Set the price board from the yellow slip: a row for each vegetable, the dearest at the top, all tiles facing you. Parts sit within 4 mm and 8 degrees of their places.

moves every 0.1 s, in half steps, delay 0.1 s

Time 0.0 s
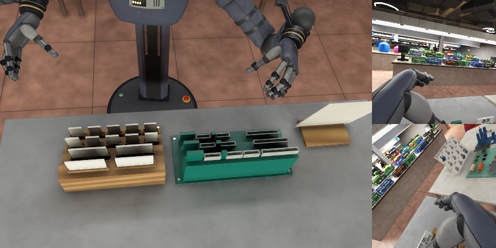C559 R411666394552537423415520452096t515488623i521606624m504606625r487607622l472604602e345682474 L558665389428555456479542588096t515512623i521394624m504394625r487393622l472396602e594719472

hold
B500500506
B500500521
L502500501 B500500537
R506500500 L506500502 B500500543
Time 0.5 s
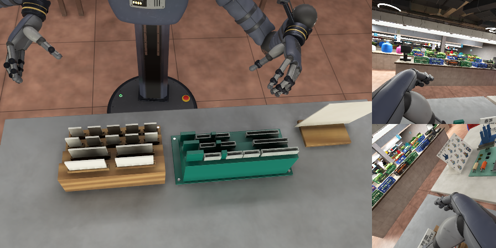C559 R416666391555537425417520448096t515488623i521606624m504606625r487607622l472604602e346682471 L562665393430555454475542587096t515512623i521394624m504394625r487393622l472396602e595719475

B500500535
R500498500 B500500517
R492500500 L494500498
hold
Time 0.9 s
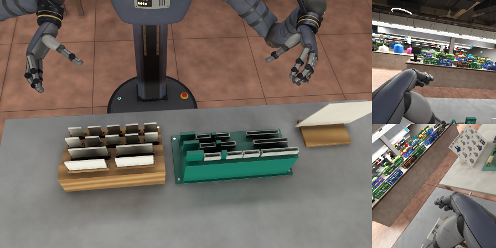C559 R428666386561537430421520442096t515488623i521606624m504606625r487607622l472604602e352682457 L574665400434554448468542585096t515512623i521394624m504394625r487393622l472396602e600719488

hold
L502500501
hold
hold
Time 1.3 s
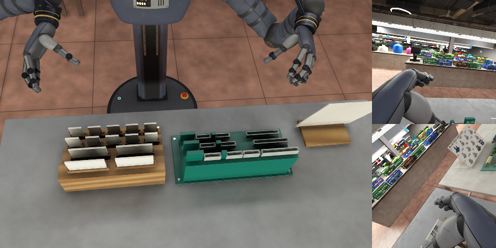C559 R427666387561537430421520442096t515488623i521606624m504606625r487607622l472604602e352682458 L573665400434554448468542585096t515512623i521394624m504394625r487393622l472396602e599719487

hold
L500506508508498500500
L504512520516496501500
L507518531525494499500
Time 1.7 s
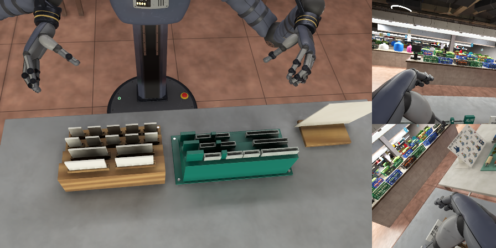C559 R427666386561537430421520442096t515488623i521606624m504606625r487607622l472604602e352682458 L573666401435557450467538586096t515512623i521394624m504394625r487393622l472396602e600718487

L507524538534492500500
L507530546537490501500
L509536553537490501500
L510538557538492499500
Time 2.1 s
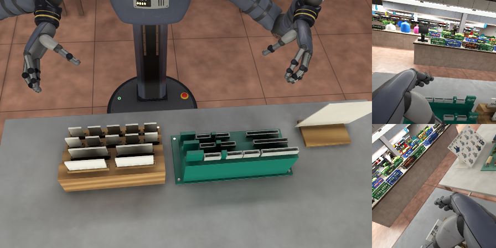C559 R427666386561537430421520442096t515488623i521606624m504606625r487607622l472604602e352682458 L575672411437567461461516591096t515512623i521394624m504394625r487393622l472396602e605713493

L511540560538492499500
L513542560535492500500
L514542558535490500500e516476551
L510540555538492499500e523458561
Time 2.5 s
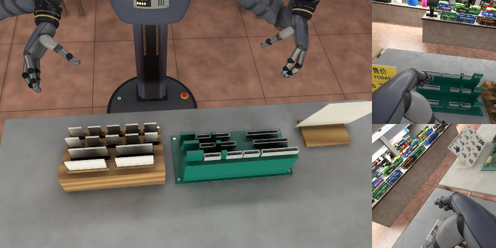C559 R427666386561537430421520442096t515488623i521606624m504606625r487607622l472604602e352682458 L578682424439576476454491589096t515512623i521394624m504394625r487393622l472396602e608710501

L509536553538492499500e522452557
L508532544537492501500e520452544
L507526533535492500500e518448531
L508520523529492500500e514454523
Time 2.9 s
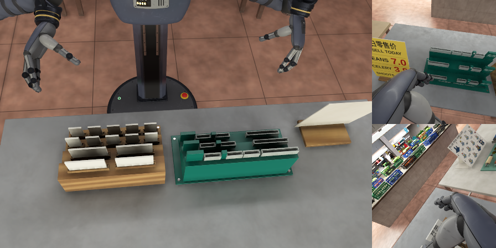C559 R427666387561537430421520442096t515488623i521606624m504606625r487607622l472604602e352682458 L580690436440580495449467579096t515512623i521394624m504394625r487393622l472396602e612701513

L505514518521494500500
L501506511511498499500
hold
hold
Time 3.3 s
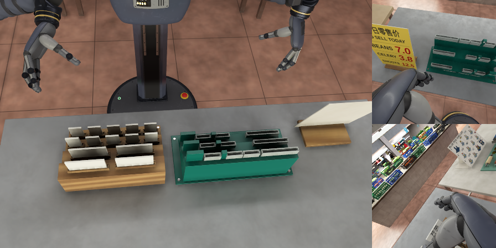C559 R427666387561537430421520442096t515488623i521606624m504606625r487607622l472604602e352682458 L581692439441580503446457572096t515512623i521394624m504394625r487393622l472396602e614694516

hold
L500500500e497512489
Le494526479
Le490532470
L500502500502500501500e490534465
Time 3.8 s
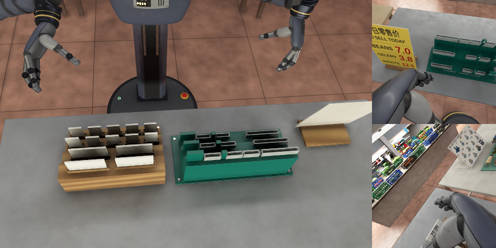C559 R427666387561537430421520442096t515488623i521606624m504606625r487607622l472604602e352682458 L581692439441580503446457573096t515512623i521394624m504394625r487393622l472396602e614697513

Le489532467
L500500500e491522474
Le495510488
hold
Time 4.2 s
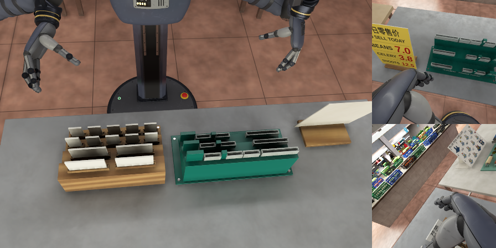C559 R427666386561537430421520442096t515488623i521606624m504606625r487607622l472604602e352682458 L581692439440580503446457572096t515512623i521394624m504394625r487393622l472396602e611703507

hold
hold
hold
Li501500500r500513502l500503502
Li502500500m501500500r501546492l502524507
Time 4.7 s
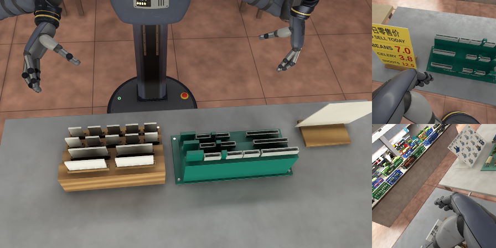C559 R427666386561537430421520442096t515488623i521606624m504606625r487607622l472604602e352682458 L581692439440580504446457572096t515512623i521394624m504394625r487394622l472396602e611704506

Li502500500m502500500r502561468l506556494
Lr502548450l507560465
Lr502520459l504536454
Ll501508468
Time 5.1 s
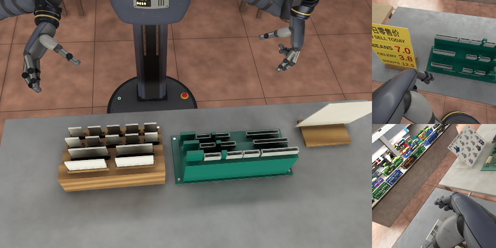C559 R427666387561537430421520442096t515488623i521606624m504606625r487607622l472604602e352682458 L581692439440580504446457572096t515512623i523394624m506394625r490460582l479460583e611704506

Ll500499486
Lt500499501i500503501m500502500r500499494
R488496498500504500500 L490506493498502499500t500490501i500513501m500510500l501500497e502500507
R470492495500508500500 L477518485494506500500t500488501i500514501m500512500e502498515
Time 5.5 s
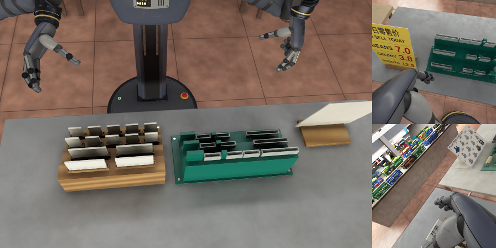C559 R427666386561537430421520442096t515488623i521606624m504606625r487607622l472604602e352682458 L581692439440580503446457572096t515511623i523397625m506395625r490460568l479461561e611704506

R447488494500514500500 L461532478490510499500t500485501i501511500m500512500e502494528
R427484492500520500500 L445542469485514500500t500487500i501510500m500512500e503490530
R412478492500522500500 L433548461483516501500t500487500i500511500m500512500e500496515
R403476496500522500500 L424550454483514501500t500487500i500511500m500512500e498504493
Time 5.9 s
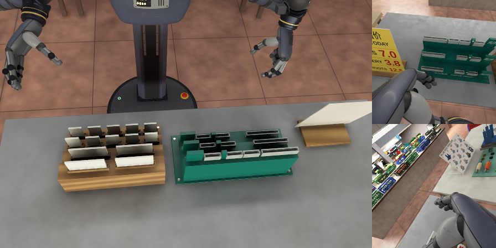C559 R413663385552537423415520452096t515488623i521606624m504606625r487607622l472604602e348679464 L571700433441581502453463580065t515493624i524414626m506412625r490459566l479461560e612702511

R398474500500524500500 L418546448483514501500t500488500i500511500m500512500e501500477
R398474505500524500500 L414540447483516501500t500490500i500512500m500512500e500500460
R398474511500524500500 L412530446483516501500t500491500i500511500m500512500e491516439
R399474517500522500500 L409522443483514501500t500493500m501505500e476540420
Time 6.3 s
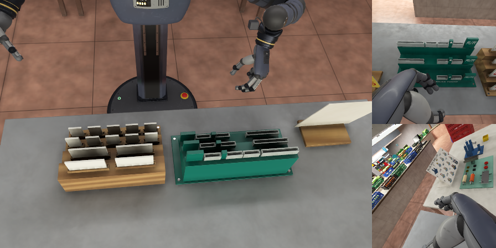C559 R391658385538537415407520468096t515488623i521606624m504606625r487607622l472604602e343671480 L553710422441581500463473589036t515479624i524429626m506427625r490459566l479461560e612701507

R408476520500522500500 L407510440483514501500t500497500m501504500e460554406
R422478522500524500500 L405498440483516501500t500500499m500501500
R440484519500520500500 L407488442483516501500t500494499i499504499m500505499r500500499l500500499
R457488512500514500500 L409480443483514501500t500499500i500501500m500501500r500501500l500499500
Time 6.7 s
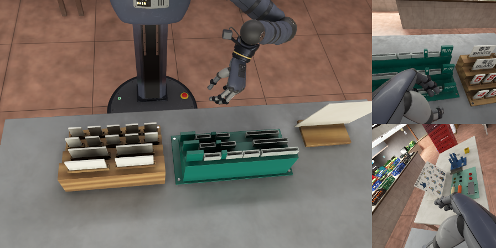C559 R371652390523537410403520484096t515488623i521606624m504606625r487607622l472604602e341663495 L532712410440580497475484595026t515475624i524434626m506433625r490459566l479461560e604711487

R477494508500508500500 L417474450483514501500t500495499i500502499m500503499r500500499l500500499
R493498504 L427470457483516501500t500501500i500498500m500499500r500500501l500500501
R499500502 L447474467485512500500i500498500
L463482476489508501500t500502501
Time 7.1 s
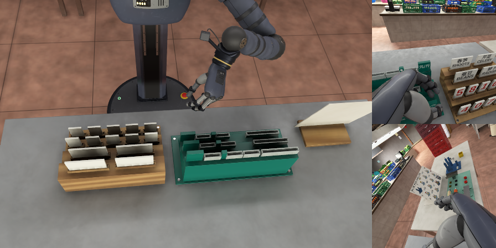C559 R366651391518537409403520489096t515488623i521606624m504606625r487607622l472604602e342661498 L515706399439579495486496599021t515471624i523435625m506435625r490460566l479461559e592716469

L479490487494506500500
hold
hold
hold
hold
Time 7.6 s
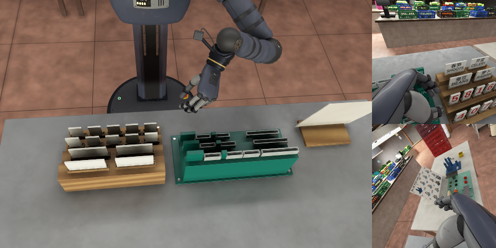C559 R366651391518537409403520489096t515488623i521606624m504606625r487607622l472604602e342661498 L511704397439579494489500599024t515473624i524434625m507434625r490460567l479461560e588716464

L488508492
L474518484
L458530475504500501500
L447540467506498502500
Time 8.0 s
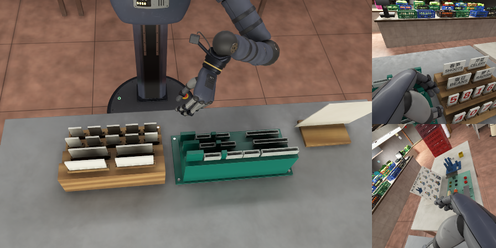C559 R366651391518537409403520489096t515488623i521606624m504606625r487607622l472604602e342661498 L507707394439579494489499599024t515473624i524434625m507434625r490460567l479461560e586717463

L438548462504498501500
L433552461504498501500
L440550465
L452546471504500501500
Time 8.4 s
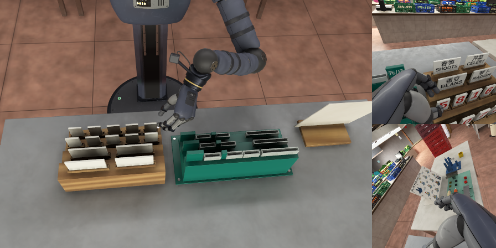C559 R366651391518537409403520489096t515488623i521606624m504606625r487607622l472604602e342661498 L493718386438578497489495599024t515473624i524434625m507434625r490460567l479461560e575722457

L470540482
L486532492502498501500
L497518497
hold
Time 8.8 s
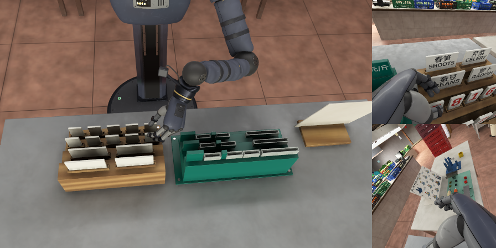C559 R366651391518537409403520489096t515488623i521606624m504606625r487607622l472604602e342661498 L487726383438578498488493599024t515473624i524434625m507434625r490460567l479461560e568725455

hold
hold
L499512502t500494500i500504500m500504500
L501524502
L501526502i500505500m500504500
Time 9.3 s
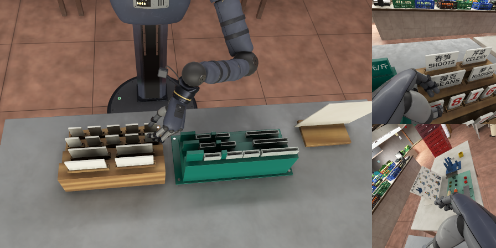C559 R366651391518537409403520489096t515488623i521606624m504606625r487607622l472604602e342661498 L487727383438578498488493599022t515471624i524435625m507435625r490460567l479461560e568726456

L500522500t500495500i500505500m500504500
L500518500t500496500i500505500m500504500
L500512500t500496500i500505500m500505500
Lt500495500i500505500m500505500
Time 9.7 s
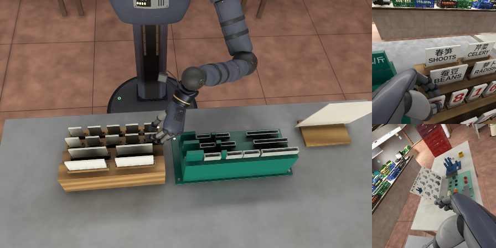C559 R366651391518537409403520489096t515488623i521606624m504606625r487607622l472604602e342661498 L487732383438578498488493599009t515465624i524441625m506440625r490460567l479461560e568728458

Li500505500m500505500
Lt499500500i500502500m500505500
Lt500493498i499503499m500502499r500500499l500500499
Lt501486495i499505498m499504497r500500497l501500497
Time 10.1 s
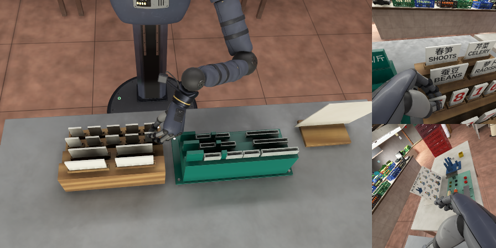C559 R366651391518537409403520489096t515488623i521606624m504606625r487607622l472604602e342661498 L487733383438578498488493599003t515463625i524445626m507445626r490460567l479461560e568728459

L500498500t502480492i498507497m499506496
L500484500t502482493m499507496r500500497l501499497
L500464500i498509496m499509496r500500497l501500497
L500440500i498510496r500500497l500500498
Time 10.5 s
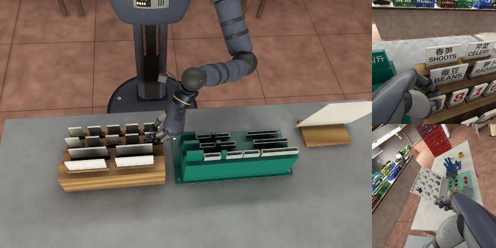C559 R366651391518537409403520489096t515488623i521606624m504606625r487607622l472604602e342661498 L487731383438578498488493599001t515460624i523445626m506444625r490460564l479461557e568727458

L504424499r500500497l500500498
L521418494498500499500e514458469
L541422487496498499500m500508496r500499497l500499498
L567436480496496499500
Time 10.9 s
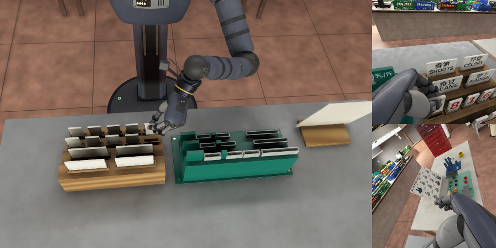C559 R366651391518537409403520489096t515488623i521606624m504606625r487607622l472604602e342661498 L489716382438578497488494599001t515461624i523445625m506445625r490460560l479460554e569721452

R502498501 L585452474496496501500
L593466470494496500500r500499498l500499498
L595476468494496500500
L596482466
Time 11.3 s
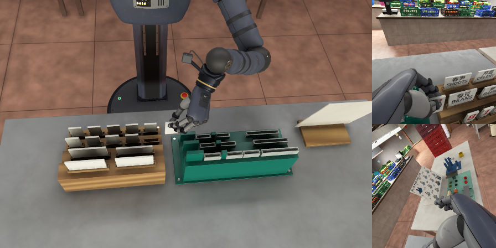C559 R366651391518537409403520489096t515488623i521606624m504606625r487607622l472604602e342661498 L506705376438578492485498599001t515461624i523445625m506445625r490459558l478459552e578714452

L595488468496498499500r499499499
L586492472
L572498476
L551506482
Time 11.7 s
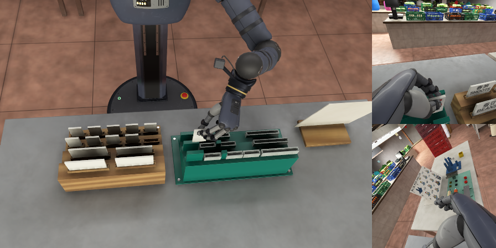C559 R366651391518537409403520489096t515488623i521606624m504606625r487607622l472604602e342661498 L527702369439578489483500599001t515461624i523445625m506445625r490458556l478459551e586711456

L531512488
L514510494500498500500
hold
L499500502
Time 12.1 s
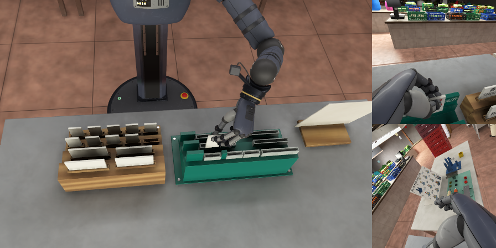C559 R366651391518537409403520489096t515488623i521606624m504606625r487607622l472604602e342661498 L535704366439578489483500599001t515461624i523445625m506445625r490458556l478459551e588710458

hold
L500500500
L502500494500502500500
L501500490
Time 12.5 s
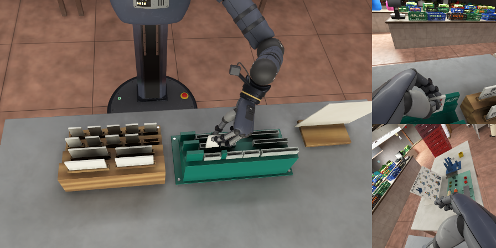C559 R366651391518537409403520489096t515488623i521606624m504606625r487607622l472604602e342661498 L535704366439578489482500598001t515461624i523445625m506445625r490458556l478459551e588710458

L499500489498502499500
L499500489498502499500
L501500490498502501500
L503500490
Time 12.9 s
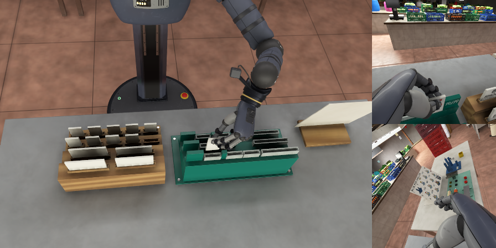C559 R366651391518537409403520489096t515488623i521606624m504606625r487607622l472604602e342661498 L535704364439578489484501599001t515461624i523445625m506445625r490458556l478459551e587710457

L503500489498502499500
L502500488
L499500489498502499500
L500506494
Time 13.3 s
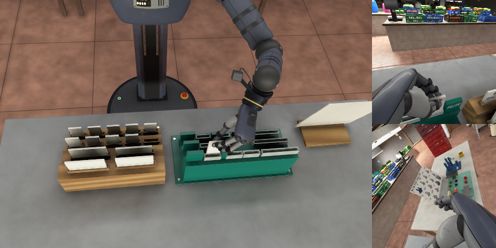C559 R366651391518537409403520489096t515488623i521606624m504606625r487607622l472604602e342661498 L535704362438578489486502599001t515461624i523445625m506445625r490458556l478459551e586709456

L500510500
L501512502
L502510501
L500510500
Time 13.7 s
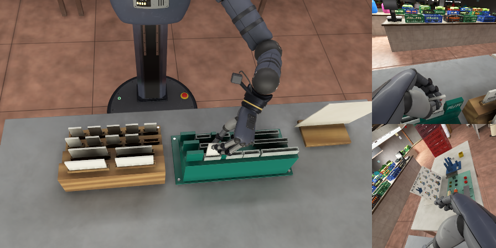C559 R366651391518537409403520489096t515488623i521606624m504606625r487607622l472604602e342661498 L535706361438578489486503599001t515461624i523445625m506445625r490458556l478459551e585710456

L498510499
L500510500
L500512500
L502512501
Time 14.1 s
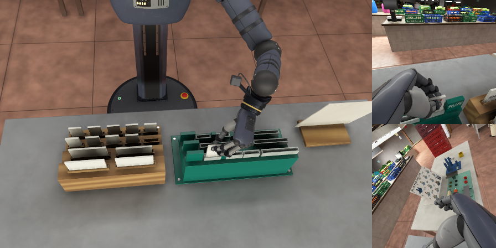C559 R366651391518537409403520489096t515488623i521606624m504606625r487607622l472604602e342661498 L535708361438578489486503599001t515461624i523445625m506445625r490458556l478459551e585711457

L500512500
L500510500
hold
hold
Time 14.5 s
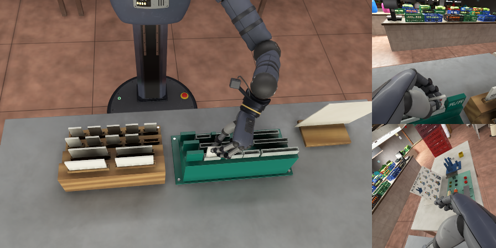C559 R366651391518537409403520489096t515488623i521606624m504606625r487607622l472604602e342661498 L535711361438578489486503599001t515461624i523445625m506445625r490458556l478459551e585713457

Lt501485495i499508497r500499500
Lt500493498i499504499m500504499
Lt500501500i500499500m500499500r500501500
Lt500501500i500498500m500498500r500501500
Lt500502500i500497500m500497500
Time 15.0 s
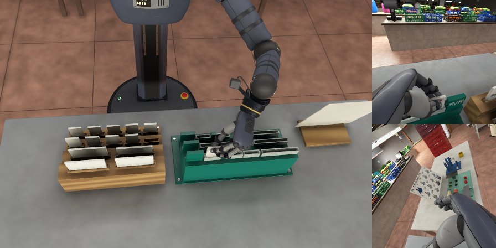C559 R366651391518537409403520489096t515488623i521606624m504606625r487607622l472604602e342661498 L535711361438578489486503599003t515462625i523444626m506444626r490458556l478459551e585713457

Lt500503500i500496500m500496500
Lt500509500i500491500m500491500r500501502l500501502
Lt500509500r500501506l501502505
Ll500501504
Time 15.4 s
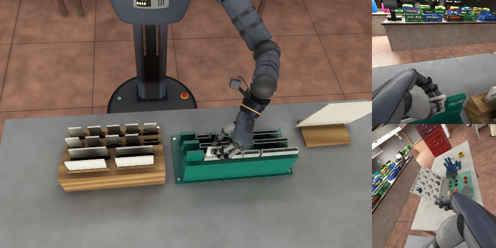C559 R366651391518537409403520489096t515488623i521606624m504606625r487607622l472604602e342661498 L535711361438578489486503599012t515466625i524439626m506439625r490459557l478459551e585713458

hold
Lr500500502l500500502
Lr500500502
Lr500500502
L500486500r500500502l501500502
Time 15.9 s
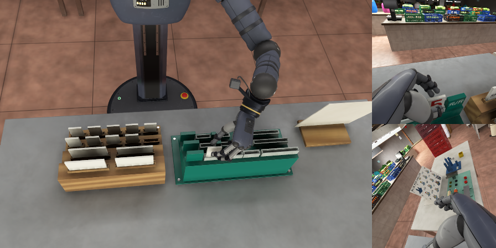C559 R366651391518537409403520489096t515488623i521606624m504606625r487607622l472604602e342661498 L535711361438578489486503599024t515473625i524434626m506434625r490459563l478460557e585713458

L500470500r500500502
L491454503
L474446509l500500501
L449452516
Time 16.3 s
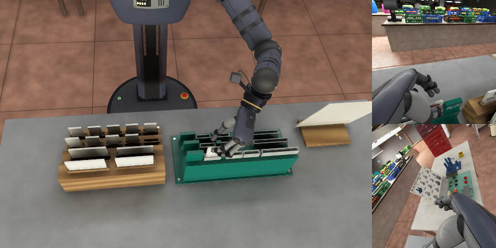C559 R366651391518537409403520489096t515488623i521606624m504606625r487607622l472604602e342661498 L533703361438578489486503599024t515473625i524434626m506434625r490459565l479460559e585710456

L423466525
L406482528
L401494529502502499500
L401500531505502497500
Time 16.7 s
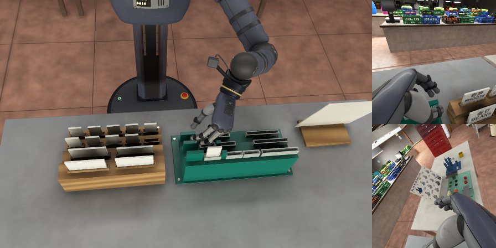C559 R366651391518537409403520489096t515488623i521606624m504606625r487607622l472604602e342661498 L516697367438578489486503599024t515473625i524434626m506434625r490459566l478461559e580709451

L401504531e458500473
L401508531505500497500
L403510531506502495500
L401510529506502495500
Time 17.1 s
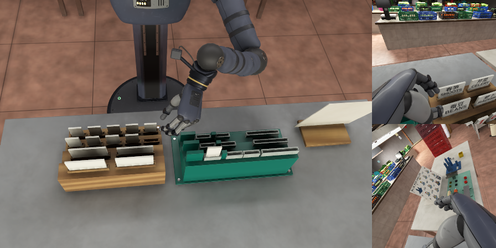C559 R366651391518537409403520489096t515488623i521606624m504606625r487607622l472604602e342661498 L494698374440580493487499599024t515473625i524434626m506434625r490459566l478461559e571709445

L401514529506502495500
L401518529507502496500
L403520529507500498500
L405524530505500497500
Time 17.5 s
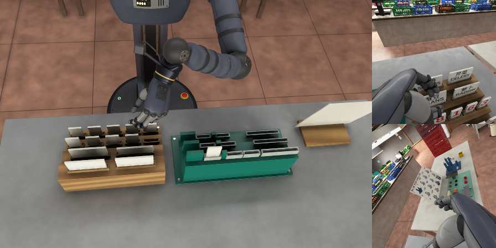C559 R366651391518537409403520489096t515488623i521606624m504606625r487607622l472604602e342661498 L472702380443582497488495599024t515473625i524434626m506434625r490459566l478461559e556710439

L405530530503502497500
L408536528503502497500e437504493
L413544526e442506497
L424556523502500499500e463502499
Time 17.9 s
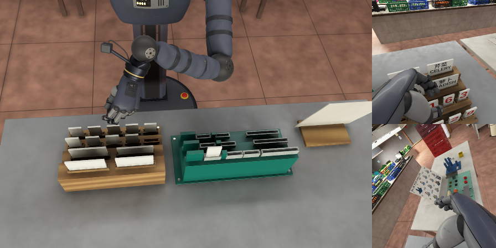C559 R366651391518537409403520489096t515488623i521606624m504606625r487607622l472604602e342661498 L452709387445583500488493599024t515473625i524434626m506434625r490459566l478461559e541711437

L435570520e487492496
L459576513e500500500
L483576507e505520510
L497562503e508526515
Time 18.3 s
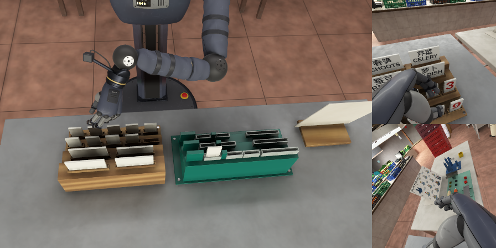C559 R366651391518537409403520489096t515488623i521606624m504606625r487607622l472604602e342661498 L440725391445584501488492599024t515473625i524434626m506434625r490459566l478461559e536711436

L500544500e507520512
L500526500
hold
L502502501
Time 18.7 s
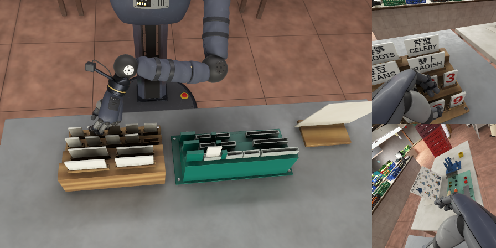C559 R366651391518537409403520489096t515488623i521606624m504606625r487607622l472604602e342661498 L439733391445584501488492599024t515473625i524434626m506434625r490459566l478461559e537715439

hold
Lt500497500i500503500m500502500
L500508500t500494500i500506500m500505500
L499518502498500499500i500506500m500505500
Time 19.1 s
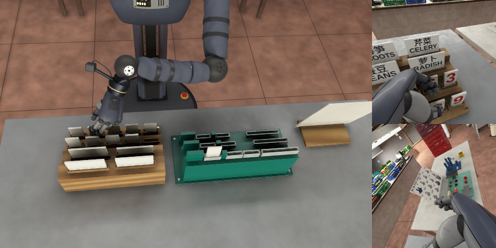C559 R366651391518537409403520489096t515488623i521606624m504606625r487607622l472604602e342661498 L439733391445584501488492599021t515471625i524435626m506435625r490459566l478461559e537715439

L501524502t500495500i500506500m500505500
L502524501t500495500i500506500m500505500
L501520498t500495500i500506500m500505500
L500514500t500495500i500507500m500506500
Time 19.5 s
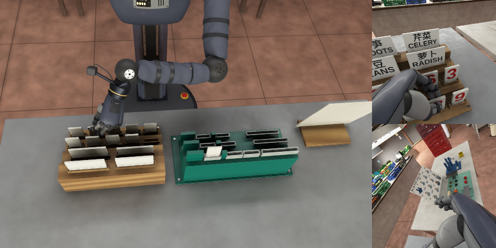C559 R366651391518537409403520489096t515488623i521606624m504606625r487607622l472604602e342661498 L440739391445584500488493599007t515465625i524443626m506441626r490459566l478461559e538717440

L499508502t500495500m500506500
Lt500500499i500501499m500506500
Lt501492497i499505498m500502498
Lt501485495i498507497m500504497r500500498l501500498
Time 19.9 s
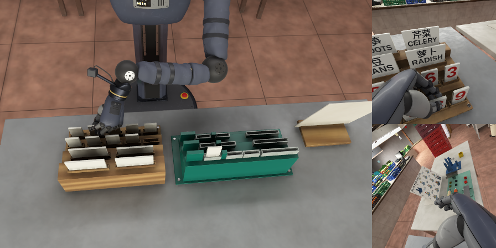C559 R366651391518537409403520489096t515488623i521606624m504606625r487607622l472604602e342661498 L440740391445584500488493599003t515465625i524447626m506447626r490459566l478461559e538718441

Lt502478492i498510496m499506495r500500497
Lt502480493l501500497
L500486500i497510496m499507496r500500497
L500468500r500500497l500500498
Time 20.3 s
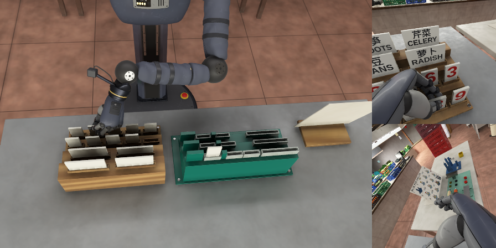C559 R366651391518537409403520489096t515488623i521606624m504606625r487607622l472604602e342661498 L440740391445584500488492599001t515462625i525447626m506446625r490459563l479460556e538718441

L500446500l500500498
L502432501r500500497l500500498e498468480
L507418498e501458475
L518412497r500499497l500499498e505458476
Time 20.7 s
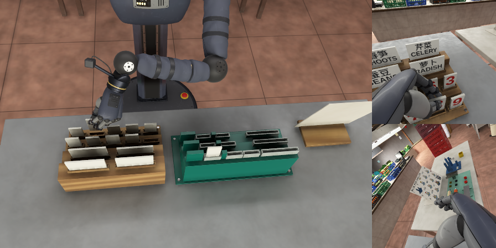C559 R366651391518537409403520489096t515488623i521606624m504606625r487607622l472604602e342661498 L440727391445584500488493599001t515462625i524447626m506446625r490460560l479460554e537714438

L542420494e524466482
L569438487e550476492
L587456482498500501500r500499499l500499499e568486502
L596468481498498501500e577492509
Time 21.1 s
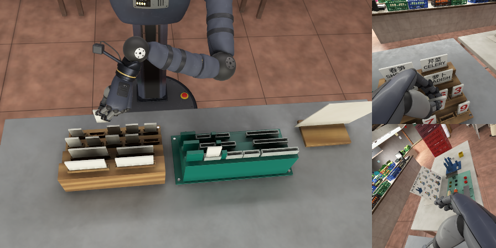C559 R366651391518537409403520489096t515488623i521606624m504606625r487607622l472604602e342661498 L451711389445584499488493599001t515462625i524447626m506446625r490459557l478459552e542706434

L599480482498498499500e579496516
L600484480498498499500r499499499l500499499e579498522
L600488480498498499500e578496526
L600490480498498499500
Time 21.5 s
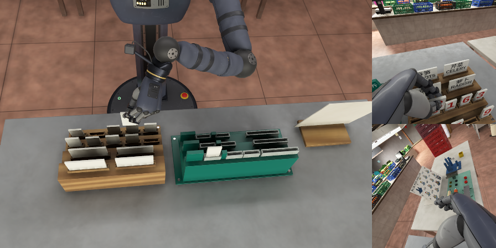C559 R366651391518537409403520489096t515488623i521606624m504606625r487607622l472604602e342661498 L473707384445583497486495599001t515462625i524447626m506446625r490458556l478458551e560705437

L602490481496498501500
L601490483496498501500
L601492483498498499500
L600492480498498499500
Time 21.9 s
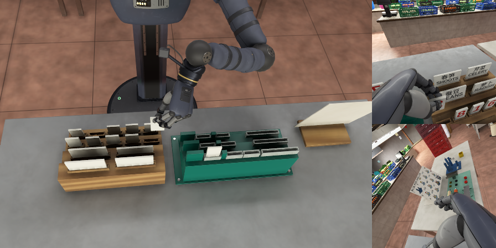C559 R366651391518537409403520489096t515488623i521606624m504606625r487607622l472604602e342661498 L495705380445583494485498599001t515462625i524447626m506446625r489457556l478458551e576705445

L600490480498498499500
L600492480498498499500
L600492480498498499500e550484540
L600492480498498499500
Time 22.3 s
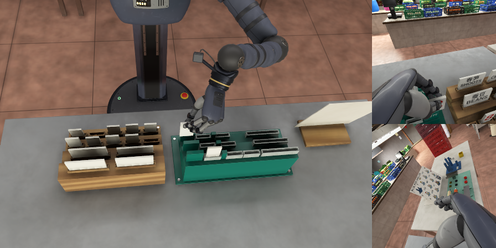C559 R366651391518537409403520489096t515488623i521606624m504606625r487607622l472604602e342661498 L517703375445583492484499599001t515462625i524447626m506446625r489457556l478458551e588703453

L600490480
L600494480
L591498482
L580502485
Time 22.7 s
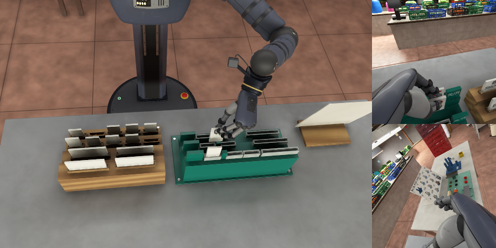C559 R366651391518537409403520489096t515488623i521606624m504606625r487607622l472604602e342661498 L540701370446583491483500599001t515462625i524447626m506446625r489457556l478458551e597699461

L560508489
L540512493
L520510496
hold
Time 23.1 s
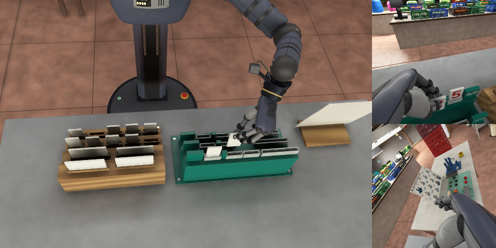C559 R366651391518537409403520489096t515488623i521606624m504606625r487607622l472604602e342661498 L551703368446583491483500599001t515462625i524447626m506446625r489457556l478458551e600698465

L500500500
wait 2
L501500496
L502500492
L501500490501500502500
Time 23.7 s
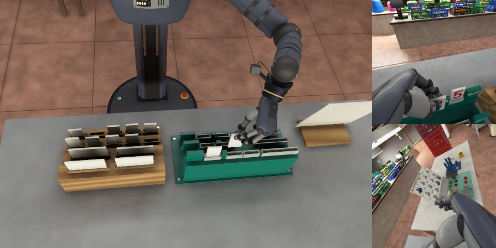C559 R366651391518537409403520489096t515488623i521606624m504606625r487607622l472604602e342661498 L552703368446583491483500599001t515462625i524447626m506446625r489457556l478458551e600698465

L500500487
L502500488502500501500
L501502490502500501500
L501502490502500501500
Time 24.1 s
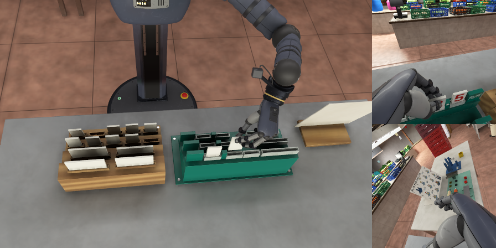C559 R366651391518537409403520489096t515488623i521606624m504606625r487607622l472604602e342661498 L552703365445583492483499599001t515462625i524447626m506446625r489457556l478458551e598698463

L502500488502500501500
L502500488502500501500
L500502492502500501500
L501506496
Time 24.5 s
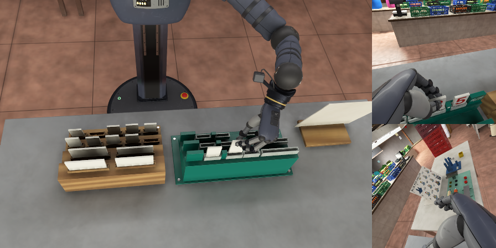C559 R366651391518537409403520489096t515488623i521606624m504606625r487607622l472604602e342661498 L552704363444583493483497599001t515462625i524447626m506446625r489457556l478458551e597698460

L502510501
L501512502
L500510500
L500510500
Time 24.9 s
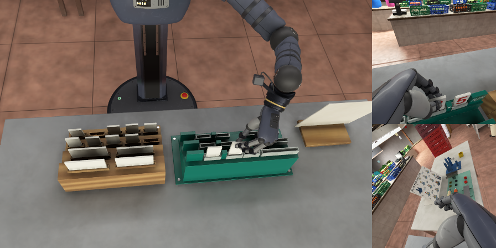C559 R366651391518537409403520489096t515488623i521606624m504606625r487607622l472604602e342661498 L552706362444583494483496599001t515462625i524447626m506446625r489457556l478458551e596699460

L500512500
L500512500
L500512500
L500510500
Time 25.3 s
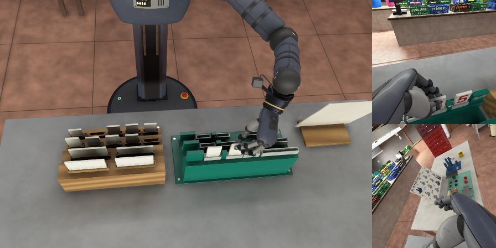C559 R366651391518537409403520489096t515488623i521606624m504606625r487607622l472604602e342661498 L552708362444583493483496598001t515462625i524447626m506446625r489457556l478458551e596700461

L500510500
L500508500
hold
hold
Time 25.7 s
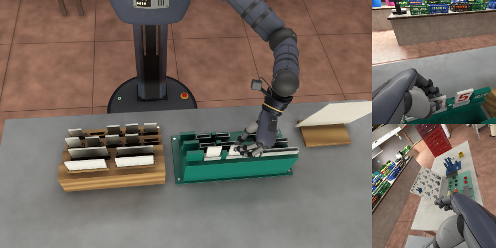C559 R366651391518537409403520489096t515488623i521606624m504606625r487607622l472604602e342661498 L552711362444583493483496599001t515462625i524447626m506446625r489457556l478458551e596701461

Lt502487496i498506498m500505498
Lt500497499i500502499m500501499
Lt500501500i500499500m500499500
Lt500502500i500498500m500498500
Lt500503500i500497500m500497500
Lt500505500i500493500m500495500r500500501l500501501
Lt500509500i500488500m500491500r500500503l501502503
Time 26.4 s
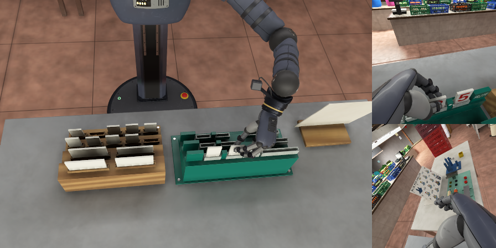C559 R366651391518537409403520489096t515488623i521606624m504606625r487607622l472604602e342661498 L552711362444583493483496599006t515465625i524444626m506443625r489457556l478458551e596701461

Li500491499r500501504l501502506
Lm500495500r500502507l500501503
Lt500501500l501502503
Lr500501504l501501503
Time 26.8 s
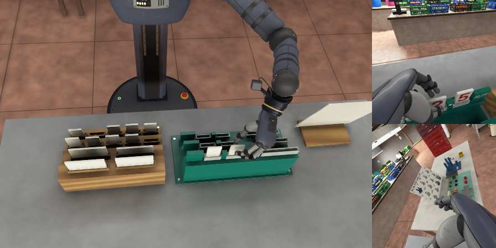C559 R366651391518537409403520489096t515488623i521606624m504606625r487607622l472604602e342661498 L552711362444583493483496599024t515473625i524434625m506434625r490459561l478460556e596701461

hold
L499494502r500500502
L499478502l500500502
L498458501l500500501
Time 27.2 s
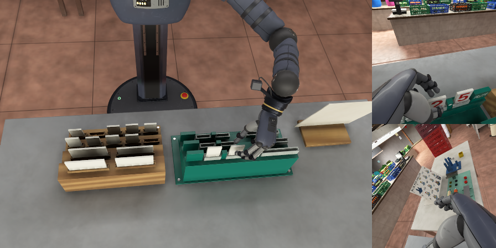C559 R366651391518537409403520489096t515488623i521606624m504606625r487607622l472604602e342661498 L552710362444583493483496599024t515473625i524434625m506434625r490460565l479461558e596701461

L485444502
L463446505
L432464511e489486480
L407486516
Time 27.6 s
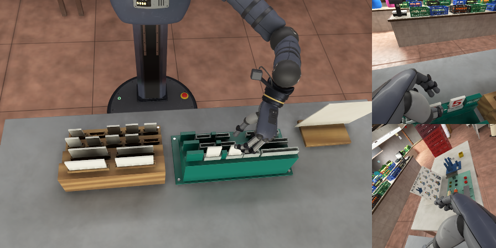C559 R366651391518537409403520489096t515488623i521606624m504606625r487607622l472604602e342661498 L548700363444583493483496598024t515473625i524434625m506434625r490460566l478461559e595697458

L399502517502502501500
L396510519
L394512518500502500500
L394512518502502501500
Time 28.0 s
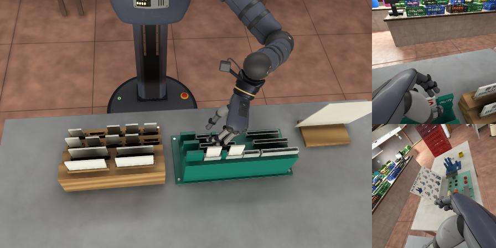C559 R366651391518537409403520489096t515488623i521606624m504606625r487607622l472604602e342661498 L527699367444583494484496599024t515473625i524434625m506434625r490460566l478461559e590698453

L394510518502504499500
L395512516
L395512516502502499500e446504465
L394512518502502501500e444500464
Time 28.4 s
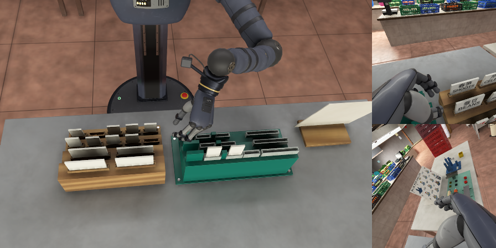C559 R366651391518537409403520489096t515488623i521606624m504606625r487607622l472604602e342661498 L503702371445583496486495599024t515473625i524434625m506434625r490460566l478461559e579700445

L396510519502504501500
L396512519
L395512516
L399520517501502498500
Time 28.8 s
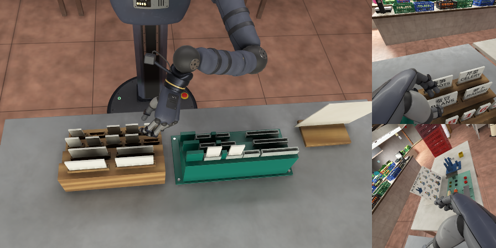C559 R366651391518537409403520489096t515488623i521606624m504606625r487607622l472604602e342661498 L480704375445583499488493599024t515473625i524434625m506434625r490460566l478461559e565701438

L409540516
L425560513
L452570508
L475570505e490530514
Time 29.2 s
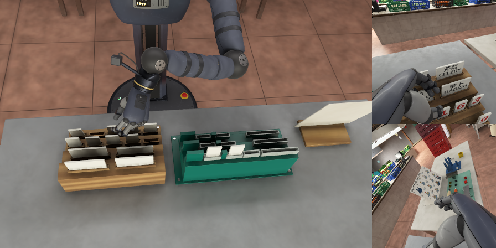C559 R366651391518537409403520489096t515488623i521606624m504606625r487607622l472604602e342661498 L460713379446584500489493599024t515473625i524434625m506434625r490460566l478461559e551705435

L491556503
L499538502
L502518501
hold
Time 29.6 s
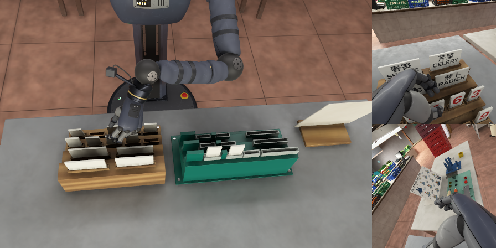C559 R366651391518537409403520489096t515488623i521606624m504606625r487607622l472604602e342661498 L456725379445584500489493599024t515473625i524434625m506434625r490460566l478461559e549710437

hold
hold
hold
L500510500t500497499m500501500
L498522499t500493499i499504500m500505500
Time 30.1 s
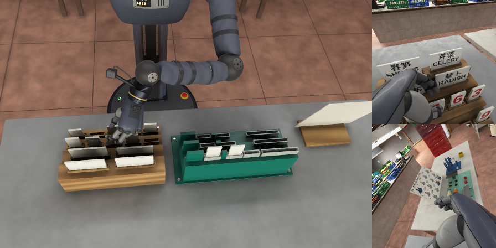C559 R366651391518537409403520489096t515488623i521606624m504606625r487607622l472604602e342661498 L456726379445584500489493599024t515473625i524434625m506434625r490460566l478461559e550710438

L501528498t500494500
L500524500i500504500m500505500
L500518500t500497500i500504500m500505500
L500512500t500496500i500504500m500505500
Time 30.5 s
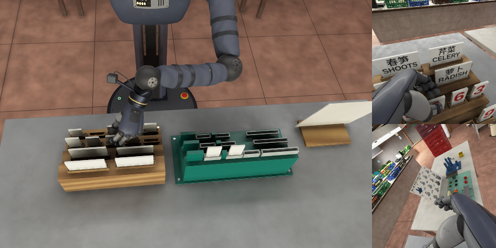C559 R366651391518537409403520489096t515488623i521606624m504606625r487607622l472604602e342661498 L456731379445584500489493599013t515467625i524438625m506439625r490460566l478461559e550713439

Lt500495500i500504500m500505500
Lt500496500i500504500m500505500
Lt500495500i500504500m500505500
Lt500500499i500504500m500500499
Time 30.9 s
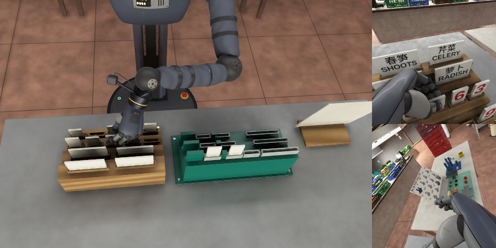C559 R366651391518537409403520489096t515488623i521606624m504606625r487607622l472604602e342661498 L456732379445584500489493599004t515463625i524443625m507444626r490460566l478461559e550714439

Lt500500499i500505500
L500498500t500494499i500501500m500503499
L500482500t501486497i499502499m499507498r500500498l501500499
L500460500t502480494i498505497m499509497r500500497l501500497
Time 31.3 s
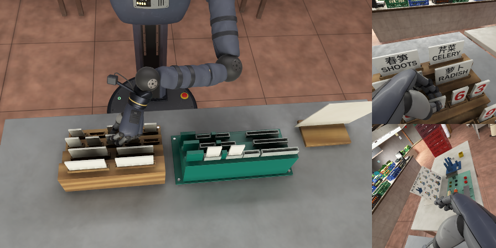C559 R366651391518537409403520489096t515488623i521606624m504606625r487607622l472604602e342661498 L456732379445584500489493599003t515463625i524445626m507445626r490460566l478461559e550714439

L500436500t502480492i498508496m499510495
L502418501t502481493i498510496m499511495r500500497l501499497e499458477
L513406500t502482493r500500497e506448475
L530404499i498509497l501499498e515450479
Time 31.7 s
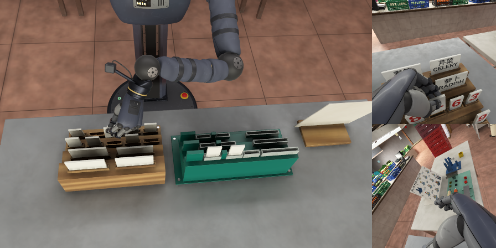C559 R366651391518537409403520489096t515488623i521606624m504606625r487607622l472604602e342661498 L457717379445584499489493599001t515461625i524444625m506445626r490460562l479461556e549708436

L557418497r500500497l500500498e534462491
L581436495500498500500e555474504
L598458492498498501500r500499497l500500498e570488517
L605476492498498501500e576496525
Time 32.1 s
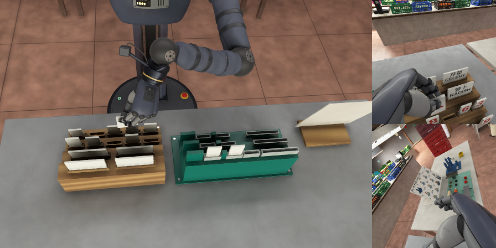C559 R366651391518537409403520489096t515488623i521606624m504606625r487607622l472604602e342661498 L471700378445584498488494599001t515461625i523444626m506446626r490460559l479460553e556699434

L607490493498498499500e577504534
L605496492498498499500r500499498l500499499e576506540
L605502492496498499500e573504543
L607502491496498499500e571502547
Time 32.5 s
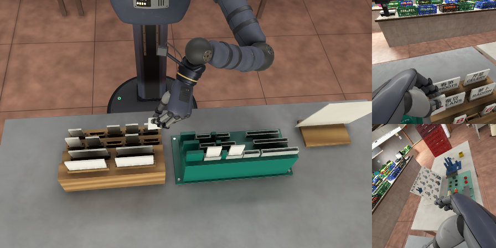C559 R366651391518537409403520489096t515488623i521606624m504606625r487607622l472604602e342661498 L494698376445583496486496599001t515461625i523444626m506446626r490459557l478459552e573699441

L609502491498498501500
L609502493498498501500t501482493m500511494r500499499l500499499
L607504493498498499500
L607502491498498499500
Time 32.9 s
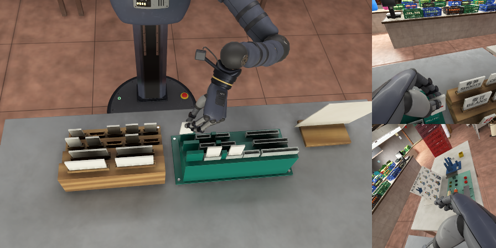C559 R366651391518537409403520489096t515488623i521606624m504606625r487607622l472604602e342661498 L518699374445583493484498599001t515461625i523445625m507446626r490458556l478458551e588700451

L607502491498498499500
L607504493498498499500
L607506493
L605506492
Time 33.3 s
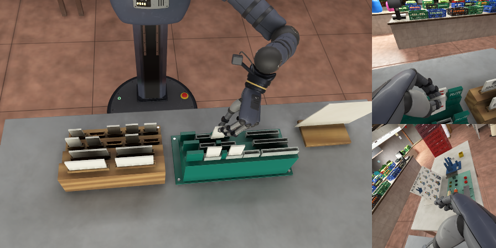C559 R366651391518537409403520489096t515488623i521606624m504606625r487607622l472604602e342661498 L542700372445583491483500599001t515461625i523445625m508446626r490457556l478458550e598699462

L595508491
L580512493
L558516495
L537516496
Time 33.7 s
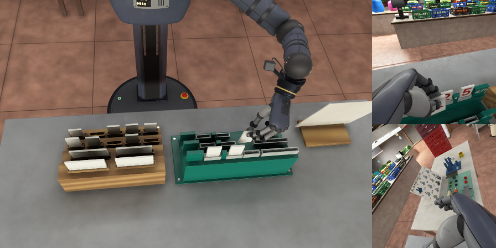C559 R366651391518537409403520489096t515488623i521606624m504606625r487607622l472604602e342661498 L562702370445583491483500599001t515461625i523445625m508446626r490457556l478458550e603697468

L517510499
hold
hold
hold
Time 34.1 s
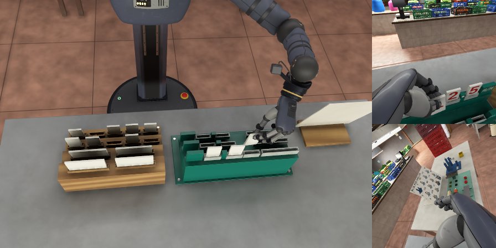C559 R366651391518537409403520489096t515488623i521606624m504606625r487607622l472604602e342661498 L565703369445583491483500599001t515461625i523445625m508446626r490457556l478458550e603698470

hold
L501500498498502499500
L500500494497504497500
L501500490497504497500i499508497m498512494
L502498488497504497500
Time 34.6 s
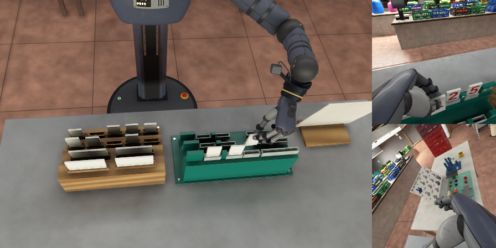C559 R366651391518537409403520489096t515488623i521606624m504606625r487607622l472604602e342661498 L565704369446584491485501599001t515461625i523445625m508446626r490457556l478458550e603698469

L501500490497504497500
L499500489497506497500
L501500490497506497500
L501498490497504497500
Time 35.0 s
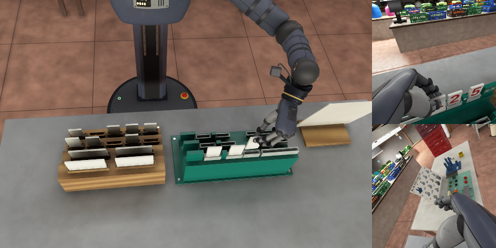C559 R366651391518537409403520489096t515488623i521606624m504606625r487607622l472604602e342661498 L565704366448585491488504599001t515461625i524445625m508446626r490457556l478458550e602698467

L501500490497504497500
L502504494
L501508498e503498505
L500512500
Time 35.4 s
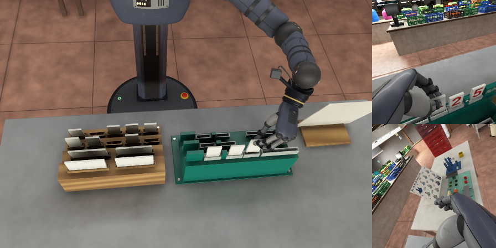C559 R366651391518537409403520489096t515488623i521606624m504606625r487607622l472604602e342661498 L565704364449586491491506599001t515461625i524445625m508446626r490457556l478458550e601698465

L500512500
L500512500
L500510500
L499510502
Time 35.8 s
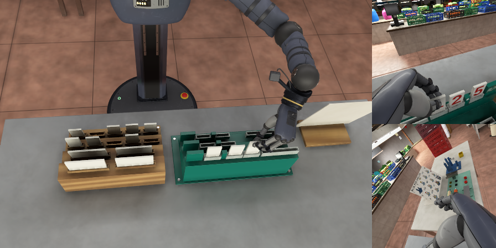C559 R366651391518537409403520489096t515488623i521606624m504606625r487607622l472604602e342661498 L565706364449585491491506599001t515461625i524445625m508446626r490457556l478458550e601698466

L501512502i498507497m498513493
L502512501
L500510500
hold
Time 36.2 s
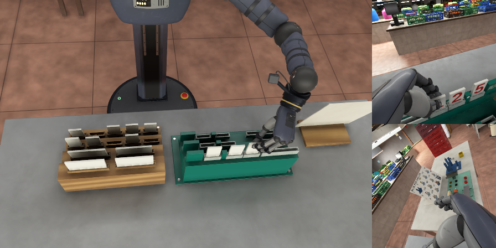C559 R366651391518537409403520489096t515488623i521606624m504606625r487607622l472604602e342661498 L566709364449585491491506599001t515461625i524445625m509446626r490457556l478458550e601699467

L500502500
L500500500
hold
Lt501486495i499505498m497511494
Lt500494498i500502499m498504498
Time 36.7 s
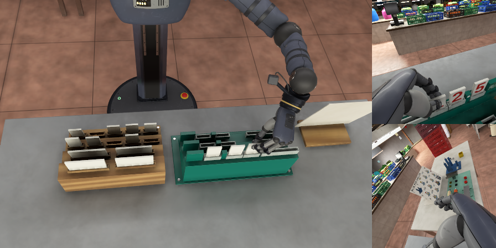C559 R366651391518537409403520489096t515488623i521606624m504606625r487607622l472604602e342661498 L565710364449585491491506599001t516461625i523445625m509446626r490457556l478458550e601699467

Lt500501500i500499500m500499500
Lt500502500i500498500m501498500
Lt500503500i500497500m501497500
Lt500503500i500496500m501496500
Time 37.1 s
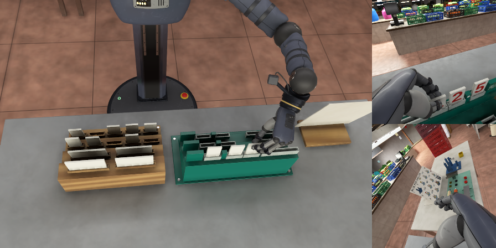C559 R366651391518537409403520489096t515488623i521606624m504606625r487607622l472604602e342661498 L565710364449585491491506599005t516464625i524444625m509445626r490457556l478458550e601699467

Lt500509499i500489500m500489499r500502503l500501501
Li500492500r500502506l501502505
Lm498494500r500501505l500502504
Lt499502500m497498500r500500503l501501506
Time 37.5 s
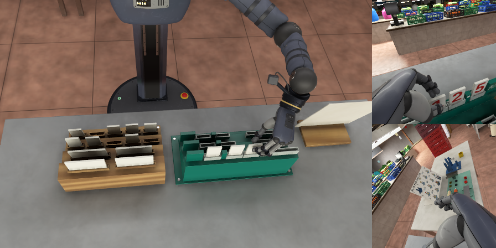C559 R366651391518537409403520489096t515488623i521606624m504606625r487607622l472604602e342661498 L565710364449585491491506599021t516471624i524434625m509435625r490459559l478459552e601699467

L500498500r500500502
L500484500m499500500r500500502l501500504
L498468499r500500502l500500502
L488452498r500500502
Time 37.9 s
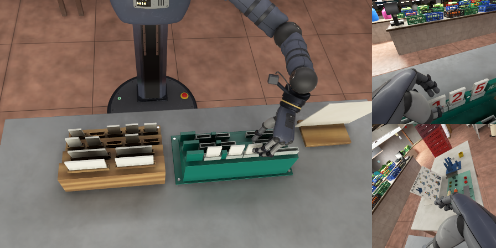C559 R366651391518537409403520489096t515488623i521606624m504606625r487607622l472604602e342661498 L565709364449585491491506599025t515473624i524434625m506433625r490459563l479461558e601699467

L473446498r500500502
L447452494
L421468491r500500502
L405482488502500501500
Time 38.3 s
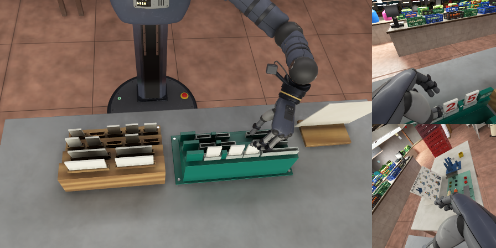C559 R366651391518537409403520489096t515488623i521606624m504606625r487607622l472604602e342661498 L559698364449585491491506599025t515473624i524434625m506433625r490459565l478461559e599695462

L400492486503498503500
L400500486505498504500
L401506489508498502500
L401508489508498502500e455496457
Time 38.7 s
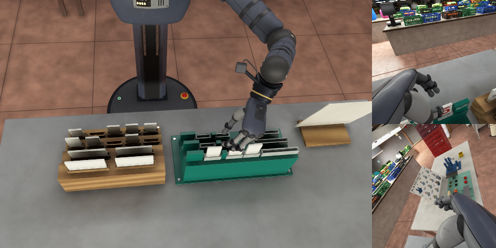C559 R366651391518537409403520489096t515488623i521606624m504606625r487607622l472604602e342661498 L538696361448585492490503599025t515473624i524434625m506433625r490459566l479461559e591696453

L400512486508498502500
L400512486505500504500
L402514487505500504500
L403516487506498502500
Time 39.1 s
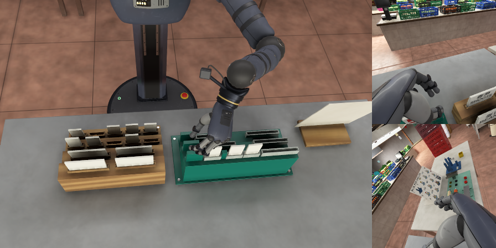C559 R366651391518537409403520489096t515488623i521606624m504606625r487607622l472604602e342660498 L515698359446584497490497599025t515473624i524434625m506433625r490459566l479461559e580695443

L402518487504498501500
L403520487502498501500
L405524488
L417526491500500500500e446500479
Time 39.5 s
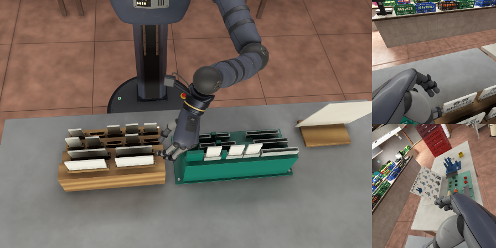C559 R366651391518537409403520489096t515488623i521606624m504606625r487607622l472604602e342660498 L493702356445584499488494599025t515473624i524434625m506433625r490459566l479461559e565696436

L433528492
L456528495
L475526499
L490516499
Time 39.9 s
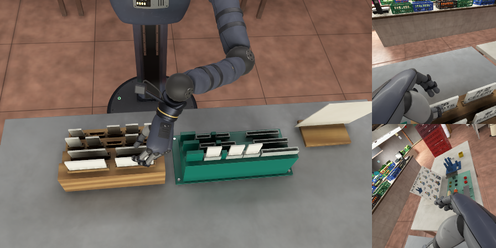C559 R366651391518537409403520489096t515488623i521606624m504606625r487607622l472604602e342661498 L478708354446584499488494599025t515473624i524434625m507433625r490459566l479461559e555697433

L498506499
hold
hold
L502512501t500496500i500502500m500503500
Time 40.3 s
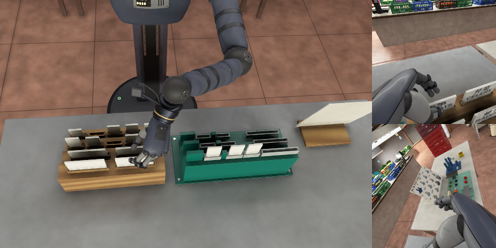C559 R366651391518537409403520489096t515488623i521606624m504606625r487607622l472604602e342661498 L477710354445584499488494599025t515473624i524434625m506433625r490459566l479461559e554698433

L502524499t500495500i500504500m500505500
L501528498t500495500
L500524500t500495500i500504500m500505500
L500518500t500496500i500504500m500505500
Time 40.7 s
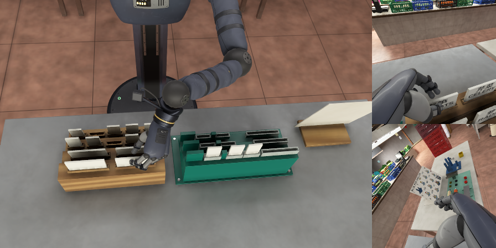C559 R366651391518537409403520489096t515488623i521606624m504606625r487607622l472604602e342661498 L477715354445584499488494599015t515468624i524437625m506438625r490459566l479461559e554700434

L502512501t500496500i500504500m500505500
Lt500495500i500504500m500505500
L500502500t500495500i500504500m500505500
Lt500495500i500505500m500505500
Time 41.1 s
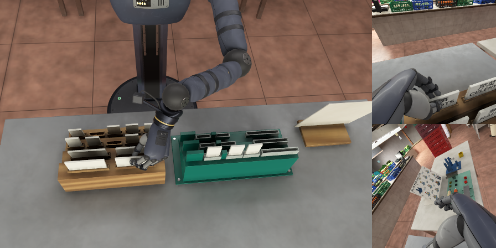C559 R366651391518537409403520489096t515488623i521606624m504606625r487607622l472604602e342661498 L477718354445584499488494599005t515463625i524442625m507444626r490459566l479461559e554702434

Lt500500499i500505500m500500499
Lt500498499i500502500m500502499
L500498500t501489497i499502499m499505498r500500499
L500482500t501482495i498504498m499508497r500500497l500500497
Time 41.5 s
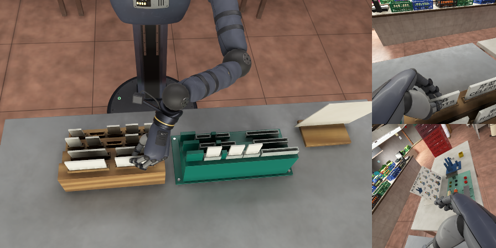C559 R366651391518537409403520489096t515488623i521606624m504606625r487607622l472604602e342661498 L477718354445584499488494599003t515464625i524445626m507445625r490459566l479461559e554702434

L502462501t502479493i498507497m499509496l501500497
L509442505i498508497m499510495r500500497
L522432509t502482493i498509496r500500497l501499498
L551434520l500500498e543472503
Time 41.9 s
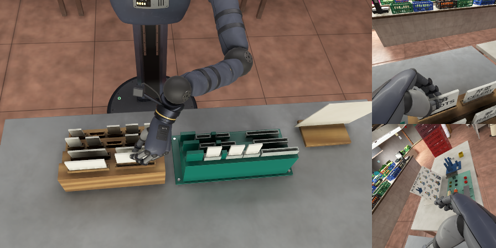C559 R366651391518537409403520489096t515488623i521606624m504606625r487607622l472604602e342661498 L479706355445584499488494599001t515461625i523444626m506445626r491459562l479460556e555697433

L573444526r500500497l500500498e562482515
L591460532l500500498e572494526
L596474535499500502500r499500497l500499498e576500533
L596486535498498501500
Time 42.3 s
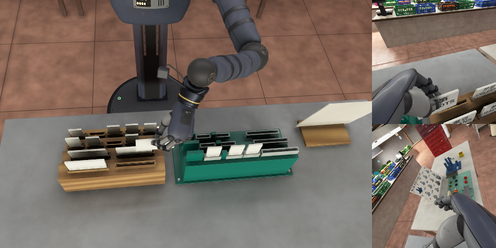C559 R366651391518537409403520489096t515488623i521606624m504606625r487607622l472604602e342661498 L495697360445584498488494599001t515460625i523444625m506445626r491460560l479460554e566695436

L596494535r500499498l500499498
L598498534498498499500
L599498532
L600500528498498499500t501482493r500499499l500499499
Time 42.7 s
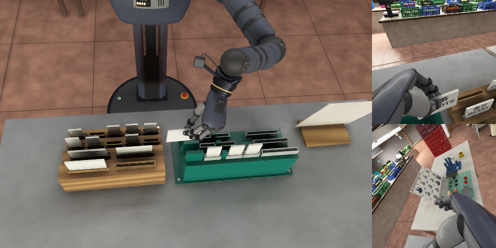C559 R366651391518537409403520489096t515488623i521606624m504606625r487607622l472604602e342661498 L517696368445583495486496599001t515460625i523444625m506445626r490459557l478459552e583697446

L602500523498498499500
L601500518498498499500
L600500514498498499500r499499499
L602500508498498499500
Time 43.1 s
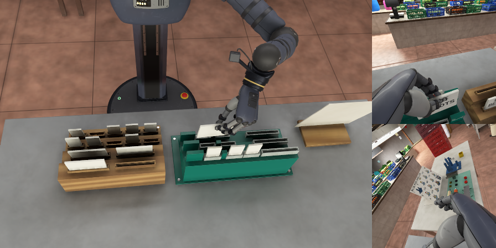C559 R366651391518537409403520489096t515488623i521606624m504606625r487607622l472604602e342661498 L539696372445584493484498599001t515460625i523444625m506445626r490458557l478458551e596697459

L605500505498498499500e536488546
L604500502e531484541
L602502500
L602506500498498499500
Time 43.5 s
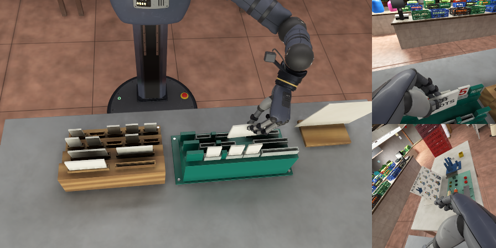C559 R366651391518537409403520489096t515488623i521606624m504606625r487607622l472604602e342661498 L562696373446583491483499599001t515460625i523444625m506445626r490457556l478458551e604695469

L601512499
L588516500500500500500
L571522501
L546526499
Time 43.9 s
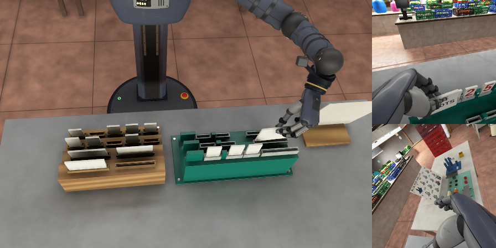C559 R366651391518537409403520489096t515488623i521606624m504606625r487607622l472604602e342661498 L583699373445583491483500599001t515460625i523444625m506445626r490457556l478458551e607694473

L525526499
L511516499
L502504501
hold
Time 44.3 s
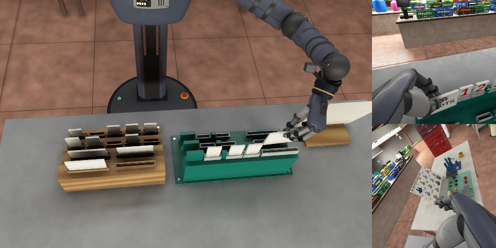C559 R366651391518537409403520489096t515488623i521606624m504606625r487607622l472604602e342661498 L588704372446583491483500599001t515460625i523444625m506445626r490457556l478458551e607695475

hold
hold
L499500496498502499500
L500500492
L500498487497504497500
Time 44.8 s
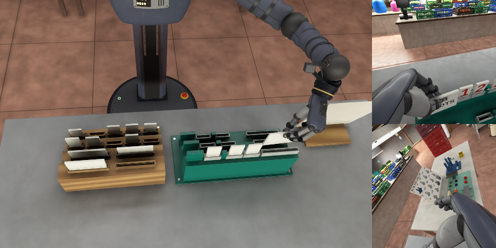C559 R366651391518537409403520489096t515488623i521606624m504606625r487607622l472604602e342661498 L588704372446583491484501599001t515460625i523444625m506445626r490457556l478458551e607695474

L500498487497504497500
L499500489497504497500
L501500490499504498500
L501500490499504498500
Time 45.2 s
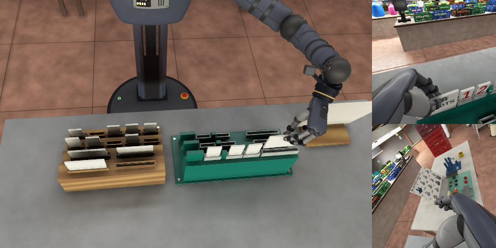C559 R366651391518537409403520489096t515488623i521606624m504606625r487607622l472604602e342661498 L588704369447584491487503599001t515460625i523444625m506445626r490457556l478458551e605695471

L501500490497504497500
L500502492
L501506496
L500510500
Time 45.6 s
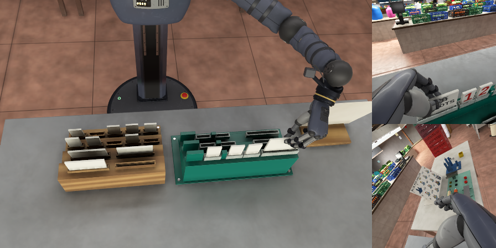C559 R366651391518537409403520489096t515488623i521606624m504606625r487607622l472604602e342661498 L588704367448585490489505599001t515460625i523444625m506445626r490457556l478458551e604695469

L500510500
L502510501t500483494
L500510500
L500510500
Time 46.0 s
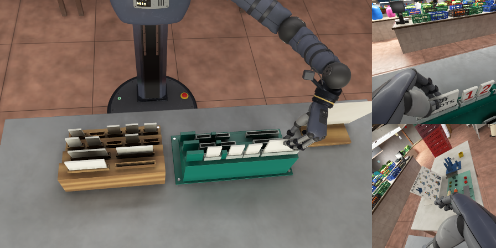C559 R366651391518537409403520489096t515488623i521606624m504606625r487607622l472604602e342661498 L588707367448585490489505599001t514461625i523445625m506445626r490457556l478458551e604696470

L500512500
L500512500500502500500
L500510500
L500510500
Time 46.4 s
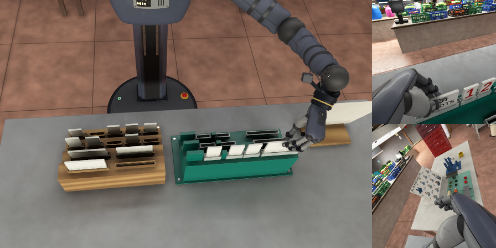C559 R366651391518537409403520489096t515488623i521606624m504606625r487607622l472604602e342661498 L588709367448585491490505599001t514461625i523445625m506445626r490457556l478458551e604697470

L500508500
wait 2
Lt501487496i499506498m500507497
Lt500496499i500502499m500502499
Lt500501500i500499500m500499500
Lt500502500i500498500m500498500
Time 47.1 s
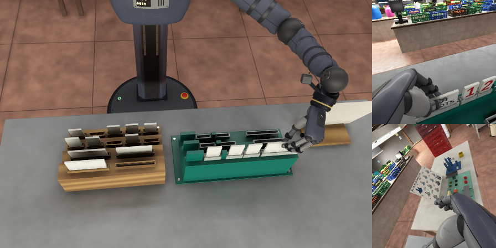C559 R366651391518537409403520489096t515488623i521606624m504606625r487607622l472604602e342661498 L588710367448585491490505599002t514461625i523444625m506445626r490457556l478458551e604697470

Lt500503500i500497500m500497500
Lt500505500i500496500m500496500
Lt500511499i500490500m500490499r500502503l500501501
Lt500509499i500493500m500492499r500502506l501502505
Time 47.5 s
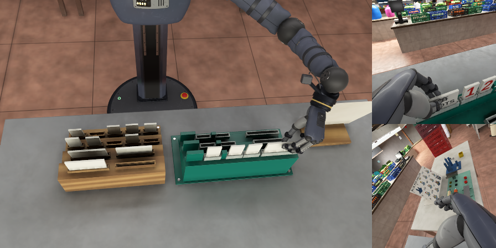C559 R366651391518537409403520489096t515488623i521606624m504606625r487607622l472604602e342661498 L588710367448585491490505599009t514465625i523441625m506441626r490457556l478458551e604697470

Lt501505499r500501504l500502504
Lr500500503l501502505
L499496502r500500502l501501504
L499478502l501501504
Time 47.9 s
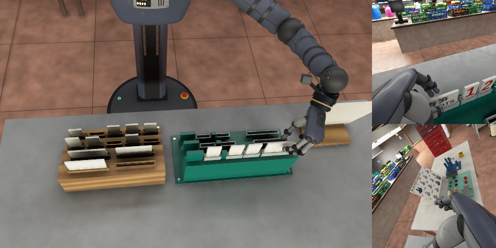C559 R366651391518537409403520489096t515488623i521606624m504606625r487607622l472604602e342661498 L588710367448585491490505599024t515473624i523434625m506433625r490459561l478460555e604697470

L496458501r500500502l500500502
L482442505r500500502l500500501
L460438509r500500502
L430450516r500500502
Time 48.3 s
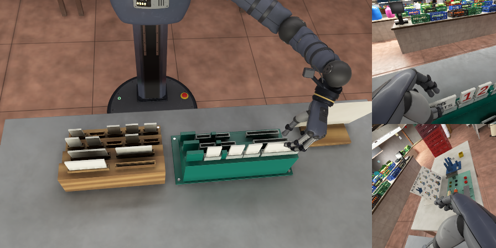C559 R366651391518537409403520489096t515488623i521606624m504606625r487607622l472604602e342661498 L586702367448585491490505599024t515473624i523434625m506433625r490459564l478461559e604695469

L406468522e505496506
L395482522
L394492524502500501500
L392502524504500501500
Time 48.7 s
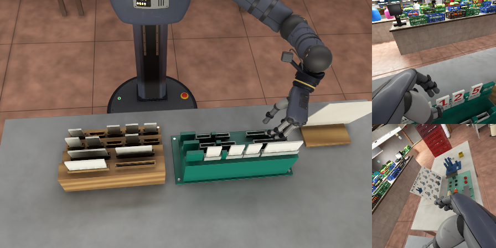C559 R366651391518537409403520489096t515488623i521606624m504606625r487607622l472604602e342661498 L568694372449585491490505599024t515473624i523434625m506433625r490459566l479461559e605693470

L392504524503500503500
L392508524505500504500
L395512522506500502500
L393512522506500502500
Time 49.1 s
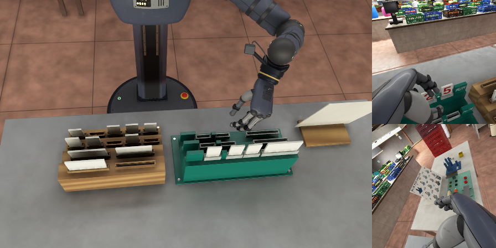C559 R366651391518537409403520489096t515488623i521606624m504606625r487607622l472604602e342661498 L544695377448585493489502599024t515473624i523434625m506433625r490459566l479461559e601696466

L393514522506500502500
L394516524506500502500
L394518524505500504500
L395522522
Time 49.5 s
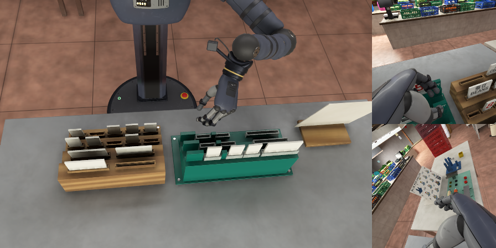C559 R366651391518537409403520489096t515488623i521606624m504606625r487607622l472604602e342661498 L517699384447584497489497599024t515473624i523434625m506433625r490459566l479461559e591701455

L395526522504500501500e448514459
L397528523506498502500
L399532522
L401540522502500501500
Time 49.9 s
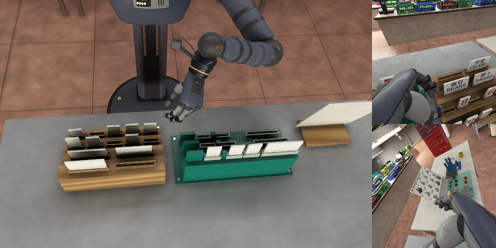C559 R366651391518537409403520489096t515488623i521606624m504606625r487607622l472604602e342661498 L497704388445584499488494599024t515473624i523434625m506433625r490459566l479461559e581704448

L406548522502500501500
L414560520
L428572516
L455578509e478536512
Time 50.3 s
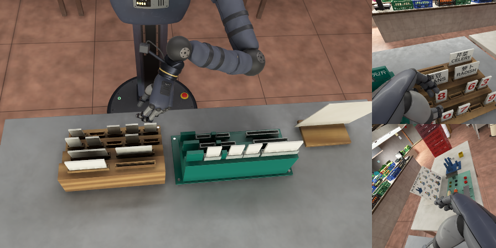C559 R366651391518537409403520489096t515488623i521606624m504606625r487607622l472604602e342661498 L476715393445584500488492599024t515473624i523434625m506433625r490459566l479461559e567710443

L481576507
L497560503
L500542500
L500520500
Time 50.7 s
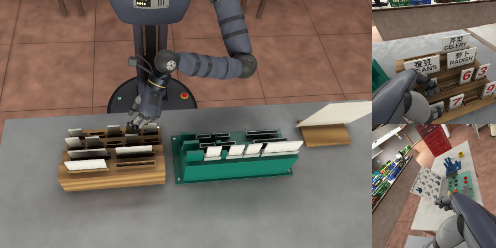C559 R366651391518537409403520489096t515488623i521606624m504606625r487607622l472604602e342661498 L470731394445584500488492599024t515473624i523434625m506433625r490459566l479461559e564718447

L500506500
hold
hold
L504510501t500496500i500504500m500505500
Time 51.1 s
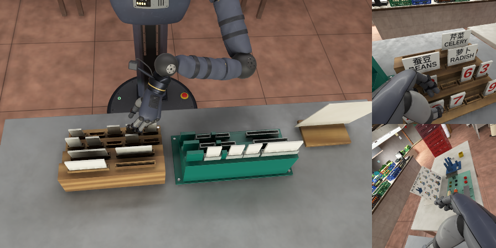C559 R366651391518537409403520489096t515488623i521606624m504606625r487607622l472604602e342661498 L470733394445584500488493599024t515473624i523434625m506433625r490459566l479461559e564719448

L503522503498500499500
L501526502i500505500m500505500
L502522501t500497500i500505500m500505500
L502518499t500497500i500505500m500505500
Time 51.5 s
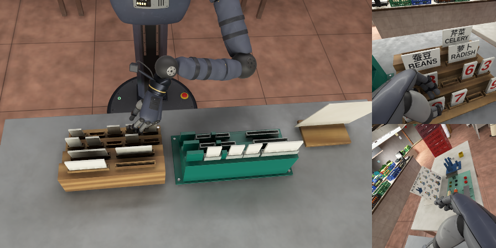C559 R366651391518537409403520489096t515488623i521606624m504606625r487607622l472604602e342661498 L470737395445584499488493599016t515469624i523438625m506438625r490459566l479461559e565721450

L500512500t500497500i500505500m500505500
L500506500t500497500i500505500m500505500
Lt500497500i500505500m500505500
Lt499496500i500505500m500505500
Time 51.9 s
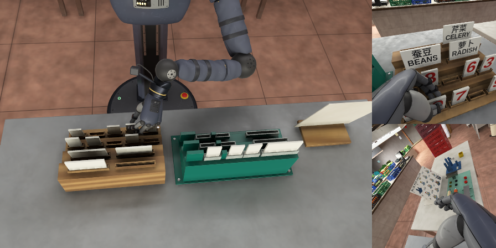C559 R366651391518537409403520489096t515488623i521606624m504606625r487607622l472604602e342661498 L470740395445584499488493599007t516466624i523444626m506444625r490459566l479461559e565722451

Lt499500500i500501500m500501500
Lt500493498i499503498m500502498r500500499l500500499
L500498500t501486495i499505497m500505496r500500497l501500497
L500484500t502483494i499507497m499507496
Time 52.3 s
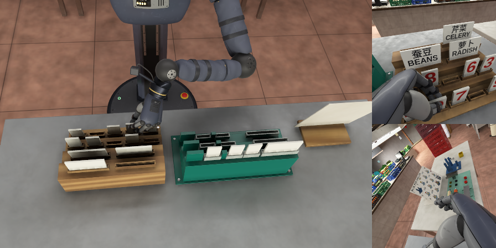C559 R366651391518537409403520489096t515488623i521606624m504606625r487607622l472604602e342661498 L470740395445584499488493599003t515465624i523447625m506447626r490459566l478461559e565722451

L499464502r500500497l501499497
L499444502i498508497m499508496r500500497l501499497e499474477
L500430500e498466472
L505420497r500500497l500500498e496462472
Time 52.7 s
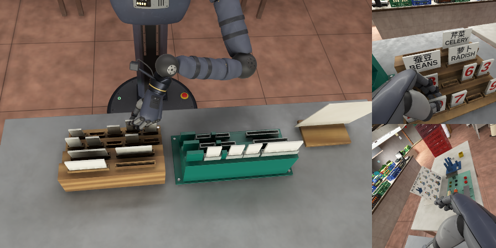C559 R366651391518537409403520489096t515488623i521606624m504606625r487607622l472604602e342661498 L470733395445584499488493599001t515463624i524447625m506447625r490460562l479460555e565719448

L516418496e504462474
L540432493498500499500r500499497l500500498e524466489
L567448487496498499500e548472506
L587466482496496501500e562480523
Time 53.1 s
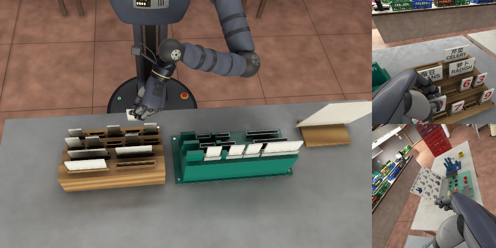C559 R366651391518537409403520489096t515488623i521606624m504606625r487607622l472604602e342661498 L474716394445584498488494599001t515463624i524447625m506447625r490459559l479460553e567711444

L596480481496496501500r500499499l500499499e569488535
L598492482e570490544
L596498481496498501500e566490549
L596502479496496501500m500507497r499499499l500499499
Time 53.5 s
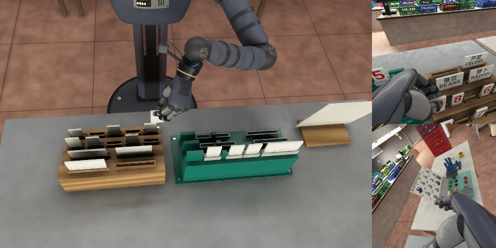C559 R366651391518537409403520489096t515488623i521606624m504606625r487607622l472604602e342661498 L495711389445584494485497599001t515463624i524447625m506447625r490458557l478459551e581708451

L598504480496496499500
L598506482
L594508480
L583510481
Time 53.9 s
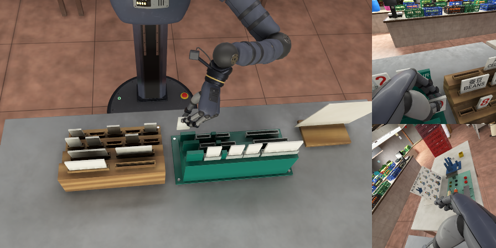C559 R366651391518537409403520489096t515488623i521606624m504606625r487607622l472604602e342660498 L516712385446583491483500599001t515463624i524447625m507447625r489457556l478458551e594706462

L567512485
L547514489
L531516495
L515512498
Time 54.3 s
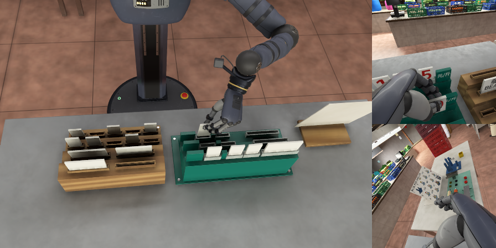C559 R366651391518537409403520489096t515488623i521606624m504606625r487607622l472604602e342660498 L531714381446583491483500599001t515463624i524447625m507447625r489457556l478458551e600704469

hold
hold
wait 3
L498498499
Lt503484494m499508496
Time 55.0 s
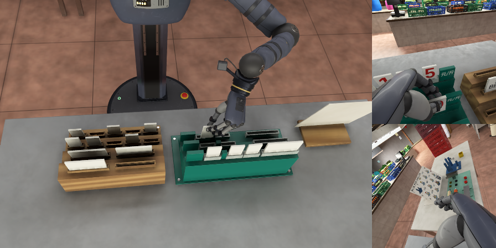C559 R366651391518537409403520489096t515488623i521606624m504606625r487607622l472604602e342660498 L533716381446583491483500599001t515463624i524447625m507447625r489457556l478458551e601704471

hold
hold
L501500498
L502500494498500499500
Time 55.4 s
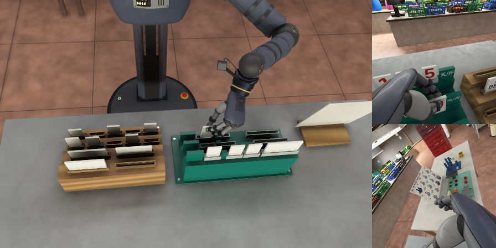C559 R366651391518537409403520489096t515488623i521606624m504606625r487607622l472604602e342660498 L533716381446583491483500599001t516463624i524447625m506447625r489457556l478458551e601704470

L501502490498502499500
L501502490
L501500490498502499500
L502500488
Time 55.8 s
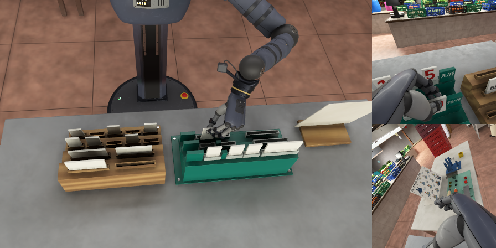C559 R366651391518537409403520489096t515488623i521606624m504606625r487607622l472604602e342660498 L533716379446584491484501599001t516463624i524447625m506447625r489457556l478458551e600704470

L503500489498502499500
L503500490
L501500490
L501502490499502498500
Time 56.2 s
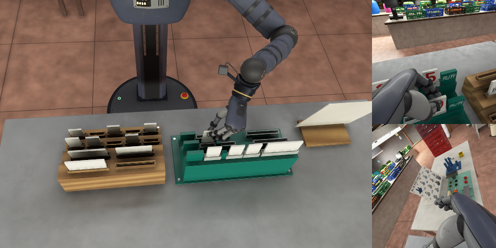C559 R366651391518537409403520489096t515488623i521606624m504606625r487607622l472604602e342660498 L533716377446584490485502599001t516463624i524447625m506447625r489457556l478458551e599704468

L502506492
L501508498
L500510500
L499512502
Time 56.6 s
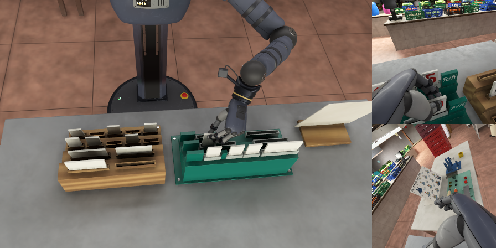C559 R366651391518537409403520489096t515488623i521606624m504606625r487607622l472604602e342660498 L534717375447584491486503599001t516463624i524447625m506447625r489457556l478458551e599705468

L500512500
L500510500
L500510500
L500512500
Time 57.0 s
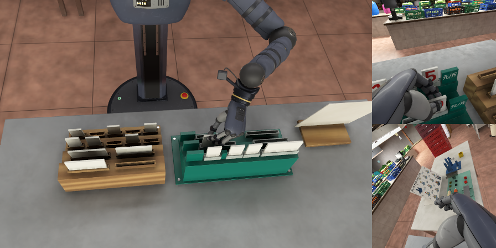C559 R366651391518537409403520489096t515488623i521606624m504606625r487607622l472604602e342660498 L534720375447584490486503599001t516463624i524447625m506447625r489457556l478458551e599706468

L502512501
L502512501
L500510500
hold
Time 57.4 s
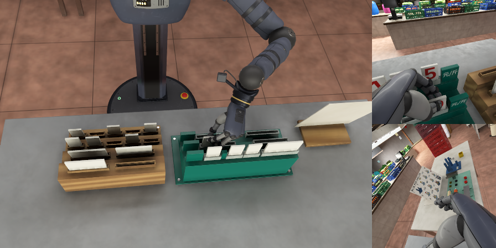C559 R366651391518537409403520489096t515488623i521606624m504606625r487607622l472604602e342660498 L534723375447584491486503599001t516463624i524447625m506447625r489457556l478458551e598707469

hold
Lt502485495i498507497
Lt501493498i499504499m500504498
Lt500501500i500499500m500499500
Lt500501500i500498500m500498500
Lt500502500i500497500m500497500
Lt500503500i500496500m500496500
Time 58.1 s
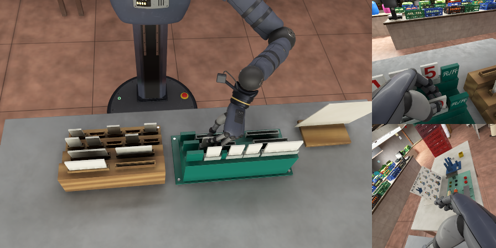C559 R366651391518537409403520489096t515488623i521606624m504606625r487607622l472604602e342660498 L534723375447584490486503599004t516465624i524446625m507446625r489457556l478458551e598707469

Lt500509500i500490500m500489500r500501502l500501502
Lt500507500i500490500r500501504l500501503
Ll501502506
Lr500501506l501500504
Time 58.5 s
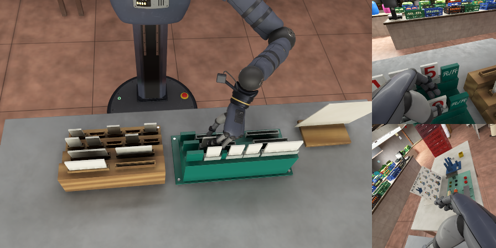C559 R366651391518537409403520489096t515488623i521606624m504606625r487607622l472604602e342660498 L534723375447584490486503599020t516472624i524437625m507436625r490458558l478459552e598707469

Lm500497500l500500502
L502490501t499500500r500501505l500500502
L502474499r500500502
L494458500r500500502
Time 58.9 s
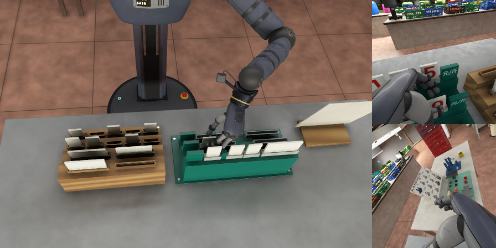C559 R366651391518537409403520489096t515488623i521606624m504606625r487607622l472604602e342660498 L534722375447584490486503599024t515473624i524434625m507434625r490460564l478460557e599707469

L478448504l501500501e498478479
L453452511m500501500l501500501
L428468516
L411484519501500502500l500501501
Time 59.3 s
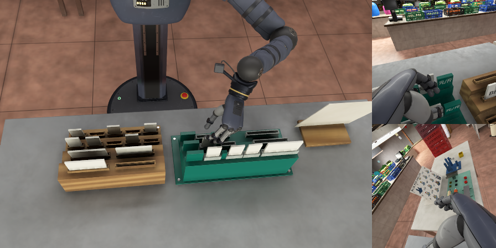C559 R366651391518537409403520489096t515488623i521606624m504606625r487607622l472604602e342660498 L529712376447584490486503599025t515473624i524434625m507433625r490460566l479460558e597703465

L404496521503500505500
L402504520505500506500
L402506520505502506500
L401508522505502506500
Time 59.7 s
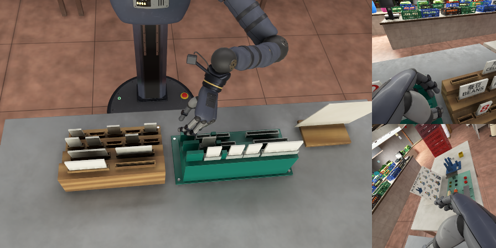C559 R366651391518537409403520489096t515488623i521606624m504606625r487607622l472604602e342661498 L508711381445583492486500599024t515473624i524434625m507434625r490460566l478461559e588706456

L402508520506500506500e439512459
L402508520506500506500e439510461
L402508520505502506500
L404512521505502506500
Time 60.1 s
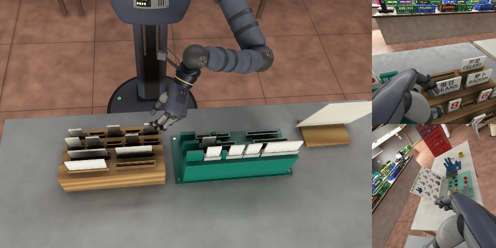C559 R366651391518537409403520489096t515488623i521606624m504606625r487607622l472604602e342661498 L486712386441581496487495599024t515473624i524434625m507434625r490460566l478461559e575710447

L404518519505500506500
L411532519503500503500
L419550517
L439562515
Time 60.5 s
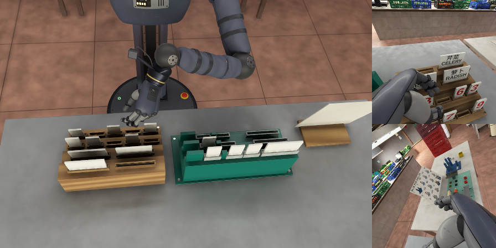C559 R366651391518537409403520489096t515488623i521606624m504606625r487607622l472604602e342661498 L465717390438579499488492599024t515473624i524434625m507434625r490460566l478461559e559714442

L462564509499500502500e479528514
L482556505
L493542502
L498526501
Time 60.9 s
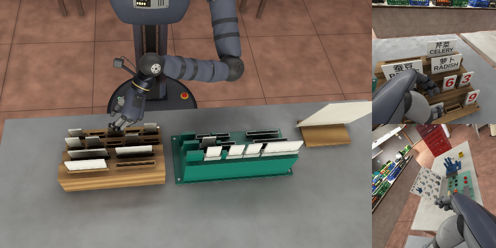C559 R366651391518537409403520489096t515488623i521606624m504606625r487607622l472604602e342661498 L455730392438578499488492599024t515473624i524434625m507434625r490460566l478461559e553720445

hold
L500502500
hold
hold
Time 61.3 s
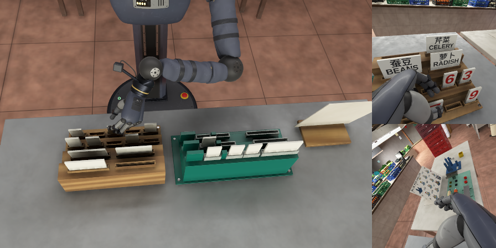C559 R366651391518537409403520489096t515488623i521606624m504606625r487607622l472604602e342661498 L455734392438578499488492599024t515473624i524434625m507434625r490460566l478461559e553722446

hold
hold
L502498501
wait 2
L502502501i500501500
L502512501t500496500i500505500m500504500
L500522500
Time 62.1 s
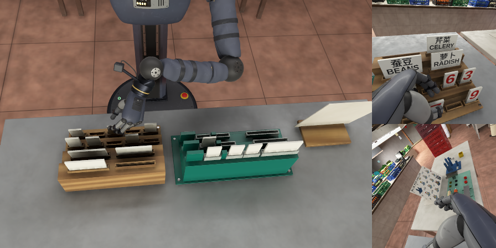C559 R366651391518537409403520489096t515488623i521606624m504606625r487607622l472604602e342661498 L455734392438578499488492599024t515473624i524434625m507434625r490460566l478461559e553722446

L500526500i500505500m500505500
L501524502t500497500i500505500m500505500
L502518501t500497500i500505500m500505500
L500512500t500497500i500505500m500505500
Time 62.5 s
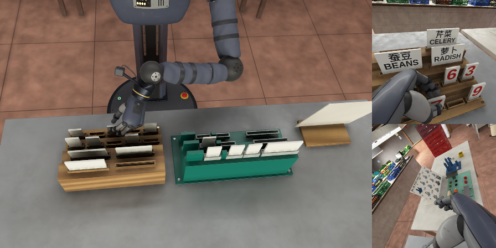C559 R366651391518537409403520489096t515488623i521606624m504606625r487607622l472604602e342661498 L455739393438578499488492599013t515468624i524441626m507440625r490460566l478461559e553724448

L500506500t500497500i500506500m500505500
Lt500497500i500506500m500505500
Lt500496500m500505500
Lt500498499i499502499m500501499
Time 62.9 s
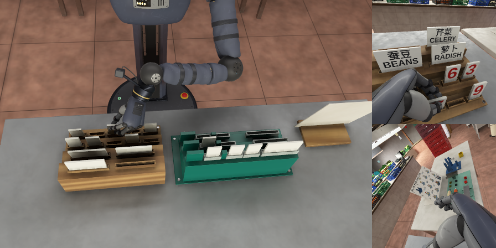C559 R366651391518537409403520489096t515488623i521606624m504606625r487607622l472604602e342661498 L455740393438578499488492599004t515466624i524447626m507446625r490460566l478461559e553725449

Lt501491497i499504498m499503498r500500498l501499499
L500498500t502485495i498507497m499506497r500500497l501499497
L500482500t502484494i498508496m499507496
L500464500t502484494i498509496m499508496r500500497l501500498e499480483
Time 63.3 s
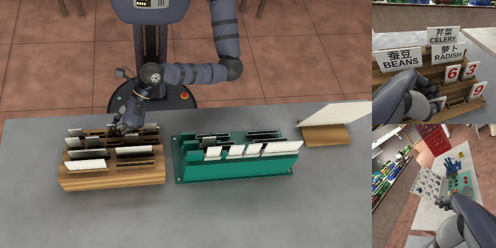C559 R366651391518537409403520489096t515488623i521606624m504606625r487607622l472604602e342661498 L455740393438578499488492599002t515464624i524448625m506447625r490460564l479460557e554725449

L500444500i498509497r500500497l501500498
L504430499t502485495l500500498
L523428499r500500497l500500498
L547436496
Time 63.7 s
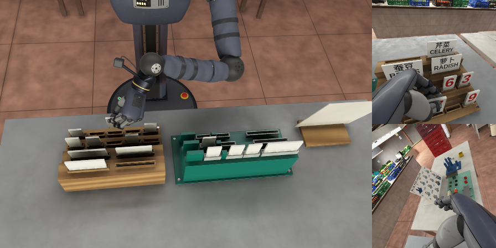C559 R366651391518537409403520489096t515488623i521606624m504606625r487607622l472604602e342661498 L457725392438578499488492599001t515464624i524448626m505447625r490460561l479460554e554718444

L573450495r500499497l500499498
L590464492498500499500e573478514
L599476490498498499500e580480524
L600482493498498499500m500507497r500499498l500499498
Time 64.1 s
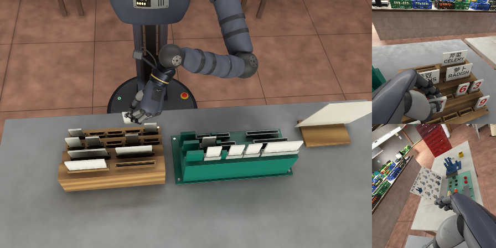C559 R366651391518537409403520489096t515488623i521606624m504606625r487607622l472604602e342661498 L473717391438579498487493599001t515464624i524449626m505447625r490459558l478459553e564714445

L600488493496498501500
L601492491496498501500
L601494491496498499500t502484494r500499499
L601496491496496499500
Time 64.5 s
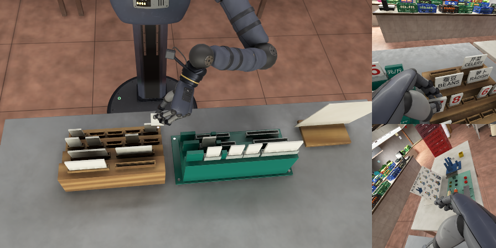C559 R366651391518537409403520489096t515488623i521606624m504606625r487607622l472604602e342661498 L495714388438578495486496599001t515464624i524449626m506447625r490458556l478458551e581712454

L601496491496496501500e567478556
L601496491496498501500
L601498491496498499500
L601500491
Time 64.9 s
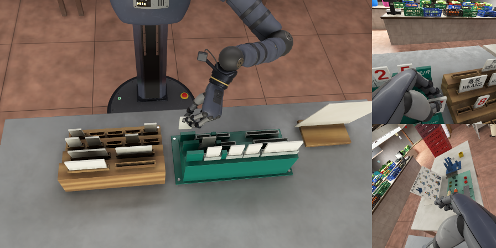C559 R366651391518537409403520489096t515488623i521606624m504606625r487607622l472604602e342661498 L520713386439578490483499599001t515464624i524449626m506447625r490458556l478458551e599706469

L601502491
L597502492
L586504493
L573506493498500499500
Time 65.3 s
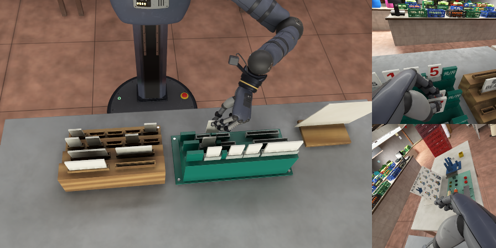C559 R366651391518537409403520489096t515488623i521606624m504606625r487607622l472604602e342661498 L539714384439578490483499599001t515464624i524449626m506447625r490458556l478458551e605702477

L554512495
L535514496
L516508496
hold
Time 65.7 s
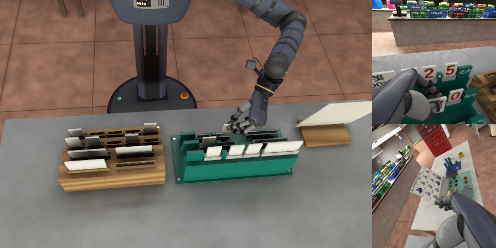C559 R366651391518537409403520489096t515488623i521606624m504606625r487607622l472604602e342661498 L550716383439578489483500599001t515464624i524449626m506447625r490458556l478458551e608700483

hold
L499500502
hold
L501500496500498500500
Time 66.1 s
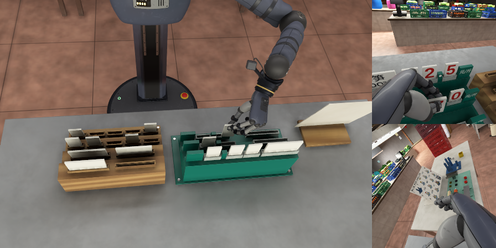C559 R366651391518537409403520489096t515488623i521606624m504606625r487607622l472604602e342661498 L550716383439578489483500599001t515464624i524449626m506447625r490458556l478458551e608700483

L501500490
L502500488500498500500
L501502490
L501502490498498501500
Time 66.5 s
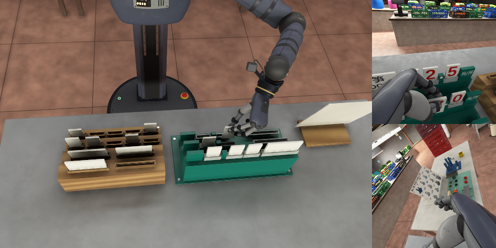C559 R366651391518537409403520489096t515488623i521606624m504606625r487607622l472604602e342661498 L550717381439578489482500598001t515464624i524449626m506447625r490458556l478458551e608701481

L501500490
L501500490500498500500
L502500488500496500500i497509496
L502500488
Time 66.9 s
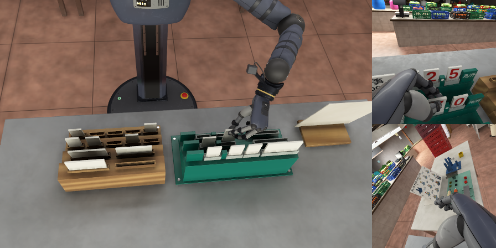C559 R366651391518537409403520489096t515488623i521606624m504606625r487607622l472604602e342661498 L550717379439578487480501598001t515464624i524449626m506447625r490458556l478458551e607701480

L500502492
L501508498
L502510501
L502510501
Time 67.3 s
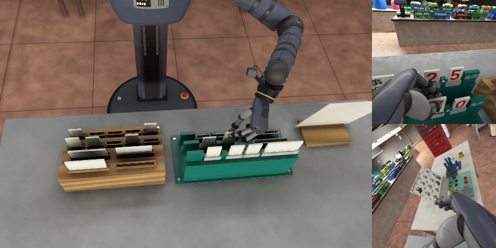C559 R366651391518537409403520489096t515488623i521606624m504606625r487607622l472604602e342661498 L550718377439578486480501598001t515464624i524448625m506447625r490458556l478458551e606702479

L500512500
L500512500
L500512500
L500512500
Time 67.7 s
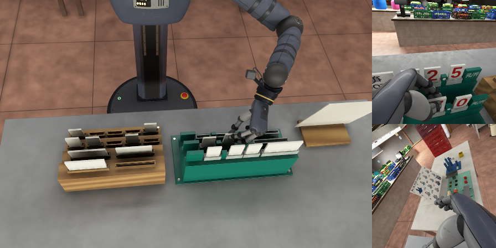C559 R366651391518537409403520489096t515488623i521606624m504606625r487607622l472604602e342661498 L551720377439578486479501598001t515464624i524448625m506447625r490458556l478458551e606703480

L500512500
L500510500
L499510502
hold
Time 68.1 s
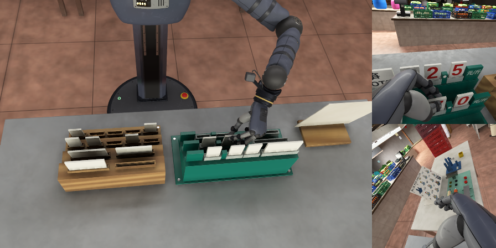C559 R366651391518537409403520489096t515488623i521606624m504606625r487607622l472604602e342661498 L551723377439578486479501598001t515464624i524448625m506447625r490458556l478458551e606704481

L500502500
hold
L500502500
Lt501487496i498508497m500507496
Lt500495499i499503499m500503499
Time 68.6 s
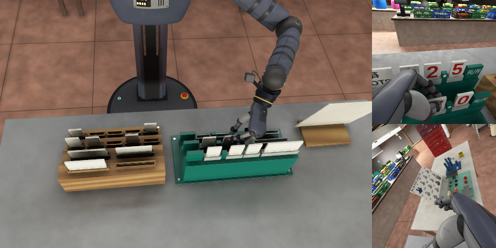C559 R366651391518537409403520489096t515488623i521606624m504606625r487607622l472604602e342661498 L550723377439578486479501598001t515464624i524448625m506447625r490458556l478458551e606704480

Lt500501500i500499500m500499500
Lt500501500i500498500m500498500
Lt500503500i500497500m500497500
Lt500504500i500496500m500496500
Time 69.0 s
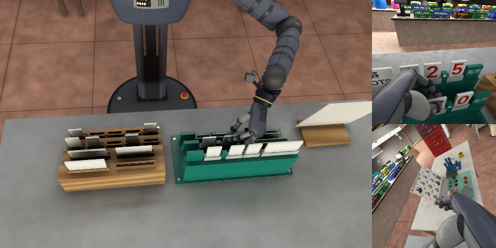C559 R366651391518537409403520489096t515488623i521606624m504606625r487607622l472604602e342661498 L550723377439578486479501598004t515466624i524447626m506446625r490458556l478458551e606704481

Lt500509500i500487500m499489500r500500503l500501503
Lt500506500m500490500r500501504
Lt500503500r500503504l501502506
Lr500501505
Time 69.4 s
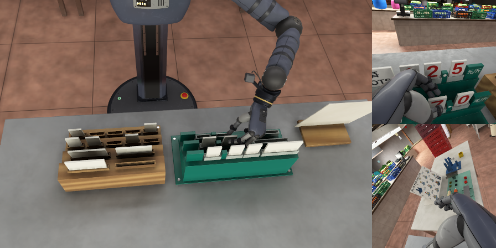C559 R366651391518537409403520489096t515488623i521606624m504606625r487607622l472604602e342661498 L551724377439578486479501598022t515473624i524436626m506436625r490458558l478459553e606704481

L500498500l500500503
L500486500r500500504l500500502e504488499
L500470500r500500502l500500502
L491454502r500500502
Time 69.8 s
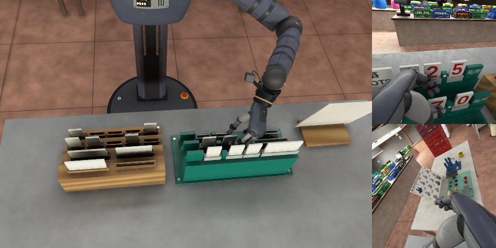C559 R366651391518537409403520489096t515488623i521606624m504606625r487607622l472604602e342661498 L550722377439578486479501598025t515473624i524433626m506434625r490459564l478460558e606703480

L478446504
L452454506
L427470507
L408486508503502497500
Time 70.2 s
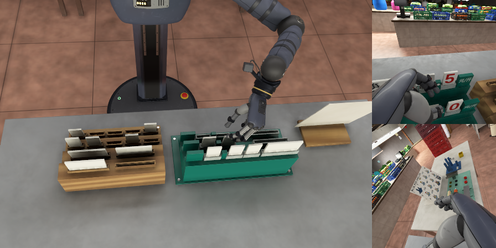C559 R366651391518537409403520489096t515488623i521606624m504606625r487607622l472604602e342661498 L545712378439578486479501598025t515473624i524433626m506434625r490459565l478461559e606701477

L401496510506504495500
L400504507507506496500
L399506501507506496500
L400506493506506494500
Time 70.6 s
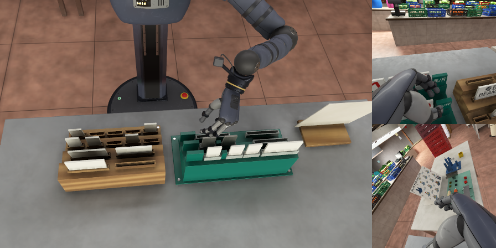C559 R366651391518537409403520489096t515488623i521606624m504606625r487607622l472604602e342661498 L524711380441580491482498598025t515473624i524433626m506434625r490459566l478461559e597704465

L402506485506506494500
L403506477507506496500e431496431
L405506467507506496500e427492436
L409508464e423494443
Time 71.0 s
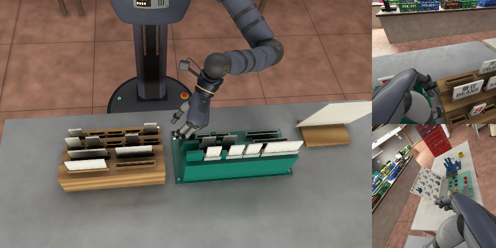C559 R366651391518537409403520489096t515488623i521606624m504606625r487607622l472604602e342661498 L502713377444582498486493599025t515473624i524433626m506434625r490459566l478461559e583705450

L411510463501502498500e423494451
L420512467
L433514471
L452518479
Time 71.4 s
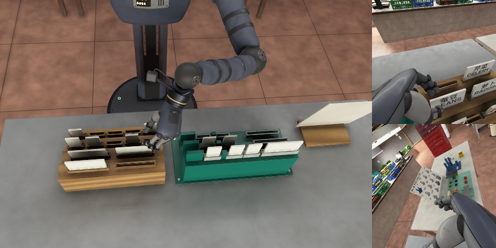C559 R366651391518537409403520489096t515488623i521606624m504606625r487607622l472604602e342660498 L483715369445584501489491599025t515473624i524433626m506434625r490459566l478461559e566704439

L471518487
L487512494
hold
hold
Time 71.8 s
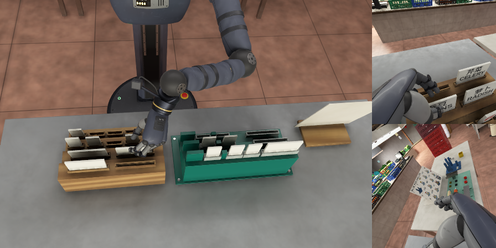C559 R366651391518537409403520489096t515488623i521606624m504606625r487607622l472604602e342660498 L475718366445584501488492599025t515473624i524433626m506434625r490459566l478461559e559705437

hold
L500512500t500498501i500504500m500503500
L499524502t500496501i500506500m500505500
L499526502t500495500i500506500m500505500
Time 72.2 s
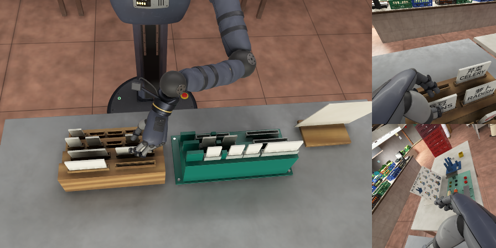C559 R366651391518537409403520489096t515488623i521606624m504606625r487607622l472604602e342660498 L475720366445584501488492599022t515472625i524435626m506435625r490459566l478461559e559705437

L500522500t500494500i500506500m500505500
L500518500t500494500i500506500m500505500
L500512500t500495500i500507500m500505500
Lt500494500i500507500m500506500
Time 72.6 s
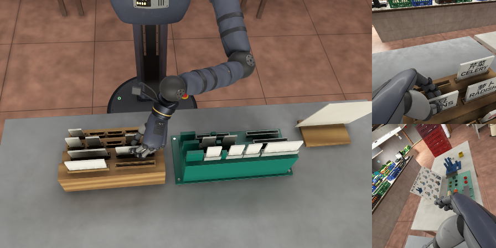C559 R366651391518537409403520489096t515488623i521606624m504606625r487607622l472604602e342660498 L475725366445584501488492599008t515465625i524443626m506442626r490459566l478461559e559708439

Lt500494500i500506500m500506500
L502500501t500498500i499504499m500503500
Lt501491497i498506498m500502498l501500500
Lt502483494i498507497m499504497r500500497l501500498
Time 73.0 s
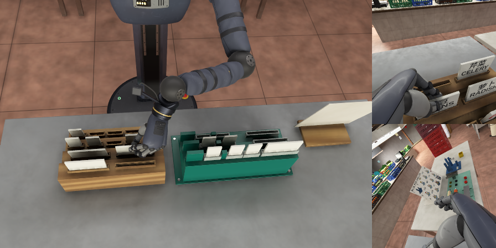C559 R366651391518537409403520489096t515488623i521606624m504606625r487607622l472604602e342660498 L475725366445583500488492599003t515465626i524448626m506447626r490459566l478461559e559708439

L500498500t502478491i498507496m499506496
L500484500r500500497l501500497
L502464501i498509496r500500497
L510444503500500500500t502482493i497511496l500500498
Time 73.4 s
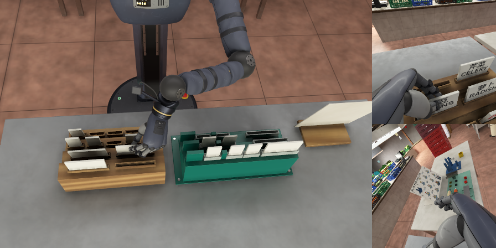C559 R366651391518537409403520489096t515488623i521606624m504606625r487607622l472604602e342660498 L475723366445584501488492599001t515462624i524446626m506446625r490459562l479461556e559708439

L522432509i497511496r500500497l500500498e520464489
L549436519
L575450529r500499497l500499498
L590468536500500500500
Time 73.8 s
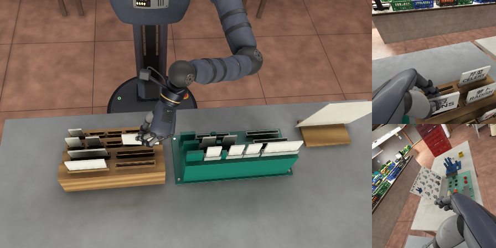C559 R366651391518537409403520489096t515488623i521606624m504606625r487607622l472604602e342661498 L483710369445584500488492599001t514462624i524447626m506446625r490460559l479460554e564702437

L595482537
L595494537498498499500r499499498l500499498
L595502537496498501500
L595506537496498501500e579500570
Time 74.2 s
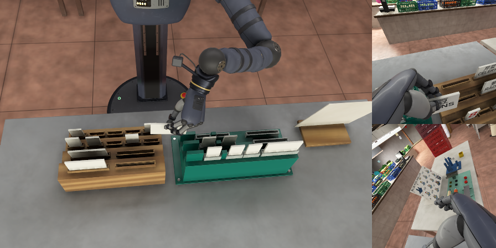C559 R366651391518537409403520489096t515488623i521606624m504606625r487607622l472604602e342661498 L504706377445584498487494599001t514462624i524447626m506446625r490458557l478459552e580702447

L596506533496498499500
L598506530496500499500
L599508526496500501500
L600508522496498501500
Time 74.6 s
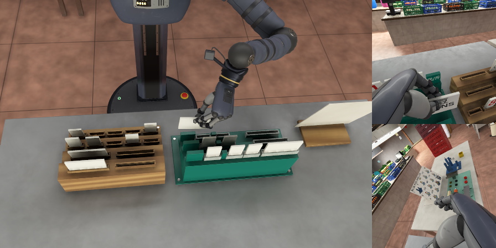C559 R366651391518537409403520489096t515488623i521606624m504606625r487607622l472604602e342661498 L525708384445584494486497599001t514462624i524447626m506446625r490458556l478459551e597701463

L601508518496496499500
L603506512496498499500
L602508508496498499500
L601508504496498499500
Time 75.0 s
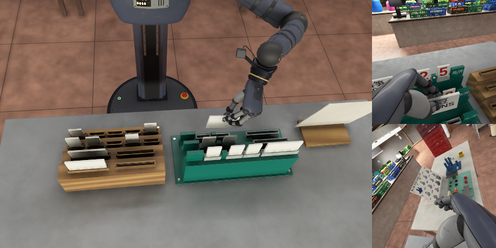C559 R366651391518537409403520489096t515488623i521606624m504606625r487607622l472604602e342661498 L548709387446583491484501599001t514462624i524447626m506446625r490458556l478459551e608698480

L602508502
L602510502
L599512503
L587514501
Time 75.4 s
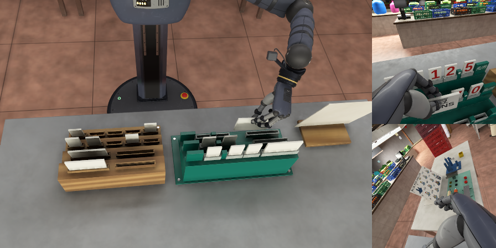C559 R366651391518537409403520489096t515488623i521606624m504606625r487607622l472604602e342661498 L570712387446583489483502599001t514462624i524447626m506446625r490458556l478459551e613693491

L573516501
L552518501
L533516502e503494509
L515510500
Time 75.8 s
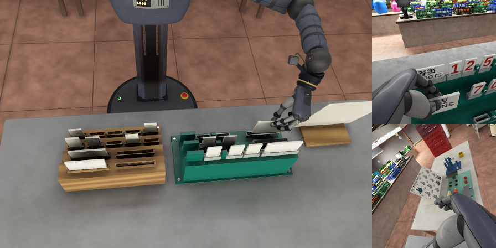C559 R366651391518537409403520489096t515488623i521606624m504606625r487607622l472604602e342661498 L585715387446583489483502599001t514462624i524447626m506446625r490458556l478459551e614691495

hold
L500500500
hold
L500500500
L499500496498498499500
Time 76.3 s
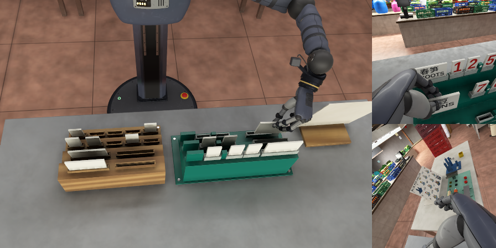C559 R366651391518537409403520489096t515488623i521606624m504606625r487607622l472604602e342661498 L586716387446584489483502599001t514462624i524447626m506446625r490458556l478459551e615690496

L500500492
L501500490498500499500
L499500489498500499500
L499500489498498499500
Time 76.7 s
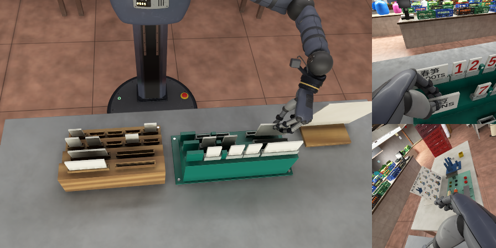C559 R366651391518537409403520489096t515488623i521606624m504606625r487607622l472604602e342661498 L586716386447584488482503598001t514462624i524447626m506446625r490458556l478459551e614691495

L499500489496498499500
L501500490497498497500
L501500490
L501500490498498499500
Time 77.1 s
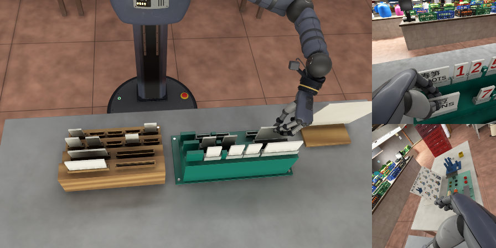C559 R366651391518537409403520489096t515488623i521606624m504606625r487607622l472604602e342661498 L586716383448584485481505598001t514462624i524447626m506446625r490458556l478459551e614692493

L500504492
L501508496
L500510500
L500510500
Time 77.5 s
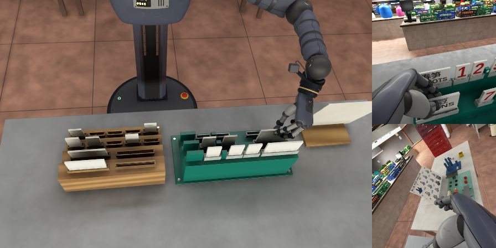C559 R366651391518537409403520489096t515488623i521606624m504606625r487607622l472604602e342661498 L586717382448584484480506598001t514462624i524447626m506446625r490458556l478459551e613693492

L500510500
L500512500
L499512502
L499510502
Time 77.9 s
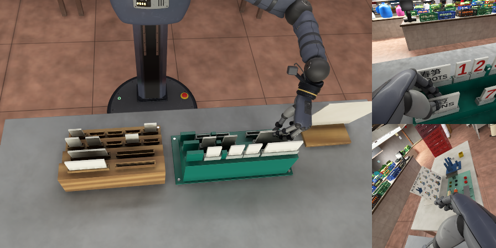C559 R366651391518537409403520489096t515488623i521606624m504606625r487607622l472604602e342661498 L586720382448584484480506598001t514462624i524447626m506446625r490458556l478459551e613694492

L500510500
L500510500
L500510500
L502506501
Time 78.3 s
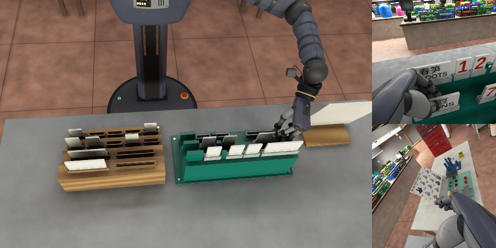C559 R366651391518537409403520489096t515488623i521606624m504606625r487607622l472604602e342661498 L586722382448584484480506598001t514462624i524447626m506446625r490458556l478459551e613695492

hold
L500500500
hold
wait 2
Lt501489496i499507497m500505498r500499500
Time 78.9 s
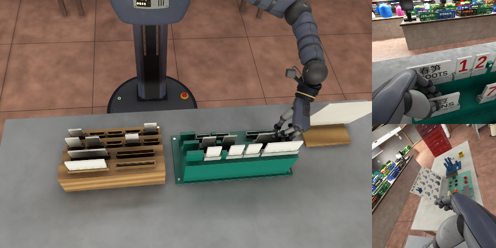C559 R366651391518537409403520489096t515488623i521606624m504606625r487607622l472604602e342661498 L586723382448584484480506598001t514462624i524447626m506446625r490458556l478459551e613695492

Lt500497499i500502499m500501499r500499500
Lt500501500i500499500m500499500r500501500
Lt500502500i500497500m500497500r500501500
Lt500503500i499496500m500496500
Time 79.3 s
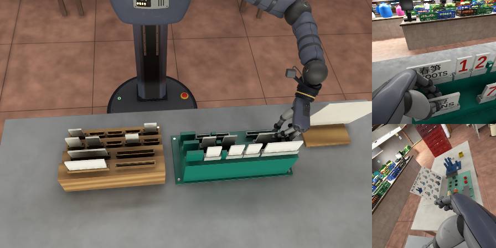C559 R366651391518537409403520489096t515488623i521606624m504606625r487607622l472604602e342661498 L586723382448584484480506598004t514464625i524446626m506445625r490458556l478459551e613695492

Lt500505500i499494500m500495500r500500501l500500501
Lt501508500i499488500m500491500r500500503l500500503
Li500491500r500501503l500501503
Lr500501506l501502505
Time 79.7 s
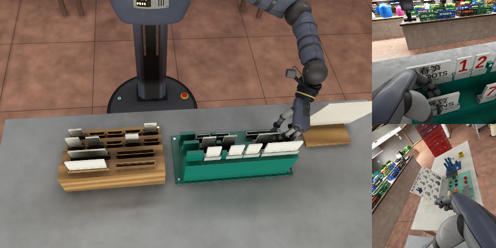C559 R366651391518537409403520489096t515488623i521606624m504606625r487607622l472604602e342661498 L586723382448584484480506598019t515470625i523436626m506437625r490459558l478459553e613695492

Lr500501505l500501503
Lr500500504l500500503
Li500500499r500500502l500500502
L500496500r500500502
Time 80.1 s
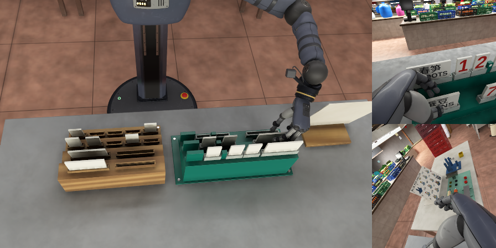C559 R366651391518537409403520489096t515488623i521606624m504606625r487607622l472604602e342661498 L586723382448584484480506598024t515473625i523433626m506434625r490460564l478460557e613695492

L500480500r500500502l501500501
L496462501l501500501
L481448501
L460448500l500501501
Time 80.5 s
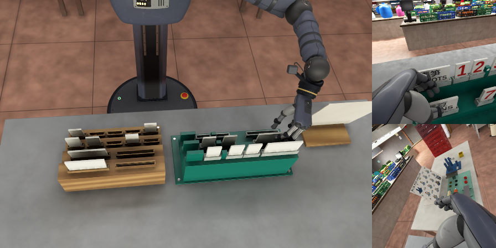C559 R366651391518537409403520489096t515488623i521606624m504606625r487607622l472604602e342661498 L585718382448584484480506598024t515473625i523433625m506434625r490460566l479460559e613694492

L434460499
L411476498
L400488499502502501500
L398496498503502503500
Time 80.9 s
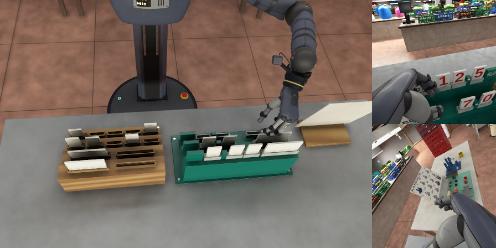C559 R366651391518537409403520489096t515488623i521606624m504606625r487607622l472604602e342661498 L569710382448584484480506598024t515473625i523433625m506434625r490460566l478461560e612694488

L398500498503502503500
L398504498505504504500e477518453
L397506496506504506500
L399508496506504506500
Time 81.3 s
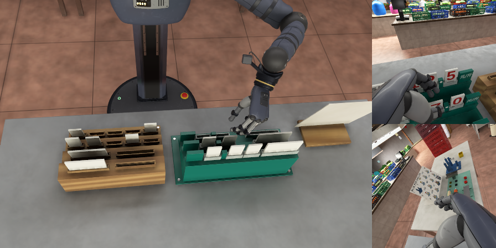C559 R366651391518537409403520489096t515488623i521606624m504606625r487607622l472604602e342661498 L547710381446583489482502598024t515473625i523433625m506434625r490460566l478461560e608698479

L399510496506504506500
L399512496506504506500
L398512498505504506500
L400514499505502506500
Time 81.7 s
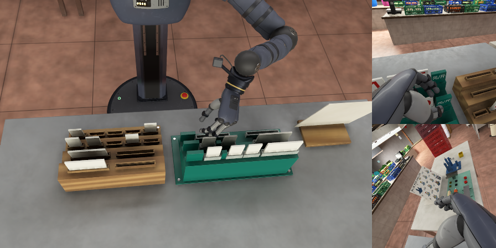C559 R366651391518537409403520489096t515488623i521606624m504606625r487607622l472604602e342661498 L524712381442581494485496599024t515473625i523433625m506434625r490460566l478461560e599704467

L400516499505502506500
L401516497505504506500
L401516497e439514452
L400518499503500503500e438514456
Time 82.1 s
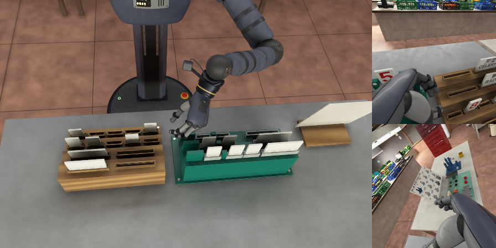C559 R366651391518537409403520489096t515488623i521606624m504606625r487607622l472604602e342661498 L502716381439579499488492599024t515473625i523433625m506434625r490460566l478461560e586709456

L400522499502500501500
L404524498
L419526498
L437528500
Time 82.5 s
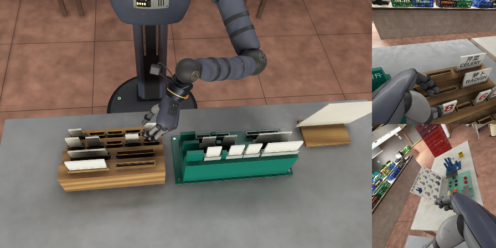C559 R366651391518537409403520489096t515488623i521606624m504606625r487607622l472604602e342661498 L480721381438579500488491599024t515473625i523433625m506434625r490460566l478461560e571713447

L458526502499500502500
L477522501
L492512500
hold
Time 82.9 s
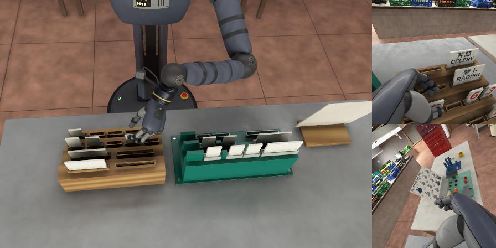C559 R366651391518537409403520489096t515488623i521606624m504606625r487607622l472604602e342661498 L472726381438578500488491599024t515473625i523433625m506434625r490460566l478461560e564716445

hold
L502512501t500498500m500501500
L503524503t500494500i500504500m500504500
L501526502m500504500
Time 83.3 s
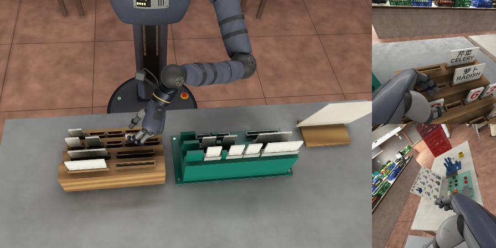C559 R366651391518537409403520489096t515488623i521606624m504606625r487607622l472604602e342661498 L472728381438578499488491599023t515472625i523433625m506434625r490460566l478461560e563717446

L502524501t500495500i500504500m500504500
L500518500t500495500i500504500m500504500
L500512500t500495500i500504500m500504500
Lt500495500i500504500m500504500
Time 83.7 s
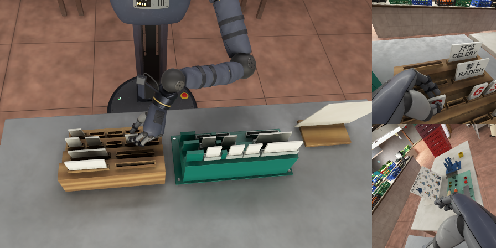C559 R366651391518537409403520489096t515488623i521606624m504606625r487607622l472604602e342661498 L472732381438578499488491599011t515465625i523439625m506440625r490460566l478461560e564719448

Lt500495500i500504500m500504500
Lt500495500i500504500m500505500
Lt500500499i500504500m501500500
Lt500495498i500501499m500501499
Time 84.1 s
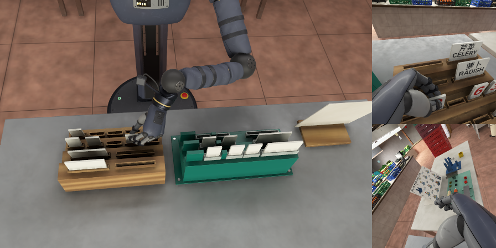C559 R366651391518537409403520489096t515488623i521606624m504606625r487607622l472604602e342661498 L472733381438578499488491599003t515462625i524443625m506444626r490460566l478461560e564719448

L500498500t501488496i499503499m500504498r500500498l501499498
L500482500t502481494i499505498m499508497r500500497e502486492
L504462501t502481493i498508497m499509496r500500497l501500497
L517446505t502483493r500500497l500500497
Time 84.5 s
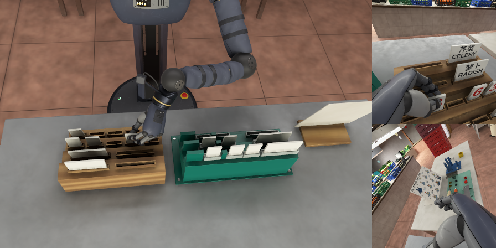C559 R366651391518537409403520489096t515488623i521606624m504606625r487607622l472604602e342661498 L472730381438578499488491599001t515459624i524443626m506443626r490460564l479460558e564718447

L534438510r500500497
L563450519498500499500r500500497l500500498
L588468527496498499500r500500497l501499498
L603486533496496501500e589492556
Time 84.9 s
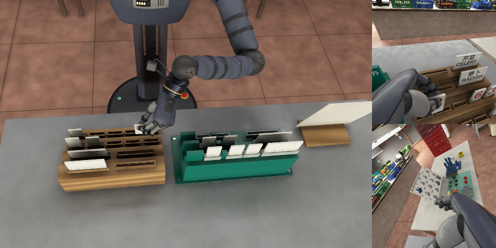C559 R366651391518537409403520489096t515488623i521606624m504606625r487607622l472604602e342661498 L482719384438579498487493599001t515459624i523443625m506443625r490460560l479460555e570714447

L605498534494496500500t501484494r500499497l500499498
L603506533494496500500
L601510531494498500500
L601516531494498498500r499499499l500499498
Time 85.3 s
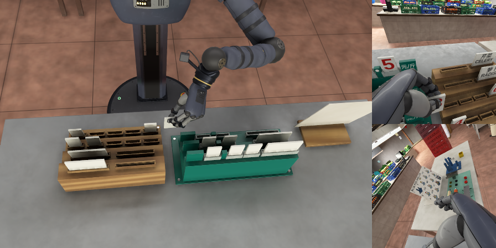C559 R366651391518537409403520489096t515488623i521606624m504606625r487607622l472604602e342661498 L505719391438578492484497599001t515459624i523443625m506444625r490459557l479459552e589712462

L600520530496498499500
L588526527
L571530522r500499499e546466570
L546532514
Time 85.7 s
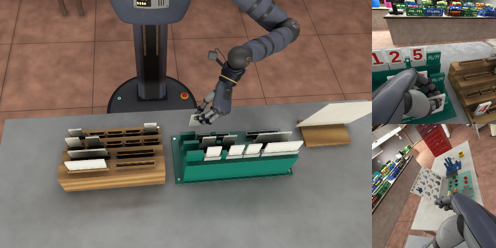C559 R367651391518537409403520489096t515488623i521606624m504606625r487607622l472604602e342661498 L526724397439578490483500599001t515459624i523443625m506444625r490458557l478458551e605707481

L525530508
L510518503
L502506501
hold
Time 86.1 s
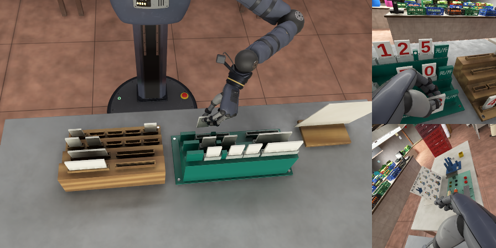C559 R366651391518537409403520489096t515488623i521606624m504606625r487607622l472604602e342661498 L531729398439578490483500599001t515459624i523443625m506444625r490458556l478458551e609704489

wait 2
L500500494498500499500
L501500490
L502500488496502501500
L503500489
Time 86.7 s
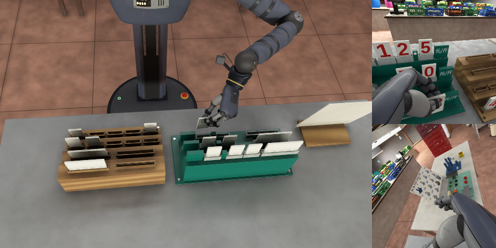C559 R366651391518537409403520489096t515488623i521606624m504606625r487607622l472604602e342661498 L531729397439578489483501599001t515459624i523443625m506444625r490458556l478458551e608704488

L503500490496502499500
L501500490496502499500
L501500490496502499500
L502500488
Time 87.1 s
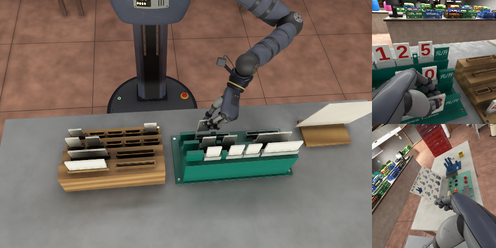C559 R366651391518537409403520489096t515488623i521606624m504606625r487607622l472604602e342661498 L531729395439578488485504599001t515459624i523443625m506444625r490458556l478458551e608705487

L502500488498502501500
L501500490496504501500
L501500490496502499500
L500502492
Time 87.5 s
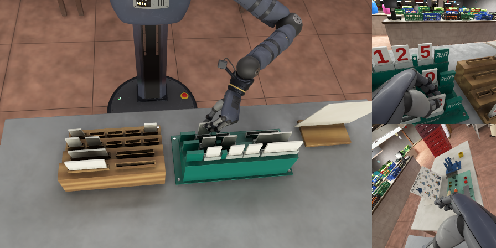C559 R366651391518537409403520489096t515488623i521606624m504606625r487607622l472604602e342661498 L532729392438578487487506599001t515459624i523443625m506444625r490458556l478458551e607705486

L501508496
L500510500
L499512502
L500512500
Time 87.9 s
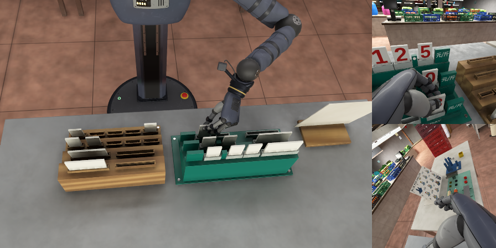C559 R366651391518537409403520489096t515488623i521606624m504606625r487607622l472604602e342661498 L532730391439578487487507599001t515459624i523443625m506444625r490458556l478458551e607706486

L500512500
L500510500m500510495r500499500
L500510500
L500512500
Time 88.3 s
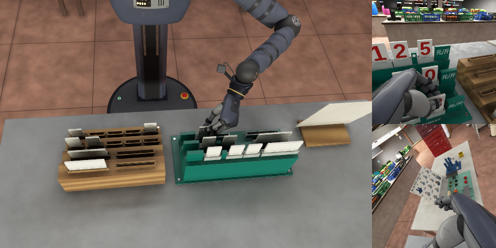C559 R366651391518537409403520489096t515488623i521606624m504606625r487607622l472604602e342661498 L532733391439578487487507599001t515459624i523443625m506444625r490457556l478458551e606707486

L499512502
L499510502
L500506500
hold
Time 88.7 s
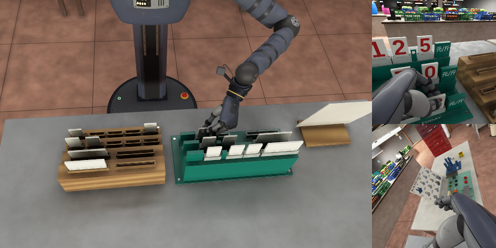C559 R366651391518537409403520489096t515488623i521606624m504606625r487607622l472604602e342661498 L532736391439578487487507599001t515459624i523443625m507444625r490457556l478458551e606708487

hold
Lt501486495i499507497m499508496
Lt500494498i500503499m499503498
Lt500501500i500499500m500499500
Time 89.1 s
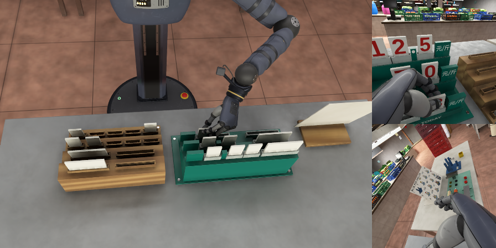C559 R366651391518537409403520489096t515488623i521606624m504606625r487607622l472604602e342661498 L532736391439578487487507599001t515460624i523443625m507444625r490457556l478458551e606708487

Lt500502500i500498500m500498500
Lt500503500i500497500m501497500
Lt500503500i500496500m500496500
Lt500511500i500491500m500491500r500502503l500501503
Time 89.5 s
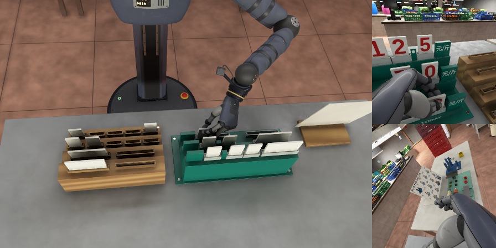C559 R366651391518537409403520489096t515488623i521606624m504606625r487607622l472604602e342661498 L532736391439578487487507599007t515463624i523440625m507441625r490457556l478458551e606708487

Li500494500m499493500r500503504
Lr500502506l501502506
Lr500500504l500501503
Lr500500503
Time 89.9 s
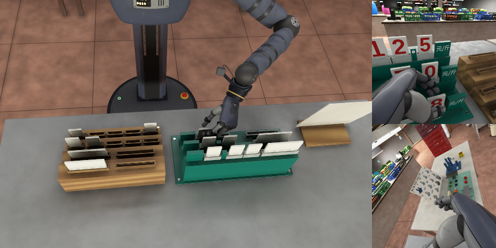C559 R366651391518537409403520489096t515488623i521606624m504606625r487607622l472604602e342661498 L532736391439578487487507599024t515473624i523434625m506433625r490460562l478460556e606708487

L500486500r500500502l500500502
L500466500r500500502
L487450500r500500502
L472442502r500500502l501500502
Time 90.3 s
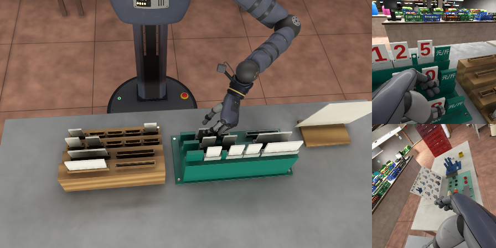C559 R366651391518537409403520489096t515488623i521606624m504606625r487607622l472604602e342661498 L531731391439578487487507599025t515473624i523434625m506433625r490459564l478460558e606707486

L443450502500502500500
L416468502
L399484503502500499500e448532432
L395494502e437530426
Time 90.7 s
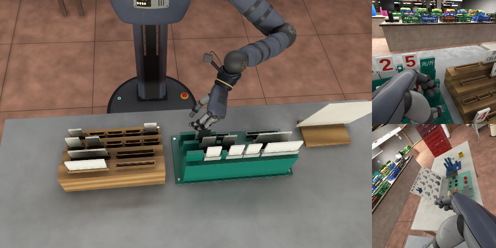C559 R366651391518537409403520489096t515488623i521606624m504606625r487607622l472604602e342661498 L517722392439578487488507599025t515473624i523434625m506433625r490460566l479460559e601710477

L394498499505500497500
L394500497507500496500
L394500493507500496500
L394500491507500496500
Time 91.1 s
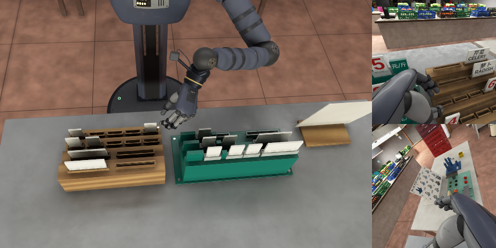C559 R366651391518537409403520489096t515488623i521606624m504606625r487607622l472604602e342661498 L494721391441580491488502599025t515473624i523434625m506433625r490460566l479460559e586716461

L395500487507500496500
L396500483507500496500e408490439
L396500479507502496500
L396498477507500496500
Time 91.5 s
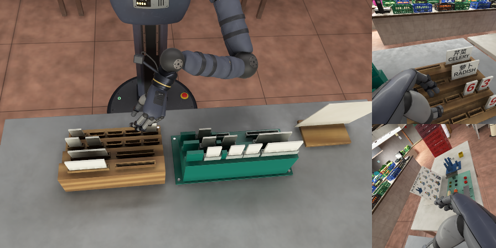C559 R366651391518537409403520489096t515488623i521606624m504606625r487607622l472604602e342661498 L470722388443582496488497599025t515473624i523434625m506433625r490460566l479460559e565717446

L399498476507500498500
L400500472504500499500
L400502470502500499500e413464469
L401500468e425440465
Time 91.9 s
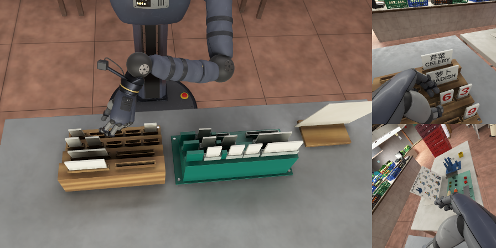C559 R366651391518537409403520489096t515488623i521606624m504606625r487607622l472604602e342661498 L447722383445584501488492599025t515473624i523434625m506433625r490460566l479460559e542713438

L412504467e438432469
L425508471e446440479
L448514480e460452486
L468518488e478466491
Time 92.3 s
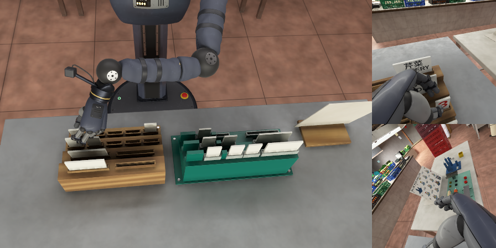C559 R366651391518537409403520489096t515488623i521606624m504606625r487607622l472604602e342661498 L428723377446584501489492599025t515473624i523434625m506433625r490460566l479460559e527700432

L486512492
hold
hold
hold
L501512502t500495500i500504500m500505500e504500499
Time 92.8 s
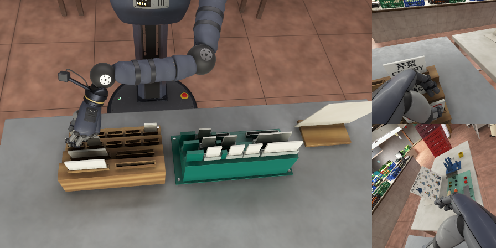C559 R366651391518537409403520489096t515488623i521606624m504606625r487607622l472604602e342661498 L426726375445584500488492599025t515473624i523434625m506433625r490460566l479460559e524695431

L501524502e506500500
L502526501t500495500i500504500m500505500e504500499
L502524501t500495500i500504500m500505500e504498499
L500518500t500495500i500504500m500505500e502496499
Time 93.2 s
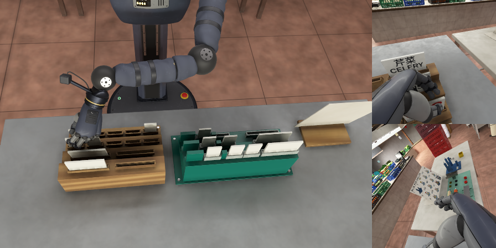C559 R366651391518537409403520489096t515488623i521606624m504606625r487607622l472604602e342661498 L426730376445584500488492599016t515468625i523437625m506438625r490460566l479460559e524695430

L500510500t500495500i500505500m500505500e503490497
L500504500t500495500i500505500m500505500
L502502501t500495500i500505500m500505500
Lt500500499i500505500m500501500
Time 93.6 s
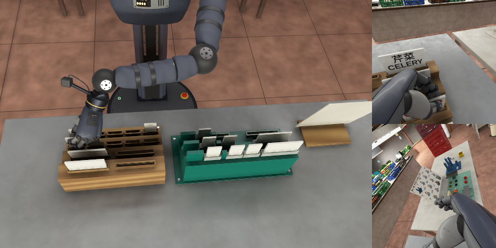C559 R366651391518537409403520489096t515488623i521606624m504606625r487607622l472604602e342661498 L426732376445584500488492599005t515463625i524443625m506444626r490460566l479460559e525694430

Lt500495498i500501499m500502498
Lt501488496i499503498m500505497r500500498l500500499
L500498500t502482493i499505497m499508496r500500497l500500497
L500482500t502482493i498508497m499509496e502478494
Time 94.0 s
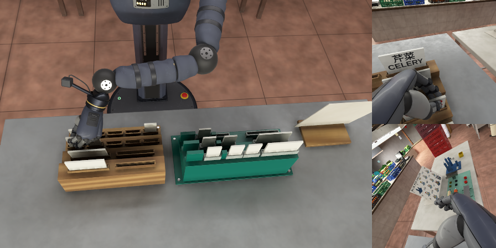C559 R366651391518537409403520489096t515488623i521606624m504606625r487607622l472604602e342661498 L426732376445584500488492599002t515462624i524445625m506445625r490459566l479460559e525694430

L500460500r500500497l501500498e503456489
L502438501r500500497l501499498e507438485
L501422502t501484494l501499498e504430487
L502410501r500500497l500500498e503426490
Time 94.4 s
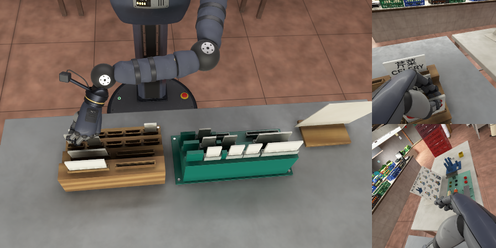C559 R366651391518537409403520489096t515488623i521606624m504606625r487607622l472604602e342661498 L426725376445584500488492599001t515461624i523444625m506445625r490460562l479460556e526686428

Re499504496 L508410502l500500498e511442493
L535432509e539468495
Re499506496 L567458514r500499497l500499498e569492494
L592478515e592498501
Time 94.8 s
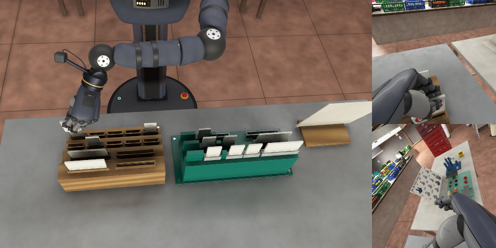C559 R366651391518537409403520489096t515488623i521606624m504606625r487607622l472604602e341662497 L429707377445584500488492599001t515461624i523445625m506445625r490460559l479460553e530673426

L602494521498500499500
L606506524498498499500
L604510523498498499500r499499499l500499499
L602516523498498499500e604510529
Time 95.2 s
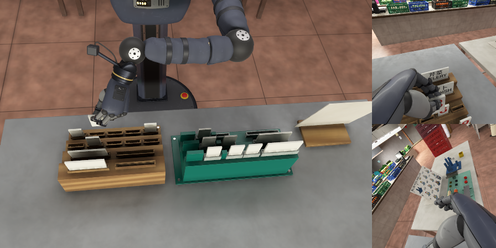C559 R367651391518537409403520489096t515488623i521606624m504606625r487607622l472604602e341661498 L450704381445584498487494599001t515461624i523445625m506445625r490459557l479459552e551674428

Re501500498 L602518521498498501500e600510537
L602518521498498501500e595512544
L604520523496498499500
L601522524
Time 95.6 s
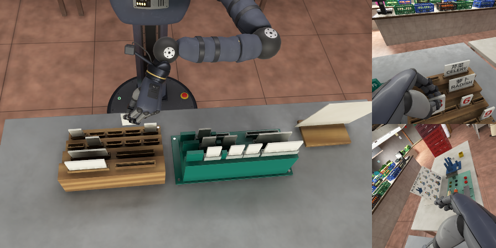C559 R366651391518537409403520489096t515488623i521606624m504606625r487607622l472604602e342661498 L473708385445583495485496599001t515461624i523445625m506445625r490458556l478458551e573677435

L600522522498500499500
L601524520498498499500e584508574
L602522521498498499500e577498578
L602524523498498499500
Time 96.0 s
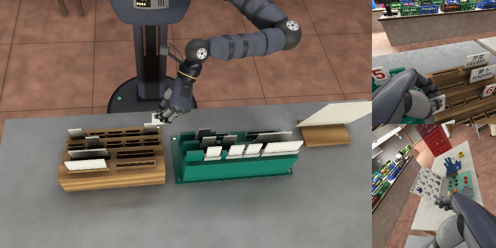C559 R366651391518537409403520489096t515488623i521606624m504606625r487607622l472604602e341661498 L496713390445583493484498599001t515461624i523445625m506445625r490458556l478458551e593680450

L602526523
L600524522498500499500
L600524522
L601526520
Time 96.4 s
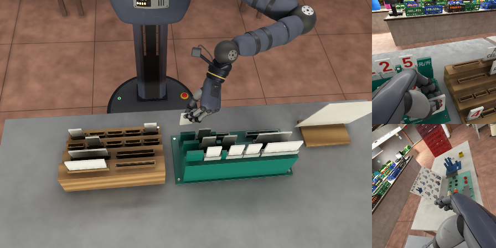C559 R366651391518537409403520489096t515488623i521606624m504606625r487607622l472604602e342661498 L518718394446583491483500599001t515461624i523445625m506445625r490458556l478458551e607681469

L597528519
L587528518
L574526516
L553522512
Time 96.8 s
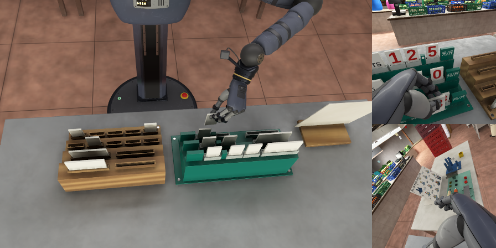C559 R366651391518537409403520489096t515488623i521606624m504606625r487607622l472604602e342661498 L539724399446583490483500599001t515461624i523445625m506445625r490458556l478458551e615679488

L534518506
L516512503
hold
hold
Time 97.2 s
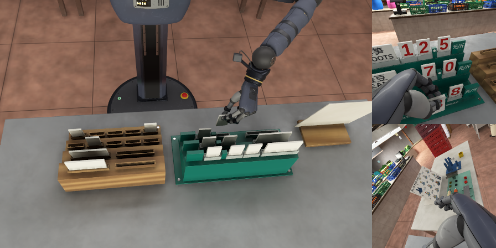C559 R366651391518537409403520489096t515488623i521606624m504606625r487607622l472604602e342661498 L548728400446583491483500599001t515461624i523445625m506445625r490458556l478458551e617678494

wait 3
L501500498
L502500494
L501500490498502499500
L502498488
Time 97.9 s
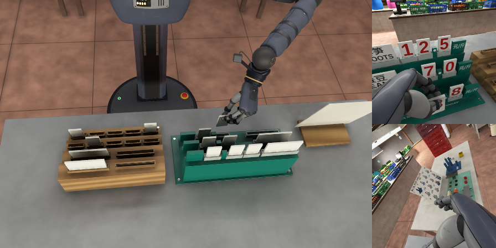C559 R366651391518537409403520489096t515488623i521606624m504606625r487607622l472604602e342661498 L548729400446583491483500599001t515461624i523445625m506445625r490458556l478458551e616678494

L501500490496502501500e498492491
L499500489e498494491
L501500490498502499500
L501500490498504499500
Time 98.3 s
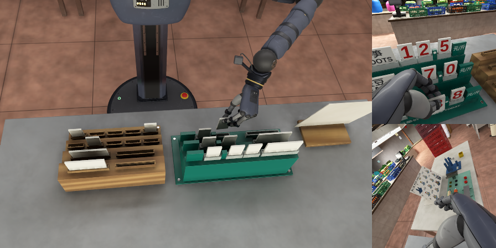C559 R366651391518537409403520489096t515488623i521606624m504606625r487607622l472604602e342661498 L548728397446583489485503599001t515461624i523445625m506445625r490458556l478458551e616677492

L502500488
L501500490498502499500
L501500490496502499500
L501500490496502499500
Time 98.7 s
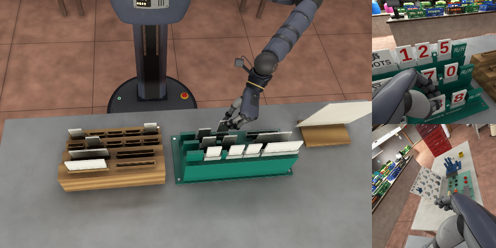C559 R366651391518537409403520489096t515488623i521606624m504606625r487607622l472604602e342661498 L548729394446583489487504599001t515461624i523445625m506445625r490458556l478458551e616678490

L501500490498502499500
L500502492498502499500
L501508496
L502512501t500485495i499509497r500499500
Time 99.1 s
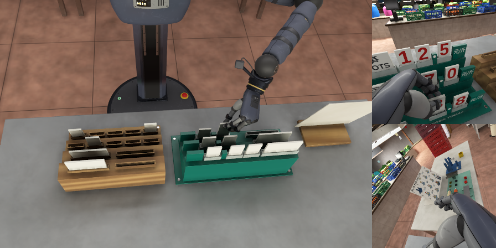C559 R366651391518537409403520489096t515488623i521606624m504606625r487607622l472604602e342661498 L548729392446583489489506599001t515461624i523445625m506445625r490458556l478458551e615678489

L500512500
L500512500
L500512500
L500510500
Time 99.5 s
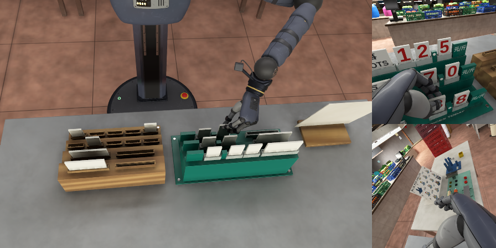C559 R366651391518537409403520489096t515488623i521606624m504606625r487607622l472604602e342661498 L548731392446583489489506599001t515461624i524445625m506445625r490457556l478458551e615679489

L500510500t501483494
L500512500
L500512500
L500510500
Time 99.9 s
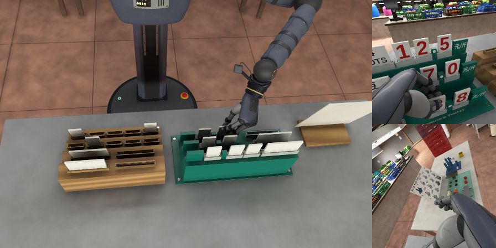C559 R366651391518537409403520489096t515488623i521606624m504606625r487607622l472604602e342661498 L548734392446583489489506599001t515461624i524445625m506445625r490457556l478458551e615680488

hold
hold
Lt501485494m500508496
L500500500t500492497i499504498m500504498
Lt500501500i500499500m499500500
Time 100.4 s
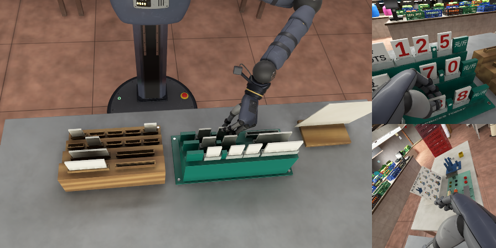C559 R366651391518537409403520489096t515488623i521606624m504606625r487607622l472604602e342661498 L548735392446583489489506599001t515461624i524445625m507445625r490457556l478458551e615680488

Lt500501500i500498500m499498500
Lt500502500i500497500m500497500
Lt500503500i500496500m500496500
Lt500508500i500492500m500492500r500501502l500501502
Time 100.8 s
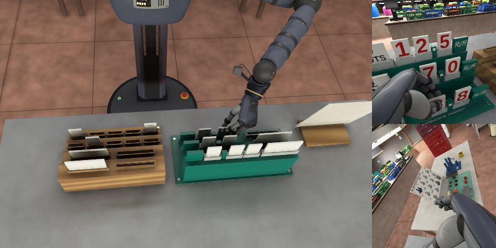C559 R366651391518537409403520489096t515488623i521606624m504606625r487607622l472604602e342661498 L548735392446583489489506599006t515464624i524442625m506443625r490457556l478458551e615680488

Lt500509500i500492500m500491500r500501504
Lr500503505l501502505
Lr500501506l500501503
Ll501502504
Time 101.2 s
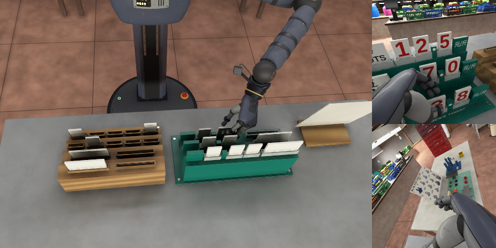C559 R366651391518537409403520489096t515488623i521606624m504606625r487607622l472604602e342661498 L548735392446583489489506599024t515472624i524434625m506433625r490460561l478460555e615680488

L500488500r500499503l501502503
L500470500i499500500r500500502l501501503
L500446500r500500502
L498428499
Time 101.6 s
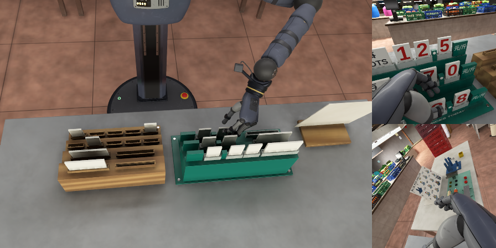C559 R366651391518537409403520489096t515488623i521606624m504606625r487607622l472604602e342661498 L548731392446583489489506599025t515473624i524434625m506433625r490460565l479462559e615679488

L480418492
L455420482l500500501
L431434473502500501500e483484438
L415452464504500501500e474488421
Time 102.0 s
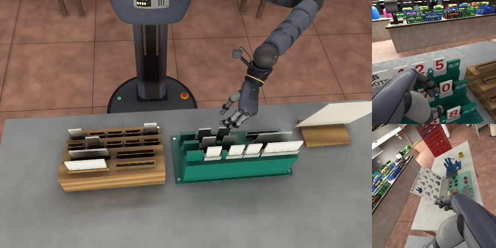C559 R366651391518537409403520489096t515488623i521606624m504606625r487607622l472604602e342661498 L542714390446583488488506599025t515473624i523434625m506433625r490459566l479461559e615676486

L406466459
L401476460504500499500
L403484460506500500500
L401490460506500502500
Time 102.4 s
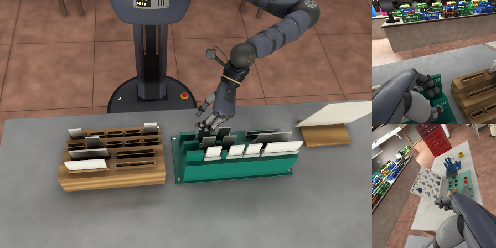C559 R366651391518537409403520489096t515488623i521606624m504606625r487607622l472604602e342661498 L521707381446584492489503599025t515473624i523434625m506433625r490459566l479461560e606675466

L401494460504500501500e431494416
L401496460504500501500e426488421
L401498460506498500500
L401502460506498500500
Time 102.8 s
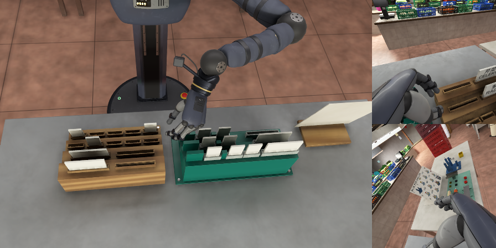C559 R366651391518537409403520489096t515488623i521606624m504606625r487607622l472604602e341661498 L499706373445584496489498599025t515473624i523434625m506433625r490459566l479461560e591673448

L402500458504500501500
L401504460504500501500e406498446
L401504460504500501500e405490454
L401504460502500501500e401494462
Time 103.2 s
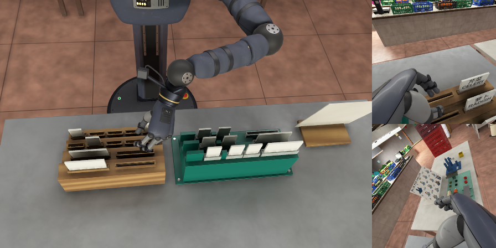C559 R366651391518537409403520489096t515488623i521606624m504606625r487607622l472604602e341661498 L477706364445584499489493599025t515473624i523434625m506433625r490459566l479461560e571673434

L401504460
L403506460500498500500
L411510463
L420510467
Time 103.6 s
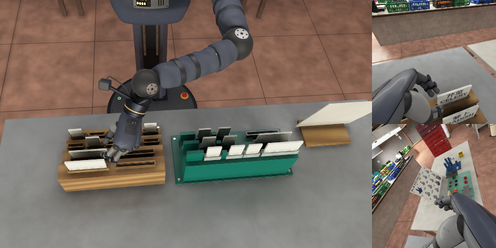C559 R366651391518537409403520489096t515488623i521606624m504606625r487607622l472604602e342661498 L455707355445584500488492599025t515473624i523434625m506433625r490459566l479461560e548673427

L439510475
L460512481
L481510488
L495506496
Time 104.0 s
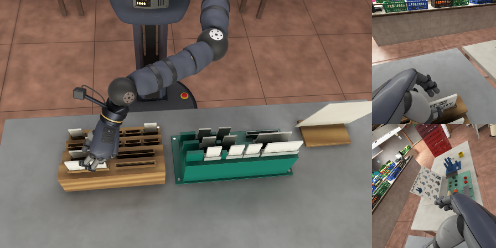C559 R366651391518537409403520489096t515488623i521606624m504606625r487607622l472604602e342661498 L442710350445584500488492599025t515473624i523434625m506433625r490459566l479461560e530674426

hold
L502500501
Lt500499500m500501500
L500506500t500495500i500504500m500505500
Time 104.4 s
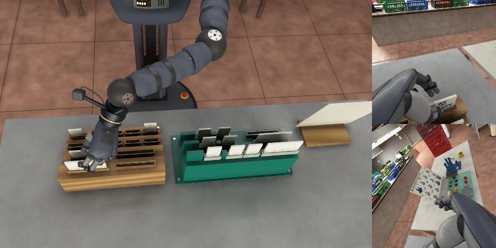C559 R366651391518537409403520489096t515488623i521606624m504606625r487607622l472604602e342661498 L442710350445584500488493599025t515473624i523434625m506433625r490459566l479461560e528674426

L502518501m500505500e501502498
L502524499t500495500i500505500m500505500
L502522499t500495500i500505500m500506500
L502520501t500495500i500505500m500505500
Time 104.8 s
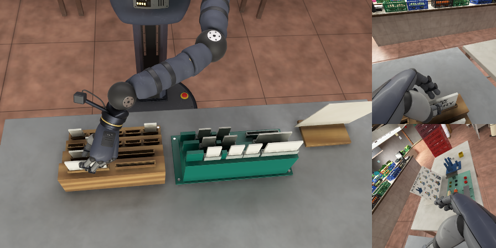C559 R366651391518537409403520489096t515488623i521606624m504606625r487607622l472604602e342661498 L443714350445584500488493599014t515468625i523439625m506439626r490459566l479461560e529675426

L500514500t500495500i500505500m500506500
L500508500t500495500i500505500m500506500
Lt500495500i500505500m500506500
Lt500500499i500505500m500500499
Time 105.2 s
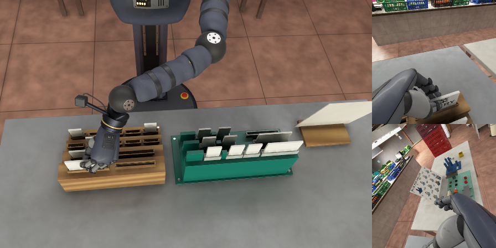C559 R366651391518537409403520489096t515488623i521606624m504606625r487607622l472604602e341661498 L443717350445584499488493599003t515463625i524445626m506445627r490459566l479461560e529677426

Lt500494498i500502499m500503498
Lt501486495i499504497m500506496r500500497l500499498
Lt502480493i498506497m499509496l501500497
L499488502i498507497m499509496r500500497l501499497
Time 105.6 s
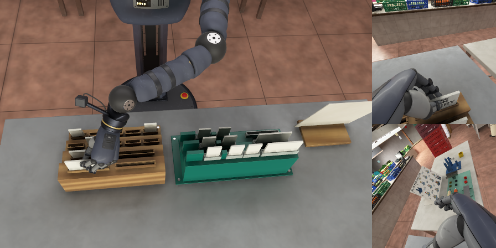C559 R366651391518537409403520489096t515488623i521606624m504606625r487607622l472604602e341661498 L443717350445584500488493599002t515462624i524446625m507446625r490459564l478461559e529677426

L499468502r500500497l501499497
L511448505i498508497r500500497
L526434510r500500497l500500498
L553436518r500500497l500500498e563466500
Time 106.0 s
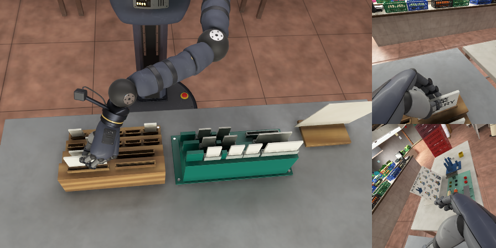C559 R366651391518537409403520489096t515488623i521606624m504606625r487607622l472604602e341661498 L444709351445584500488493599001t515462624i523445625m506446626r490459561l479460555e530674426

L579448530e593472503
L595466537r500499497l500499498e611484513
L601480539e609496519
Re501500498 L601490539e607500526
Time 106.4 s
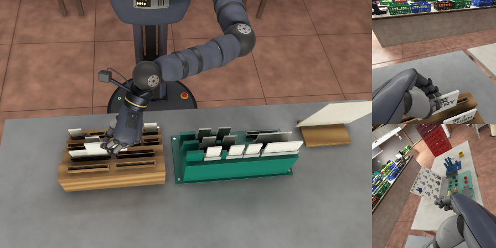C559 R366651391518537409403520489096t515488623i521606624m504606625r487607622l472604602e342660498 L464699358445583499488493599001t515462624i523445625m506446626r490459557l478459552e554669428

L601496539500500500500r500499499l500499499e606500536
L602500542498500499500
L602502542
L602506542500500500500
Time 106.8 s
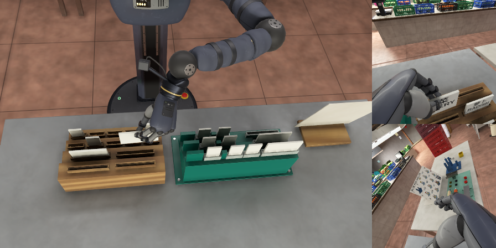C559 R366651391518537409403520489096t515488623i521606624m504606625r487607622l472604602e341662497 L483698366445584498487495599001t515462624i523445625m506446626r490458556l478458551e572669434

L602508542498498499500
L603510540e582506567
L601510539498498499500e578502574
L599512540e574504579
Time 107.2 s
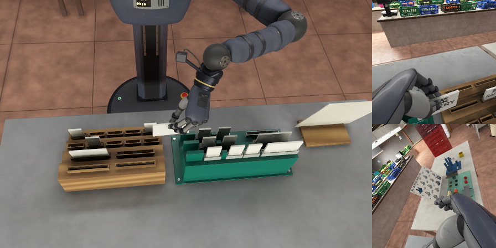C559 R366651391518537409403520489096t515488623i521606624m504606625r487607622l472604602e341662498 L506700374445584495486496599001t515462624i523445625m506446626r490458556l478458551e591671447

L599514540498500499500
L599514538498500499500
L601514539498498499500
L599516540
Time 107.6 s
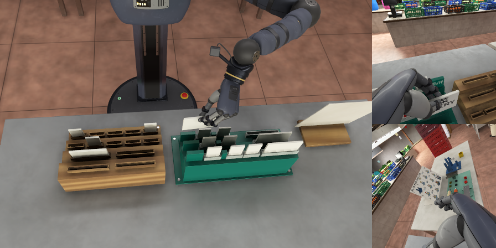C559 R366651391518537409403520489096t515488623i521606624m504606625r487607622l472604602e341662497 L528703383445584493485498599001t515462624i523445625m506446626r490458556l478458551e606673465

L599518540498498499500
L599522538t501483494r499499499
L597522538
L597526538499500502500
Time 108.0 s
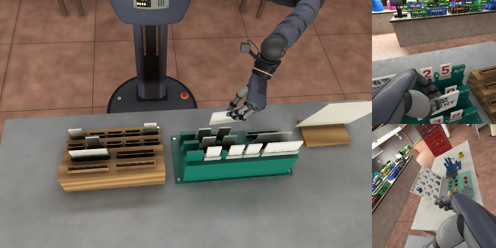C559 R366651391518537409403520489096t515488623i521606624m504606625r487607622l472604602e341662497 L550707391446584491483499599001t515461624i523445625m506446626r490457556l478458551e615674486

L597530538
L593536537
L590542536501500498500
L579550530
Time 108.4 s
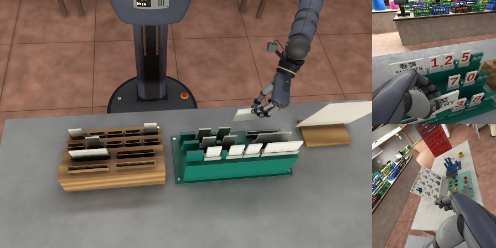C559 R366651391518537409403520489096t515488623i521606624m504606625r487607622l472604602e341662497 L571715399445583491483500599001t515461624i523445625m506446626r490457556l478458551e618674503

L562556523
L541552517
L520542508
L508526502
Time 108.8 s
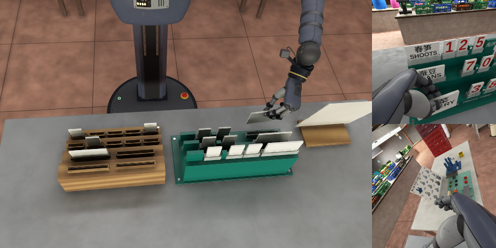C559 R366651391518537409403520489096t515488623i521606624m504606625r487607622l472604602e341662497 L584726404445583491483499599001t515461624i523445625m506446626r489457556l478458551e618673510

L502512501
hold
hold
hold
L499498498498500499500
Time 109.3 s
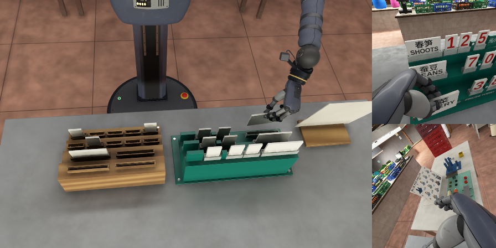C559 R366651391518537409403520489096t515488623i521606624m504606625r487607622l472604602e341662497 L584729404446583491483500599001t515461624i523445625m506446626r489457556l478458551e618673510

L498498493498502499500
L499500489498504499500
L502500488498504499500
L503500489498502499500
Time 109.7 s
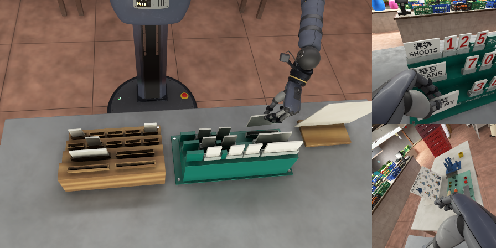C559 R366651391518537409403520489096t515488623i521606624m504606625r487607622l472604602e341662497 L584729402446584491485501599001t515461624i523445625m506446626r489457556l478458551e618674509

L502498488496502499500
L501498490496504499500
L501500490
L502500488498502499500
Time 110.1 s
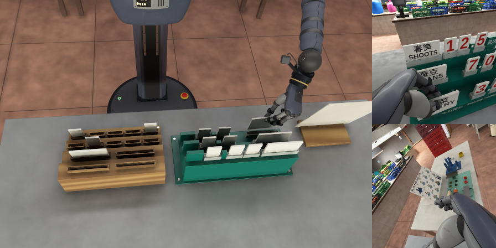C559 R366651391518537409403520489096t515488623i521606624m504606625r487607622l472604602e341662497 L584728400446584490487503599001t515461624i523445625m506446626r489457556l478458551e618674507

L502500488498504499500t500483493m500508496
L501500490498504499500e502496486
L501500490496502499500
L503500490496502499500
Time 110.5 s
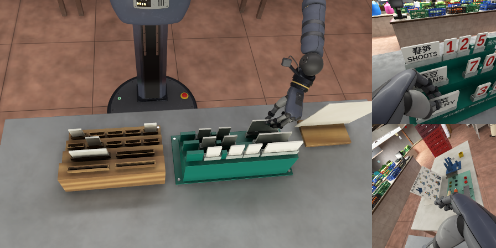C559 R366651391518537409403520489096t515488623i521606624m504606625r487607622l472604602e341661498 L585729397446584491490505599001t515461624i523445625m507446626r489457556l478458551e618675504

L501506496
L500510500
L500512500
L500510500
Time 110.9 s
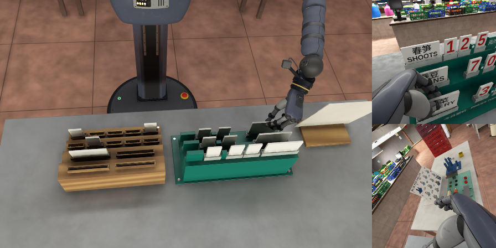C559 R366651391518537409403520489096t515488623i521606624m504606625r487607622l472604602e341661498 L585730396446584490491506599001t515461624i523445625m507446626r489457556l478458551e618675503

L500510500
L500512500
L500512500
L500510500
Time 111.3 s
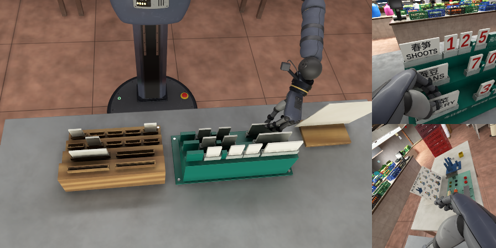C559 R366651391518537409403520489096t515488623i521606624m504606625r487607622l472604602e341661498 L585733396446584490491506599001t515461624i523445625m507446626r489457556l478458551e618676502

L499510502
L499510502
L500508500
hold
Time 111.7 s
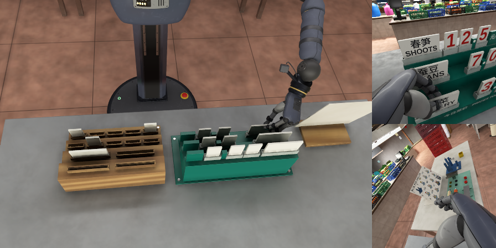C559 R366651391518537409403520489096t515488623i521606624m504606625r487607622l472604602e341661498 L585735397446584490491506599001t515461624i523445625m507446626r489457556l478458551e618676502

hold
Lt500486495i499508497m499507497
Lt500494498i500503499m499503499
Lt500501500i500499500m500499500
Lt500502500i499498500m500498500
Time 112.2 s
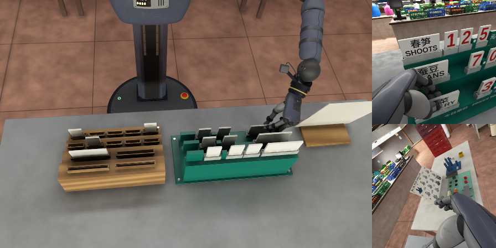C559 R366651391518537409403520489096t515488623i521606624m504606625r487607622l472604602e341661498 L585735396446584490491506599002t516462624i524445626m506446626r489457556l478458551e618676502

Lt500503500i500497500m501497500
Lt500503500i500496500m500496500
Lt500509500i500491500m500489500r500501504l501502502
Li500492500l500501502
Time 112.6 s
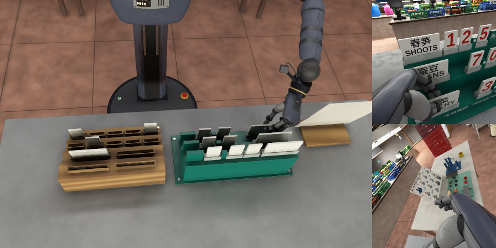C559 R366651391518537409403520489096t515488623i521606624m504606625r487607622l472604602e341661498 L585735396446584490491506599010t515466624i523441626m507441626r490457556l478458551e618676502

Lr501503504l501502505
Lm500499500r500501505
L500498500r500501505l500501503
L500484500r500500504l500500502
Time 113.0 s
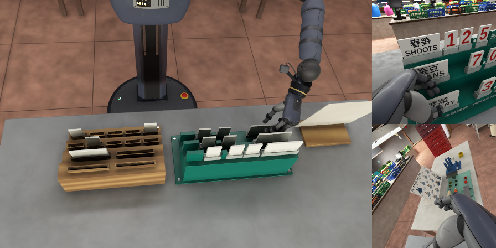C559 R366651391518537409403520489096t515488623i521606624m504606625r487607622l472604602e341661498 L585735396446584490491506599024t515473624i523434626m507433626r490460562l479461556e618676502

L500466500l500500502
L499446502r500500502
L499432504r500500501l501500502
L496426520
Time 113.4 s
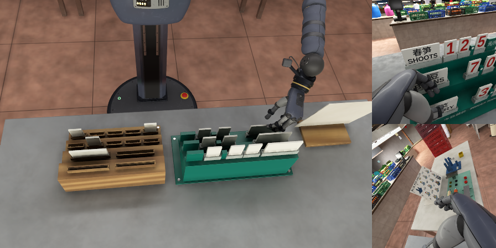C559 R366651391518537409403520489096t515488623i521606624m504606625r487607622l472604602e341661498 L585726397446584490491506599024t515473624i523434626m507434626r490460566l478461559e618675503

L496428541
L494438555
L492450560
L493462550
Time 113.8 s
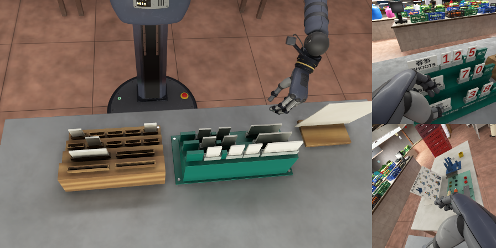C559 R366651391518537409403520489096t515488623i521606624m504606625r487607622l472604602e341661498 L584711408447584490490506599024t515473624i523434626m507434626r490460566l479461560e618670516

L495476536
L497488518
L498496506
hold
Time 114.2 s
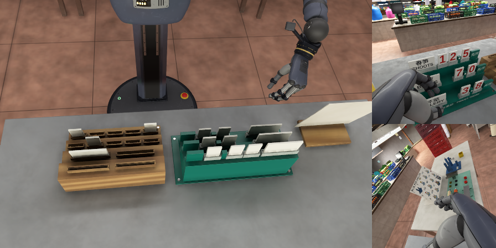C559 R366651391518537409403520489096t515488623i521606624m504606625r487607622l472604602e341661498 L583707413447584490490506599024t515473624i523434626m507434626r490460566l479461560e617669521

hold
hold
hold
hold
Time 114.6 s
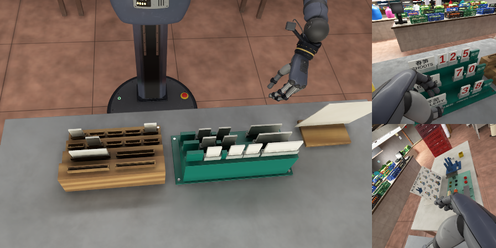C559 R366651391518537409403520489096t515488623i521606624m504606625r487607622l472604602e341661498 L583707413446584490491506599024t515473624i523434626m507434626r490460566l479461560e617669521

hold
hold
hold
hold
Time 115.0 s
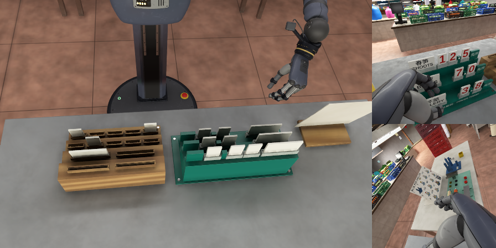C559 R366651391518537409403520489096t515488623i521606624m504606625r487607622l472604602e341661498 L583707413446584490491506599024t515473624i523434626m507434626r490460566l479461560e617669521

done
